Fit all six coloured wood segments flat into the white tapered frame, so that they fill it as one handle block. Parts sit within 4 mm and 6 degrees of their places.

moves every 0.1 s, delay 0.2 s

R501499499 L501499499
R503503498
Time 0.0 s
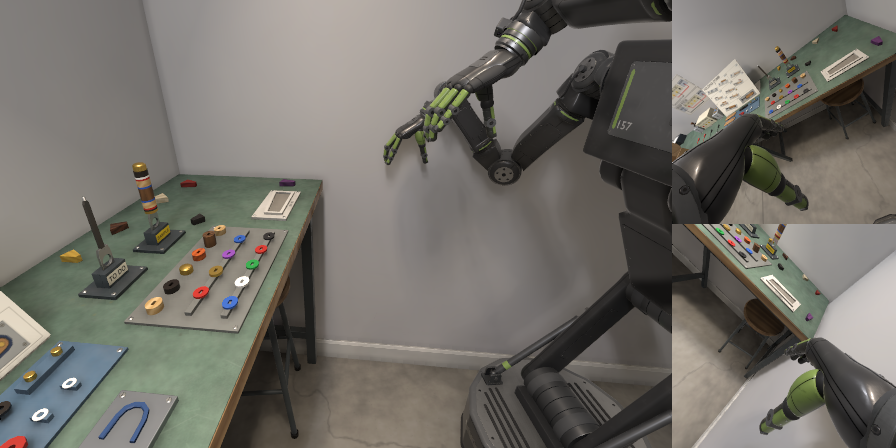C527 R553579507500600500400500493096t515488623i521606624m504606625r487607622l472604602e630583502 L556534406500600501600500507096t515512623i521394624m504394625r487393622l472396602e599485331

R505509497
R509520495
R514532493
R520543491
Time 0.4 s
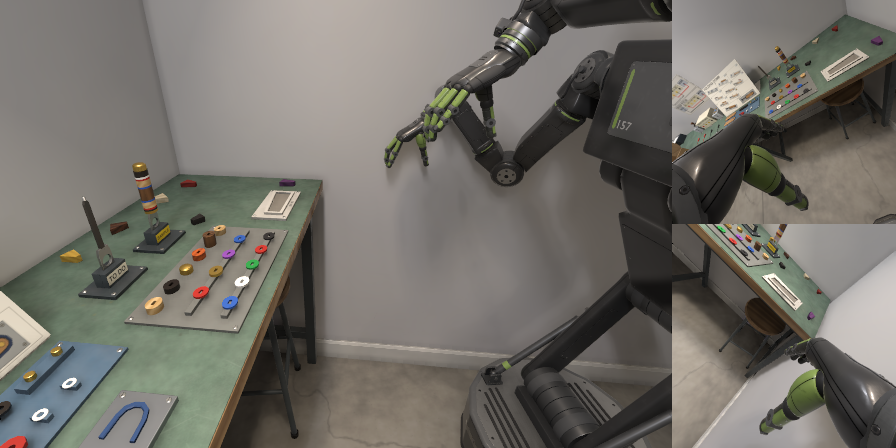C527 R554582507500600500400500493096t515488623i521606624m504606625r487607622l472604602e632584501 L555534406500600501600500507096t515512623i521394624m504394625r487393622l472396602e599485331

R525550489
R530553488
R533552488
R536550488e557501489
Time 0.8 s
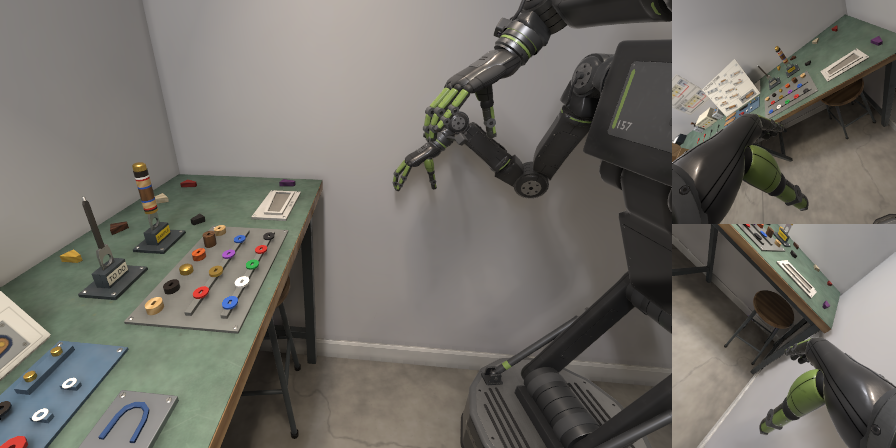C527 R563602503500600500400500493096t515488623i521606624m504606625r487607622l472604602e648590495 L556534406500600501600500507096t515512623i521394624m504394625r487393622l472396602e599485331

R538548487e560492503
R540546488e557487505
R543545488e553485502
R544543488e548483499
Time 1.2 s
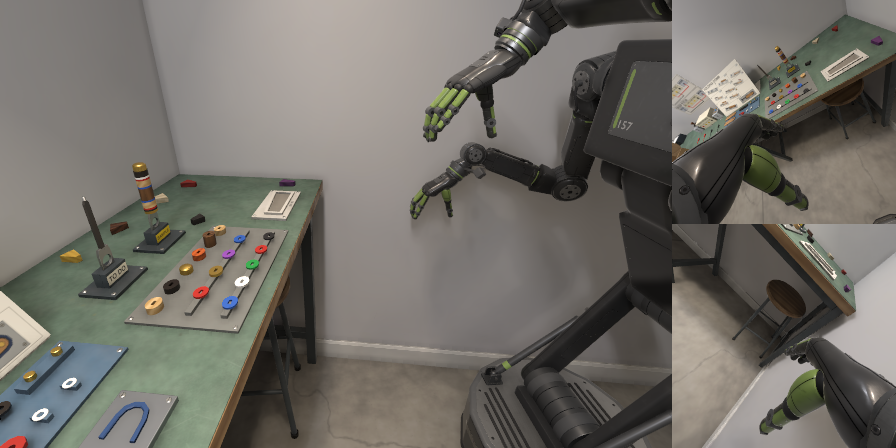C527 R579625498500600500400500493096t515488623i521606624m504606625r487607622l472604602e673591490 L556534405500600501600500507096t515512623i521394624m504394625r487393622l472396602e599485331

R544543488e542481500
R545542489e537480501
R546542489e532480502
R544540490e526483499
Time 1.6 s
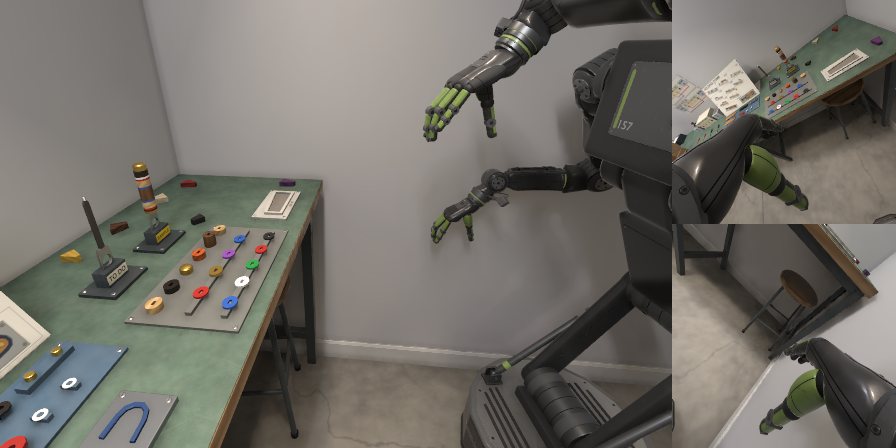C527 R598644493500600500400500493096t515488623i521606624m504606625r487607622l472604602e694584491 L556534406500600501600500507096t515512623i521394624m504394625r487393622l472396602e598485331

R542537491e519486501
R534529492e513489503
R524520494
R513511497
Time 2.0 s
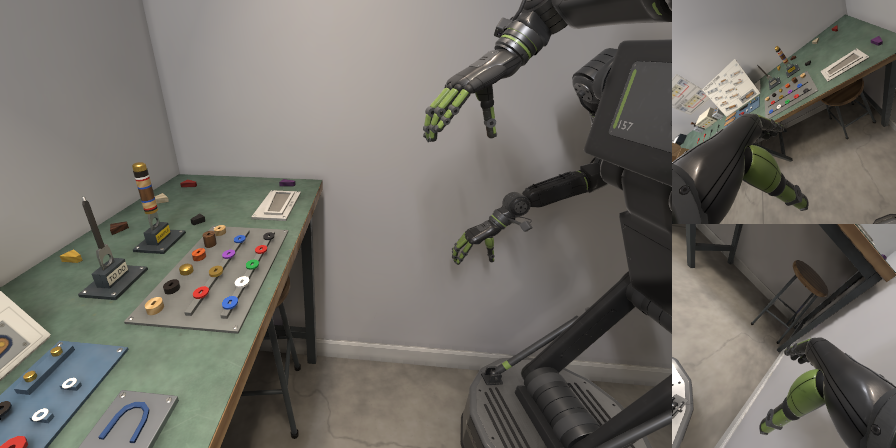C527 R617662489500600500400500493096t515488623i521606624m504606625r487607622l472604602e706576491 L556534406500600501600500507096t515512623i521394624m504394625r487393622l472396602e598485331

R505504498
hold
hold
hold
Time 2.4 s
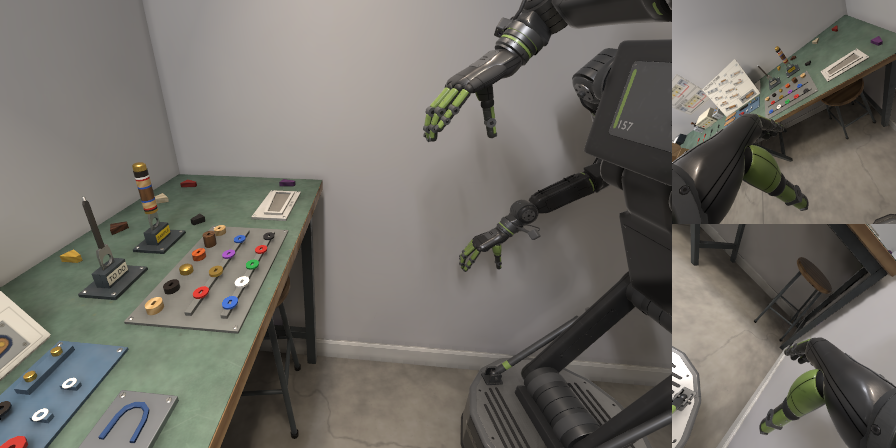C527 R622666487500600500400500493096t515488623i521606624m504606625r487607622l472604602e708574491 L556534406500600501600500507096t515512623i521394624m504394625r487393622l472396602e598485331

hold
hold
R500498500
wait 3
Lm500502500
Li498500500m500519499r500511501l500502501
Li496500500m500544485r500542494l502524507
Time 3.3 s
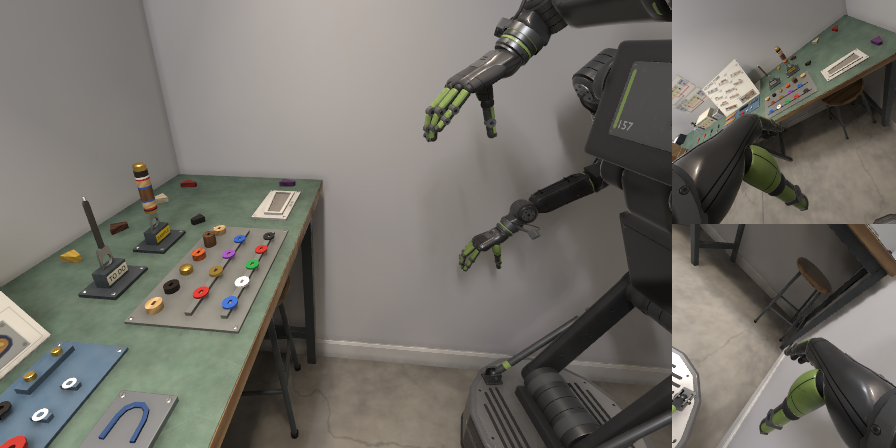C527 R622665488500600500400500493096t515488623i521606624m504606625r487607622l472604602e708574491 L556534406500600501600500507096t515512623i521394624m504394625r487393622l472396602e598485331

Li495500500m502554462r502563467l506554496
Lm502539457r503549448l507560467
Li498500500m502516471l505536455
Ll501509466
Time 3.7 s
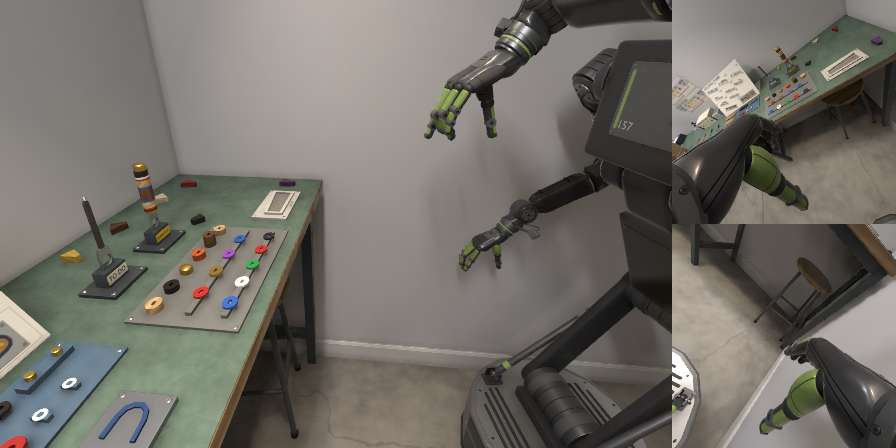C527 R622665488500600500400500493096t515488623i521606624m504606625r487607622l472604602e708574491 L556534406500600501600500507079t515512623i517394624m504441607r488440612l474426609e598485331

Lm500501494r500500496l500499485
Lm500500495r500500498l500499496
Lr500499496l500499498 B502501498
Lr500500498 B507503491
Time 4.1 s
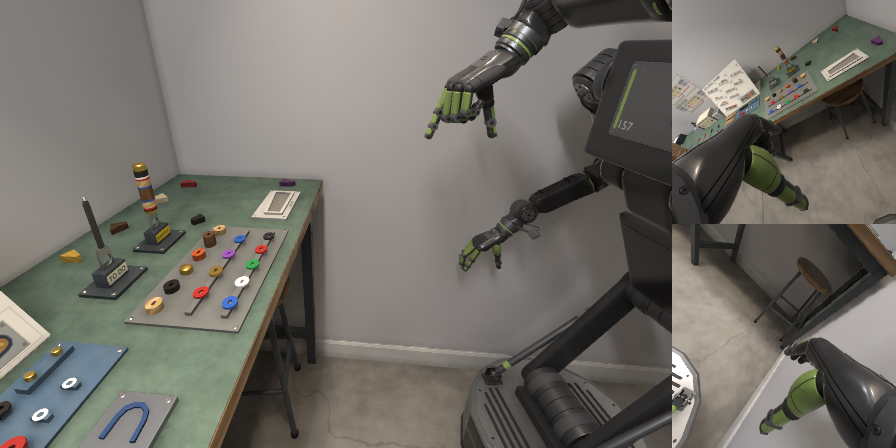C527 R622665488500600500400500493096t515488623i521606624m504606625r487607622l472604602e708574491 L556534406500600501600500507071t515512623i515395624m506457578r490461570l479462562e598485331

R500499499 Lr500500498 B514507482
Lr500500499 B520510473
B527513464
B534516456
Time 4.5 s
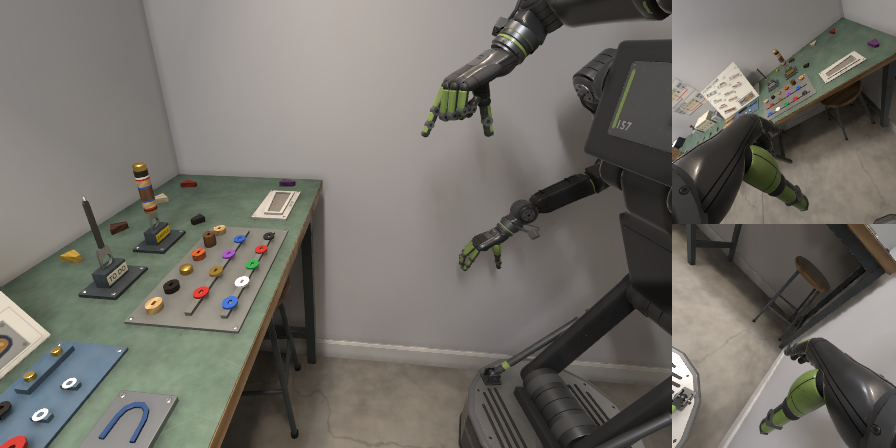C527 R621665488500600500400500496096t515488623i521606624m504606625r487607622l472604602e707574488 L554533408499600500600501504072t515512623i515394624m506457574r490460567l478461560e593485332

B540518449
B546520442
B550522436
B554524431
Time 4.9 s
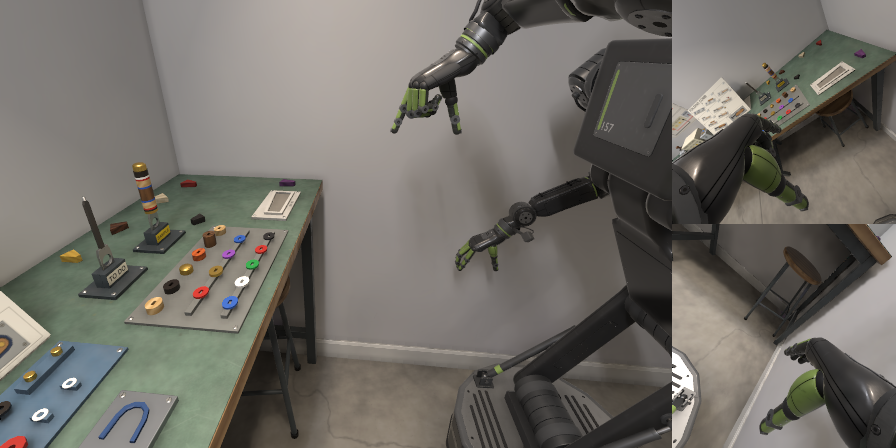C527 R617665486500600500400500509096t515488623i521606624m504606625r487607622l472604602e702574476 L539533415500600501600500491072t515512623i515394624m506457574r490460567l478461560e570485335

B558525425
B561526422
B563526419
B563527419
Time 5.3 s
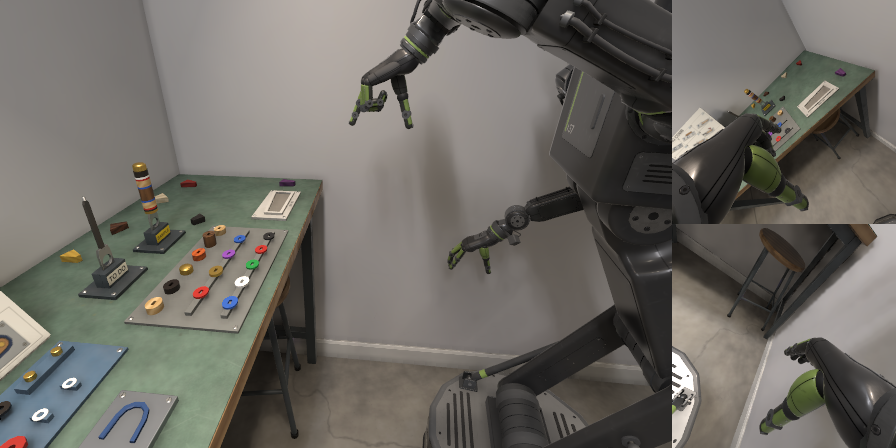C527 R610665485500600500404500529096t515488623i521606624m504606625r487607622l472604602e691574458 L519533432500600501596500471072t515512623i515394624m506457574r490460567l478461560e532485348

B565527418
B564527418
B563526420
B560525423
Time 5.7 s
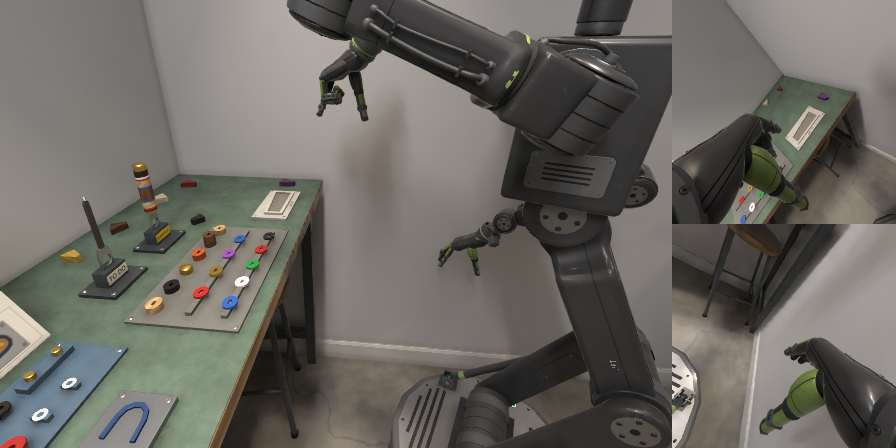C527 R601665486500600500414500552096t515488623i521606624m504606625r487607622l472604602e674574440 L500534456500600501586500448072t515512623i515394624m506457574r490460567l478461560e493485372

B558525426
B554524431
B550522436
B544519442
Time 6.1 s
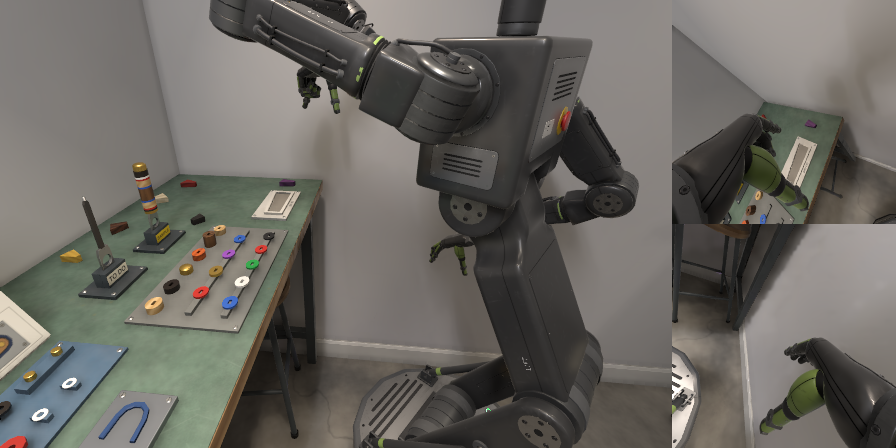C527 R593665489501600500429500570096t515488623i521606624m504606625r487607622l472604602e653574427 L488534484501600500571500430072t515512623i515394624m506457574r490460567l478461560e461485403

B538517450
B533515457
L503498498 B527513465
B520510474
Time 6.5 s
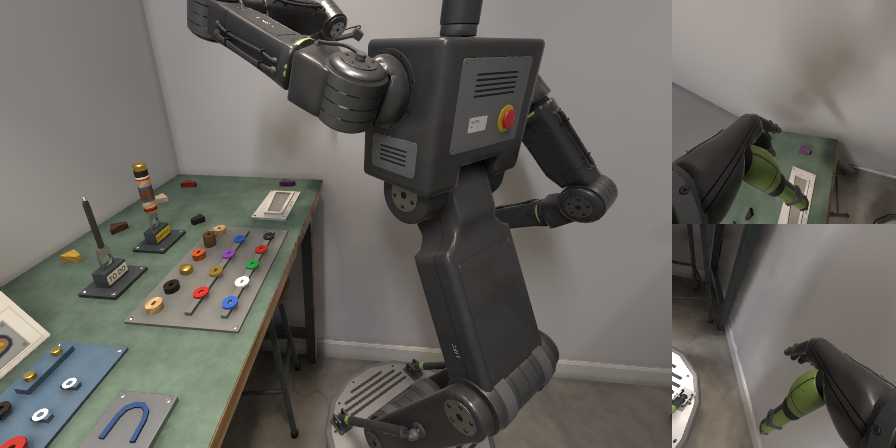C527 R588665493501600500442501582096t515488623i521606624m504606625r487607622l472604602e636574421 L483534507501600500558500418072t515512623i515394624m506457574r490460567l478461560e443485431

B513507483
B506503492
hold
hold
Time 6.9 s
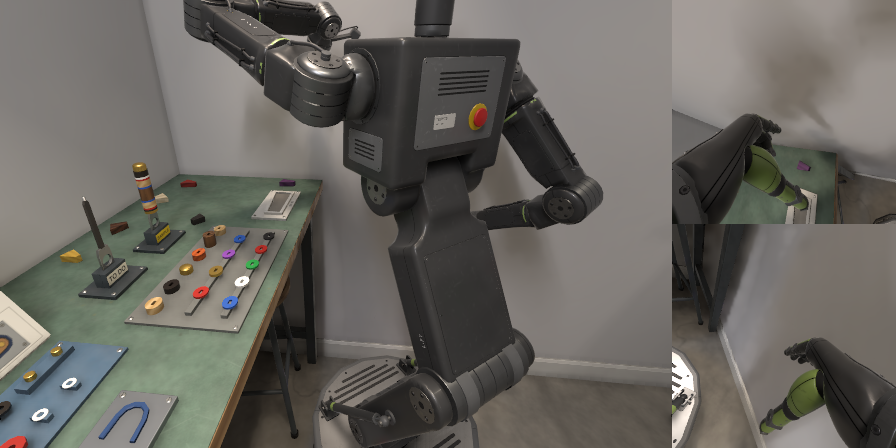C527 R586665495501600500449500586096t515488623i521606624m504606625r487607622l472604602e628574419 L483534517501600500550500414072t515512623i515394624m506457574r490460567l478461560e436485446

hold
hold
hold
hold
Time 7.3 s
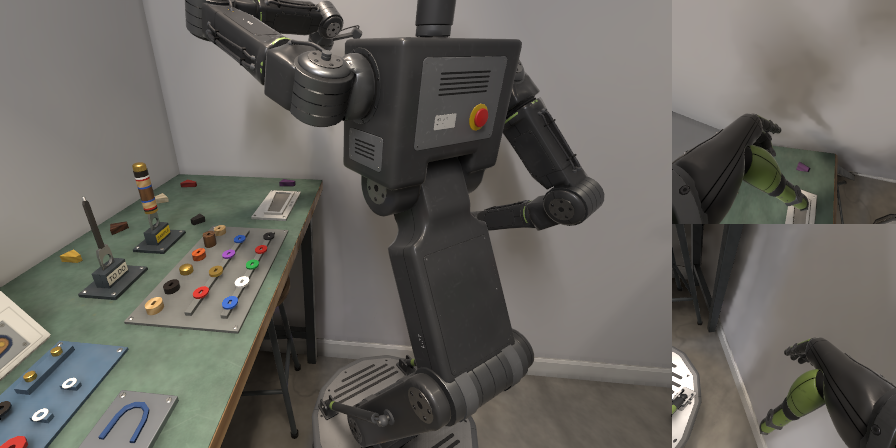C527 R586665494500600500450500586096t515488623i521606624m504606625r487607622l472604602e627574419 L484533517500600501550500414072t515512623i515394624m506457574r490460567l478461560e436485446

hold
hold
L495502494500496500500t500492502i500507502
L488507488500491500500t500488502i500511502
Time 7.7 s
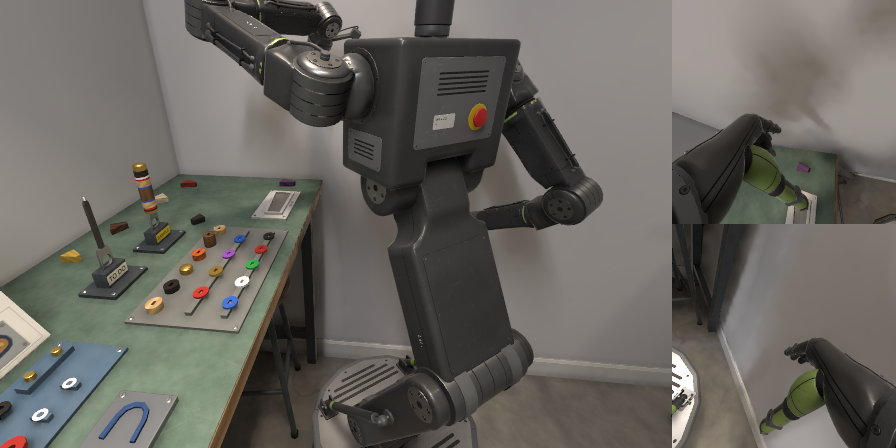C527 R586665495500600500450500586096t515488623i521606624m504606625r487607622l472604602e627574419 L483534518500600500550500414072t515512623i515394624m506457574r490460567l478461560e436485446

L476516478500484500500t500488501i500513501
L466524468500476500500t500490500i500511500
L460528462500472501500t500491499i500510499e483508481
L458528461500470501500t500490500i500511500e483509480
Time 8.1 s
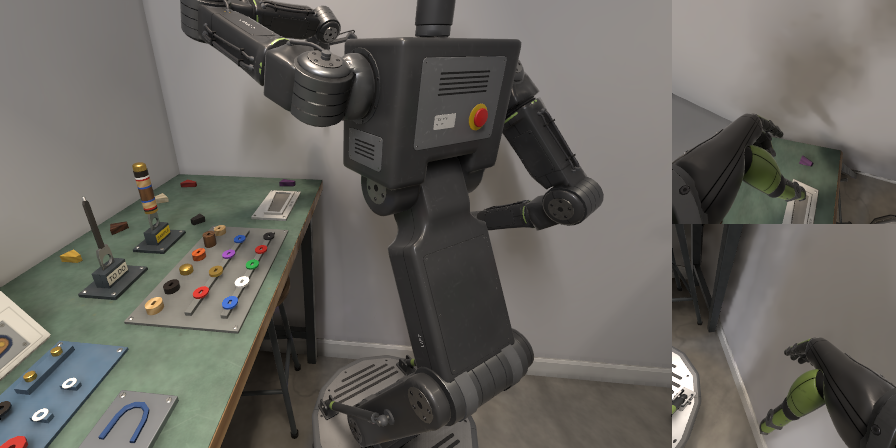C527 R586665495500600500450500586096t515488623i521606624m504606625r487607622l472604602e627574419 L478537513500600500561500421054t515501625i515406626m506457574r490460567l478461560e433487444

L458528461500470501500t500489500i500511500e483512480
L458529461500469501500t500490500i500505500e483515479
L458529462500470501500t500498500i500504500e485512478
L458530461499470501500t500498500e487506476
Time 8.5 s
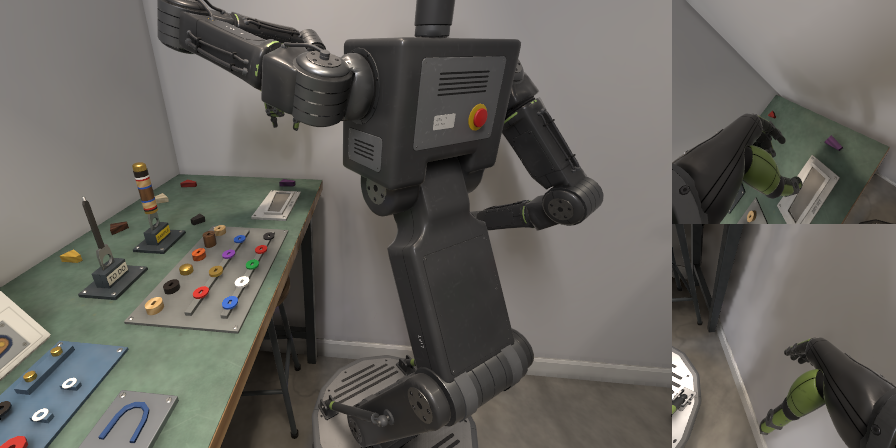C527 R586665495500600500450500586096t515488623i521606624m504606625r487607622l472604602e627574419 L460550497500600501589501455035t515489625i515420626m506457574r490460567l478461560e425491435

L458529461499470500500i500503500e488509475
L458529461499469500500t501489498i501511498m500500498r500499498l501500498e487516474
L458529461499469501500t500497499i500504499m500499500r500499499l501500500e488519474
L458529462499470501500t499501500i499497500m500500501
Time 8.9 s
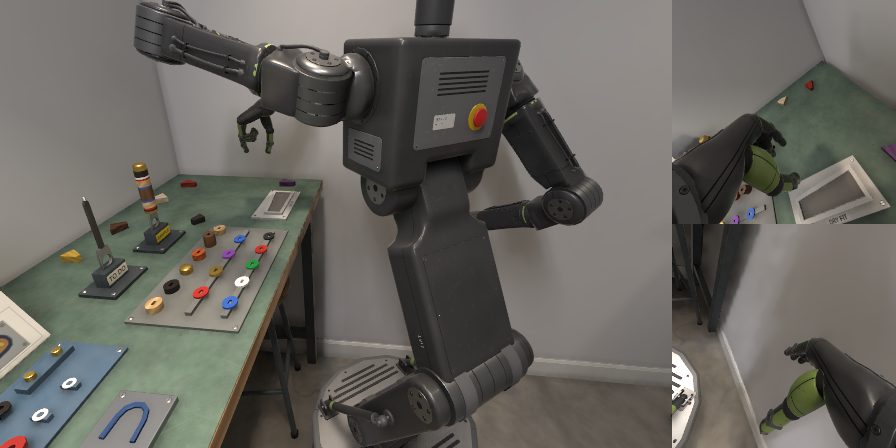C527 R586665495500600500450500586096t515488623i521606624m504606625r487607622l472604602e627574419 L442563480499600501600501498028t515484625i515424625m506457574r490460567l478461560e419496424

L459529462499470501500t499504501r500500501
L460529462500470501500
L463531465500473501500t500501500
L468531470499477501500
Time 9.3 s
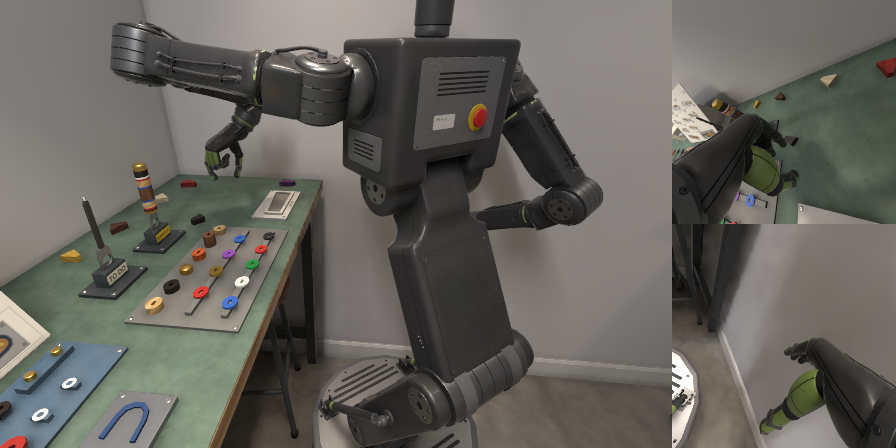C527 R586665495500600500450500586096t515488623i521606624m504606625r487607622l472604602e627574419 L423577464499600499590501544025t515481624i515426625m506457574r490459566l479461560e414505412

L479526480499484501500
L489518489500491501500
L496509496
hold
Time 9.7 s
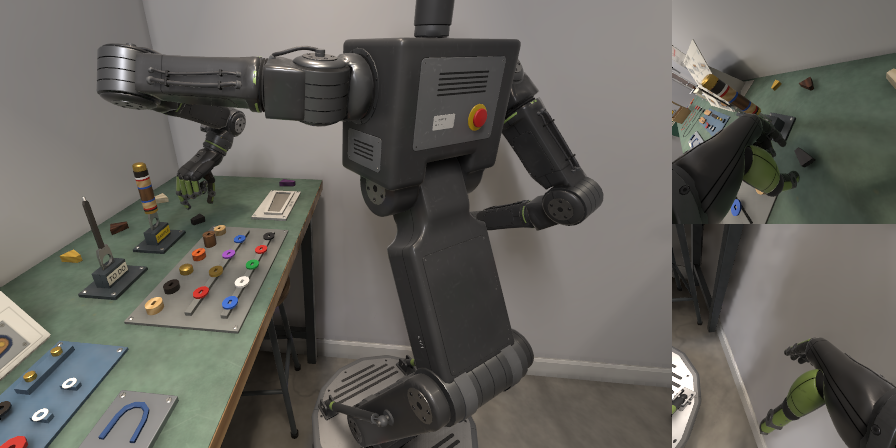C527 R586665494500600500450500586096t515488623i521606624m504606625r487607622l472604602e627574419 L409590451499600498570502571026t515482624i515425625m506457574r490460566l479461560e412512403

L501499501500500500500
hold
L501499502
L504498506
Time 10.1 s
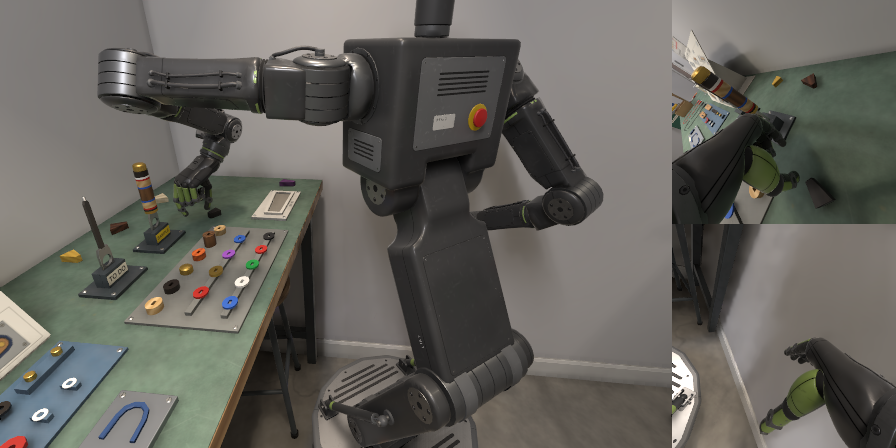C527 R586665495500600500450500586096t515488623i521606624m504606625r487607622l472604602e627574419 L408592450499600498568502573027t515482624i515425625m506457574r490460566l479461560e412513403

L508497512
L513497520
L515498524500499500500
L513499521
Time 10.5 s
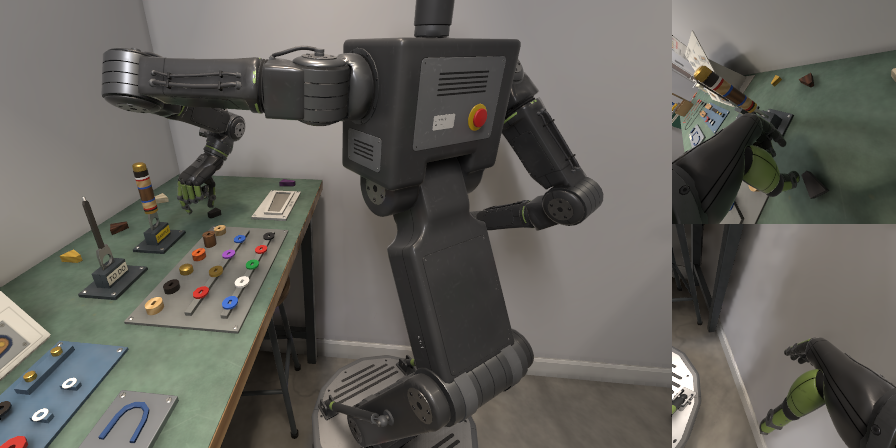C527 R586665495500600500450500586096t515488623i521606624m504606625r487607622l472604602e627574419 L410592453499600498568502573027t515482624i515425625m506457574r490460566l479461560e412513406

L509500514
L505499507
L502499502
hold
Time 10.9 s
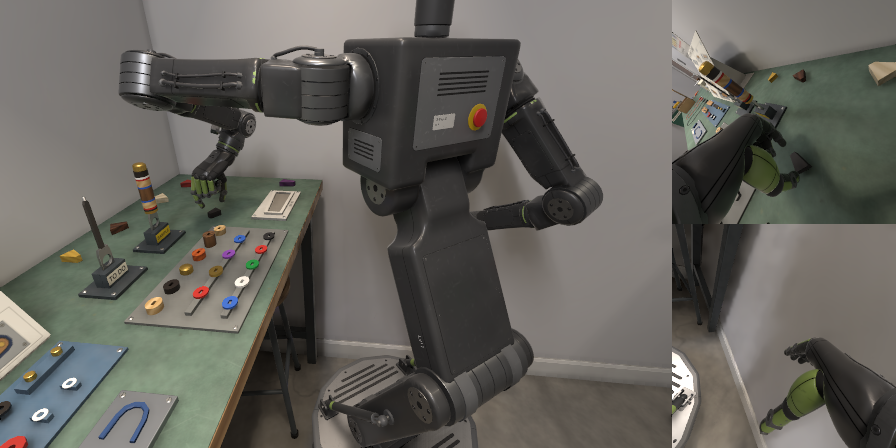C527 R586665495500600500450500586096t515488623i521606624m504606625r487607622l472604602e627574419 L415592462499600498567502574027t515482624i515425625m506457574r490460566l479461560e414514415

hold
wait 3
L501498500
hold
hold
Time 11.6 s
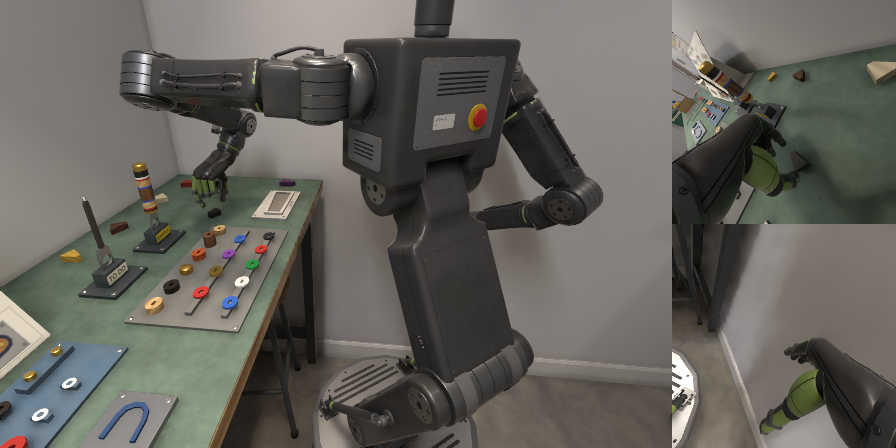C527 R586665495500600500450500586096t515488623i521606624m504606625r487607622l472604602e627574419 L415592462499600498567502574027t515482624i515425625m506457574r490460566l479461560e414514416

hold
L500502499
L500505499
L500508499e501502504
L500510499500499500500e501502504
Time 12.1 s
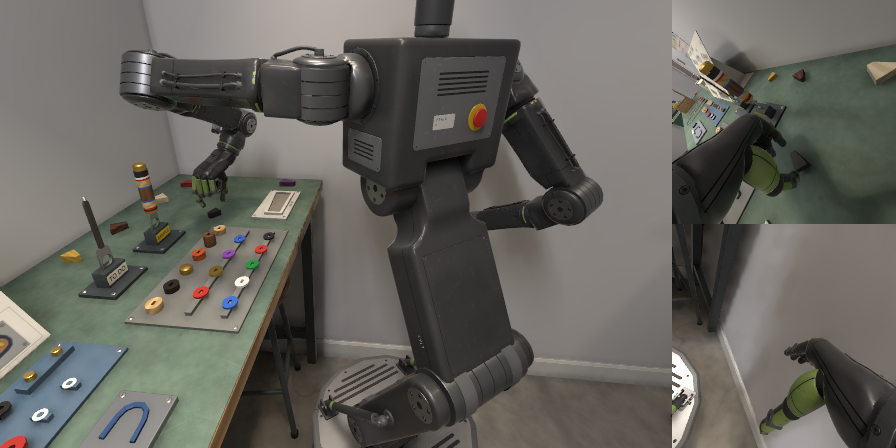C527 R586665495500600500450500586096t515488623i521606624m504606625r487607622l472604602e627574419 L415592462499600499567502574027t515482624i515425625m506457574r490460566l479461560e414514416

L500510499
L501510500t500495500i500504500
L501507500
L501504500t500495500i500504500
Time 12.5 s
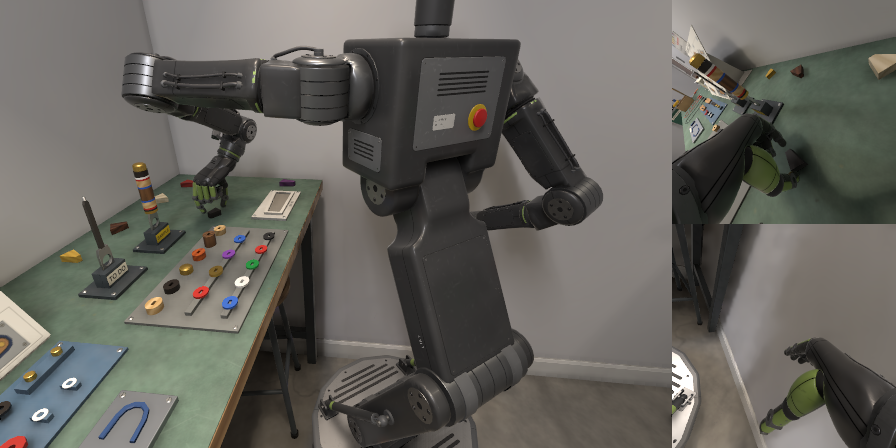C527 R586665495500600500450500586096t515488623i521606624m504606625r487607622l472604602e627575419 L415596461499600498567502575027t515482624i515425625m506457574r490460566l479461560e414516417

Lt500496500i500504500
L500500500t500496500i500504500
Lt500496500i500504500
Lt500498500i500502500
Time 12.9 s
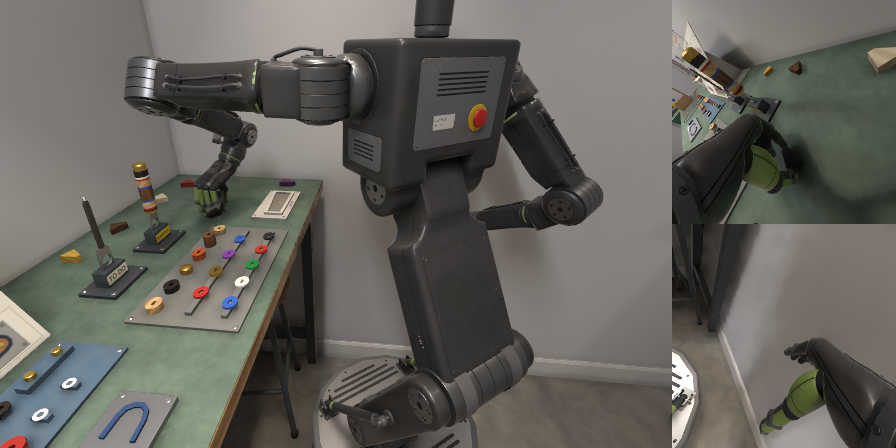C527 R586665495500600500450500586096t515488623i521606624m504606625r487607622l472604602e627575419 L415599461499600498567502575018t515476624i515429625m506457574r490460566l479461560e414517418

L501497500t501494499i501506499m500500498r500500498l500500498
L502490500500501500500t501489497i501511497m500500497r500500497
L505481501500503500500m500500497r500500497l500500497
L518475503500512500500t501488497i501512497m500500497r500500497
L533475506500521500500m500500497r500500497l501500498
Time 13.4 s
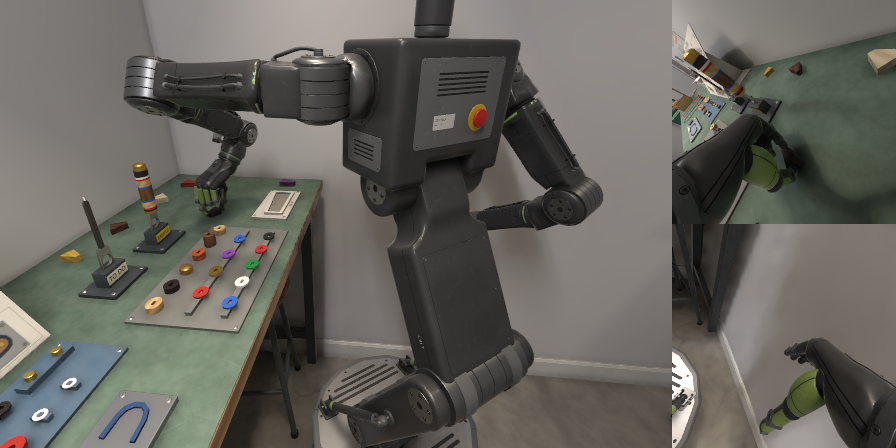C527 R586665495500600500450500586096t515488623i521606624m504606625r487607622l472604602e627575419 L415598461499600498567502575016t515475624i515430625m506457573r490460565l479461559e414516417

L543483508500527500500m500500497r500500497l501499498e504490513
L547492509500530500500i502511498m500500497r500500497l501499498e506492520
L548496510500531500500m500500497l500500498e508494525
L548498509500531500500m500500497r500499497l500500498
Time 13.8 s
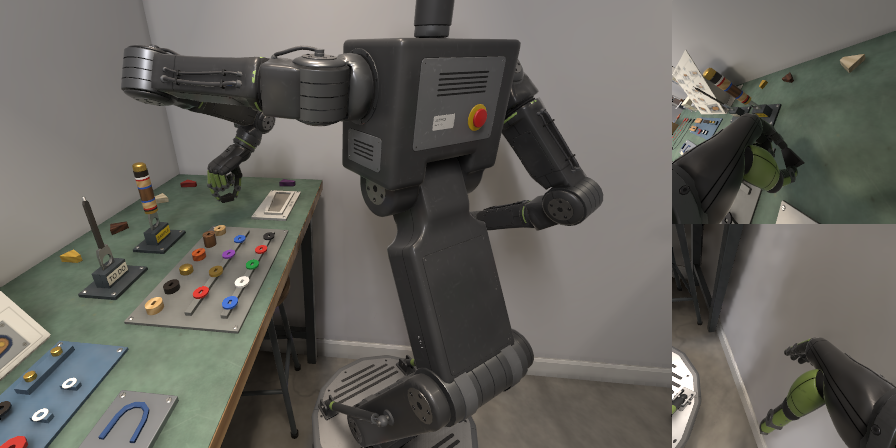C527 R586665495500600500450500586096t515488623i521606624m504606625r487607622l472604602e627574419 L427588464498600499585502553016t515475624i515431625m506457569r490460561l479460555e415512419

L545501508500529499500
L541505507499527499500m500499498l500499498
L530509505500520500500
L518512503500512500500m500499498r499499499
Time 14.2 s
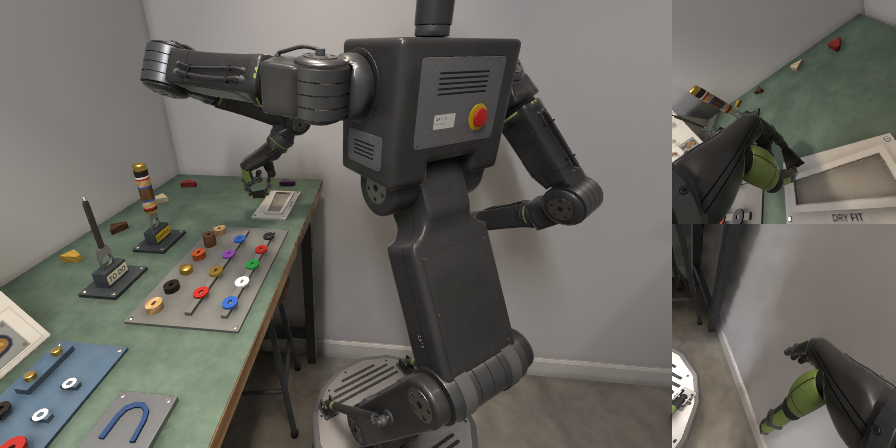C527 R586665495500600500450500586096t515488623i521606624m504606625r487607622l472604602e627574419 L448588467497600500599503510016t515475624i516431625m506457565r491459558l479460553e419511430

L508508501500505499500
hold
Lr500499499l500499499
hold
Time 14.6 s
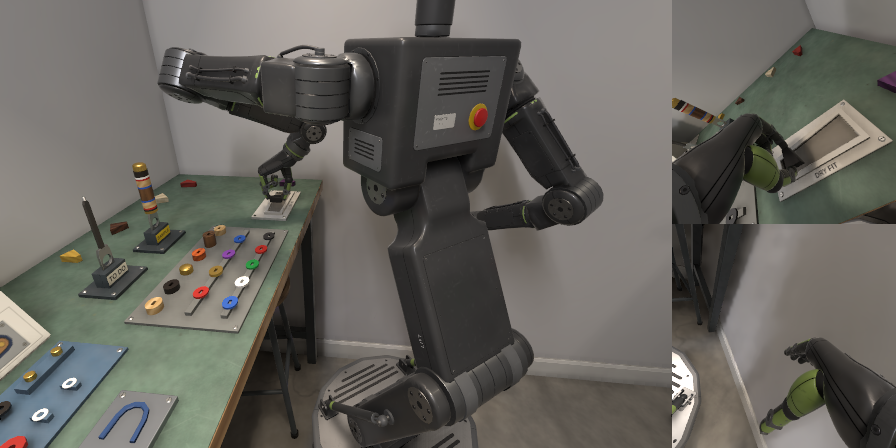C527 R586665495500600500450500586096t515488623i521606624m504606625r487607622l472604602e627574419 L457592469497600500599503489016t515475624i516431625m506455563r490458557l479459552e422514437

L500500500
L499504501501499500500
L498509501501498501500e502504504
L498509500
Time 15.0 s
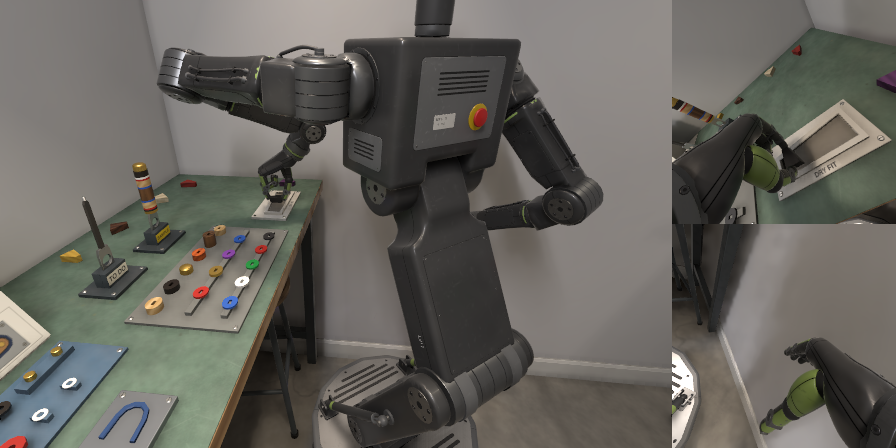C527 R586665495500600500450500586096t515488623i521606624m504606625r487607622l472604602e627574419 L457592469498600500599502489016t515475624i516431625m506455562r490457556l478458551e422514437

L499506499
L500503496
L501503493
L501502490
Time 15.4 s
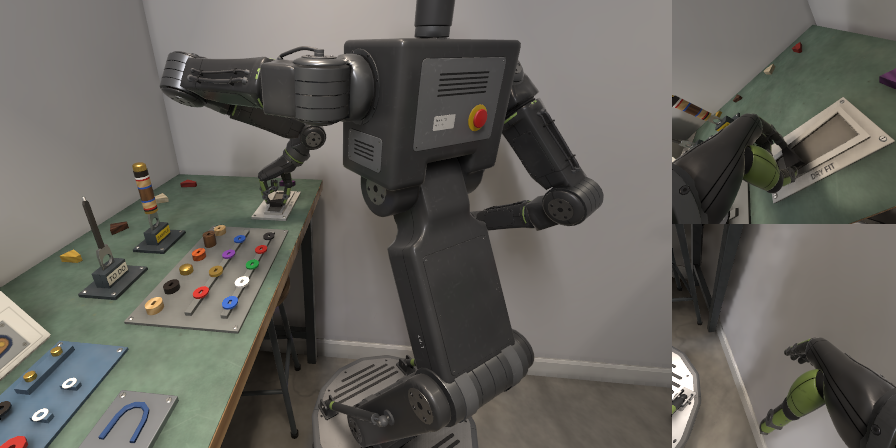C527 R586665495500600500450500586096t515488623i521606624m504606625r487607622l472604602e627575419 L456595469497600501600503491016t515475624i516431625m506455562r490457556l478458551e422516438

L500501488
L499501489
L499501490
L500501492
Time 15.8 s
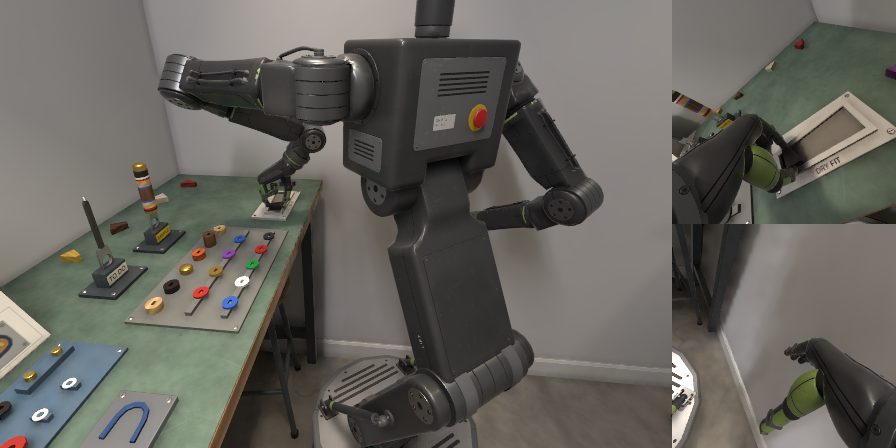C527 R586665495500600500450500586096t515488623i521606624m504606625r487607622l472604602e627575419 L457596466497600501600503491016t516474624i516431625m506455562r490457556l478458551e421517436

L500501494t500492499i501509498
Lt500497500i500503500
L500500498t499501500i500499500
Lt499504500i500497500
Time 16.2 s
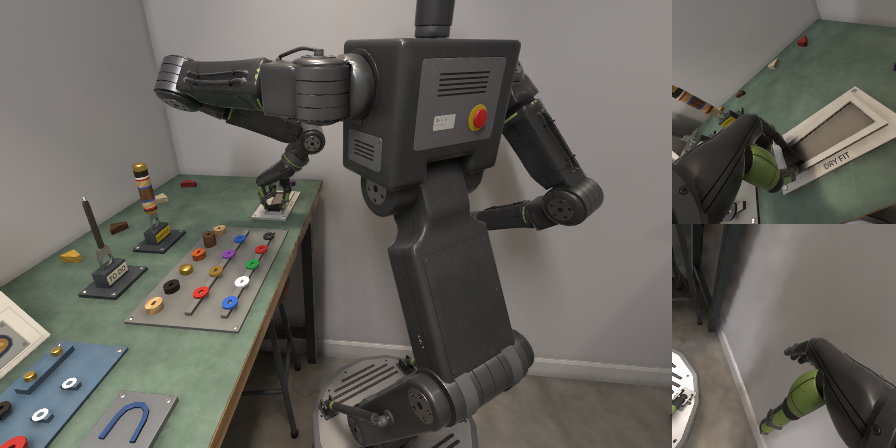C527 R586665495500600500450500586096t515488623i521606624m504606625r487607622l472604602e627575419 L456596463497600501600503491016t517474624i516431625m506455562r490457556l478458551e421517434

L500500500500500500500t499506500i500496500
Lt499511500i500492500m500501505r500500503l500502504
Lt499508500i500494500m500501506r500501504l500501503
Lm500499507r500502507l501502505
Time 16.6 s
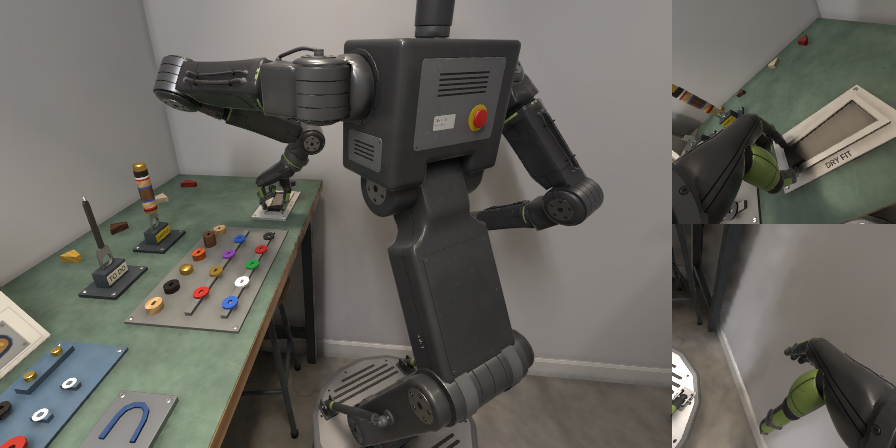C527 R586665495500600500450500586096t515488623i521606624m504606625r487607622l472604602e627575419 L456596462497600501600503491021t517478624i515427626m506455562r490457556l478458551e420517434

L500498500m500500506r500501504l500500503
L499493500m500500505r500500504l500500503
L497485500m500501503r500500502l500500502
L489476502499500500500r500500502e495479487
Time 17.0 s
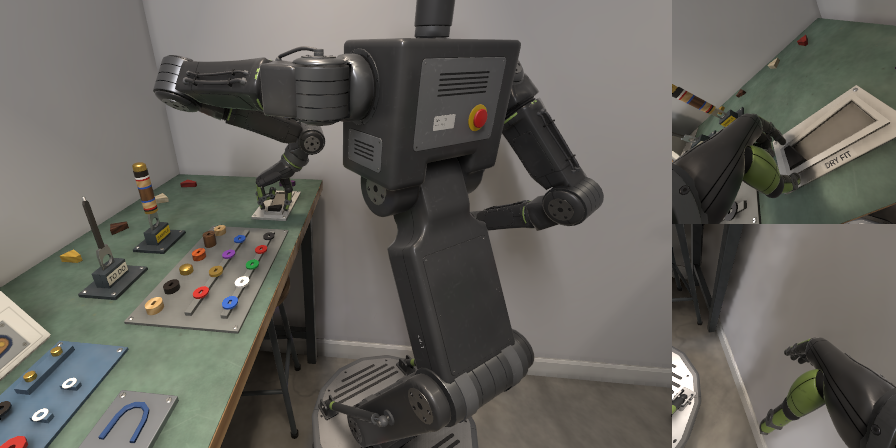C527 R586665495500600500450500586096t515488623i521606624m504606625r487607622l472604602e627575419 L456596462497600501600503491032t516485624i515421626m506456571r490459562l478460556e420517434

L477471505498500500500t500499500i500501500m500500501r500501502l501501502e491473475
L461478508496501500500t500494500i500506499m500500499r500501501l501501501e488476463
L447488510495501500500t500499500i500501500m500500501r500500501l501501501e489484459
L440493511495502501500t499500500l500500501
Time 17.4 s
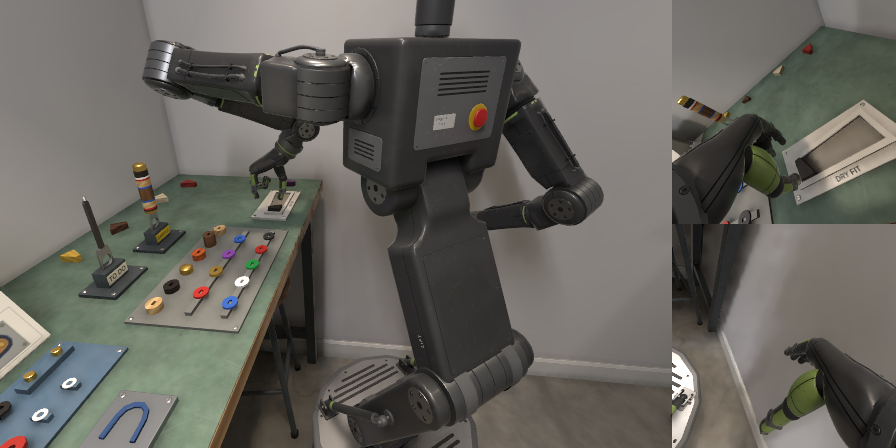C527 R586665495500600500450500586096t515488623i521606624m504606625r487607622l472604602e627574419 L451587464497600500600503491032t515485624i515421626m506457574r490459565l478460558e418509428

L439495511495502501500i500498500m500500501e492500464
L439496508495502501500e495507470
L440496504495502501500
L439495501494502501500e497507477
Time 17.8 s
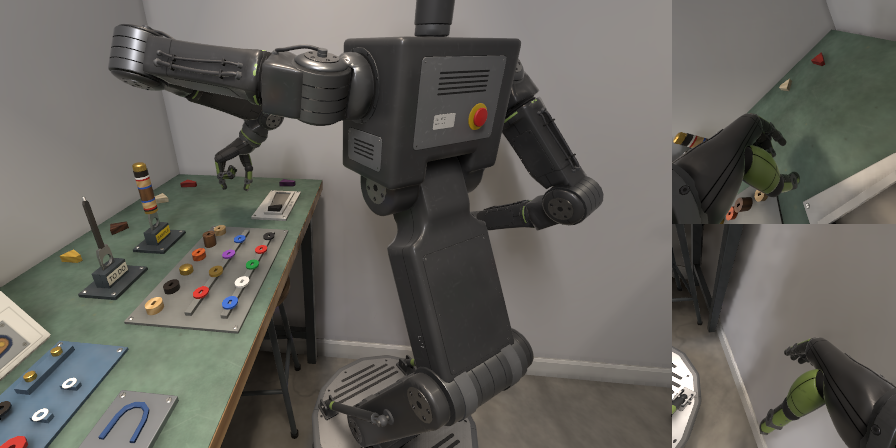C527 R586665495500600500450500586096t515488623i521606624m504606625r487607622l472604602e627574419 L427583468497600492599502488029t515484624i515423626m506457575r490460566l479461560e414505411

L440495496494502502500
L442495489494502502500
L444494482494503502500
L448494473494503501500
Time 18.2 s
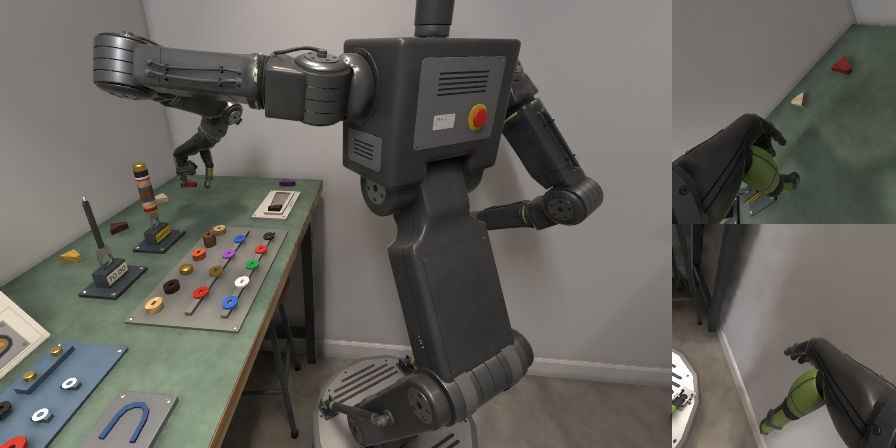C527 R586665495500600500450500586096t515488623i521606624m504606625r487607622l472604602e627574419 L400581468496599484599502485029t515484624i515423625m506457575r490460566l479461560e412508401

L453495465494502501500
L460495458
L465495452498501501500
L472496447
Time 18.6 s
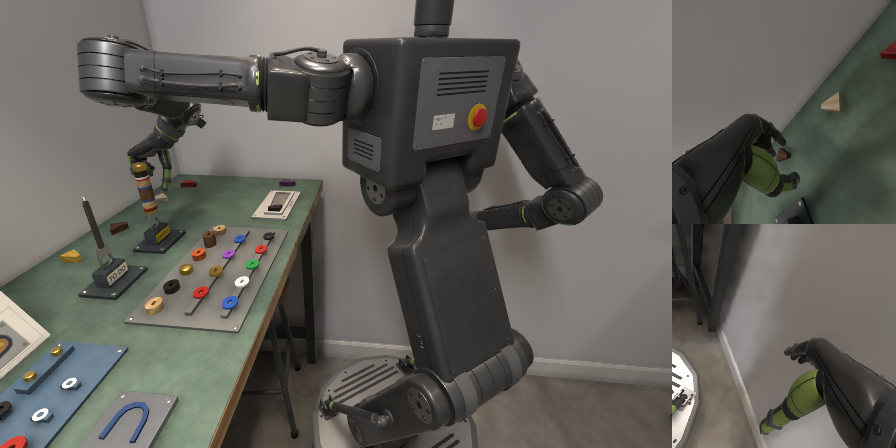C527 R586665495500600500450500586096t515488623i521606624m504606625r487607622l472604602e627574419 L377579457494597475598501481029t515484624i515423625m506457575r490460566l479461560e413510391

L478497445500500501500
L483501447
L486506450
L489512455
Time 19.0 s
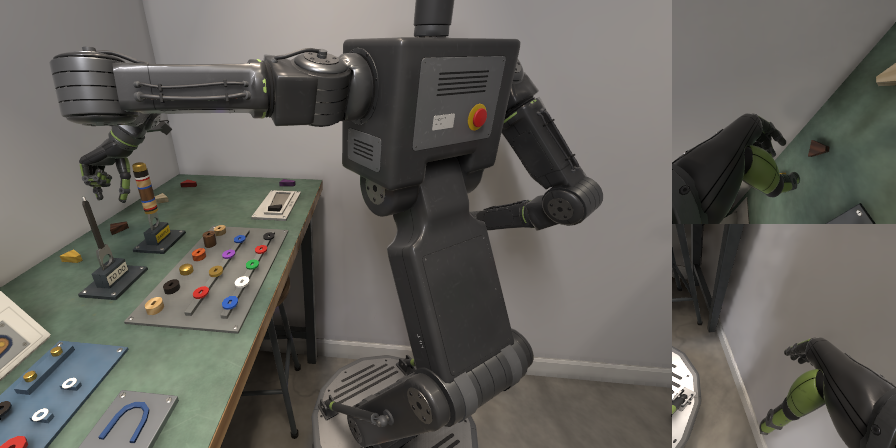C527 R586665494500600500450500586096t515488623i521606624m504606625r487607622l472604602e627574419 L363578434493596473598501481029t515484624i515423625m506457575r490460566l479461560e417514372

L491517459
L493521466
L495523474
L497519483
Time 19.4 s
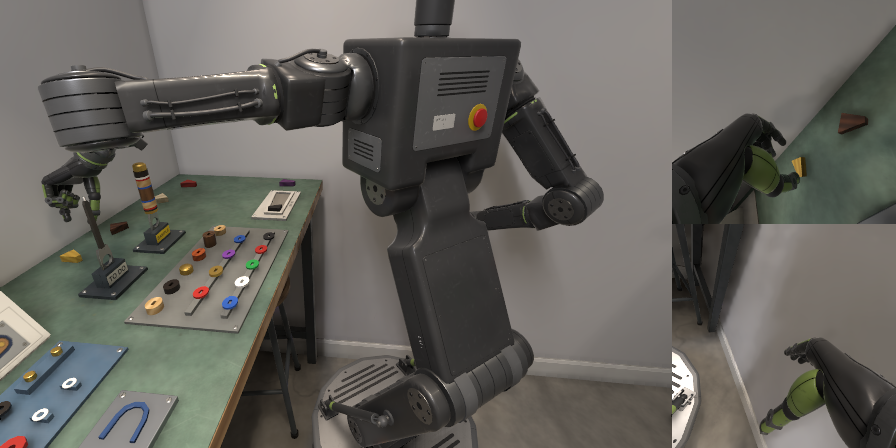C527 R586665494500600500450500586096t515488623i521606624m504606625r487607622l472604602e627574419 L358582416493596474598502481029t515484624i515423625m506457575r490460566l479461560e424519358

L498513491
L500506497
hold
hold
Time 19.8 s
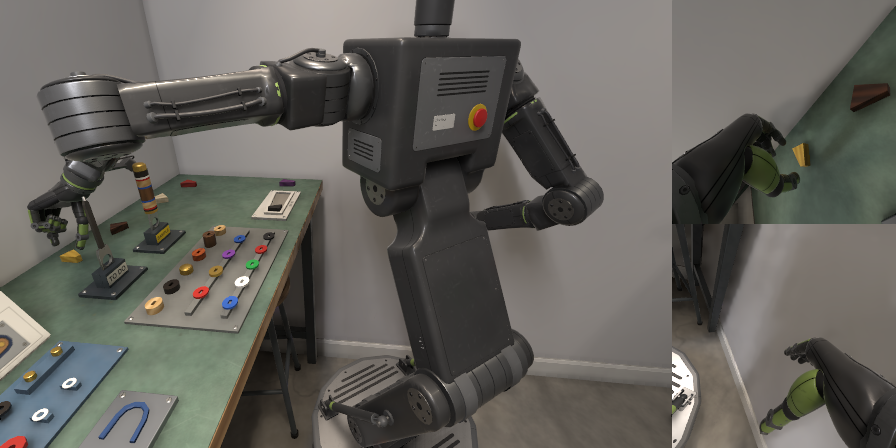C527 R586665494500600500450500586096t515488623i521606624m504606625r487607622l472604602e627574419 L355592405493596474598502481029t515484624i515423625m506457575r490460566l479461560e426520354

hold
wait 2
L500499503
hold
hold
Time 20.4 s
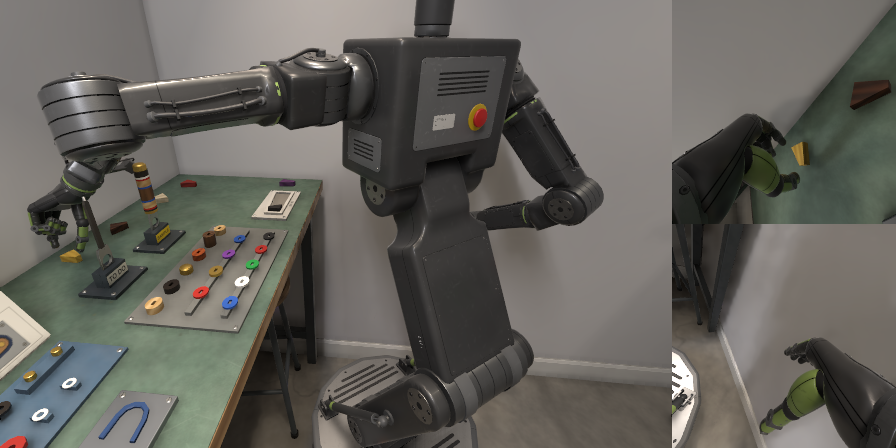C527 R586665494500600500450500586096t515488623i521606624m504606625r487607622l472604602e627574419 L355592405493596474598502481029t515484624i515423625m506457575r490460566l479461560e426520354

hold
L500503502
L498507503
L498510503499501500500
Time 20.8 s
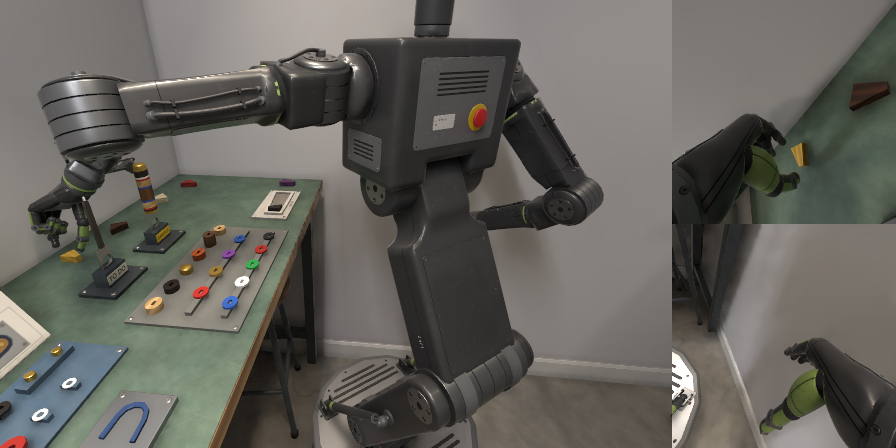C527 R586665494500600500450500586096t515488623i521606624m504606625r487607622l472604602e627574419 L355592405493596474598502481029t515484624i515423625m506457575r490460566l479461560e425520355

L498512503t500495500i499506500
L499510502i499510500
L500507501t500495500i500505500
Lt500496500i500504500
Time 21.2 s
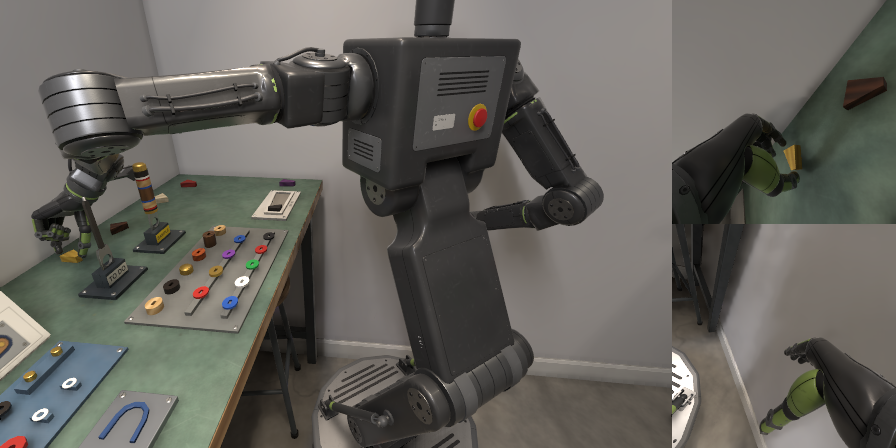C527 R586665494500600500450500586096t515488623i521606624m504606625r487607622l472604602e627574419 L354597406493596473598502480025t515482624i515426625m506457575r490460566l479461560e424519358

Lt501500500
Lt501496499i501507499m500500499r500500499l500500499
Lt501491498i502511497m500500497r500500497l501500497
Lt500492498i501509498r500500498l501500498
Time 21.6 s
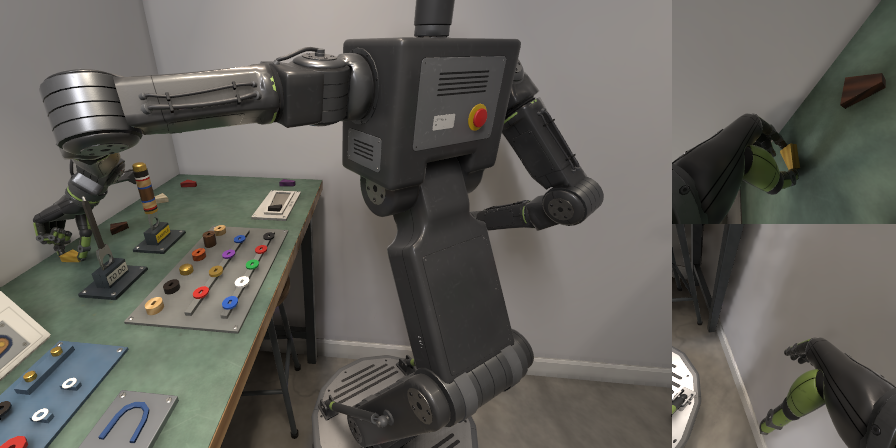C527 R586665494500600500450500586096t515488623i521606624m504606625r487607622l472604602e627574419 L354599406493596473598502480021t515479624i515430626m506457574r490459566l479461560e423519359

Lt500498500i500501500m500500501r500500501l500500501
Lt500502500i499497500
L501497501t500504500i500495500
L501496501t500506500i500494500m500500501
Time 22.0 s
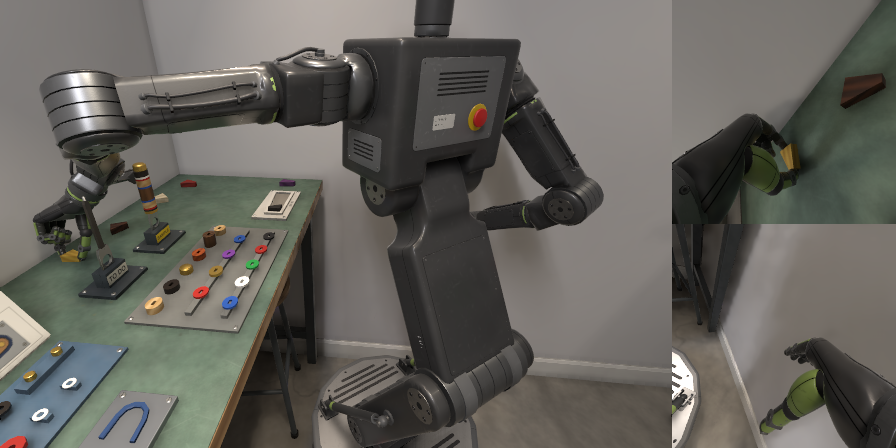C527 R586665494500600500450500586096t515488623i521606624m504606625r487607622l472604602e627574419 L354599406493596473598502480020t515479624i515431625m506457573r490460565l479461559e423519359

L500492501t500504500i500493500
L500487501t500501500i500496500
L501485501
L501486500
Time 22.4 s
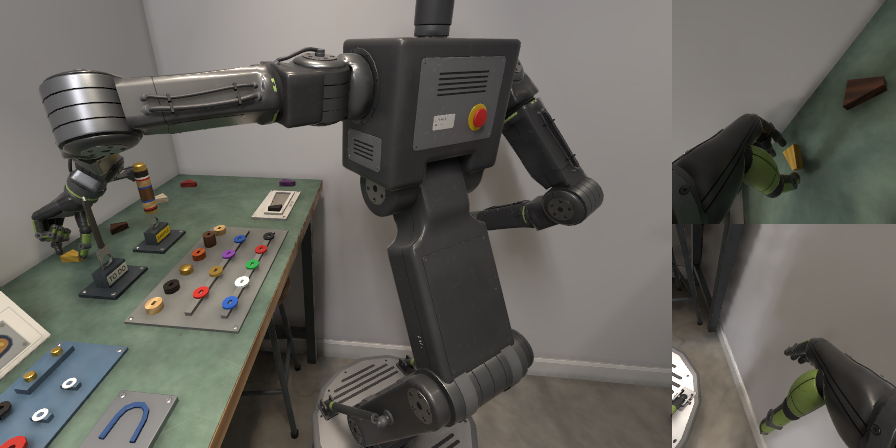C527 R586665494500600500450500586096t515488623i521606624m504606625r487607622l472604602e627574419 L354596406493596473598502480029t515484624i515423625m506457574r490460566l478461559e423519358

L501492500
L500496501
hold
hold
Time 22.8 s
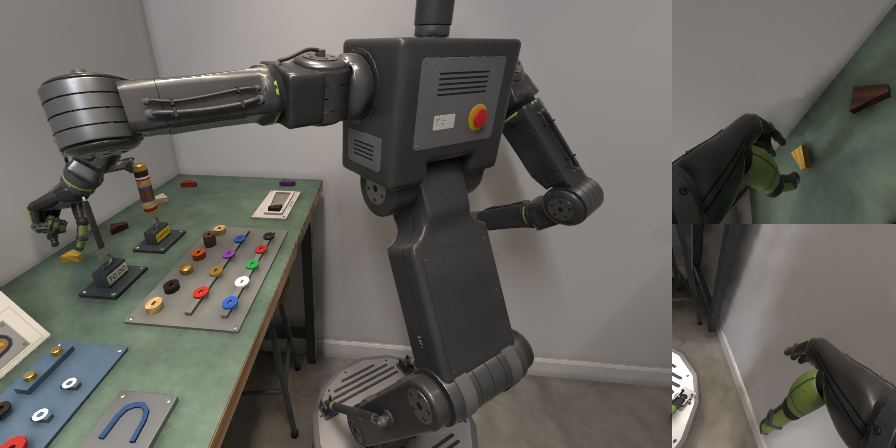C527 R586665494500600500450500586096t515488623i521606624m504606625r487607622l472604602e627574419 L354592406493596473598502480029t515484624i515423625m506457574r490460566l478461559e425519356

L501502502500498500500
L501505502500495500500
L501507502500492500500
L500508502500490500500
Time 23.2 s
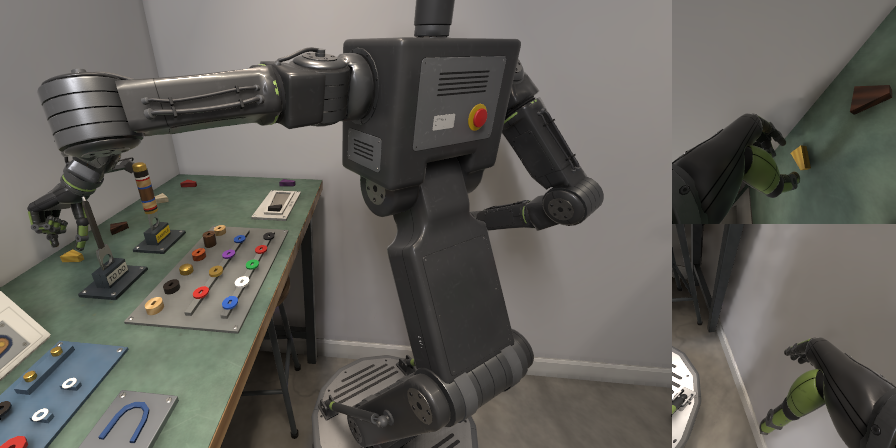C527 R586665494500600500450500586096t515488623i521606624m504606625r487607622l472604602e627574419 L354593406493596473598502482029t515484624i515423625m506457574r490460566l478461559e424519356

L500508501500493500500
L501508501t500494500i500505500
L501507501
L501504501i500505500
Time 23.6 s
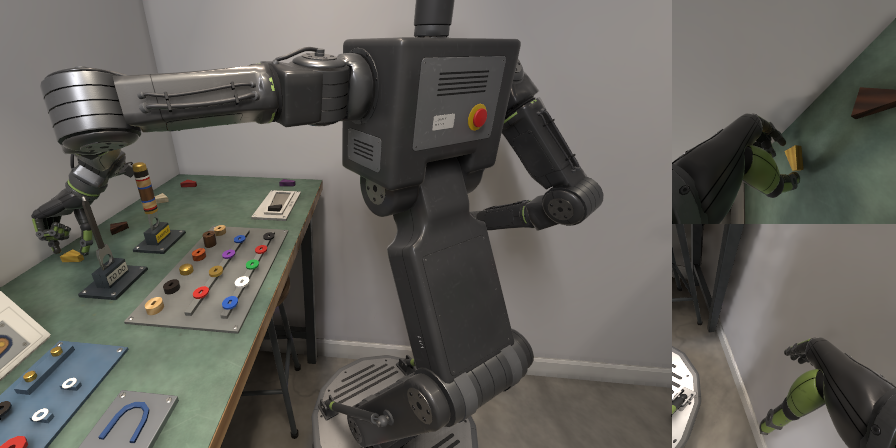C527 R586665494500600500450500586096t515488623i521606624m504606625r487607622l472604602e627574419 L354597407497596473600502493029t515483624i515423625m506457574r490460566l478461559e422518361

Lt500496500i500505500
Li500505500
Lt499500500i500502500
Lt500496499i501505499m500500499r500500499l500500499
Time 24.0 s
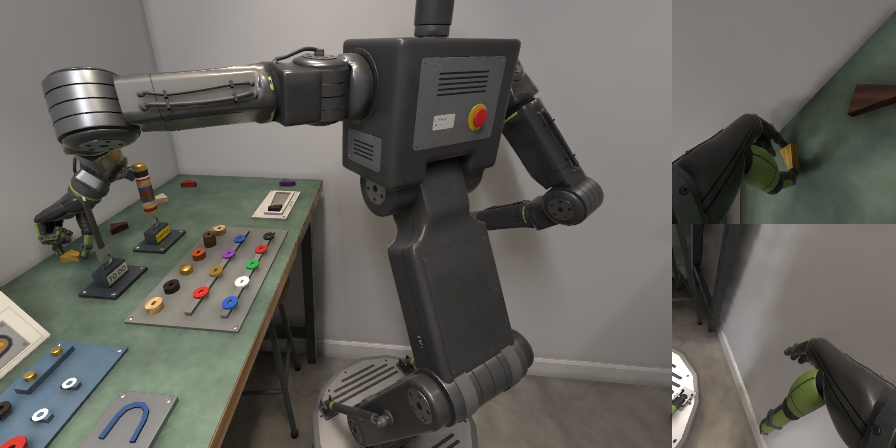C527 R586665494500600500450500586096t515488623i521606624m504606625r487607622l472604602e627574419 L354599407496596473600502493021t515478624i515428625m506457574r490460566l478461559e421518362

Lt500491498i501509498m500500497r500500497l501500497
L501493501500499500500t501489498i501510498
L501485503t501488498i501511498m500500497r500500497l501499497
L504476509m500500497r500500497
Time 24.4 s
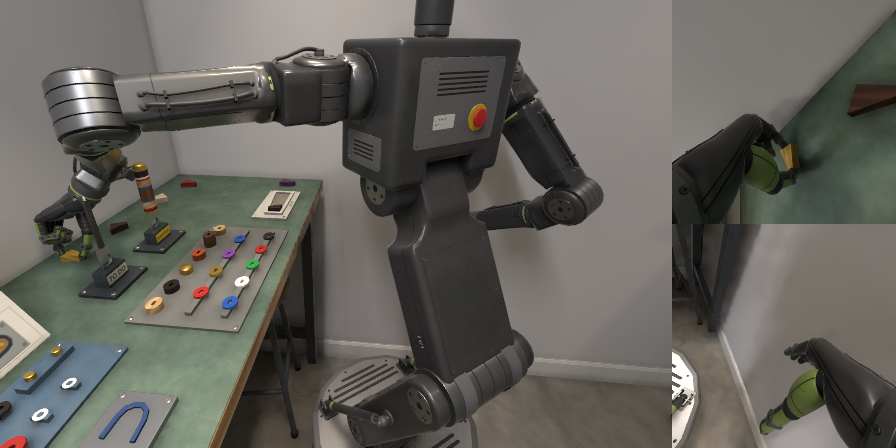C527 R586665494500600500450500586096t515488623i521606624m504606625r487607622l472604602e627574419 L355598407497596473600502493019t515477624i515430625m507457572r490460564l479461558e421518362

L507469515500499500500i501512497m500500497l500500498
L512469525500498500500m500500497r500500497l500500498
L517472535499497500500
L521475543499497500500m500500497r500499497l500499498
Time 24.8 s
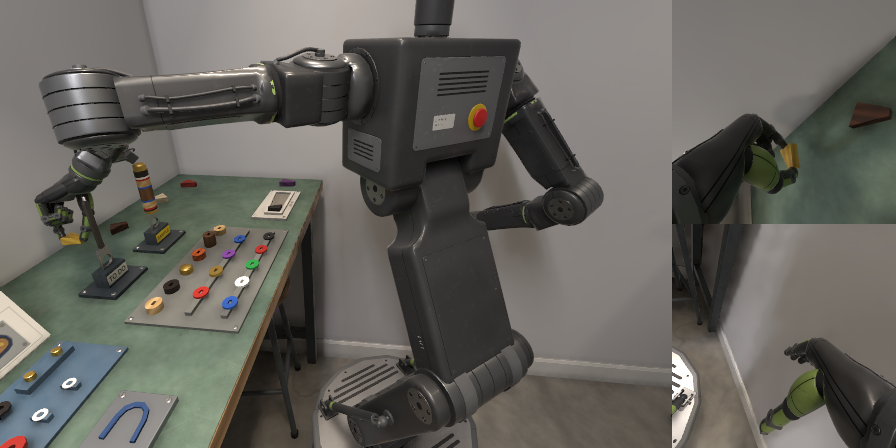C527 R586665494500600500450500586096t515488623i521606624m504606625r487607622l472604602e627574419 L357588411497596473600502495018t515476624i515430625m507457569r490460561l479460555e422518360

L523477546499496500500
L526482547500496500500m500500497l500499498
L529487549500496500500m500499498r499499499
L533495549499495500500e488490545
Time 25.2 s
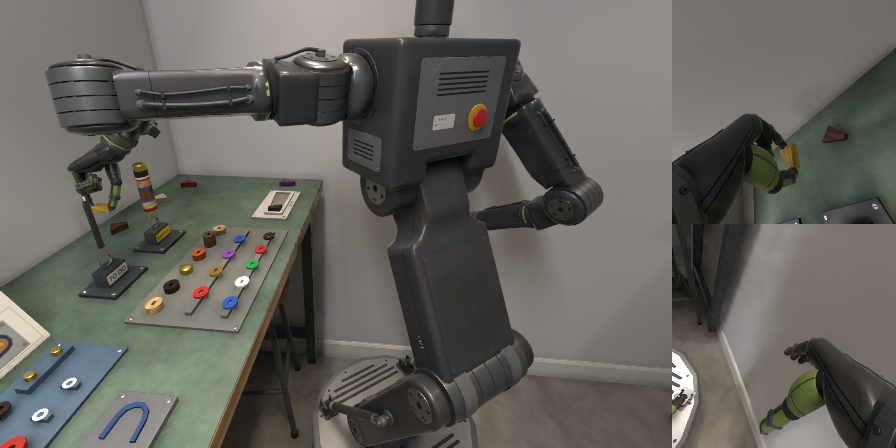C527 R586665494501600500450500586096t515488623i521606624m504606625r487607622l472604602e627574419 L366577429498596472600502500018t515477624i515430625m507457565r490459557l479459552e418516369

L538502549499495500500e490491549
L542507546500495500500m500499499r500499499l500499499e494494548
L546509542500495500500
L550508536500495500500
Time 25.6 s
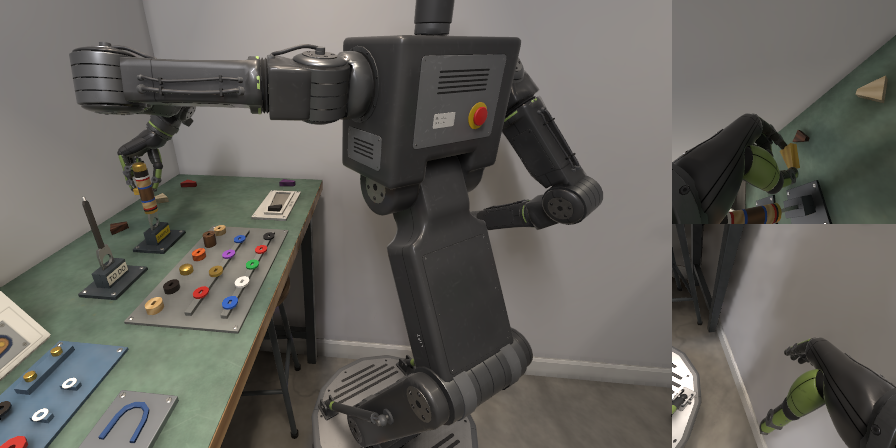C527 R586665494500600500450500586096t515488623i521606624m504606625r487607622l472604602e627574419 L381577450500596472600502507019t515477624i515430625m507456564r490458557l478459551e413512388

L554508532500496499500
L556508527500497499500e505503542
L558508523e507500540
L560508518e511493543
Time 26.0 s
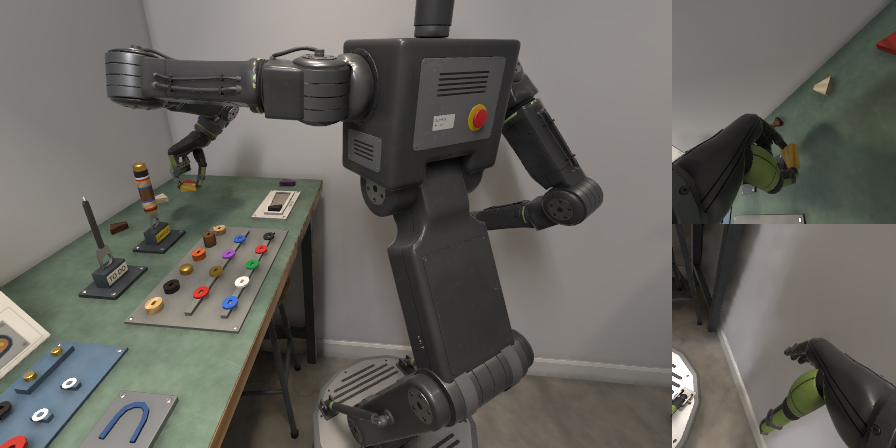C527 R586665495501600500450500586096t515488623i521606624m504606625r487607622l472604602e627575419 L404581465502596472599502514019t515477624i515430625m507455563r490457556l478458551e413513408

L560508513e515489545
L562507510e518488545
L561508507e520495543
L557511505e524499543
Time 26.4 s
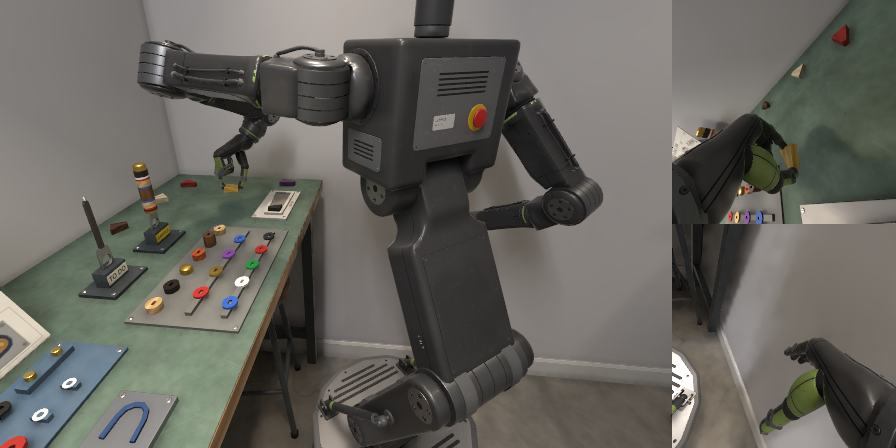C527 R586665495501600500450500586096t515488623i521606624m504606625r487607622l472604602e627575419 L426584472502596472599502514019t515477624i515430625m507455563r490457556l478458550e417511427

L550515504e524502539
L535515502e519506528
L520514501
L508509500
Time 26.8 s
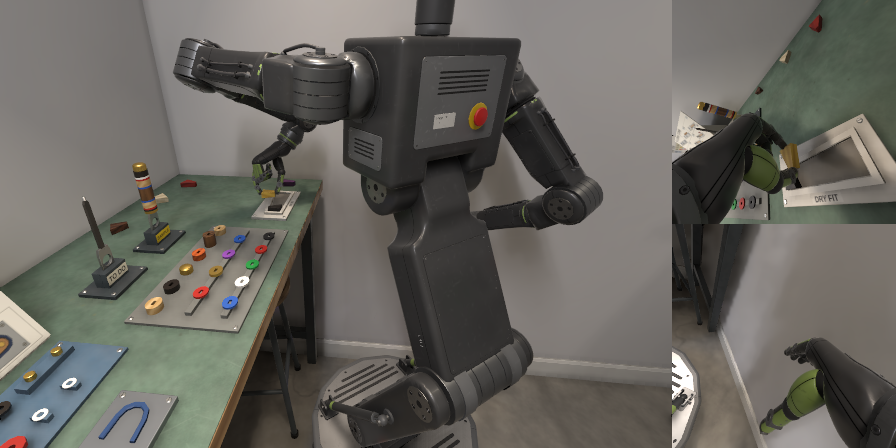C527 R586665495500600500450500586096t515488623i521606624m504606625r487607622l472604602e627574419 L453590474502596471599502514019t515477624i515430625m507455563r490457556l478458550e427509445

Lt499489498
hold
L500499499
hold
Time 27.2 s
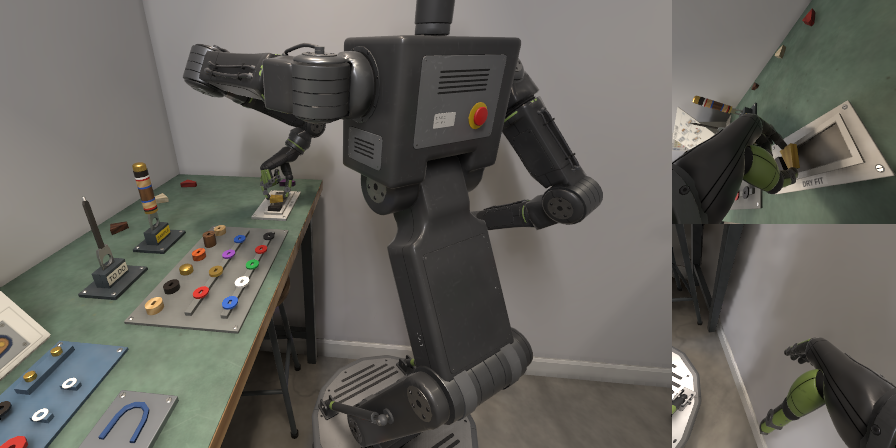C527 R586665495500600500450500586096t515488623i521606624m504606625r487607622l472604602e627574419 L456594475502596472599502514019t515477624i515430625m507455563r490457556l478458550e430512449

hold
L500499498
hold
L499500498
hold
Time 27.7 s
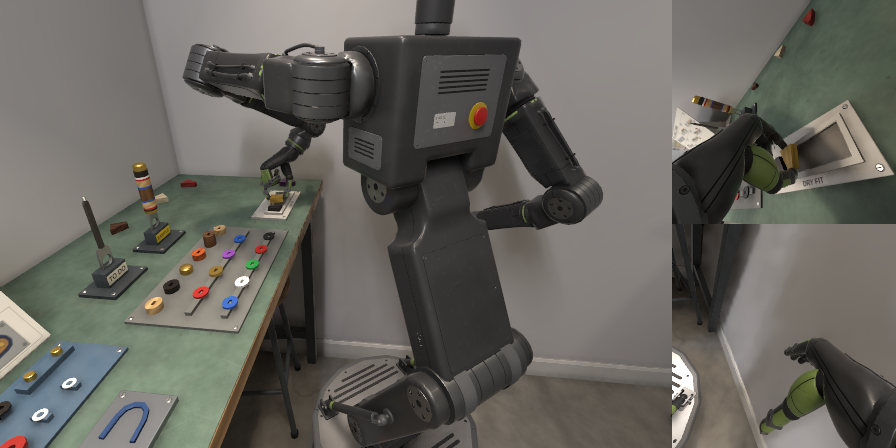C527 R586665495500600500450500586096t515488623i521606624m504606625r487607622l472604602e627574419 L457594475503596472599502514019t514477624i515431625m507455563r490457556l478458550e430512449

hold
hold
L500502500
L500505501
L501505500
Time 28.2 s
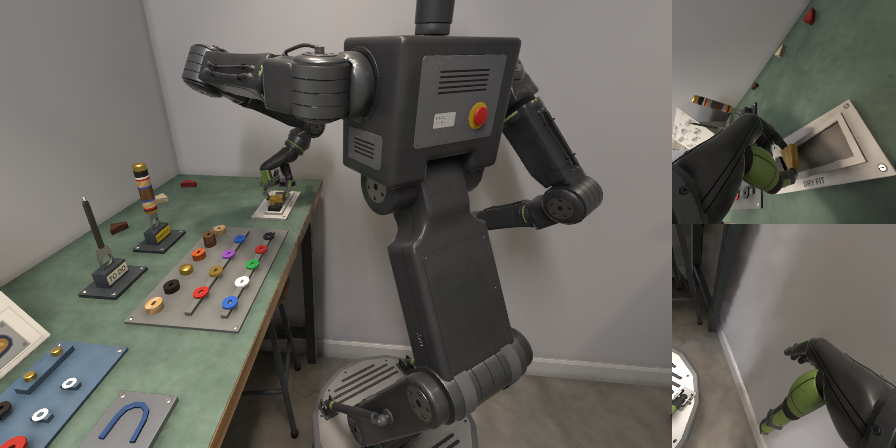C527 R586665495500600500450500586096t515488623i521606624m504606625r487607622l472604602e627574419 L456594474503596472599502514019t514477624i515431625m507455563r490457556l478458550e430512449

L500504498
L499503495t501488497i502511498
L499502493
L499502490
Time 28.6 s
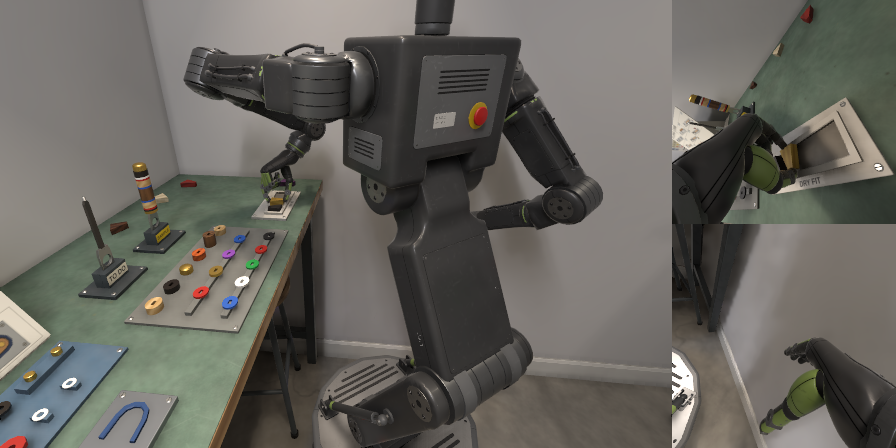C527 R586665495500600500450500586096t515488623i521606624m504606625r487607622l472604602e627574419 L456596474503596472599502514019t514477624i515431625m507455563r490457556l478458550e430514449

L499502487
L498502487
L498502489
L499502491
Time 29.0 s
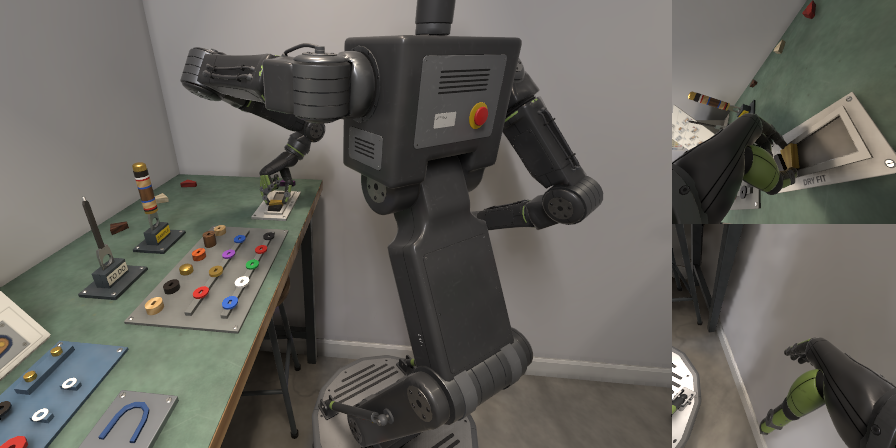C527 R586665495500600500450500586096t515488623i521606624m504606625r487607622l472604602e627574419 L456596471503596472599501514019t514476624i515430625m507455563r490457556l478458550e429514447

L499502493t501492499i501508498
L499502495t500497500i500503500
Lt500501500i500499500
Lt500503500i500497500
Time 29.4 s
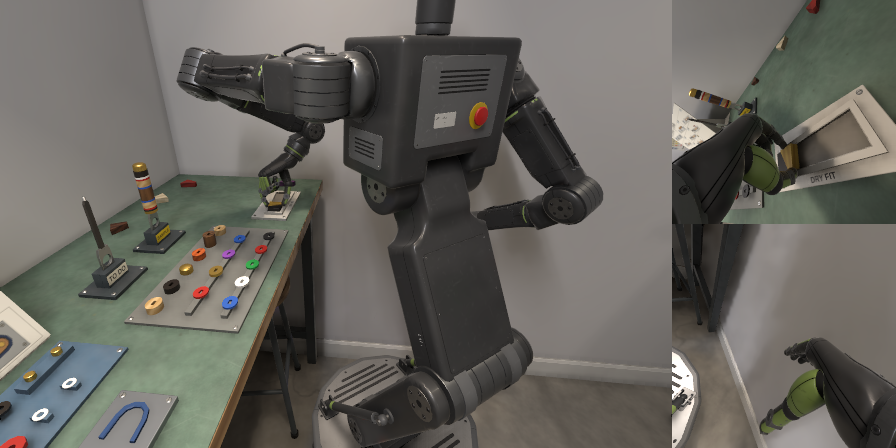C527 R586665495500600500450500586096t515488623i521606624m504606625r487607622l472604602e627574419 L456596468503596472599501514019t515477624i515430625m507455563r490457556l478458550e428514446

Lt500505500i500495500
Lt500510500i500489500m500501505r500500503l500502503
Lt500512501i500492500m500501506r500501504l500501503
L500500499t501505501i500496500m500500506r500502507l501502506
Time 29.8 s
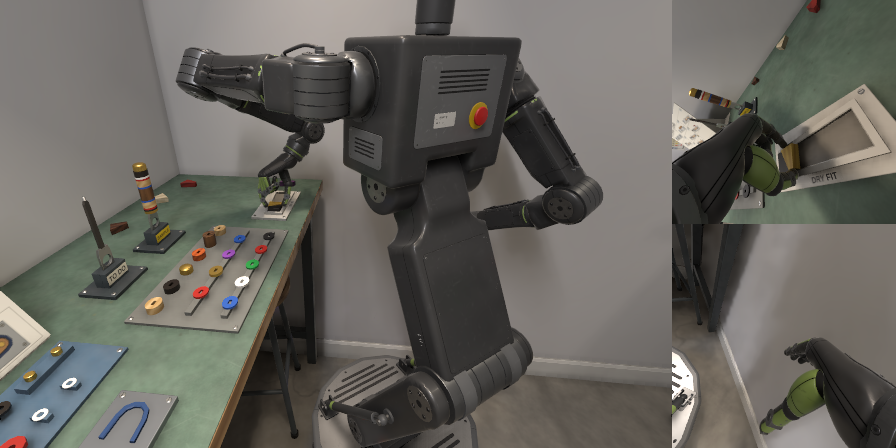C527 R586665495500600500450500586096t515488623i521606624m504606625r487607622l472604602e627574419 L456596468503596472599501514023t515479624i515427626m507455563r490457556l478458550e427514446

Lm500500506r500501504l501501503
L499495499t500498500m500501505r500499503l501502503
L499488499r500500502l501501503
L493480498501499501500t500499500r500500502
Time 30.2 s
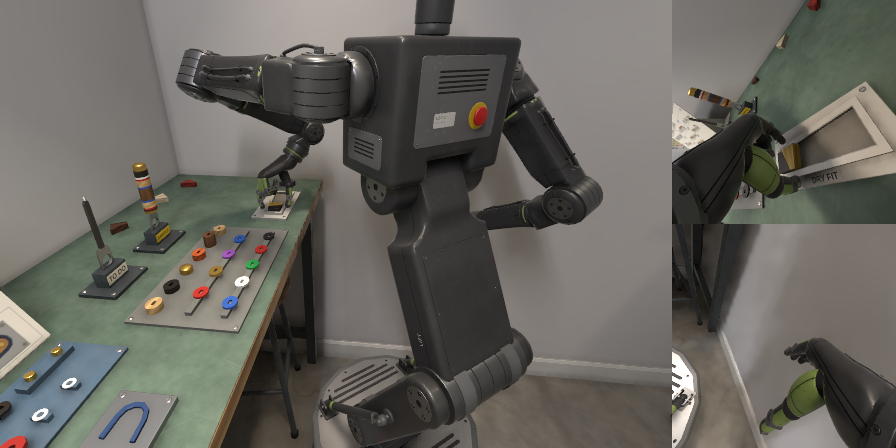C527 R586665495500600500450500586096t515488623i521606624m504606625r487607622l472604602e627574419 L456597467503596472599502514035t515488625i515420626m507456570r490459562l478460556e427514446

L483473495502498501500m500500501
L468476490503497500500t500498500i500503500r500501501e483479467
L452487486504495500500t500493499i500507499m500500499r500501500l500499499
L443495483504494501500t500498500i500502500m499500500r500501501l500500501
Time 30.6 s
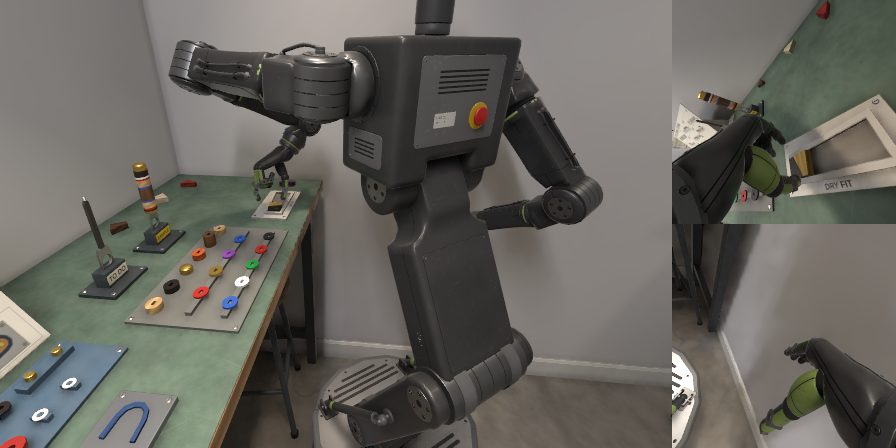C527 R586665495500600500450500586096t515488623i521606624m504606625r487607622l472604602e627574419 L452589467502596473599502516034t515487625i515420626m507457574r490459565l479461559e425509441

L441499482505494502500i500499500l500500501
L441500483505494502500m500500501e487499451
L442500484505495502500e491499453
L443500484505495502500e494508456
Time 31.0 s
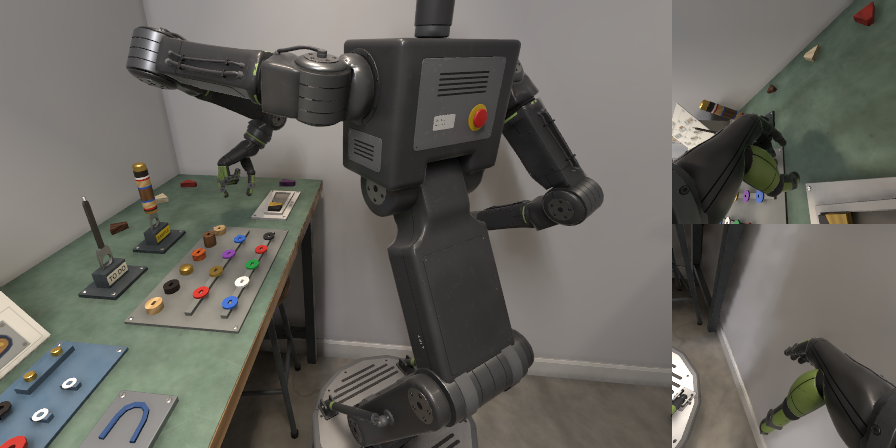C527 R586665495500600500450500586096t515488623i521606624m504606625r487607622l472604602e627574419 L429586460503598480597502524029t515484624i515423625m506457574r490460566l479461559e416505420

L442501483505494502500e496513457
L443500483504494503500e498514464
L444500484504494503500e500513470
L445500485505494503500
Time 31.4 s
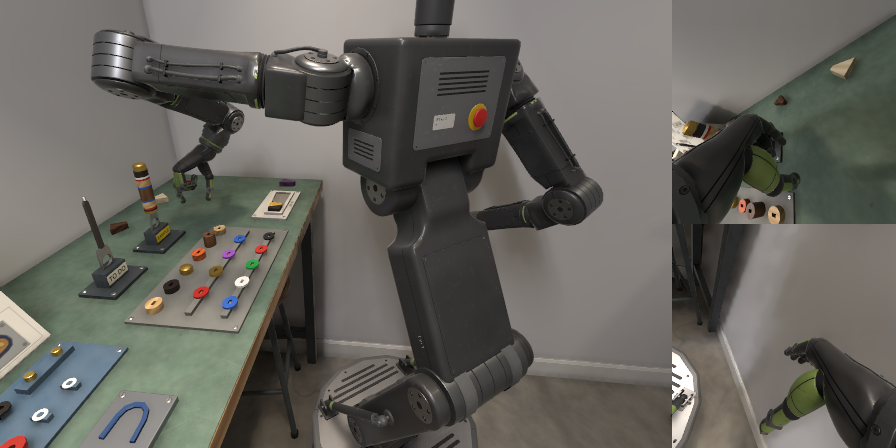C527 R586665495500600500450500586096t515488623i521606624m504606625r487607622l472604602e627574419 L407586454503599486595501531030t515484625i515422625m506457574r490460566l479461560e412508400

L445501485505495503500
L446502486504495503500
L449506487504495503500
L460509490503496503500
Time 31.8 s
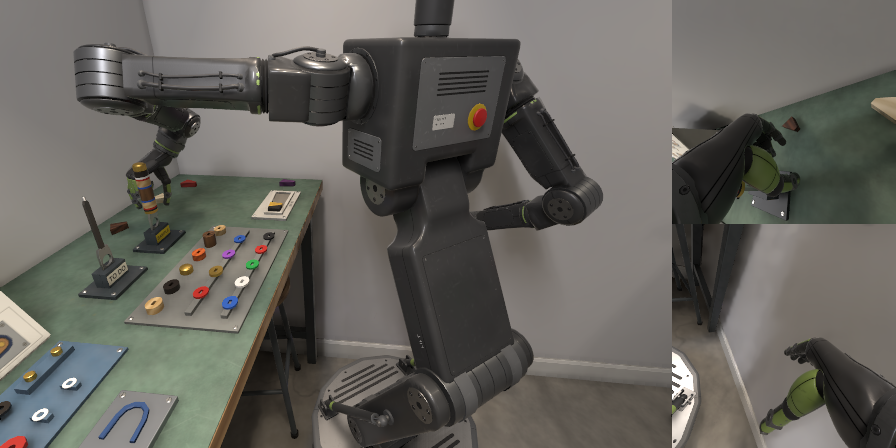C527 R586665495500600500450500586096t515488623i521606624m504606625r487607622l472604602e627574419 L379587447501600494592502540030t515484625i515422625m506457574r490460566l479461560e413512389

L475511494502497502500e499503507
L488509498e499501507
Le500500502
L501499501501500501500
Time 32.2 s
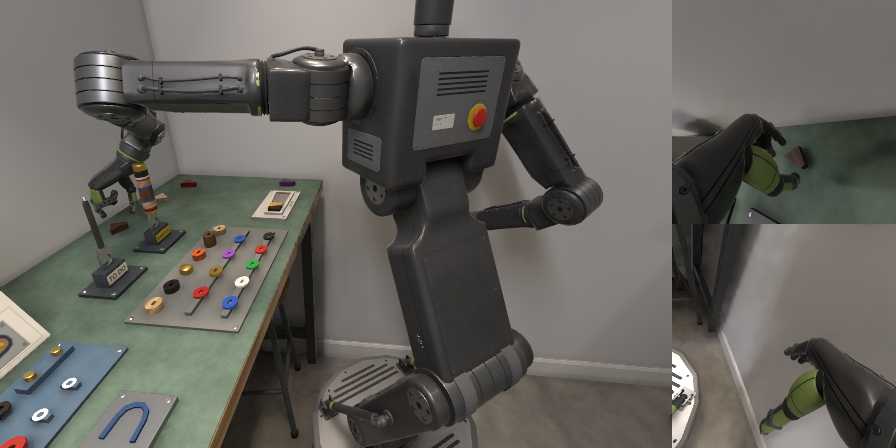C527 R586665494501600500450500586096t515488623i521606624m504606625r487607622l472604602e627574419 L361591442499600498589502546030t515484625i515422625m506457574r490460566l479461560e413514389

L501498501
hold
L501501501
L501503501500499500500
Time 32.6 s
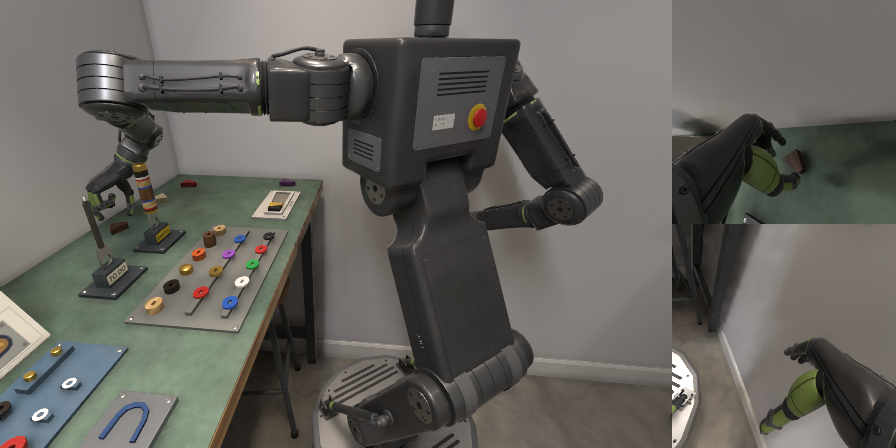C527 R586665495500600500450500586096t515488623i521606624m504606625r487607622l472604602e627574419 L360592442498600499589502546030t515484625i515422625m506457574r490460566l479461560e413514389

L501506502500498500500
L500508503500497500500
L500509503500497500500
L501509502
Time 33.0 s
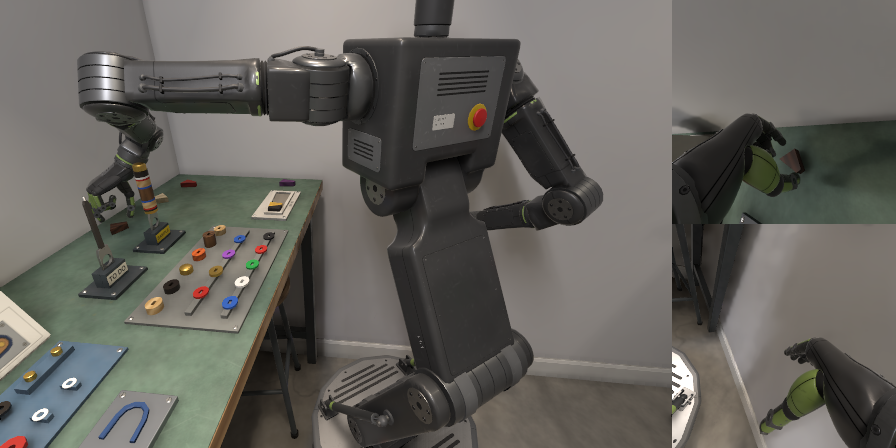C527 R586665495500600500450500586096t515488623i521606624m504606625r487607622l472604602e627574419 L360594442498600499588502548030t515484625i515422625m506457574r490460566l479461560e412515391

L501508500t500494500i500505500
L501505500
L501503501t500494500i500505500
L501500501t500495500i500505500
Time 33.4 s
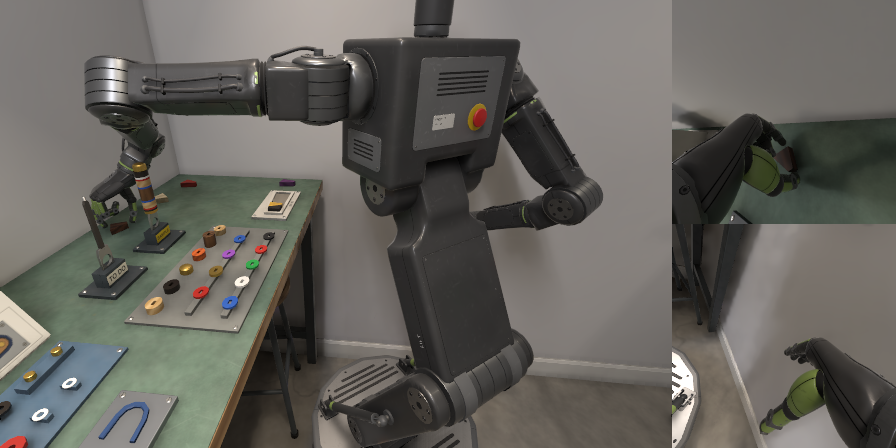C527 R586665495501600500450500586096t515488623i521606624m504606625r487607622l472604602e627574419 L360598443498600499587502550028t515483625i515424625m506457574r490460566l479461560e412516394

Lt500498500i500502500
Lt500495499i500506499m500500499r500500499l500500499
Lt501490498i501510498m500500497r500500497l500500497
Lt501489497i501511497l501500497
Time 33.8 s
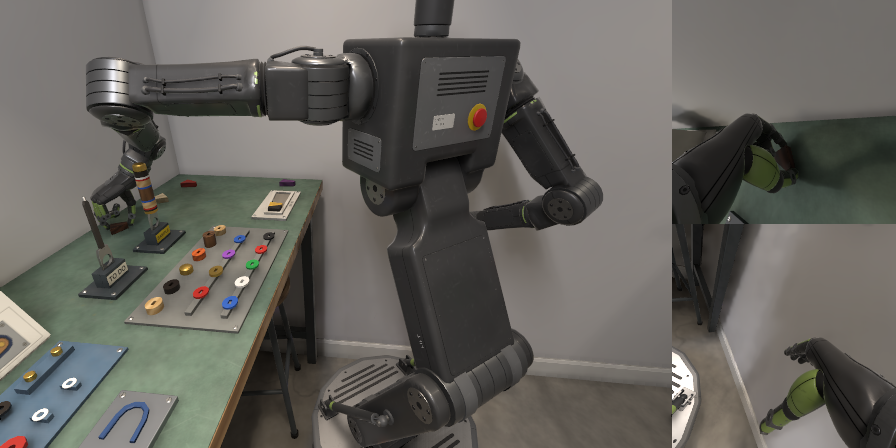C527 R586665495500600500450500586096t515488623i521606624m504606625r487607622l472604602e627574419 L360599443498600499587502550021t515478625i515428626m506457574r490460566l479461560e412517394

Lt501488497i501512497m500500497r500500497l501499497
Lm500500497r500500497l501499497
L502498501m500500497r500500497
Lm500500497r500500497l500500498
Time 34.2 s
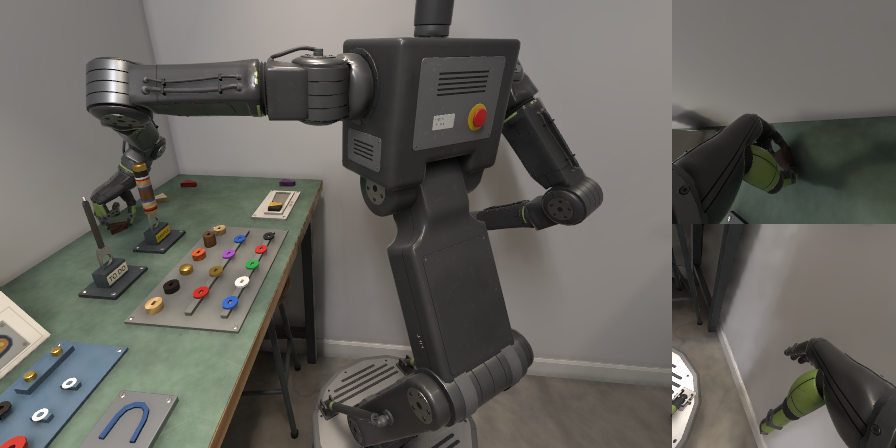C527 R586665495501600500450500586096t515488623i521606624m504606625r487607622l472604602e627574419 L360599443498600499587502550019t515477624i515430625m506457571r490460563l479461556e412517394

hold
Lm500500497r500499497l500500498
L501497500
L501490500499501500500m500500497l500499499
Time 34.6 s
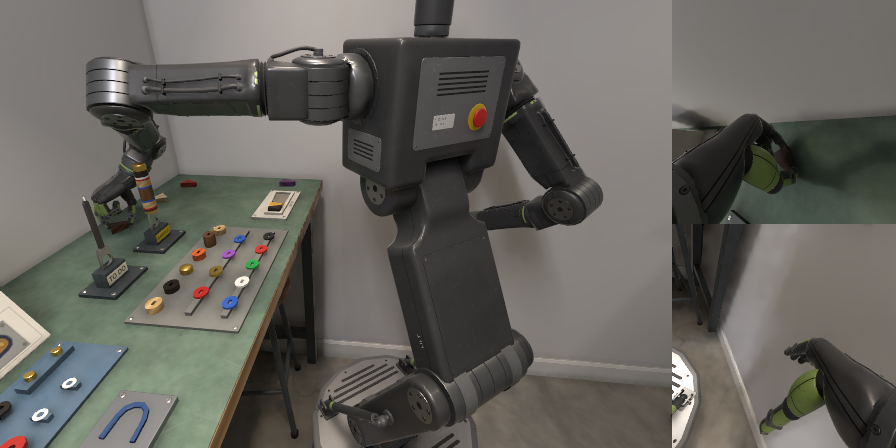C527 R586665495500600500450500586096t515488623i521606624m504606625r487607622l472604602e627574419 L360599443498600499587502550019t515477624i515430625m506457567r490460559l479460553e412517394

L503479500500503500500
L509464500500509500500t500488498m500499498r499499499l500499499
L514451499500515500500
L522444498500524499500
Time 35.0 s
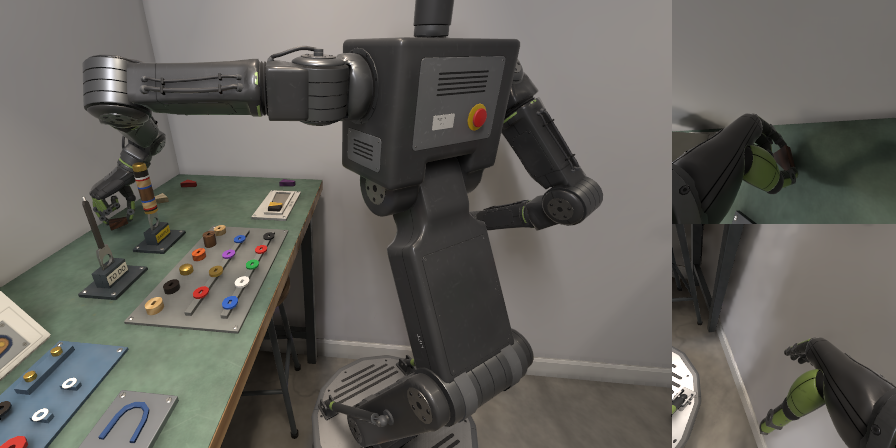C527 R586665495501600500450500586096t515488623i521606624m504606625r487607622l472604602e627574419 L360596443498600499587502549019t515477624i515430625m507457564r490459557l479460552e412515392

L528445498500531499500m500499500r500498499l500499500
L530447498500534500500
L530450499499534500500
L530454501499534499500
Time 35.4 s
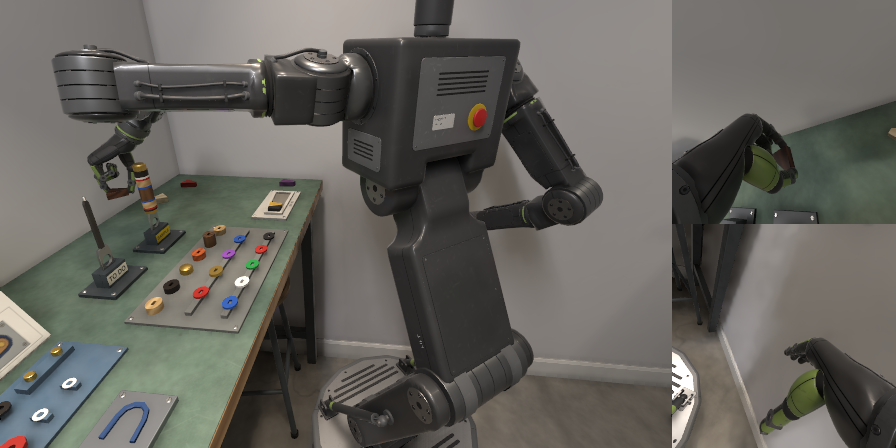C527 R586665495500600500450500586096t515488623i521606624m504606625r487607622l472604602e627574419 L369573442498600500599502516019t515477624i515430625m506455563r490458556l478459551e416513373

L529462502500534499500
L530473503500535499500
L530485503500534499500e512513484
L530496505500534499500e511513484
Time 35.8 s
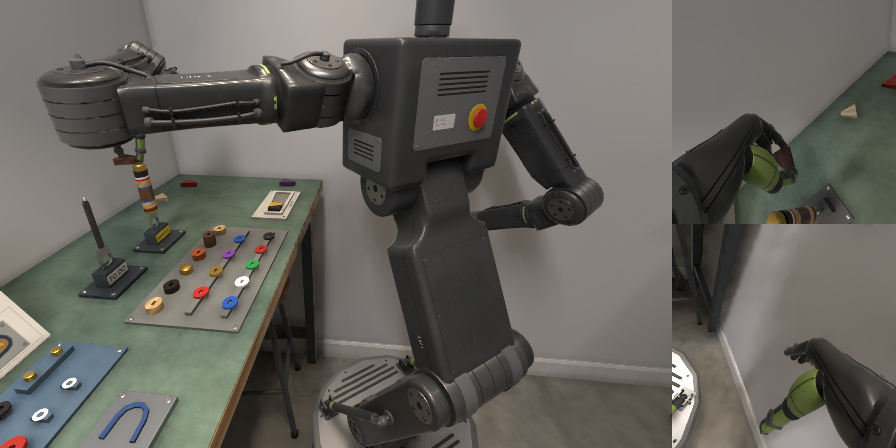C527 R586665494500600500450500586096t515488623i521606624m504606625r487607622l472604602e627574419 L381553442497600501594503466020t515477624i515430625m506455563r490457556l478458551e423517359

L530503506500535499500e510511487
L530510507500534499500e508508491
L531513509500533499500e506507493
L531517510500534499500e504504495
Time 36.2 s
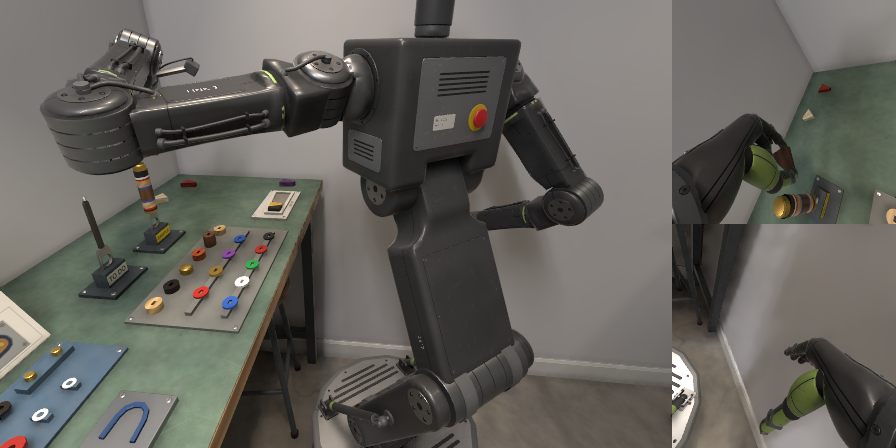C527 R586665494500600500450500586096t515488623i521606624m504606625r487607622l472604602e627575419 L394550443497600501565503424020t515477624i515430625m506455563r490457556l478458551e428523352

L531518512500534499500e500501500
L531520513500534499500
L531519515500534499500
L531520516500534499500
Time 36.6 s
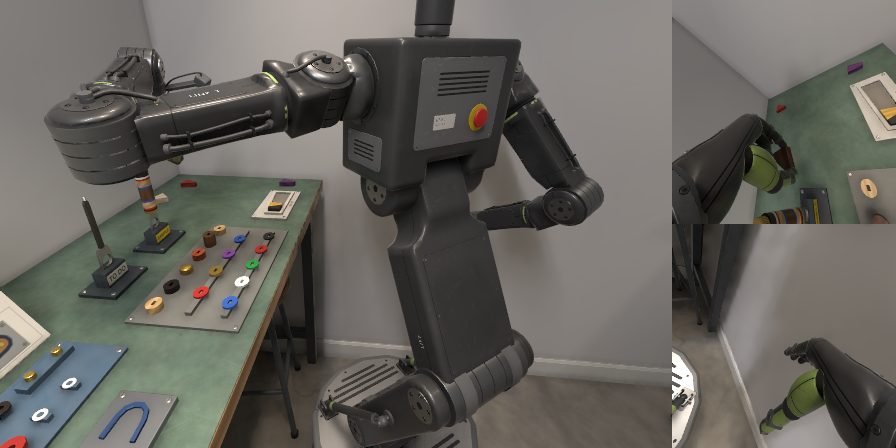C527 R586665494500600500450500586096t515488623i521606624m504606625r487607622l472604602e627574419 L407557446498600502520502402020t515477624i515430625m506455563r490457556l478458551e429524350

L531520517500534500500
L531519519500534500500
L532519520501534499500
L531519521501534499500
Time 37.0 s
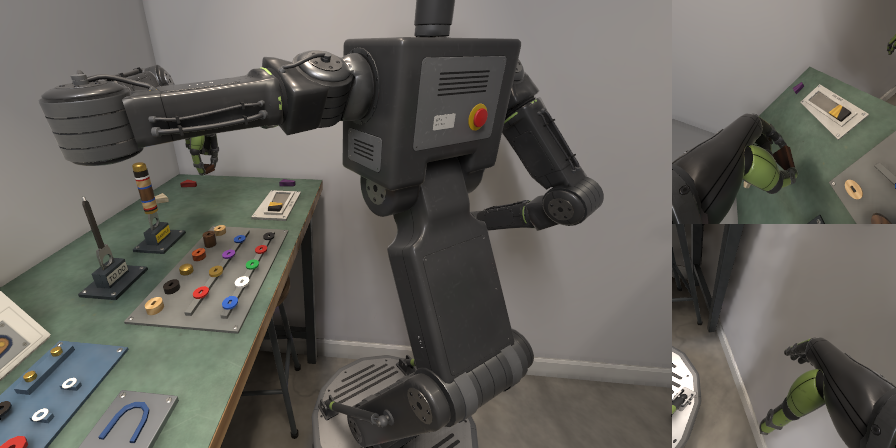C527 R586665494500600500450500586096t515488623i521606624m504606625r487607622l472604602e627574419 L419565452499600502475502403020t515477624i515430625m506455563r490457556l478458551e424520356

L531519522500534500500
L532519523500534500500
L532518524501534500500
L532518525501534500500
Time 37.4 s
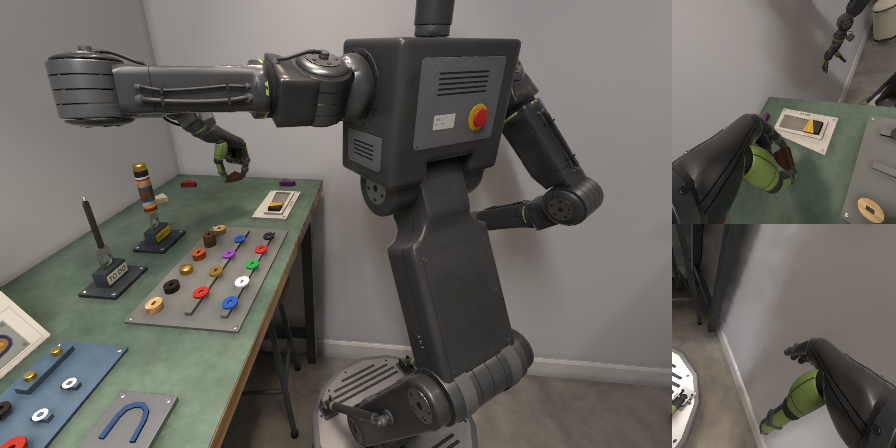C527 R586665494501600500450500586096t515488623i521606624m504606625r487607622l472604602e627574419 L434574462501600503426502433020t515477624i515430625m506455563r490457556l478458551e416513374

L532519525500533500500
L530521524500531500500e501505561
L527522521501528500500e506507558
L519521515501521500500
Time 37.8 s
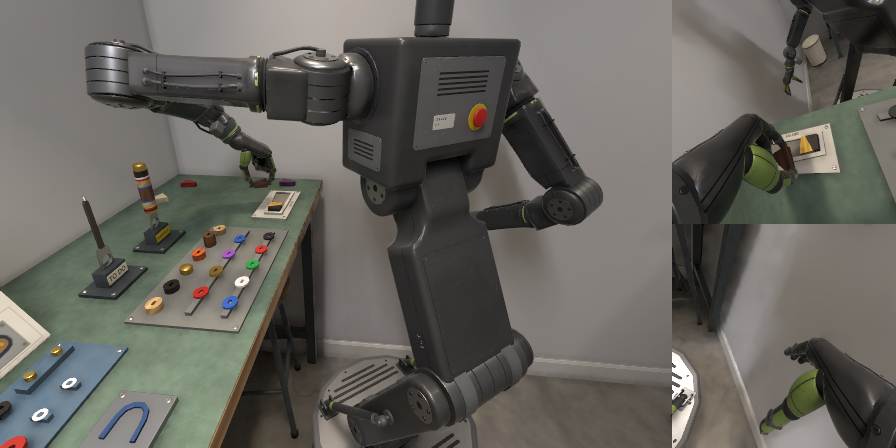C527 R586665495501600500450500586096t515488623i521606624m504606625r487607622l472604602e627574419 L448583472502600502403502477020t515477624i515430625m506455563r490457556l478458551e412511400

L511518508500512500500
L505510503500505500500
hold
L500499499501500500500
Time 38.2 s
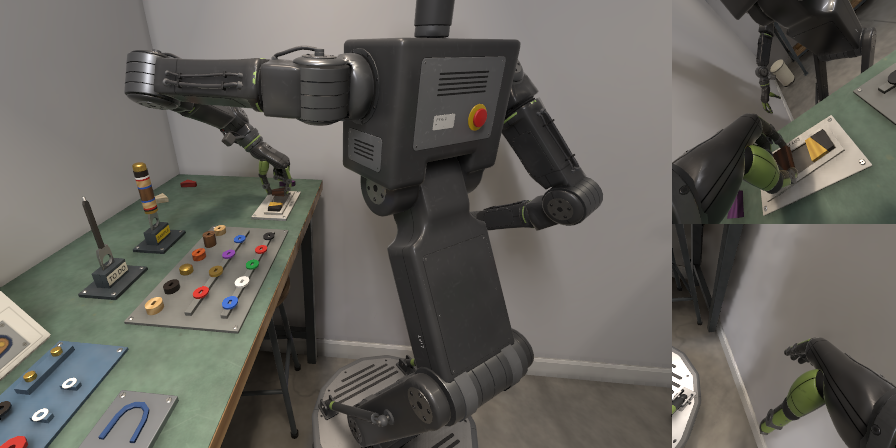C527 R586665495500600500450500586096t515488623i521606624m504606625r487607622l472604602e627575419 L457592479503600501400503509020t515477624i515430625m506455563r490457556l478458551e415515419

hold
hold
L499500498504498502500
L499501495507497503500
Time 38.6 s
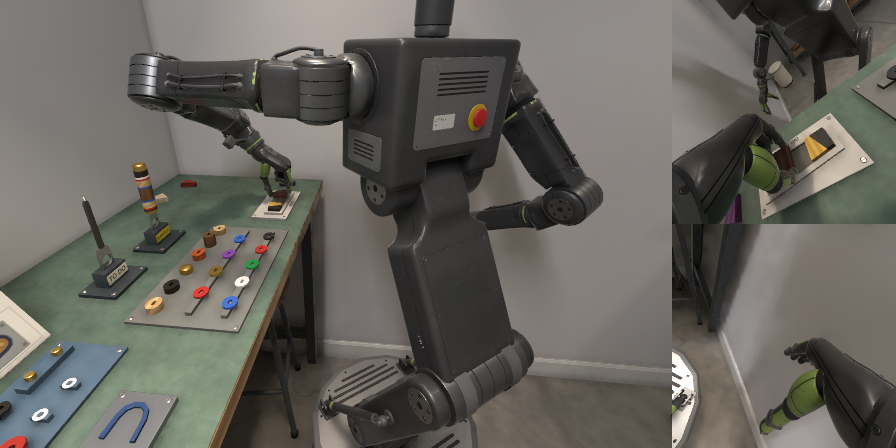C527 R586665495500600500450500586096t515488623i521606624m504606625r487607622l472604602e627574419 L457593479503600502401503511020t515477624i515430625m506455563r490457556l478458551e415515420

L499501494507497503500
L500502496505498503500
L500503498
L500504498
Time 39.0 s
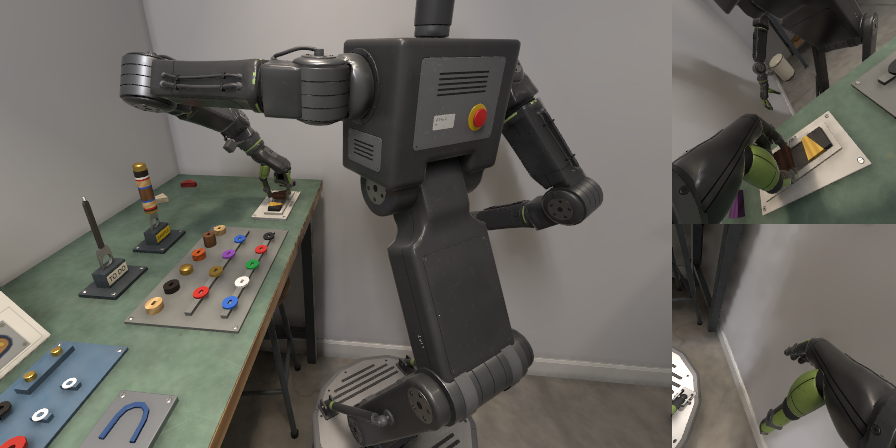C527 R586665495500600500450500586096t515488623i521606624m504606625r487607622l472604602e627574419 L457594478499600510400499507020t515477624i515430625m506455563r490457556l478458551e414515414

L501504497
L501503494
L501501491
L500501488
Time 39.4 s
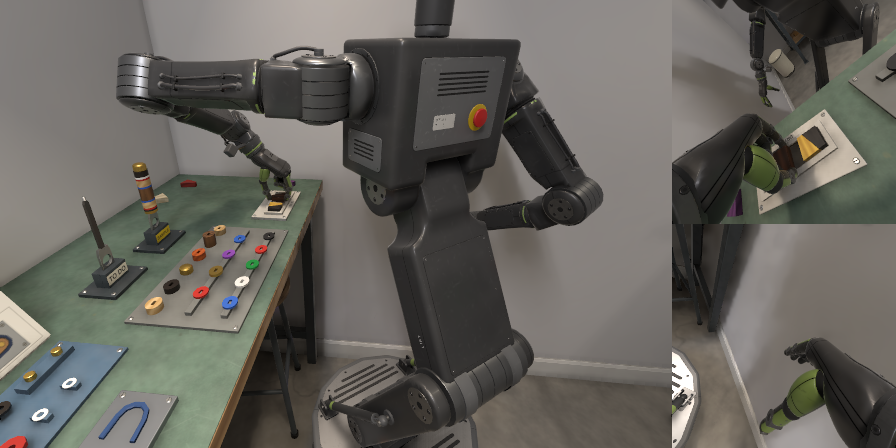C527 R586665495500600500450500586096t515488623i521606624m504606625r487607622l472604602e627574419 L457596477498599511400497506020t515477624i515430625m506455563r490457556l478458551e413516413

L499501488
L499501490500500500500e499498491
L499501492e500497496
L500501494t500490498i502508499
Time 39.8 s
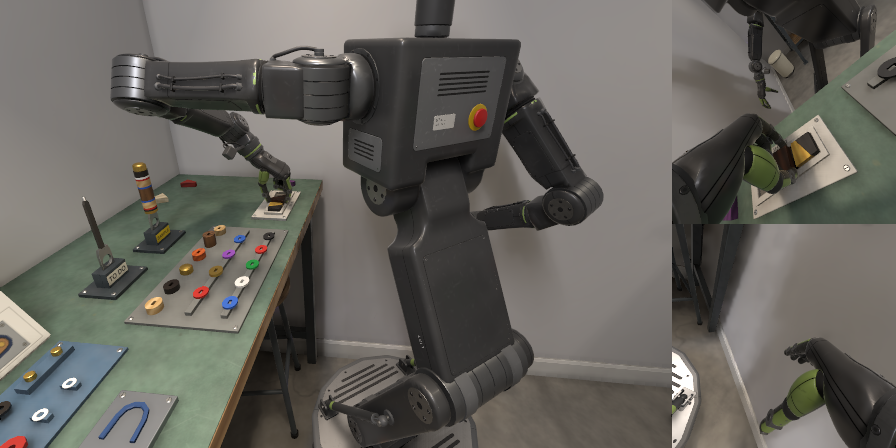C527 R586665495500600500450500586096t515488623i521606624m504606625r487607622l472604602e627574419 L457596473498599512400497506020t514477624i514430625m506455563r490457556l478458551e413516409

Lt501497500i501503500
Lt502501500i500499500
Lt502503500i500497500
Lt502505500i500495500
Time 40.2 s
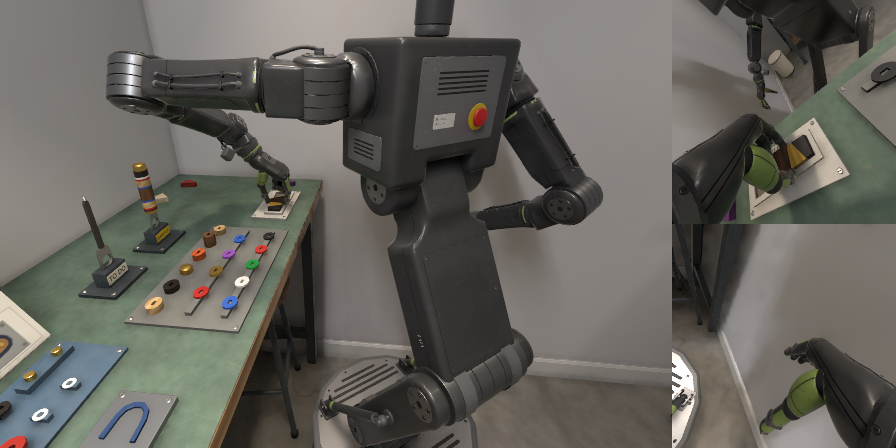C527 R586665495500600500450500586096t515488623i521606624m504606625r487607622l472604602e627574419 L456596472498599512400497506020t513477624i515430625m506455563r490457556l478458551e413515407

Lt501510499i500488500m500501505r500502504l501502503
Lt501508500i501487501m500500506r500501503l500501503
Lt500504500m500500506r500502506l500501504
Li501500500m500500505r500500504
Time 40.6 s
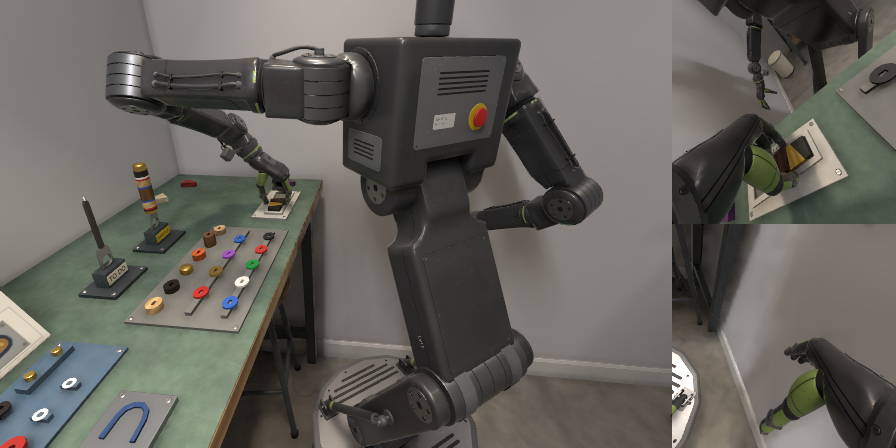C527 R586665495500600500450500586096t515488623i521606624m504606625r487607622l472604602e627574419 L456596471498599512400497506029t515484624i514425625m506455564r490458557l478459552e413515407

L500497500i500503500m500501505r500500504
L500491500500499500500r500500502l500500502
L499484501500497500500r500500502
L494477502499492500500r500500502
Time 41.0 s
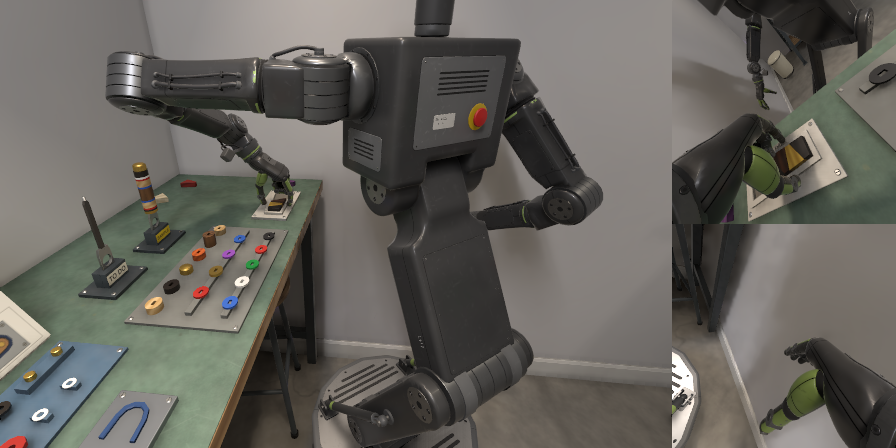C527 R586665495500600500450500586096t515488623i521606624m504606625r487607622l472604602e627574419 L456596471498599512400497506036t515488624i515417625m506456571r490459562l478460556e413515407

L488473502499485500500i500501500r500501502l501501503
L482481503499476500500t500495500i500505500r500501501l501501501
L477492504498470500500t501500500i500501500l501501501e500495477
L475498504498468499500t500495500i500505500e501496478
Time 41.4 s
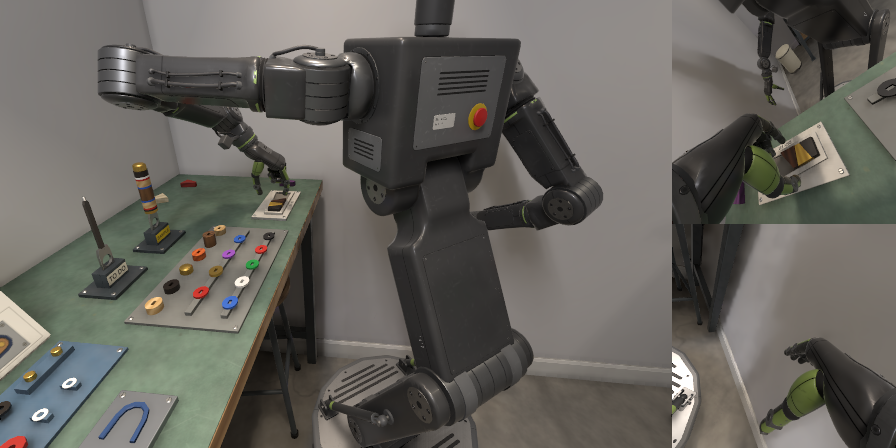C527 R586665495500600500450500586096t515488623i521606624m504606625r487607622l472604602e627574419 L453587471496599510400497494035t515488624i515419626m506456574r490459565l478460558e412512402

L474499505498468499500t500501500i500499500l500500501
L475501505498468499500
L475500505499468499500e502504482
L474500505499468499500e502503483
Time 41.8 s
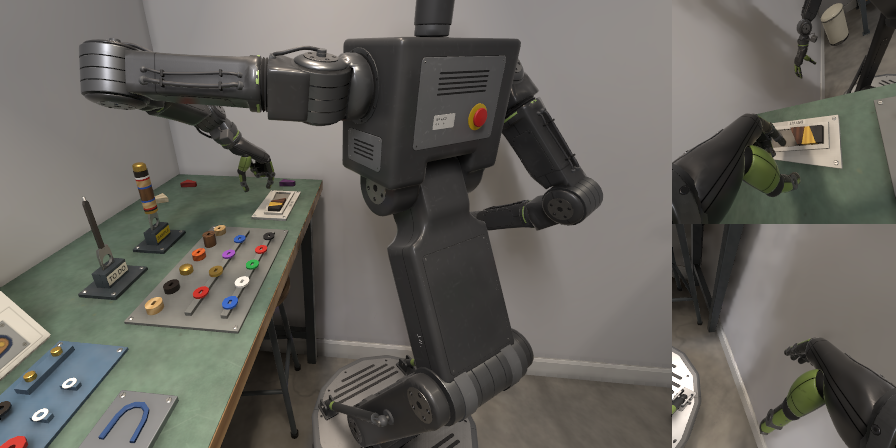C527 R586665495500600500450500586096t515488623i521606624m504606625r487607622l472604602e627574419 L443585473494600505414498449030t515484625i515423626m506456574r490460566l479461559e413510392

L474500504499468499500e502504485
L474500504499467499500e502504486
L475500504500467498500
L475499505500468498500
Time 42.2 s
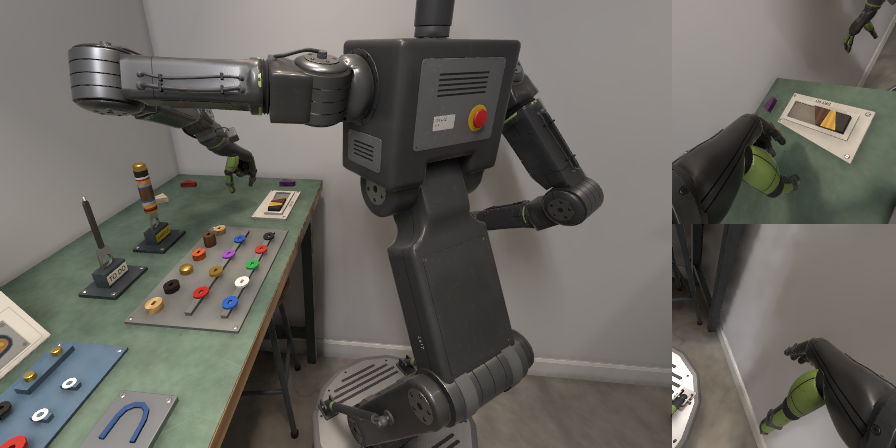C527 R586665495500600500450500586096t515488623i521606624m504606625r487607622l472604602e627575419 L431586475495600501447498415032t515486624i515421626m506456574r490460566l478461560e413512385

L475499505500468499500
L474500505500467499500
L474500504501467498500
L474501504501467498500
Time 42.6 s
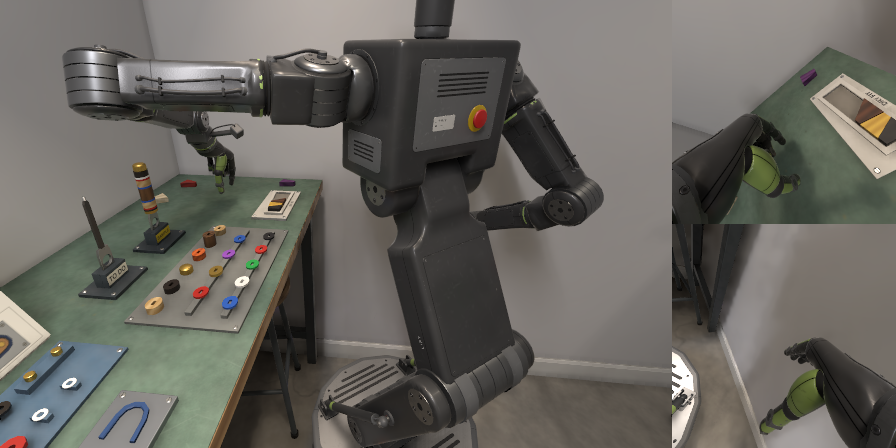C527 R586665495500600500450500586096t515488623i521606624m504606625r487607622l472604602e627575419 L420586477499600499493499400033t515486624i515421626m506456574r490460566l478461560e414513382

L474500504501467499500
L474500504501467499500
L475499505501468499500e497498514
L475500504501468499500e497497517
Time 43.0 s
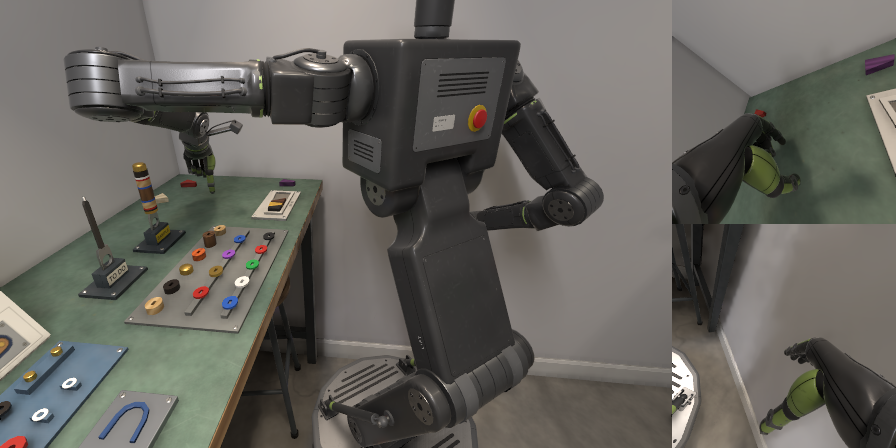C527 R586665494500600500450500586096t515488623i521606624m504606625r487607622l472604602e627575419 L408586478503600500541499409033t515486624i515421626m506456574r490460566l478461560e414514383

L474500505502467500500e497498519
L475501504502467500500e498500521
L475499504502467500500
L475499504502467501500
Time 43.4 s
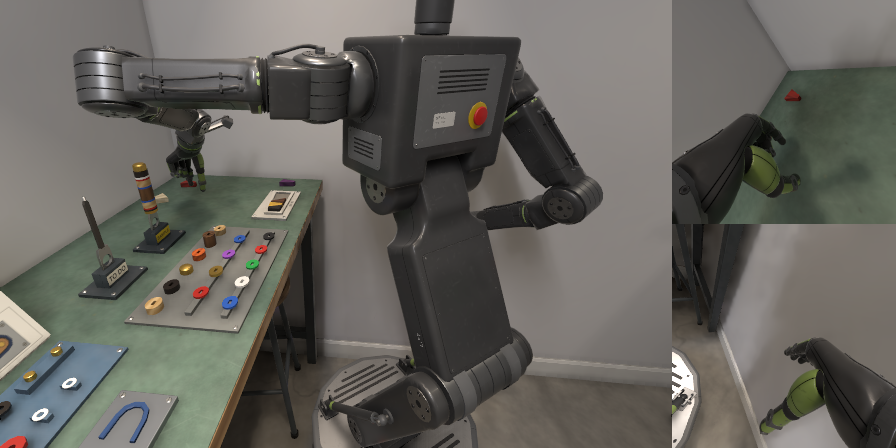C527 R586665494500600500450500586096t515488623i521606624m504606625r487607622l472604602e627574419 L397587480504600504579500439033t515486624i515421626m506456574r490460566l478461560e413513390

L476499504502468501500
L475500504502468501500
L475500504502468501500e502502532
L475500504502468501500e504500534
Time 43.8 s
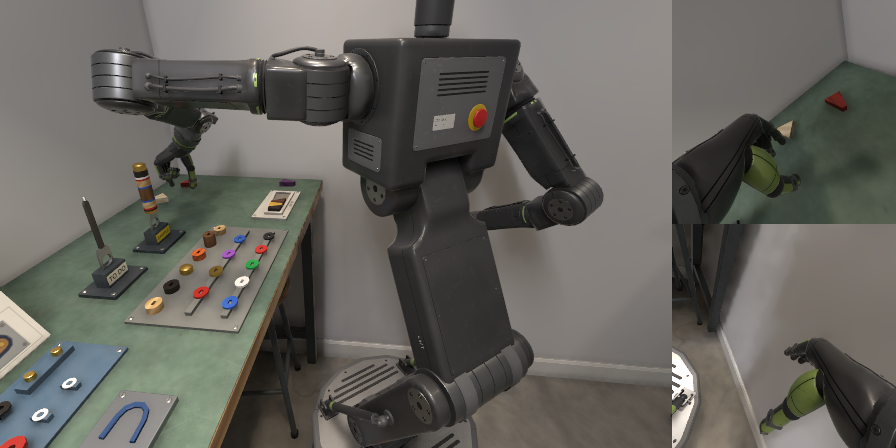C527 R586665495501600500450500586096t515488623i521606624m504606625r487607622l472604602e627574419 L385587482501600509599501484033t515486624i515421626m506456574r490460566l478461560e412514401

L476499504502468502500
L477501503501469502500
L480504503501473502500
L485509503501480502500
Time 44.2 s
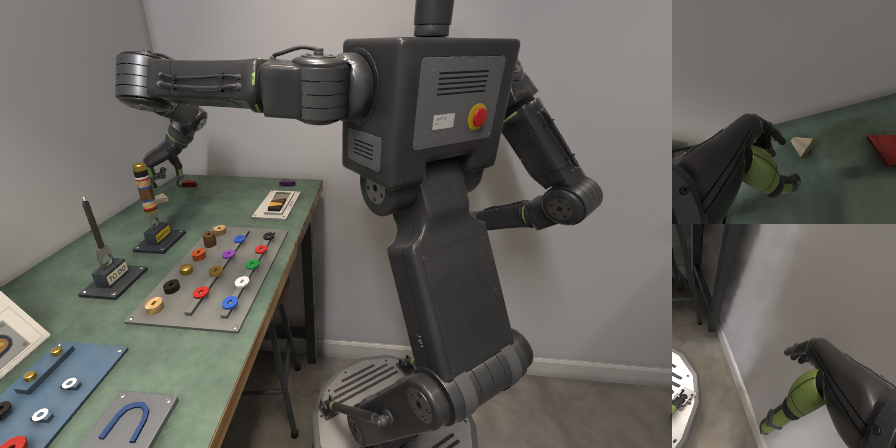C527 R586665495500600500450500586096t515488623i521606624m504606625r487607622l472604602e627574419 L374587484495599511595501532033t515486624i515421626m506456574r490460566l478461560e414515415

L490513502501487501500
L496508500500494501500
L499501499500498501500
L501498499
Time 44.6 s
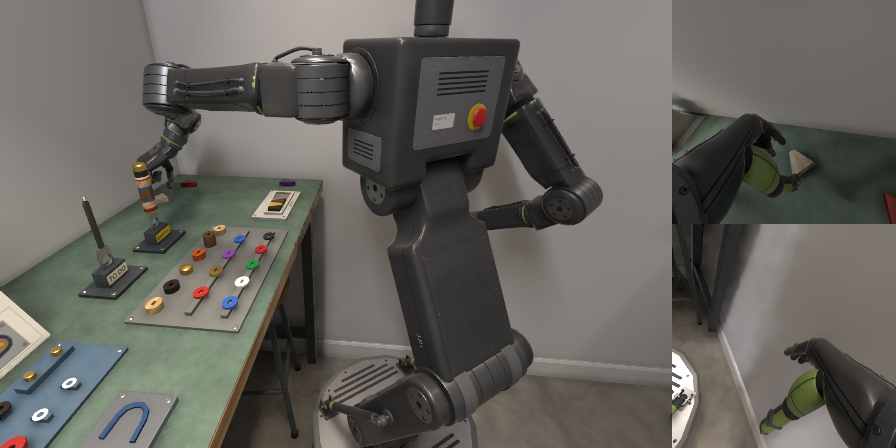C527 R586665495501600500450500586096t515488623i521606624m504606625r487607622l472604602e627574419 L367592485491599510580501560033t515486624i515421626m506456574r490460566l478461560e417520427

hold
L501500500
L500503501
L500506501
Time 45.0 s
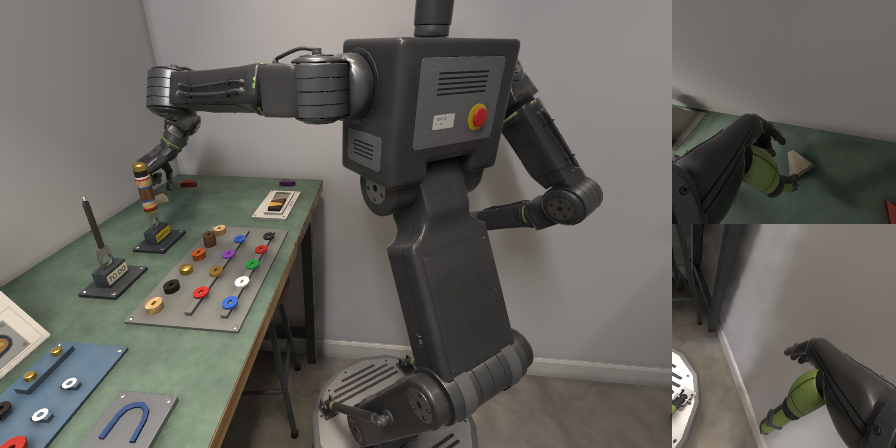C527 R586665495500600500450500586096t515488623i521606624m504606625r487607622l472604602e627574419 L366592485490599510578502562033t515486624i515421626m506456574r490460566l478461560e418521428

L501510501499501500500
L501511501t500495500i500505500
L501509500
L501505500t500495500i500505500
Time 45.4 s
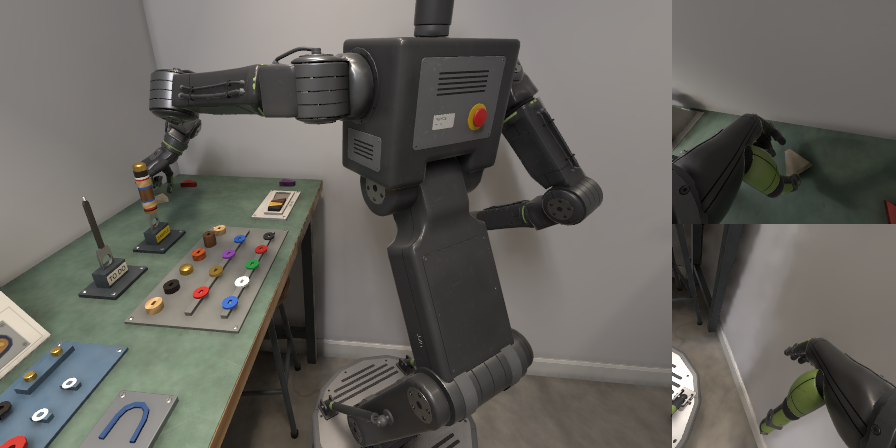C527 R586665495500600500450500586096t515488623i521606624m504606625r487607622l472604602e627574419 L366595485490599510579502562033t515486624i515421626m506456574r490460566l478461560e419523429

L501502500t500496500i500505500
Lt500496500
Lt500499500i500501500
Lt500496499i500505499l501500499
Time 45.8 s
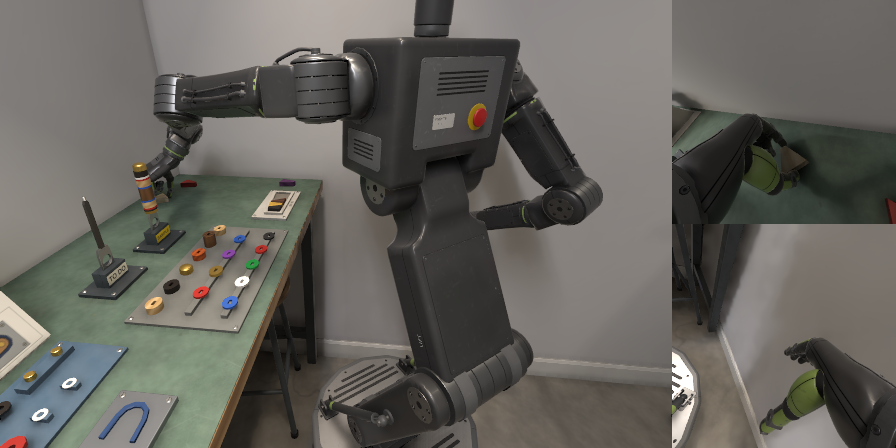C527 R586665495501600500450500586096t515488623i521606624m504606625r487607622l472604602e627574419 L366599486490599509579502561025t515481625i515426626m506456574r490460566l478461560e419525431

Lt500492498i501510498m500500497r500500497l501500497
Lt500489498i501512497
Lt501489498m500500497r500500497l501500497e500508495
L501498500t501488498i501511498m500500497r500500497l500500498e500514493
Lm500500497l500500498e500514495
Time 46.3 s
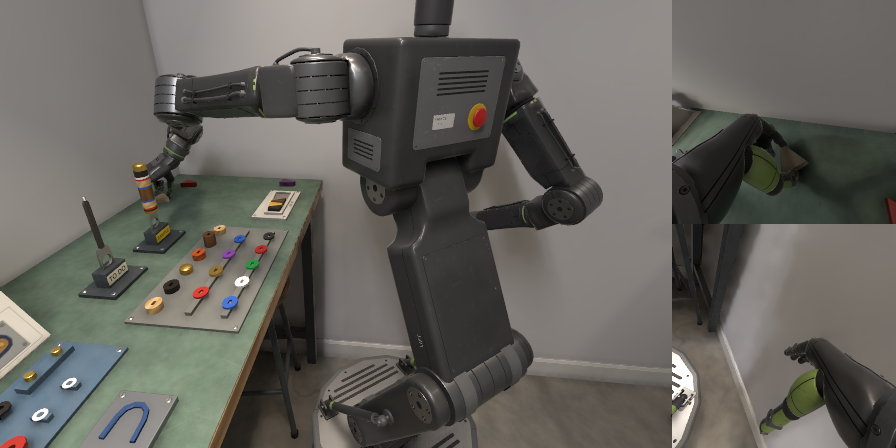C527 R586665495501600500450500586096t515488623i521606624m504606625r487607622l472604602e627574419 L366599486490599509579502561022t515480624i515429625m507456571r490460563l479461557e419525431

Lm500500497r500500497l500500498e501514495
Le502515495
Lm500500497r500499497l500499498e502514496
Le502512497
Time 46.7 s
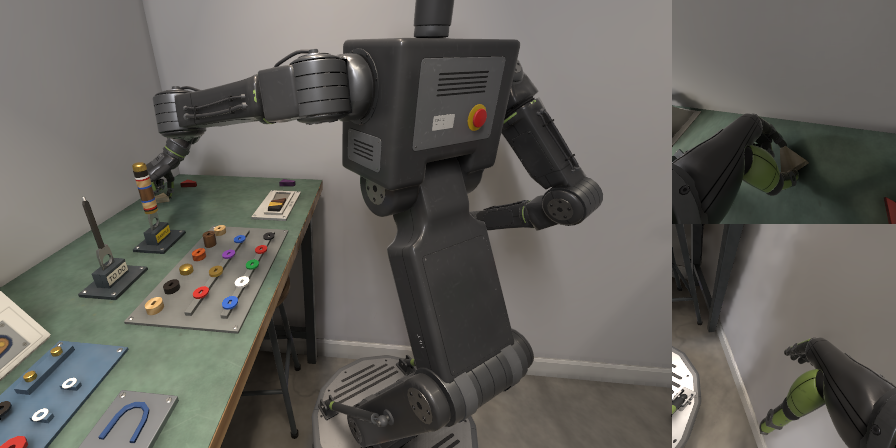C527 R586665495501600500450500586096t515488623i521606624m504606625r487607622l472604602e627575419 L366599486490599509579502561022t515480624i515429625m507456567r490460560l479461554e419531428

Lm500500497l500499498
Lm500499498r500499499
hold
hold
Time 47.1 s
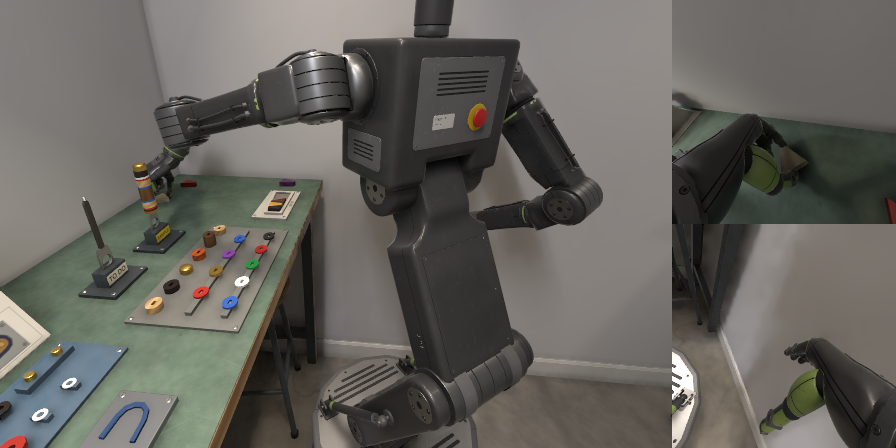C527 R586665495501600500450500586096t515488623i521606624m504606625r487607622l472604602e627574419 L366599486490599509579502561022t515480624i515429625m507456564r490459557l478459552e420536427

L502488500500502500500r499499499l500499499
L504478500500505500500
L511474499500514500500
L521477500500524500500
L526485499500530500500
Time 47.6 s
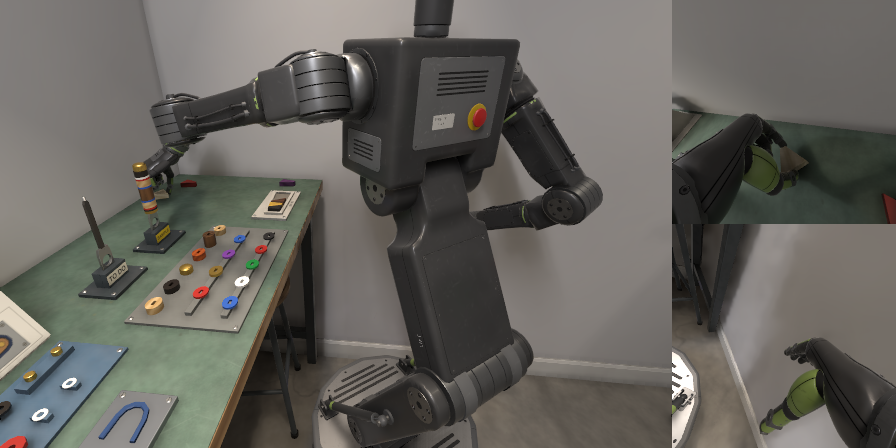C527 R586665495501600500450500586096t515488623i521606624m504606625r487607622l472604602e627574419 L366594486490599510581502558022t515480624i515429625m507455563r490458556l478458551e419534425

L528494500500533499500
L529500500500534499500
L528500500500534499500
L528500500500534499500
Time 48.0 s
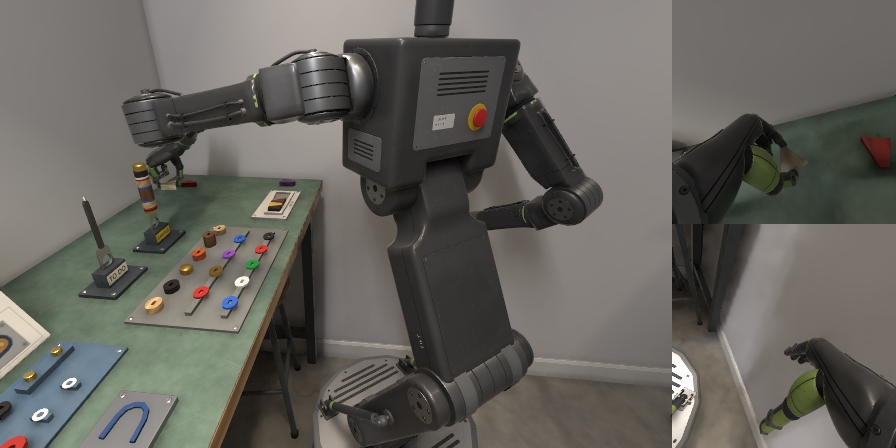C527 R586665495500600500450500586096t515488623i521606624m504606625r487607622l472604602e627574419 L375588486494599512596503527022t515480624i515429625m507455563r490458556l478458551e414530409

L528499501500534499500e499492472
L528499501500534499500e500492474
L528499501501534499500e501494477
L527500501501534499500e501494481
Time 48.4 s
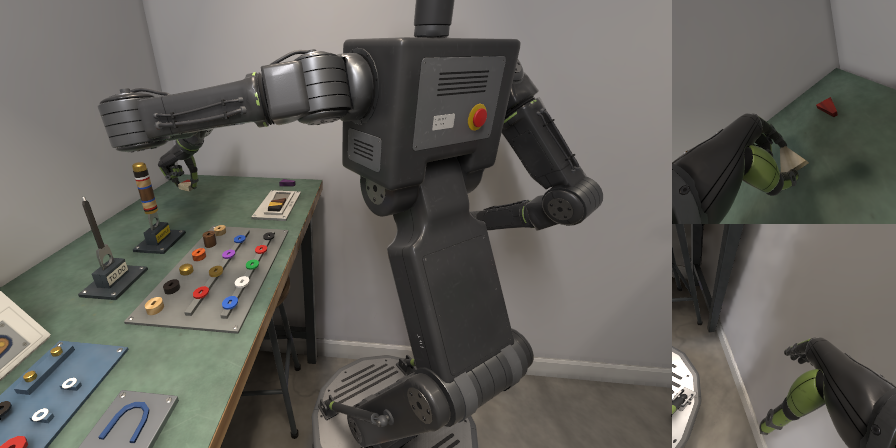C527 R586665495500600500450500586096t515488623i521606624m504606625r487607622l472604602e627574419 L389588486502599513595503469022t515480624i515429625m507455563r490458556l478458551e413528396

L527499502500534500500e501494486
L527498502500534500500e501496490
L528499502500533499500e501495493
L528500502500534499500
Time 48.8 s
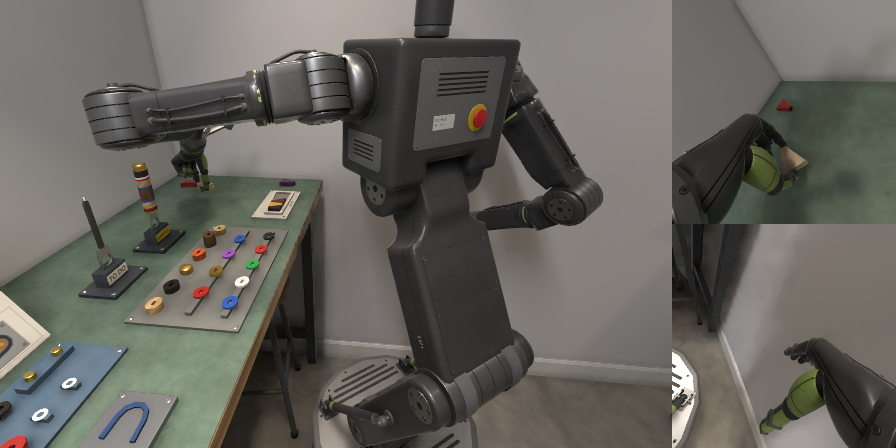C527 R586665495501600500450500586096t515488623i521606624m504606625r487607622l472604602e627574419 L401588486508599511567503426022t515480624i515429625m507455563r490458556l478458551e413526388

L527499502501534499500
L527499502500534499500
L527499502500534499500
L528499502500534499500
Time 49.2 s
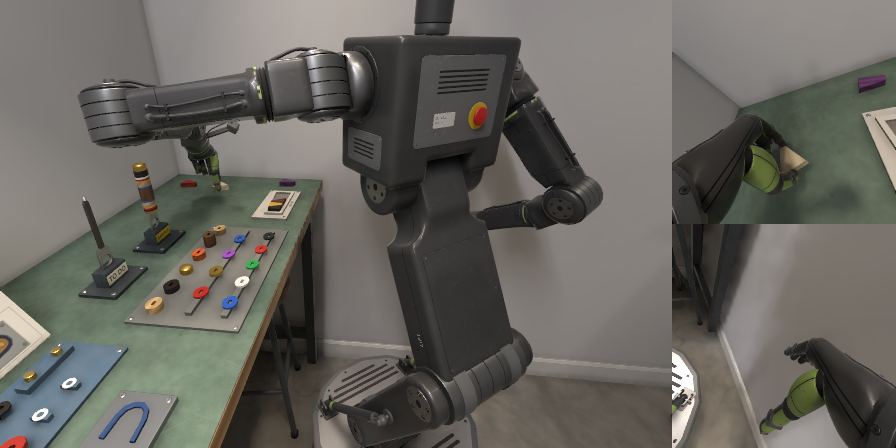C527 R586665494500600500450500586096t515488623i521606624m504606625r487607622l472604602e627574419 L411588487512599506529503404022t515480624i515429625m507455563r490458556l478458551e414524386

L529499502500535500500
L528499502500535500500
L528500502500534499500
L528499502500534499500e500506527
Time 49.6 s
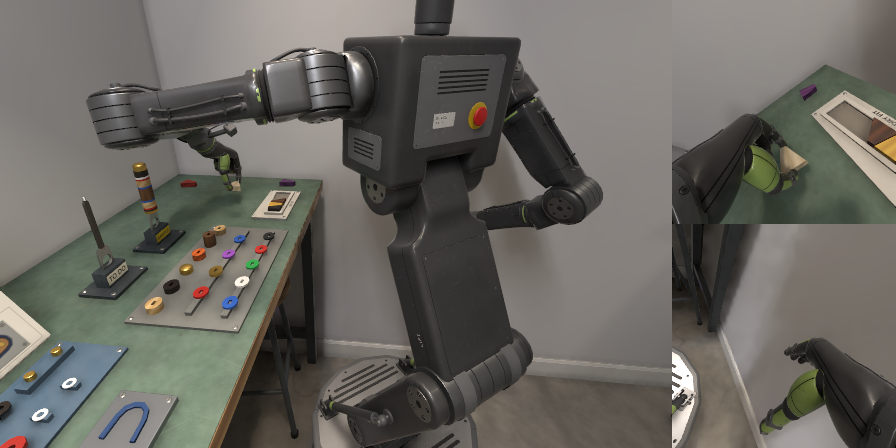C527 R586665495500600500450500586096t515488623i521606624m504606625r487607622l472604602e627574419 L425588487514599499472503404022t515480624i515429625m507455563r490458556l478458551e413527392

L528499502500534500500e501504530
L529498502500534500500
L529498502500534500500
L529499502500534499500
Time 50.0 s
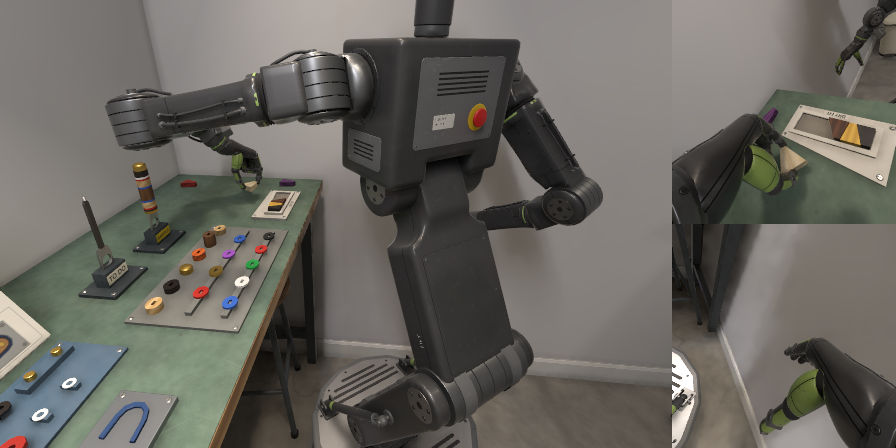C527 R586665495501600500450500586096t515488623i521606624m504606625r487607622l472604602e627574419 L437588488512599493429503430022t515480624i515429625m507455563r490458556l478458551e413530403

L528500502500533499500
L527501501500532500500e509501535
L525504501500529500500
L518509500499522500500
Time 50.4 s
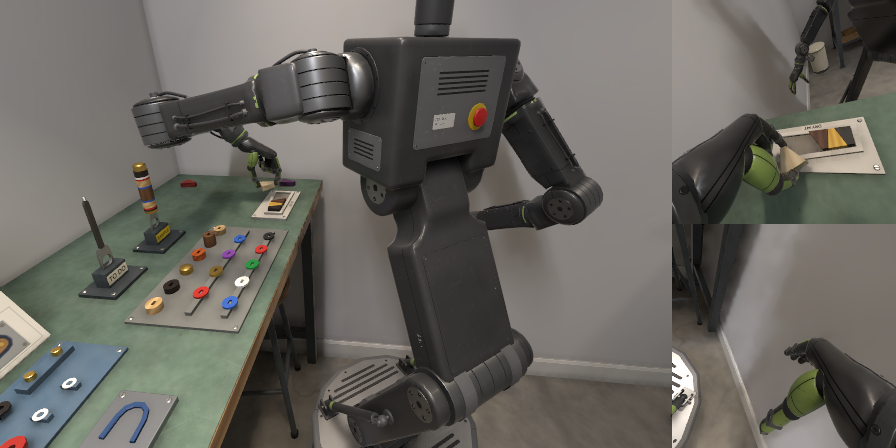C527 R586665495500600500450500586096t515488623i521606624m504606625r487607622l472604602e627574419 L449588488508599488404504474022t515480624i515429625m507455563r490458556l478458551e416533418

L512513499499514500500
L506509499500507500500
L502503499
hold
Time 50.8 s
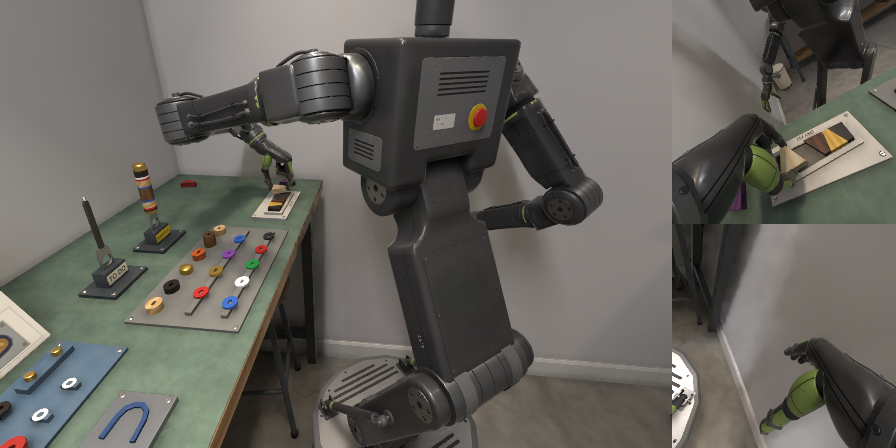C527 R586665495500600500450500586096t515488623i521606624m504606625r487607622l472604602e627574419 L457592488503599486400504508022t515480624i515429625m507455563r490458556l478458551e420535429

hold
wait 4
L500500499
hold
hold
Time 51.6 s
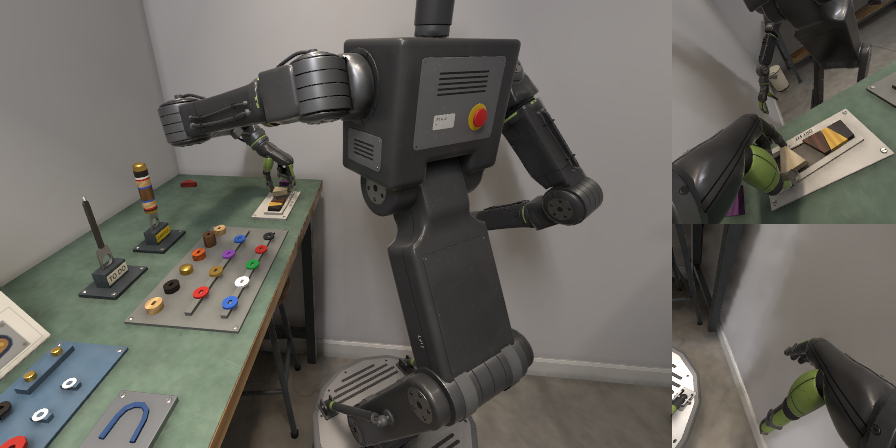C527 R586665495500600500450500586096t515488623i521606624m504606625r487607622l472604602e627574419 L458593488503599486401504510022t515480624i515429625m507455563r490458556l478458551e421535429

hold
L500500499
L500502497501500501500
L500504497
L500504497
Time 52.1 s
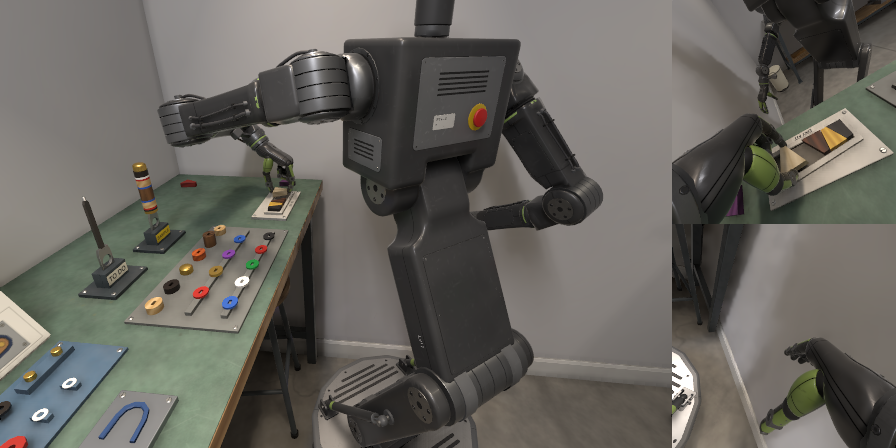C527 R586665495500600500450500586096t515488623i521606624m504606625r487607622l472604602e627574419 L457594488502599486401504510022t515480624i515429625m507455563r490458556l478458551e421535429

L500503496
L500502494
L500501491
L499500488
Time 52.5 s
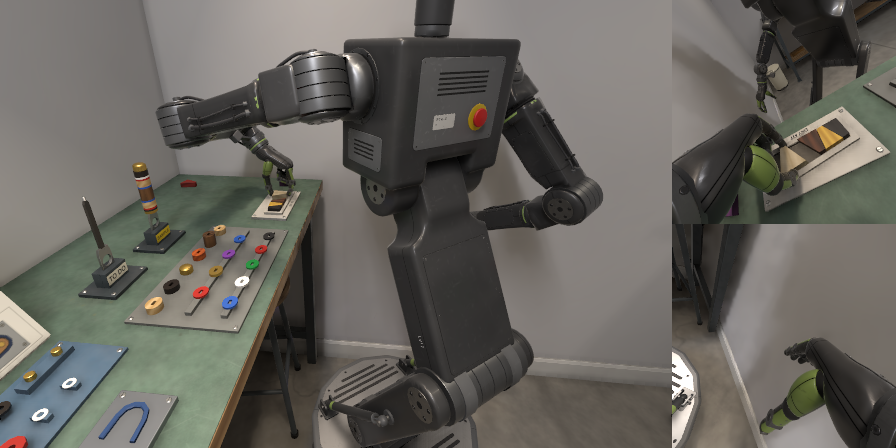C527 R586665495500600500450500586096t515488623i521606624m504606625r487607622l472604602e627574419 L457596487502599487401503510022t515479624i515429625m507455563r490458556l478458551e420536428

L499500488
L499500490
L499501492
L500501495t501492499i502510498r500499500
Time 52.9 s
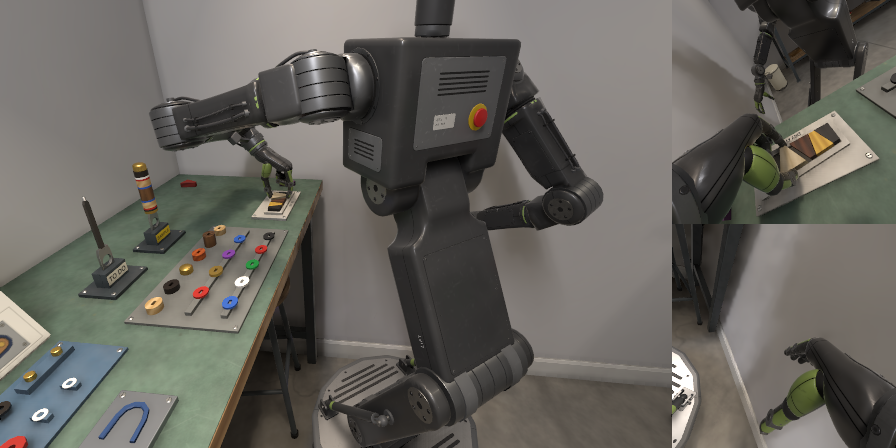C527 R586665495500600500450500586096t515488623i521606624m504606625r487607622l472604602e627574419 L457596482502599487401503510022t515479624i515428625m507455563r490458556l478458551e419536424

L500500497t500498500i500503500r500499500
Lt500501500i500499500r500501500
Lt501503500i500497500r500501500
Lt500505500i500496500
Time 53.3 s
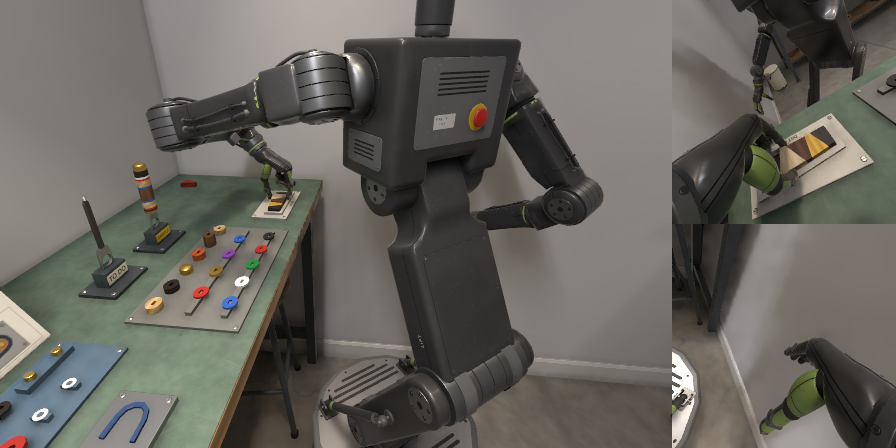C527 R586665495500600500450500586096t515488623i521606624m504606625r487607622l472604602e627574419 L457596481501599487401503510023t514479624i514427626m507455563r490457556l478458551e418536422

Lt501511500i500490500m500501505r500501504l500501504
Lt501511500i500492500m500502507l500501503
Lt501505500m500501507r500501507l501502506
L500497500m500500506l501501503
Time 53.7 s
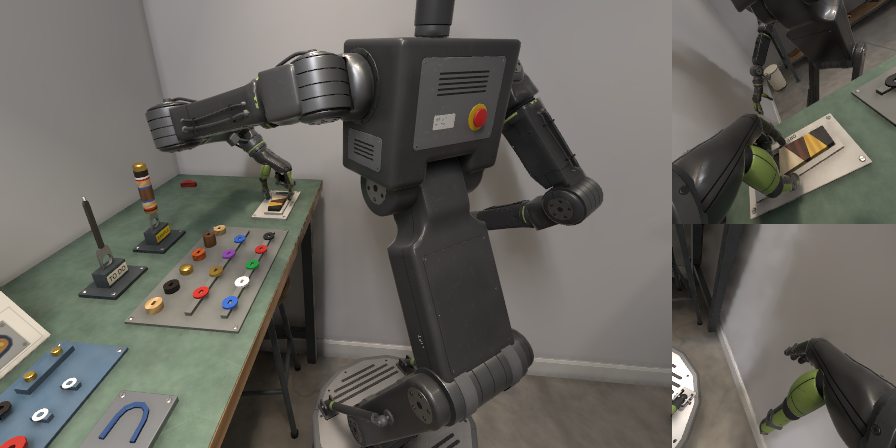C527 R586665495500600500450500586096t515488623i521606624m504606625r487607622l472604602e627574419 L457596480502599487401503510031t514485624i514422626m507456565r490459557l478459552e418536422

L500491500500499500500t500499500r500500504l500500503
L498483501500497500500i501501500r500500502l500500502
L492476503500492500500r500500502l501501502
L486473506501485500500t500499500i501500500l501501502
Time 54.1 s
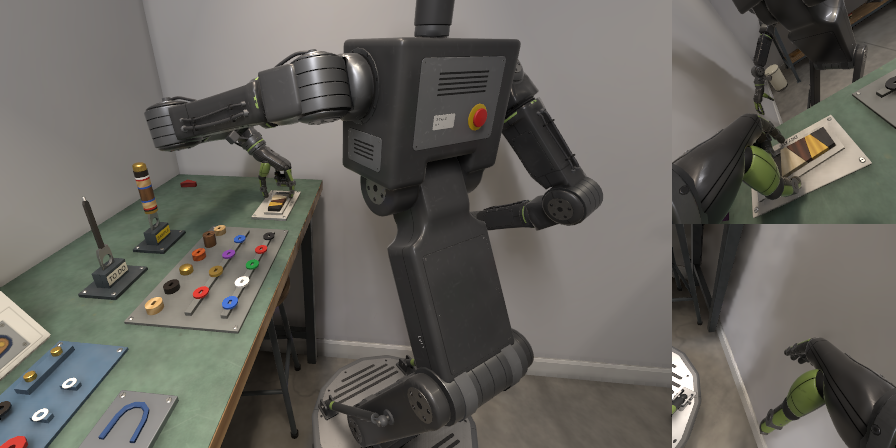C527 R586665495500600500450500586096t515488623i521606624m504606625r487607622l472604602e627574419 L457594481502599487400503508038t515490624i514417626m507457573r490460564l478460557e418535421

L477481511501476500500t500494500i500504500r500501500l501500500e493488482
L471493513501469500500t500499500i499500500r500500501l500500501e494492480
L468499514502466501500t500495500i500505500r500500499l500499500e495496478
L468500514502466501500t500501500i500500499r500499500l500500501e496497479
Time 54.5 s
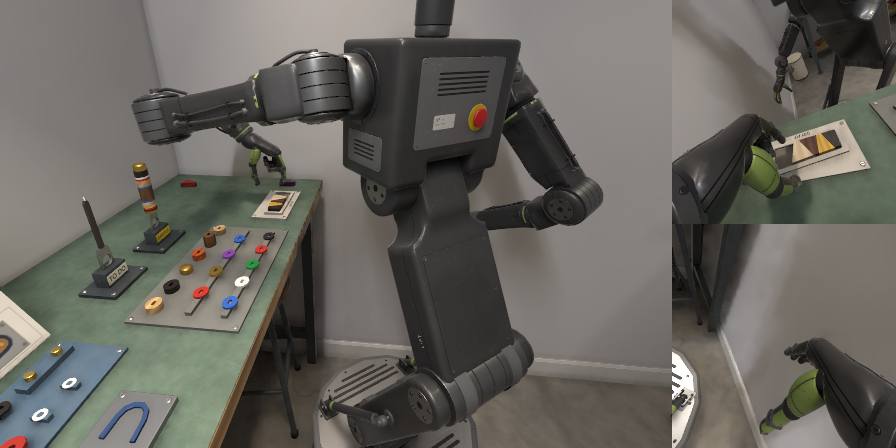C527 R586665495500600500450500586096t515488623i521606624m504606625r487607622l472604602e627574419 L449585484505599489402503481034t515487624i515419626m507457574r490460566l479461559e416531417

L468501514501466501500i500500499e497497481
L469501514501466502500i500498500e497495483
L469500515502466502500
L470500515502467502500
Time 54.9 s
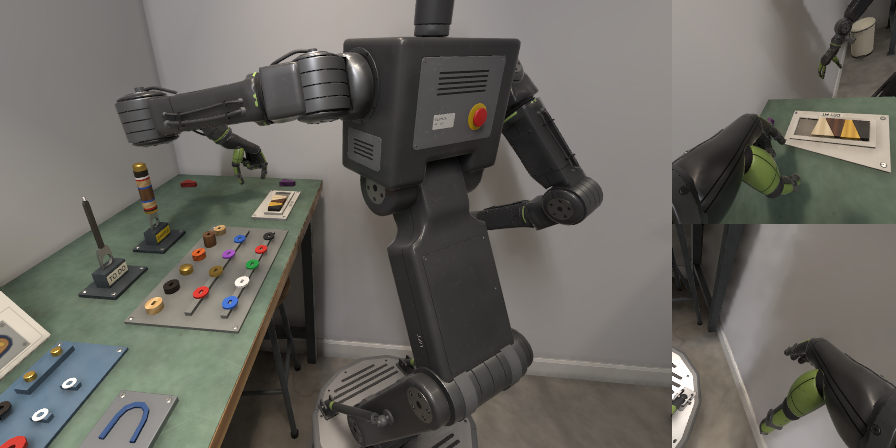C527 R586665495500600500450500586096t515488623i521606624m504606625r487607622l472604602e627574419 L435585491509599494424503435033t515487624i515420625m507457574r490459566l479461560e414529408

L470500515501467502500r500501500
L470500514501467503500
L469500515501466503500
L470500515500466503500
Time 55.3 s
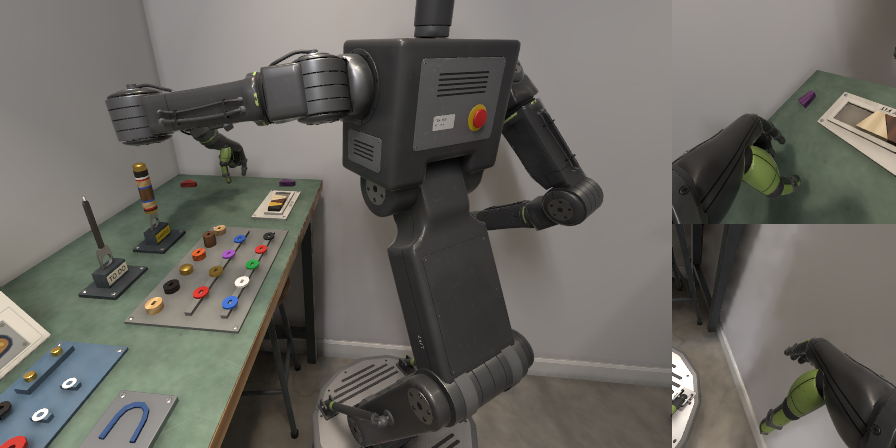C527 R586665495500600500450500586096t515488623i521606624m504606625r487607622l472604602e627575419 L421586498509600500465503406034t515487624i515419625m507457574r490460566l479461560e413528403

L470500515500466503500
L470500516500466503500e500493514
L470500516500466502500
L469499516500466503500
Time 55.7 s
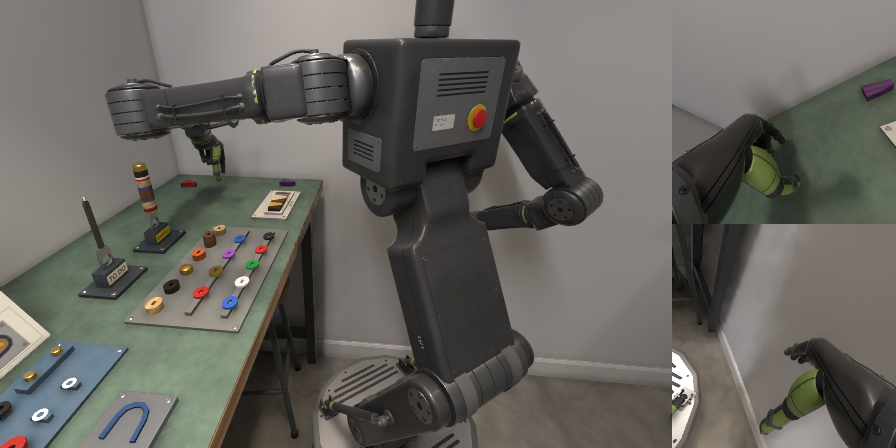C527 R586665495500600500450500586096t515488623i521606624m504606625r487607622l472604602e627575419 L409586503506600503510502400034t515487624i515419625m507457574r490460566l479461560e413526404

L470500516499466503500
L470499517499466503500
L469500517499466503500
L470500516498467502500
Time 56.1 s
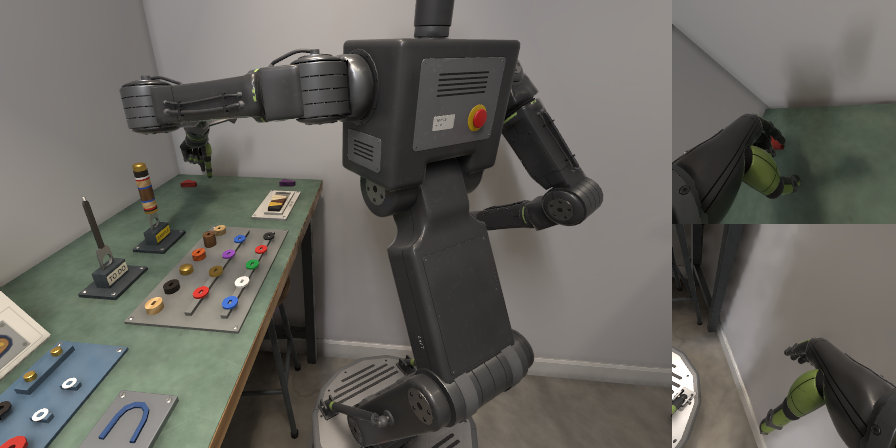C527 R586665495501600500450500586096t515488623i521606624m504606625r487607622l472604602e627575419 L393587511502600504562502422034t515487624i515419625m507457574r490460566l479461560e414525413

L472504515498469502500e517502545
L475507513498472502500
L483509508499480502500
L493510504499489502500
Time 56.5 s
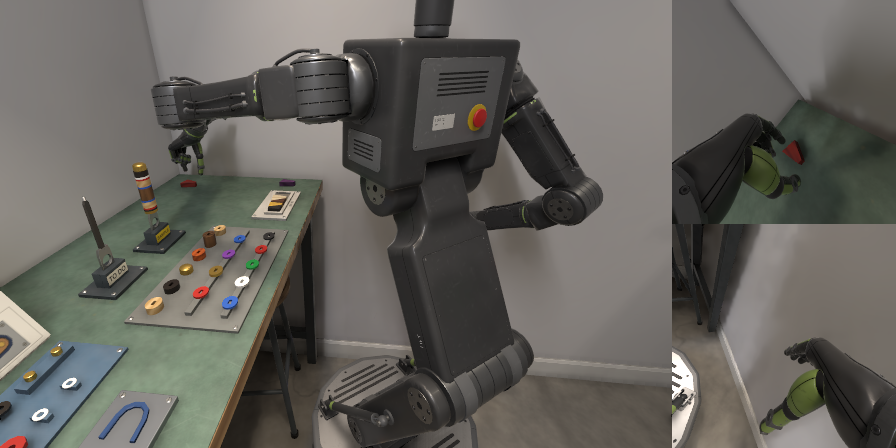C527 R586665495501600500450500586096t515488623i521606624m504606625r487607622l472604602e627575419 L380588518499600502591502459034t515487624i515419625m507457574r490460566l479461560e419527430

L498506501
L500502499
hold
L501499499500500500500
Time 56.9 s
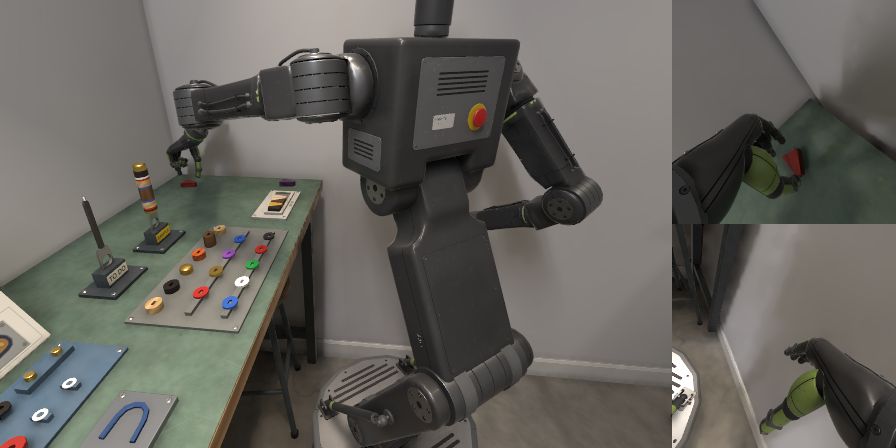C527 R586665495500600500450500586096t515488623i521606624m504606625r487607622l472604602e627574419 L377592520498600501596503473034t515487624i515419625m507457574r490460566l479461560e425529440

L501499500
hold
L501501500
L502505500500501500500
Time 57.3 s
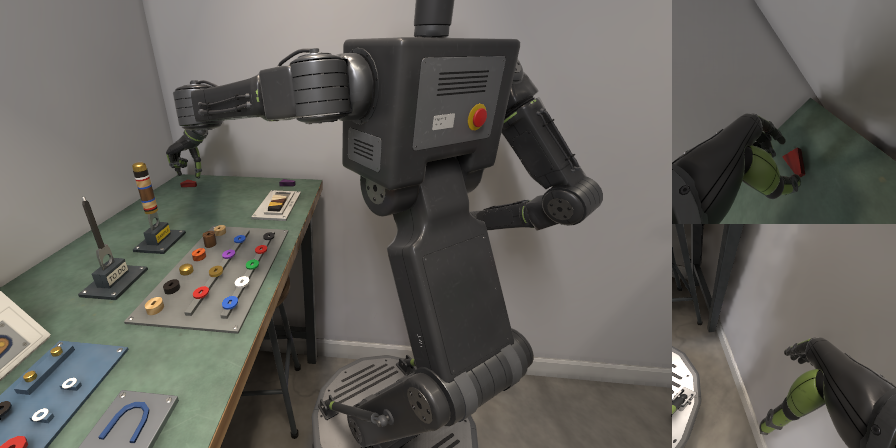C527 R586665495500600500450500586096t515488623i521606624m504606625r487607622l472604602e627574419 L376592520498600501596503473034t515487624i515419625m507457574r490460566l479461560e425529440

L502509500500502500500
L502511500500502500500
L502511499499502500500t500495500i500505500
L501508499
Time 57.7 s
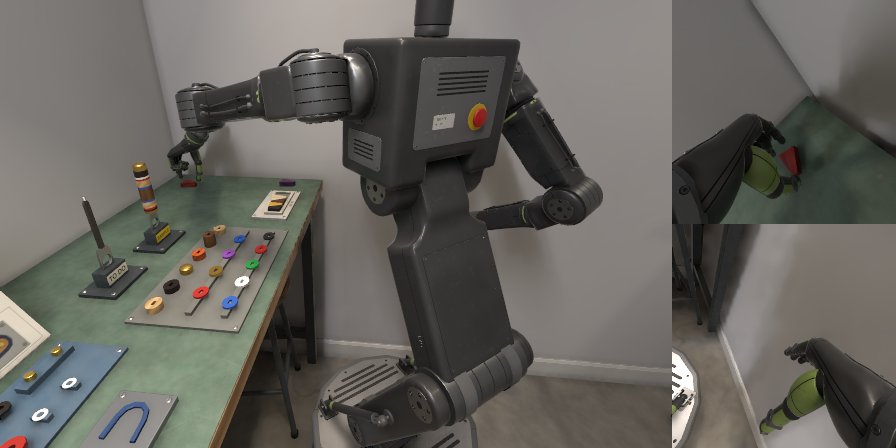C527 R586665495500600500450500586096t515488623i521606624m504606625r487607622l472604602e627574419 L377595520498600501596502471034t515487624i515419625m507457574r490460566l479461560e425531440

L501504499t500495500i500505500
L501501499t500496500i500505500
Lt500497500i500505500
Lt500496500i500501500
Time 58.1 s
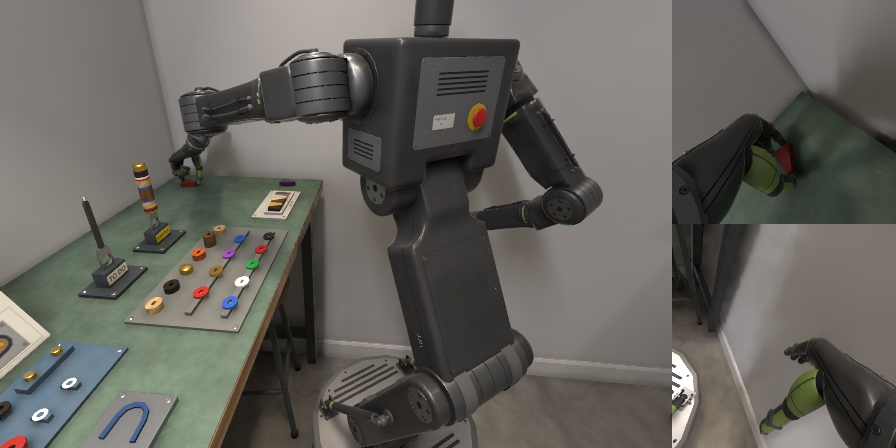C527 R586665495500600500450500586096t515488623i521606624m504606625r487607622l472604602e627574419 L377599520498600500595502470026t515482624i515425625m507457574r490460566l479461560e427533441

Lt500497500i500503500l500500499
L501495499t500493499i501508499m500500498r500499498l500500498
L502488499500501500500t500490498i501512498m500500497r500500497l501500497
L506480498501505499500m500500497r500500497
L513473495500513499500t501487498i501513497m500500497r500500497l501499497
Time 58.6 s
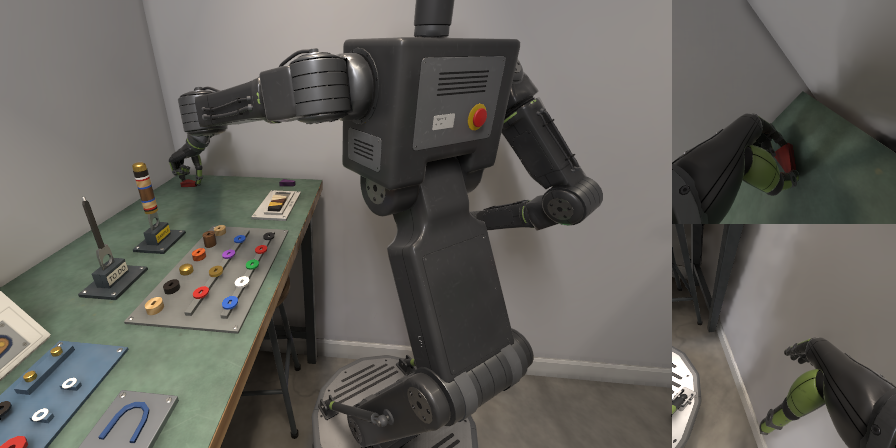C527 R586665495500600500450500586096t515488623i521606624m504606625r487607622l472604602e627574419 L377598520498600500595502470024t515481624i515427626m507457572r490460565l479461559e426533441

L520477491499521499500m500500497r500500497e481484468
L527487489499528499500m500500497r500500497l500500498
L532496487499532499500t501488498m500500497r500500497l500500498
L533499488500533498500
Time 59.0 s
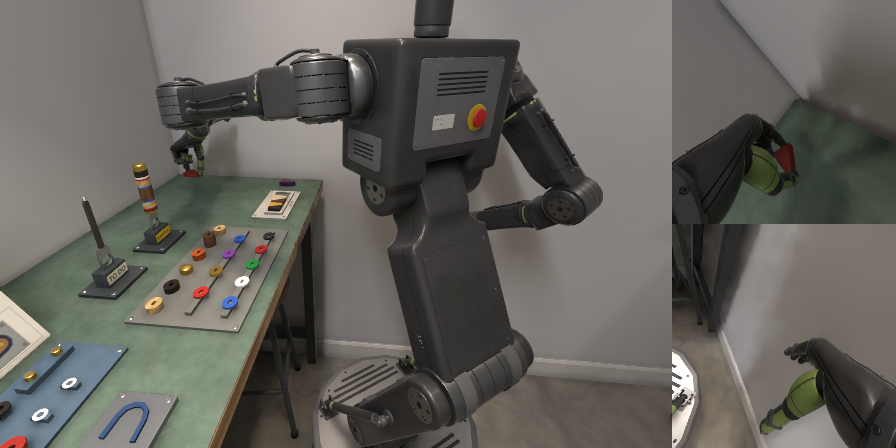C527 R586665495500600500450500586096t515488623i521606624m504606625r487607622l472604602e627574419 L383589517498600500586501448023t515480624i515428625m507457568r490460561l479460555e420527432

L533500488499533498500i502512498m500500497r500499497l500499498
L533499488499533499500
L532499488499533499500
L533500488499534499500t501487498m500499498r499499499l500499499e497497483
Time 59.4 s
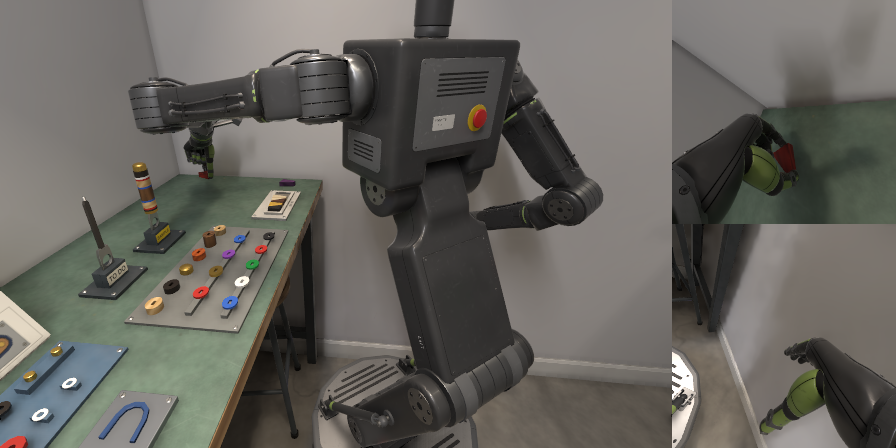C527 R586665495500600500450500586096t515488623i521606624m504606625r487607622l472604602e627575419 L397588512499600499551500414023t515480624i515428625m507456565r490459558l479460553e415526417

L533500488499534499500e498497488
L532499489499533499500
L532500489499533499500m500499500r500498499
L532500488499533499500
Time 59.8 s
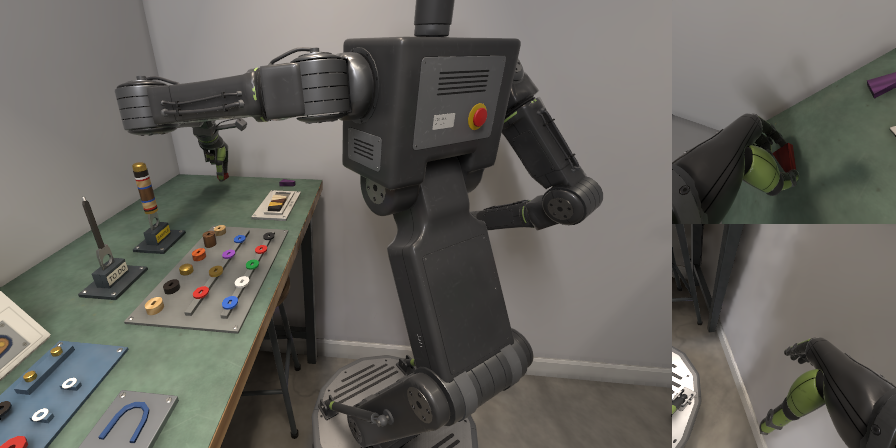C527 R586665495500600500450500586096t515488623i521606624m504606625r487607622l472604602e627574419 L411588507498600498504498400024t515480624i515428626m507456563r490459557l478458552e413525410

L533499488499533499500
L533499489499533500500
L533499489499533500500
L533500489499533500500
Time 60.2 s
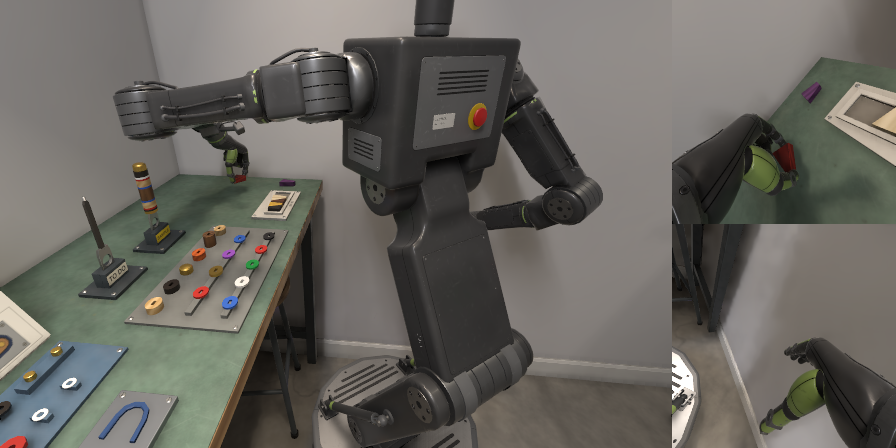C527 R586665495500600500450500586096t515488623i521606624m504606625r487607622l472604602e627574419 L425588501497600498456497410024t515480624i515428626m507455563r490457556l478458551e413527408

L532499488499533500500e502502512
L532499488499533500500e502500514
L532499488499533500500
L533499488500533500500
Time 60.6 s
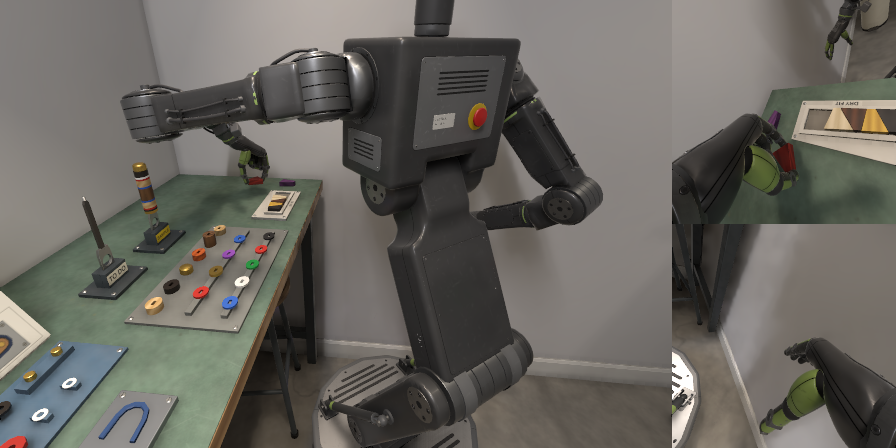C527 R586665495500600500450500586096t515488623i521606624m504606625r487607622l472604602e627574419 L438588496495600499418496443024t515480624i515428626m507455563r490457556l478458551e414529411

L531501488500532500500
L529504489499530500500
L524507492499524500500
L516511494500517500500e504503511
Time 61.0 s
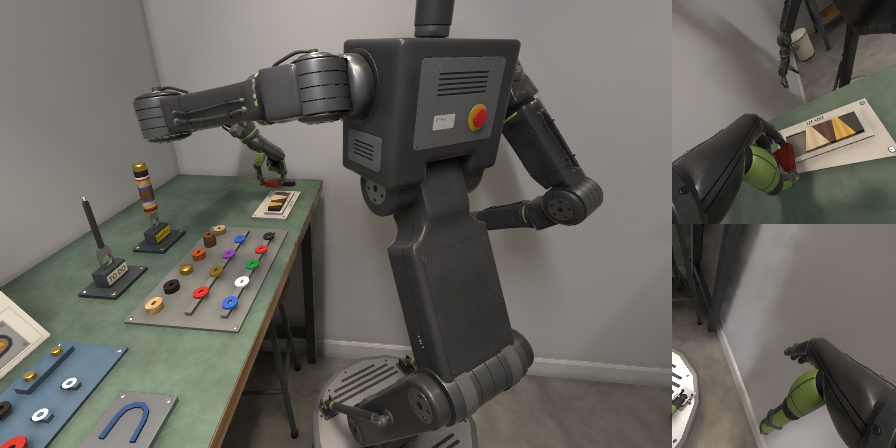C527 R586665495500600500450500586096t515488623i521606624m504606625r487607622l472604602e627574419 L452589491495600502401495488024t515480624i515428626m507455563r490457556l478458551e416530418

L509511496500509500500
hold
hold
L500499499500500500500
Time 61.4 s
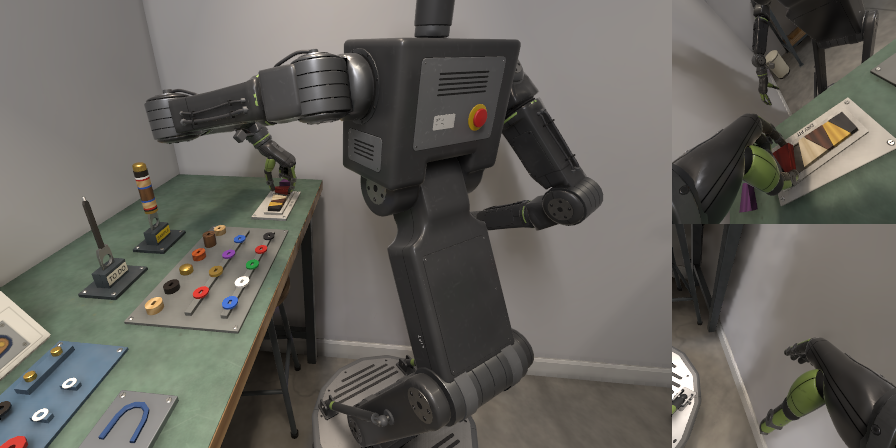C527 R586665495500600500450500586096t515488623i521606624m504606625r487607622l472604602e627575419 L458593489495600503401494510024t515480624i515428626m507455563r490457556l478458551e418532423

hold
L500500500
L499502500t502488498l500500499
L499504500
L500504499
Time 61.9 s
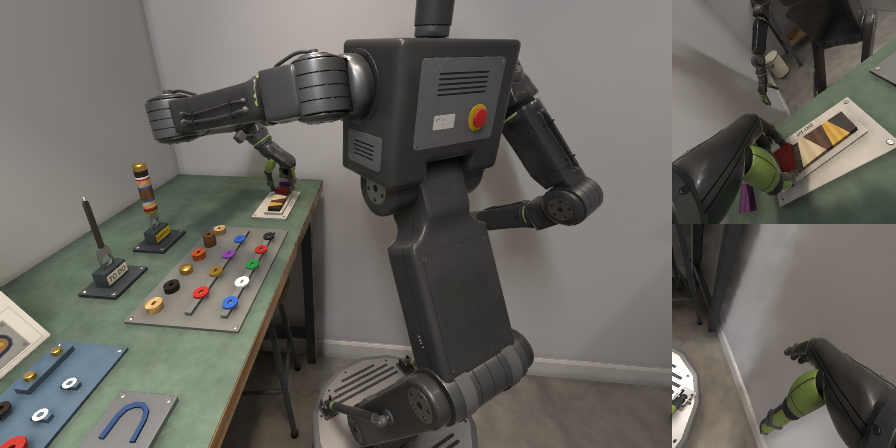C527 R586665495500600500450500586096t515488623i521606624m504606625r487607622l472604602e627574419 L458594489495600503401495510024t515480624i515428626m507455563r490457556l478458551e418532423

L501502499
L502501499
L502500498500499499500
L500501496500499496500
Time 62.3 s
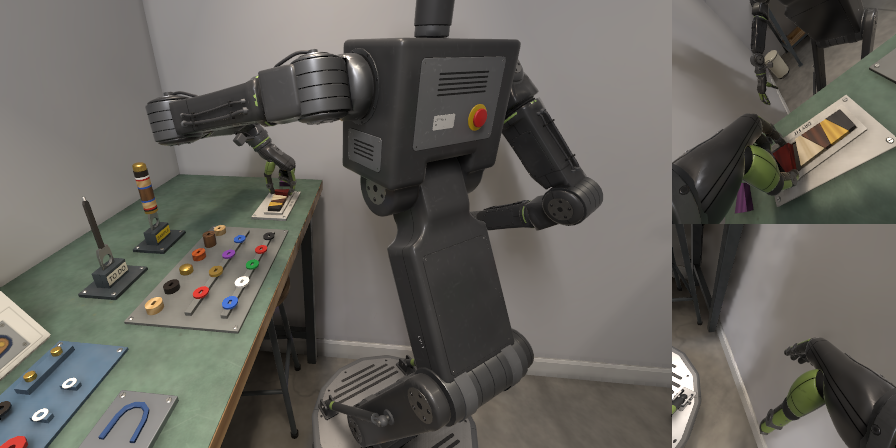C527 R586665495500600500450500586096t515488623i521606624m504606625r487607622l472604602e627574419 L458595489495600503401495510024t516480624i515428626m507455563r490457556l478458551e418533423

L499501495500500494500
L498501493500500495500
L499501493500500497500
L500501493
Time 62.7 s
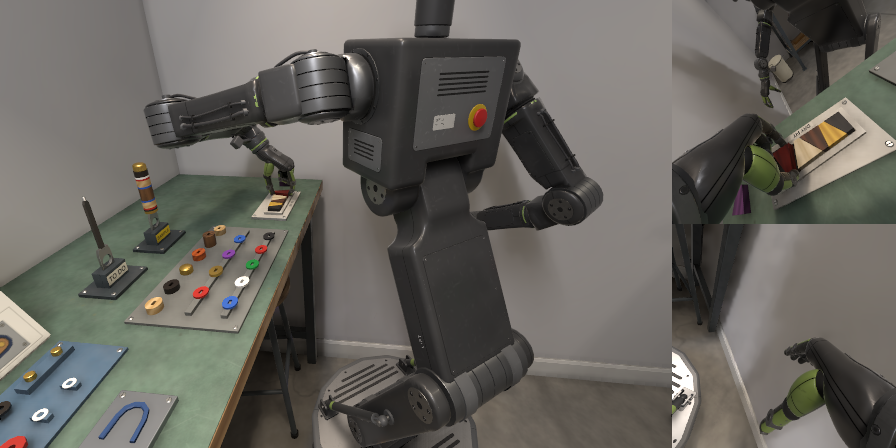C527 R586665495500600500450500586096t515488623i521606624m504606625r487607622l472604602e627574419 L458596488501600503400501509024t516481624i515428625m507455563r490457556l478458551e418534422

L500501494t501494499i500506499
Lt501500500i499500500
Lt501502500i500498500
L500500499t501504500i501496500
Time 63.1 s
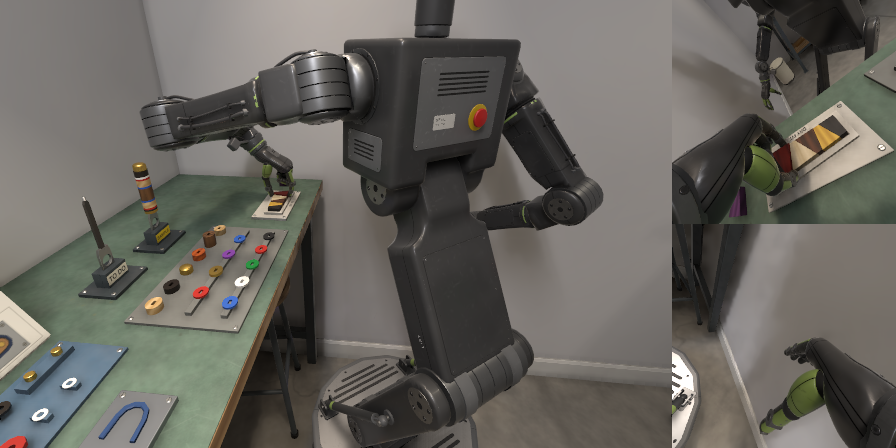C527 R586665495500600500450500586096t515488623i521606624m504606625r487607622l472604602e627574419 L458596485502600503400502509025t514481624i515428626m507455563r490457556l478458551e417535419

Lt501510500i501489500m500501503r500501502l500501501
Lm500501506r500500504l501502505
Lt500505500m500500506r500501504l501501504
Li500499500m500500506r500503504l501502504
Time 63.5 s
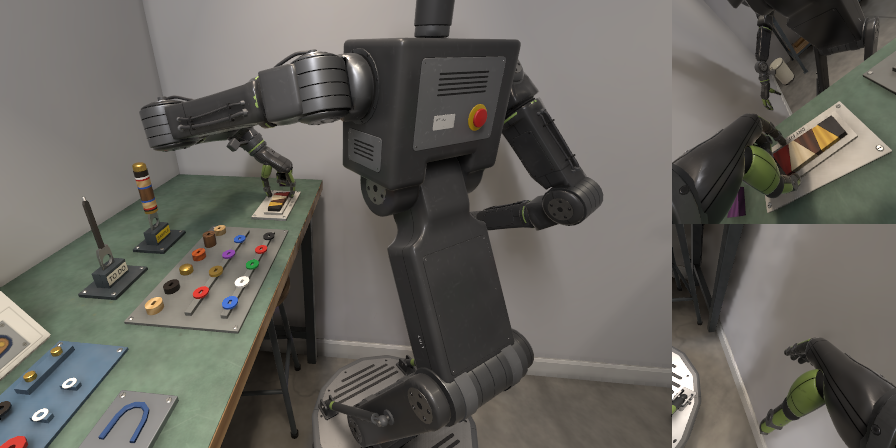C527 R586665495500600500450500586096t515488623i521606624m504606625r487607622l472604602e627575419 L457596485502600503400502509036t515488624i515419626m507455565r490457557l478459551e417535419

L501495500t500499500m500501505r500503504l500501504
L501488501499499500500m499501504r500501505l500500504
L500480503499495500500
L500473505499489500500m500500501r500500502
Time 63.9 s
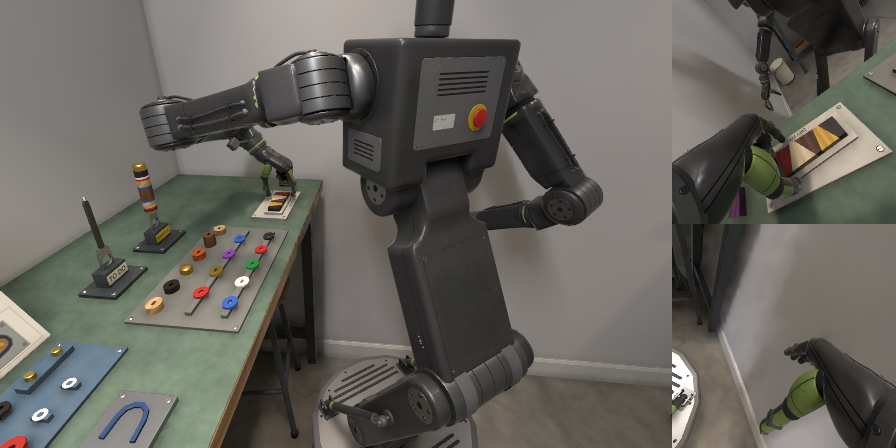C527 R586665495500600500450500586096t515488623i521606624m504606625r487607622l472604602e627574419 L458595485503600502400502509039t515491624i515416626m507456573r490460563l478461557e417535419

L501475508497482500500t500497500i500502500r500500501
L501486512496475500500t500493500i500507500m500500498r500500499l501500499e497491495
L500496514495470499500t500498500i500502500m500500501r500500501l501500500e497492493
L500500514495469499500t500501500i500499500m500500501r500500501l500500501
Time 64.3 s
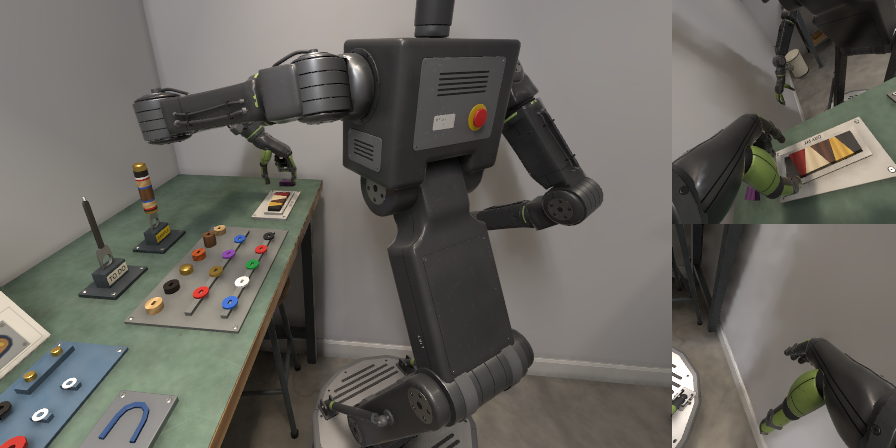C527 R586665495500600500450500586096t515488623i521606624m504606625r487607622l472604602e627574419 L458585488503600499401502488037t515489624i515418626m506457574r490460566l478461559e416531417

L500500515496469498500r500500501
L500500514497469498500
L500501513497468497500
L500500514497468497500
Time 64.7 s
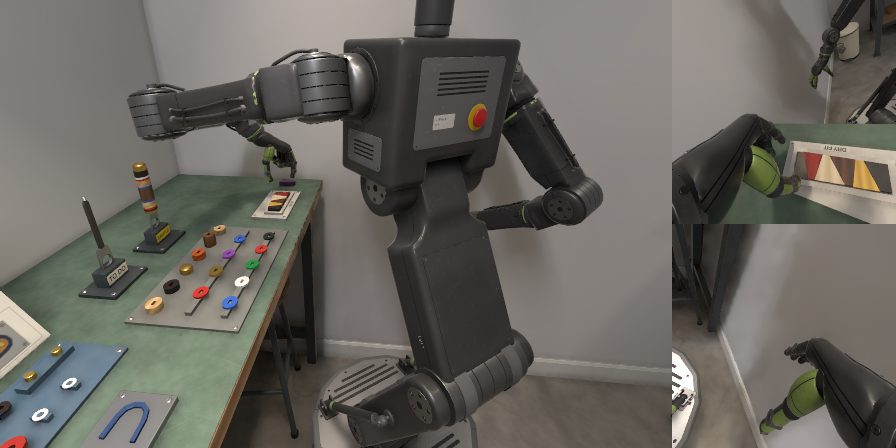C527 R586665495500600500450500586096t515488623i521606624m504606625r487607622l472604602e627574419 L458585494507600494417502445035t515488624i515419626m506457574r490460566l478461560e415529415

L500500514497469496500
L500500514498469496500e499494499
L500500513498468496500e499492500
L500500513499468495500
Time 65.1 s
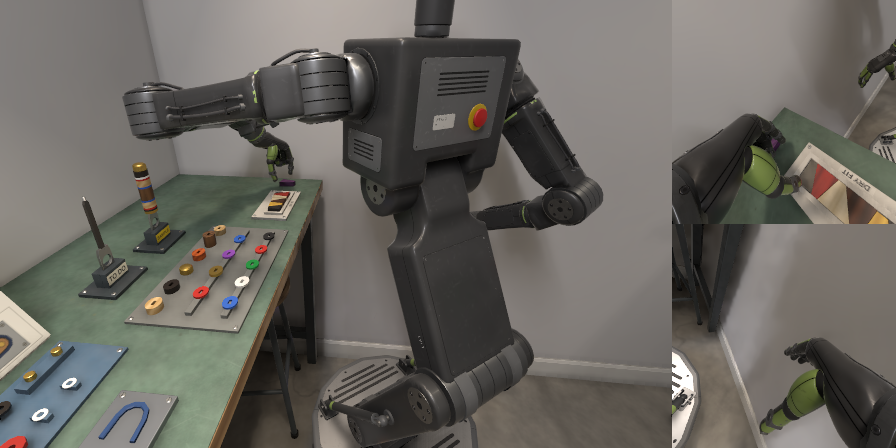C527 R586665495500600500450500586096t515488623i521606624m504606625r487607622l472604602e627574419 L458586501515599494452502412036t515488624i515418626m506457574r490460566l478461560e414528413

L501500513500468495500
L501500513500468495500
L501499513500468495500
L500500513501468495500
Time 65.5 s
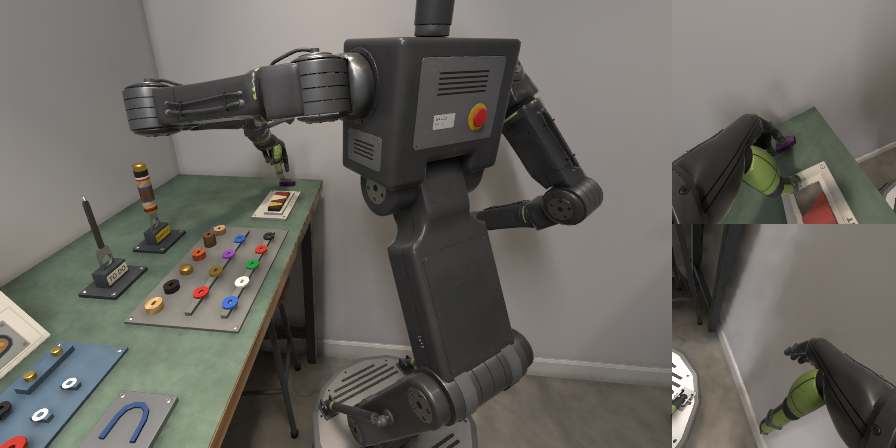C527 R586665495500600500450500586096t515488623i521606624m504606625r487607622l472604602e627574419 L458586506523597502497502400036t515488624i515418626m506457574r490460566l478461560e414526413

L500501513502468496500
L501501513502468496500e507515516
L501500513503468496500e508514519
L501500512503469497500
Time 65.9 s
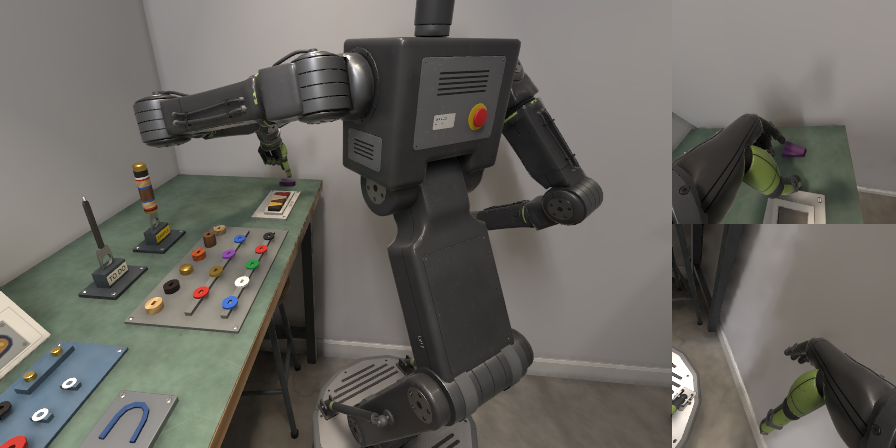C527 R586665495500600500450500586096t515488623i521606624m504606625r487607622l472604602e627574419 L458587513527595515543502410036t515488624i515418626m506457574r490460566l478461560e416532416

L501502512503469497500
L501504512504471497500
L502509509503476498500
L502513506502483499500e513512517
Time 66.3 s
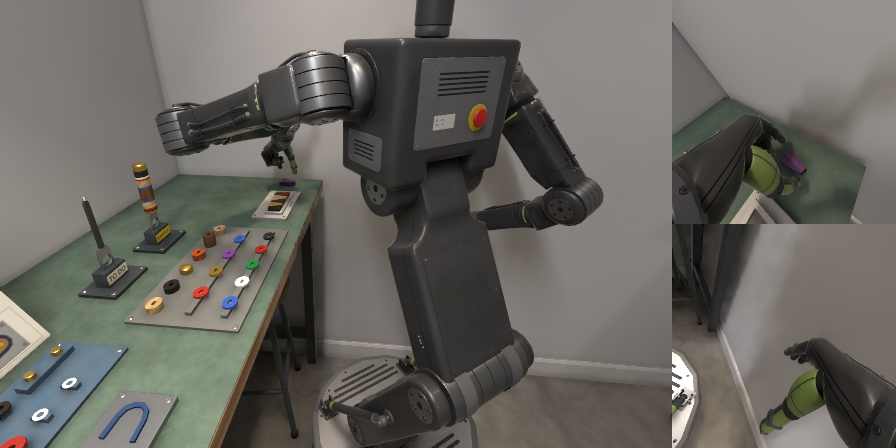C527 R586665495500600500450500586096t515488623i521606624m504606625r487607622l472604602e627575419 L458587519522593531579502439036t515488624i515418626m506457574r490460566l478461560e420539426

L501511503501490500500
L500506501
hold
hold
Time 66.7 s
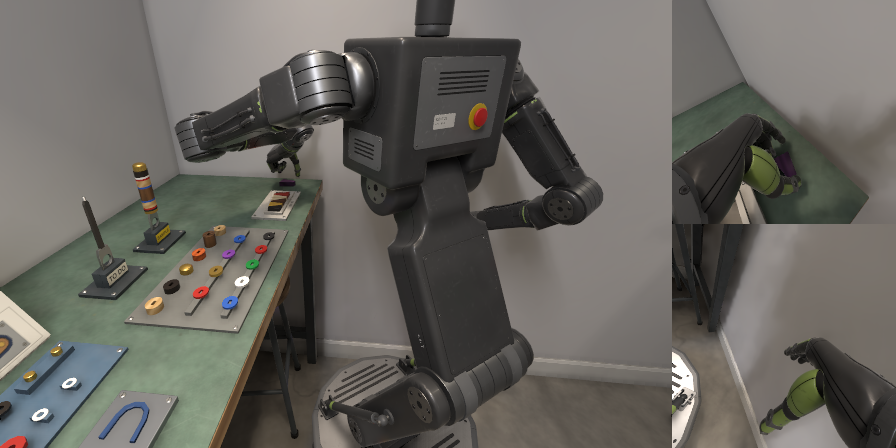C527 R586665495500600500450500586096t515488623i521606624m504606625r487607622l472604602e627574419 L459592522515591538591502458036t515488624i515418626m506457574r490460566l478461560e426545433

hold
L500501499
L499505499500499500500
L499508498500498500500
L499510498501498500500
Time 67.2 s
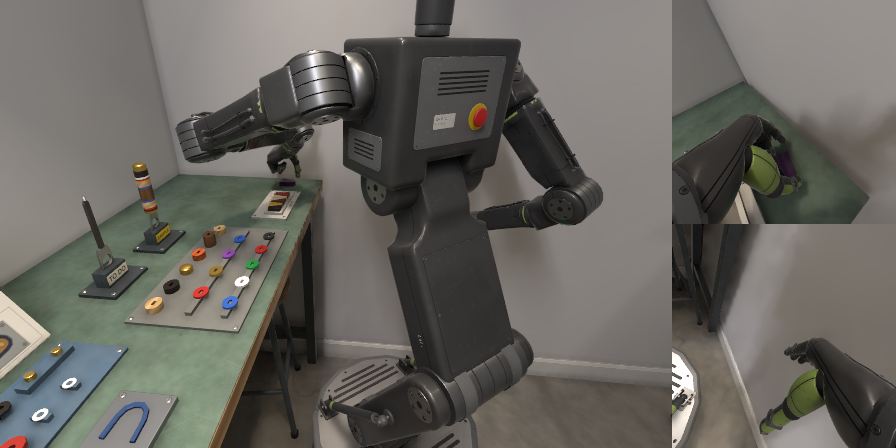C527 R586665495500600500450500586096t515488623i521606624m504606625r487607622l472604602e627574419 L459592522515591538591502458036t515488624i515418626m506457574r490460566l478461560e426545433

L500511498
L500510499t500494500i500505500
L500507499
L500504499i500505500
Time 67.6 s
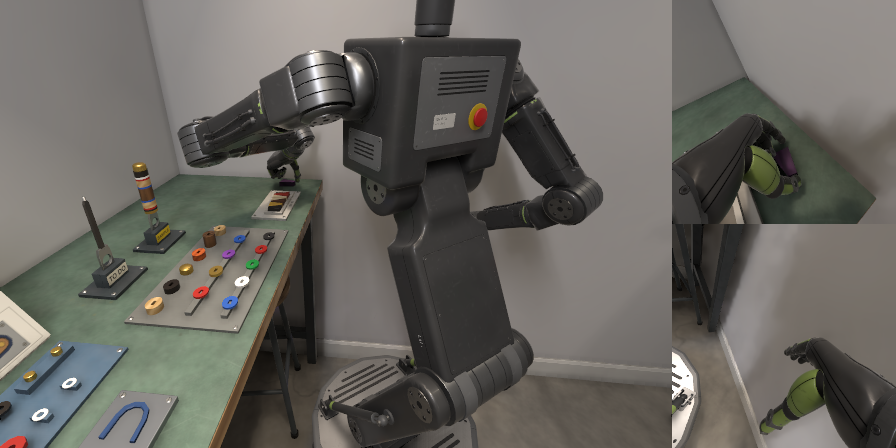C527 R586665495500600500450500586096t515488623i521606624m504606625r487607622l472604602e627574419 L458597521514591539592502460036t515488624i515418626m506457574r490460566l478461560e427548432

Lt500496500i500505500
L500500500
Lt500498499i500503499
Lt500494499i500507499m500500498r500500498l501500498
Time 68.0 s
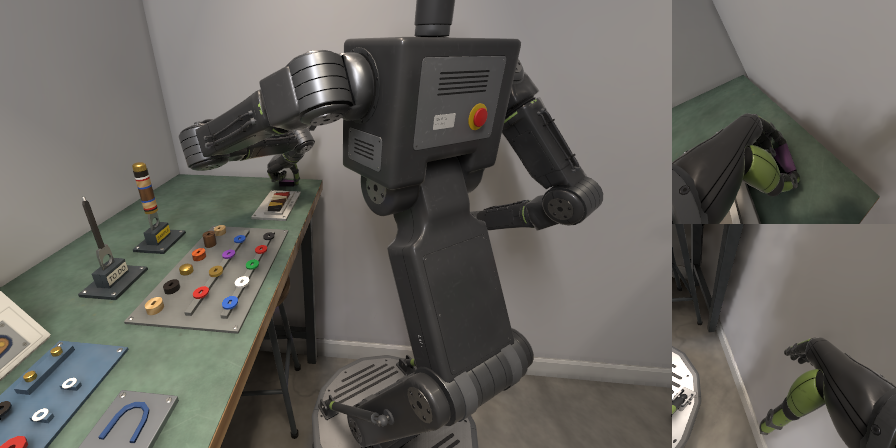C527 R586665495500600500450500586096t515488623i521606624m504606625r487607622l472604602e627574419 L458599521514591539592502460027t516483625i515424626m506457574r490460566l478461560e427549432

L500498499t500489498i501511498m500500497r500500497
L500489498500499500500i501511498m500500497r500500497l501500497
L500479493499498499500t500488498i501512498m500500497r500500497
L499474477499493498500t501488498m500500497r500500497l501500498e491489493
L498475459499487497500m500500497r500500497l501500498e489490486
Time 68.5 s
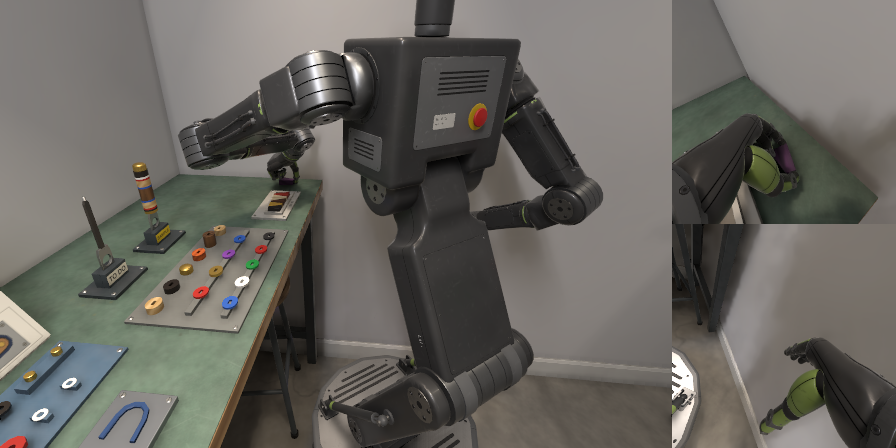C527 R586665495500600500450500586096t515488623i521606624m504606625r487607622l472604602e627574419 L458598521514591539592502461026t515482624i515426625m506456572r490460564l479461557e427548432

L498485448498483496500m500500497r500500497l500500498
L498498448498483495500
L499508461499487496500m500500497r500499497l500500498
L500511477499493498500
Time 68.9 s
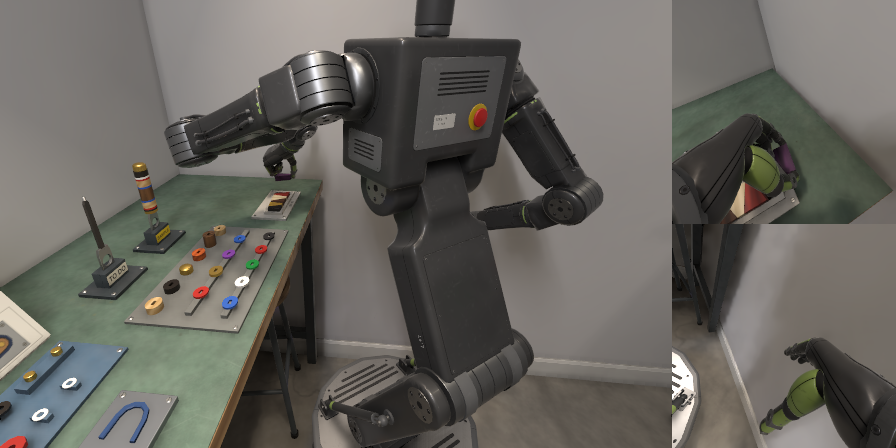C527 R586665495500600500450500586096t515488623i521606624m504606625r487607622l472604602e627574419 L457588506512591539597498476026t515482624i515426625m506456568r490460560l479460555e423545426

L500508489499497499500m500500497l500499498
hold
Lm500499498r499499499l500499499
hold
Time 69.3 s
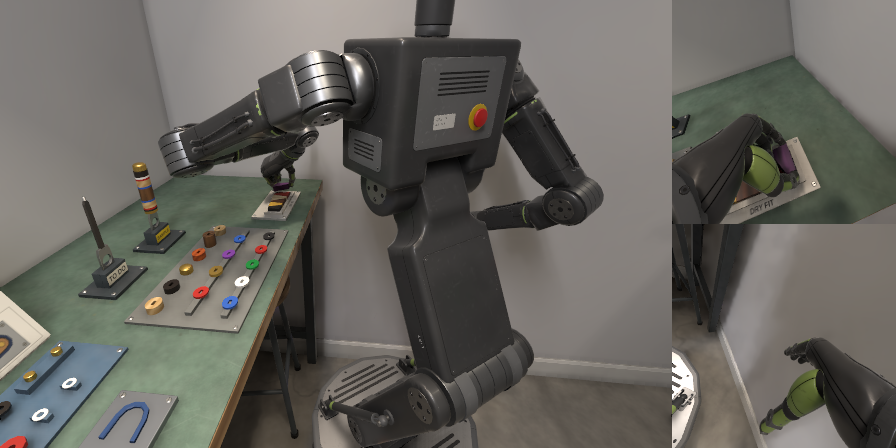C527 R586665495500600500450500586096t515488623i521606624m504606625r487607622l472604602e627574419 L457592494510591540599494489026t515482624i515426625m506456564r490459557l479460552e422549420

L500500500
L502502501500501501500r500498499l500499499
L504504502
L503504501500501501500
L500503499
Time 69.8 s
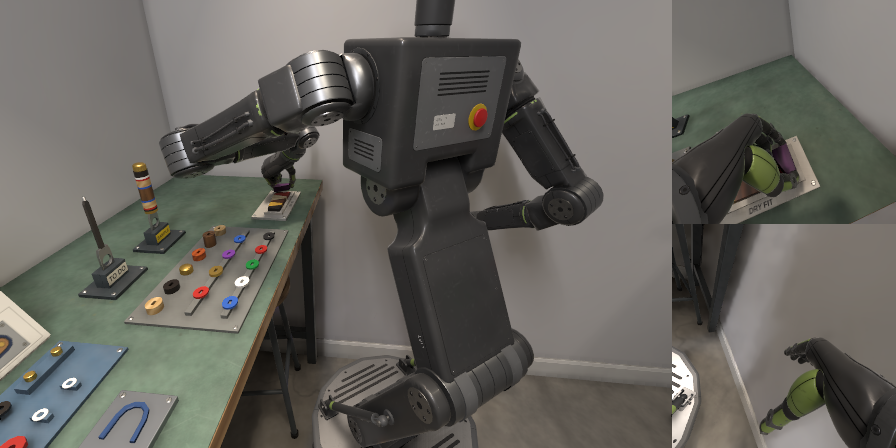C527 R586665495500600500450500586096t515488623i521606624m504606625r487607622l472604602e627574419 L457593494510591539599494488026t515482624i515426625m506455562r490458556l478459551e423549420

L499501497
L500501496
L500502497
L500504499
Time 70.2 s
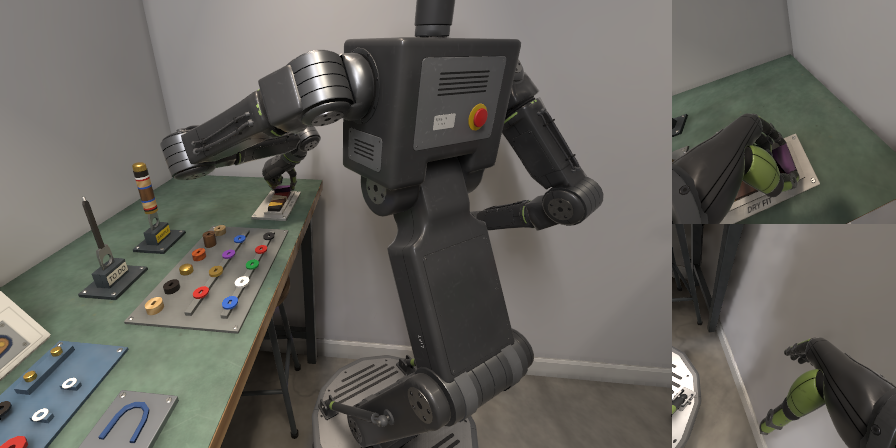C527 R586665495500600500450500586096t515488623i521606624m504606625r487607622l472604602e627574419 L458594494510591539599495488026t515482624i515426625m506455562r490457556l478458551e423550420

L499504500
L498502501
L499501500501500503500
L501501500501500506500e502500507
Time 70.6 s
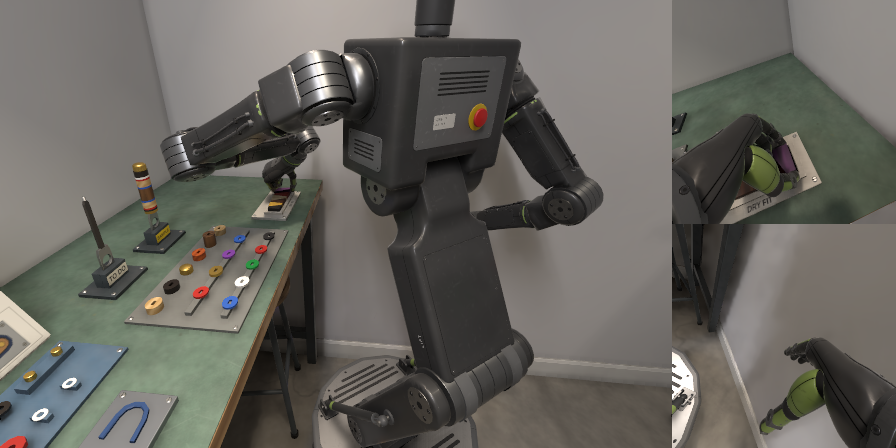C527 R586665495500600500450500586096t515488623i521606624m504606625r487607622l472604602e627574419 L457596494509591539599495488026t515482624i515426625m506455562r490457556l478458551e423550419

L502502501501500506500
L501502501500500504500t500491499i501509499
L501502500500500502500t500497500i500503500
Lt500501500i500499500
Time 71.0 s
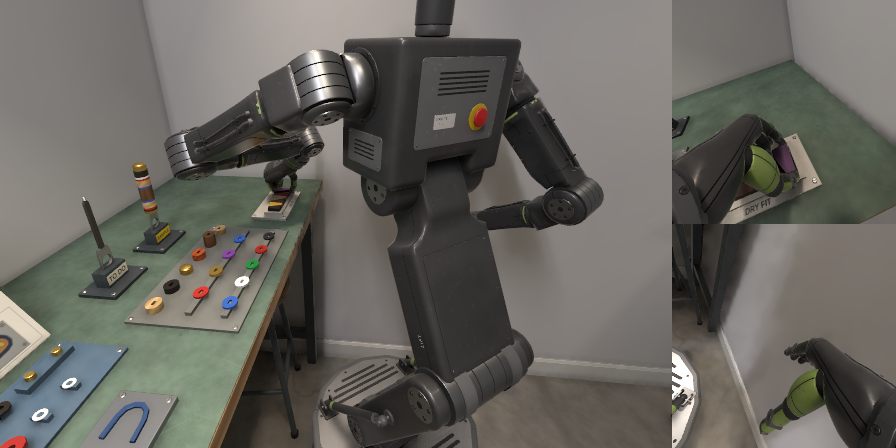C527 R586665495500600500450500586096t515488623i521606624m504606625r487607622l472604602e627574419 L457596494503591541599502488026t515482624i515426625m506455562r490457556l478458551e424551421

Lt499504500i500497500
Lt499506500i500496500
Lt499512500i500490499m500501505r500502504l501502504
Lt499514501i501493500m500502507r500501504l500501503
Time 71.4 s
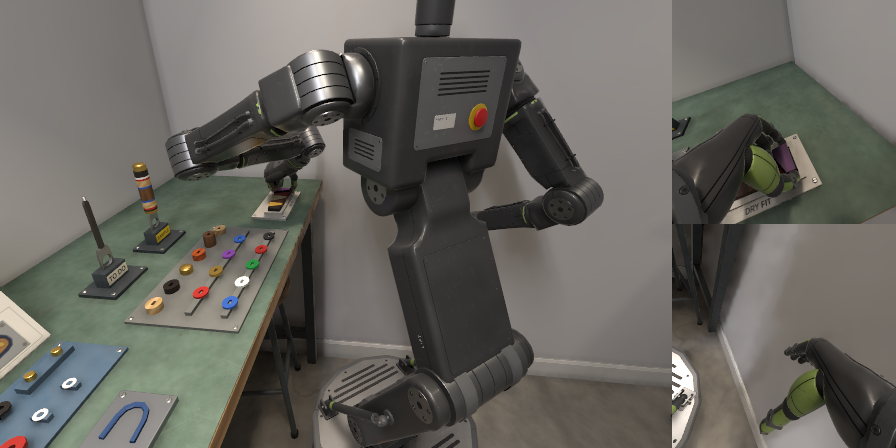C527 R586665495500600500450500586096t515488623i521606624m504606625r487607622l472604602e627574419 L457596494502591541599503488028t516482624i515423626m506455562r490457556l478458551e424551422

Li500496500m500501509r500502506l501502506
L500499500t500501500m500500506r500500504l500501503
L500498500t500496500m500499504r500500503l500500503
L500492500r500500502l500500502
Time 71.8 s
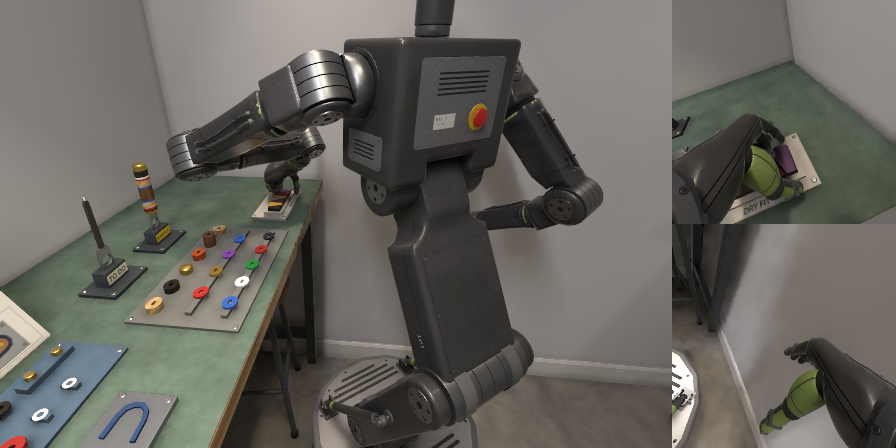C527 R586665495500600500450500586096t515488623i521606624m504606625r487607622l472604602e627574419 L457597494502591541599503488045t515496625i515415625m506457571r490459562l478461556e424551422

L499485500r500500502
L495473501m500500501r500500502l501500501
L490462501l501500501e491481500
L482458502r500501501e488475496
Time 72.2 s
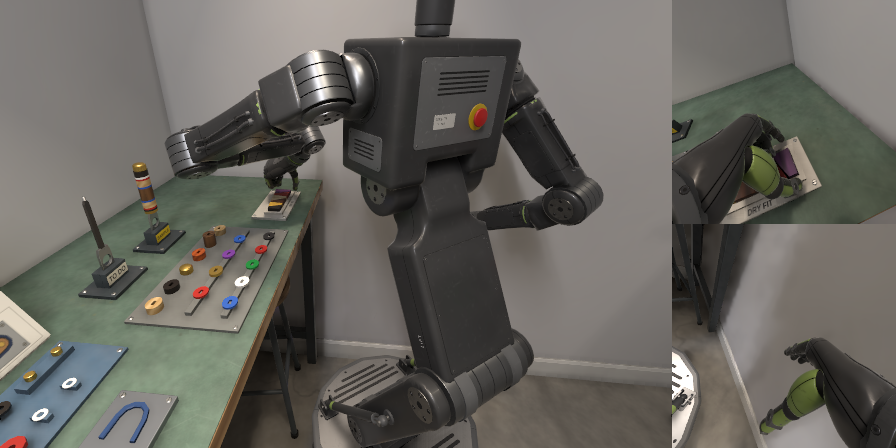C527 R586665495500600500450500586096t515488623i521606624m504606625r487607622l472604602e627574419 L457592494502591541599503488041t515492625i515415625m506456574r490459564l478461558e424550422

L474460503r500501501e487474490
L475469503
L482480502
L491490501
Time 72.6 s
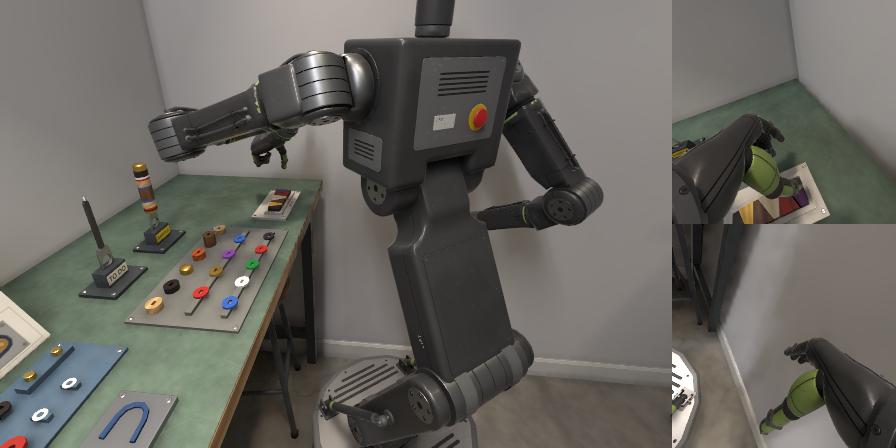C527 R586665495500600500450500586096t515488623i521606624m504606625r487607622l472604602e627574419 L448575495502591541599503488041t515492625i515415625m506456574r490460566l479461559e419541420

L497496500
hold
hold
hold
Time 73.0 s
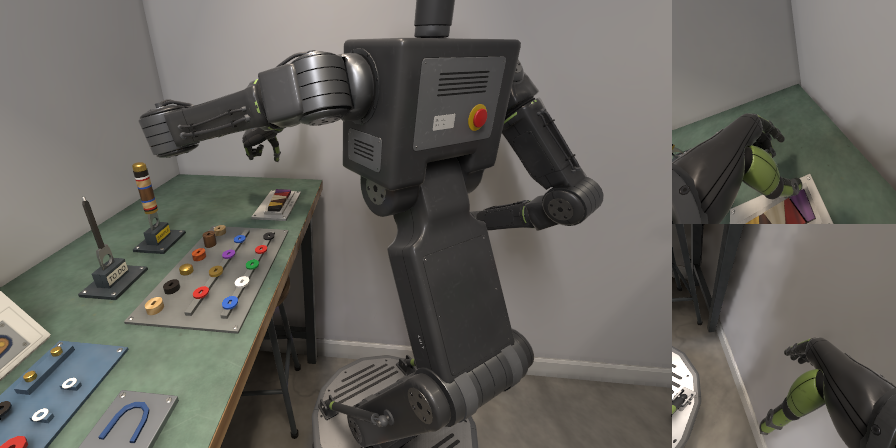C527 R586665495500600500450500586096t515488623i521606624m504606625r487607622l472604602e627575419 L445571495502591541599503487041t515492625i515415625m506456574r490460566l479461559e417537418

hold
hold
hold
hold
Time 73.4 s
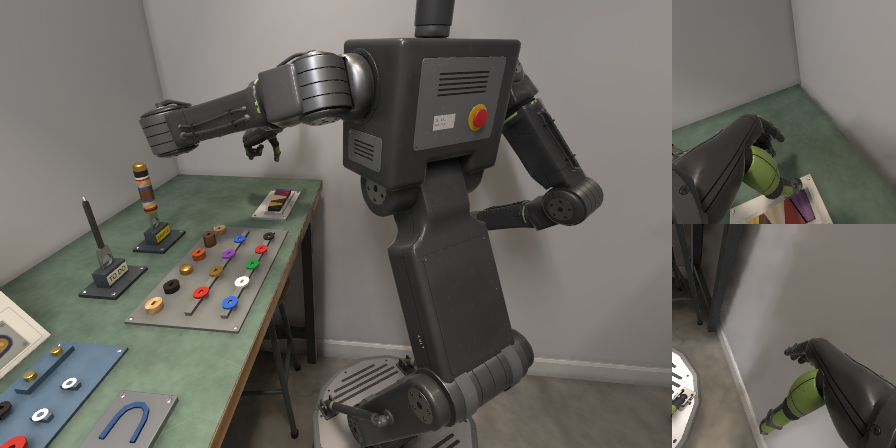C527 R586665495500600500450500586096t515488623i521606624m504606625r487607622l472604602e627575419 L445571495502591541599503487041t515492625i515415625m506456574r490460566l479461559e417537418

hold
hold
hold
hold
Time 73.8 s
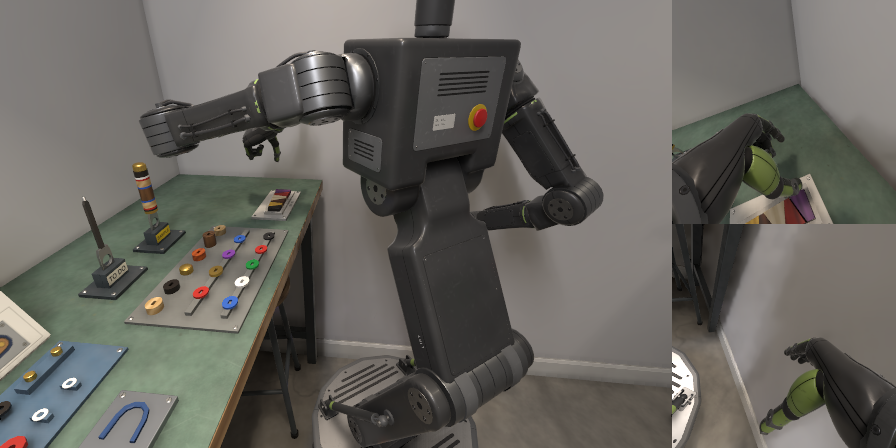C527 R586665495500600500450500586096t515488623i521606624m504606625r487607622l472604602e627575419 L445571495502591541599503487041t515492625i515415625m506456574r490460566l479461559e417537418

done
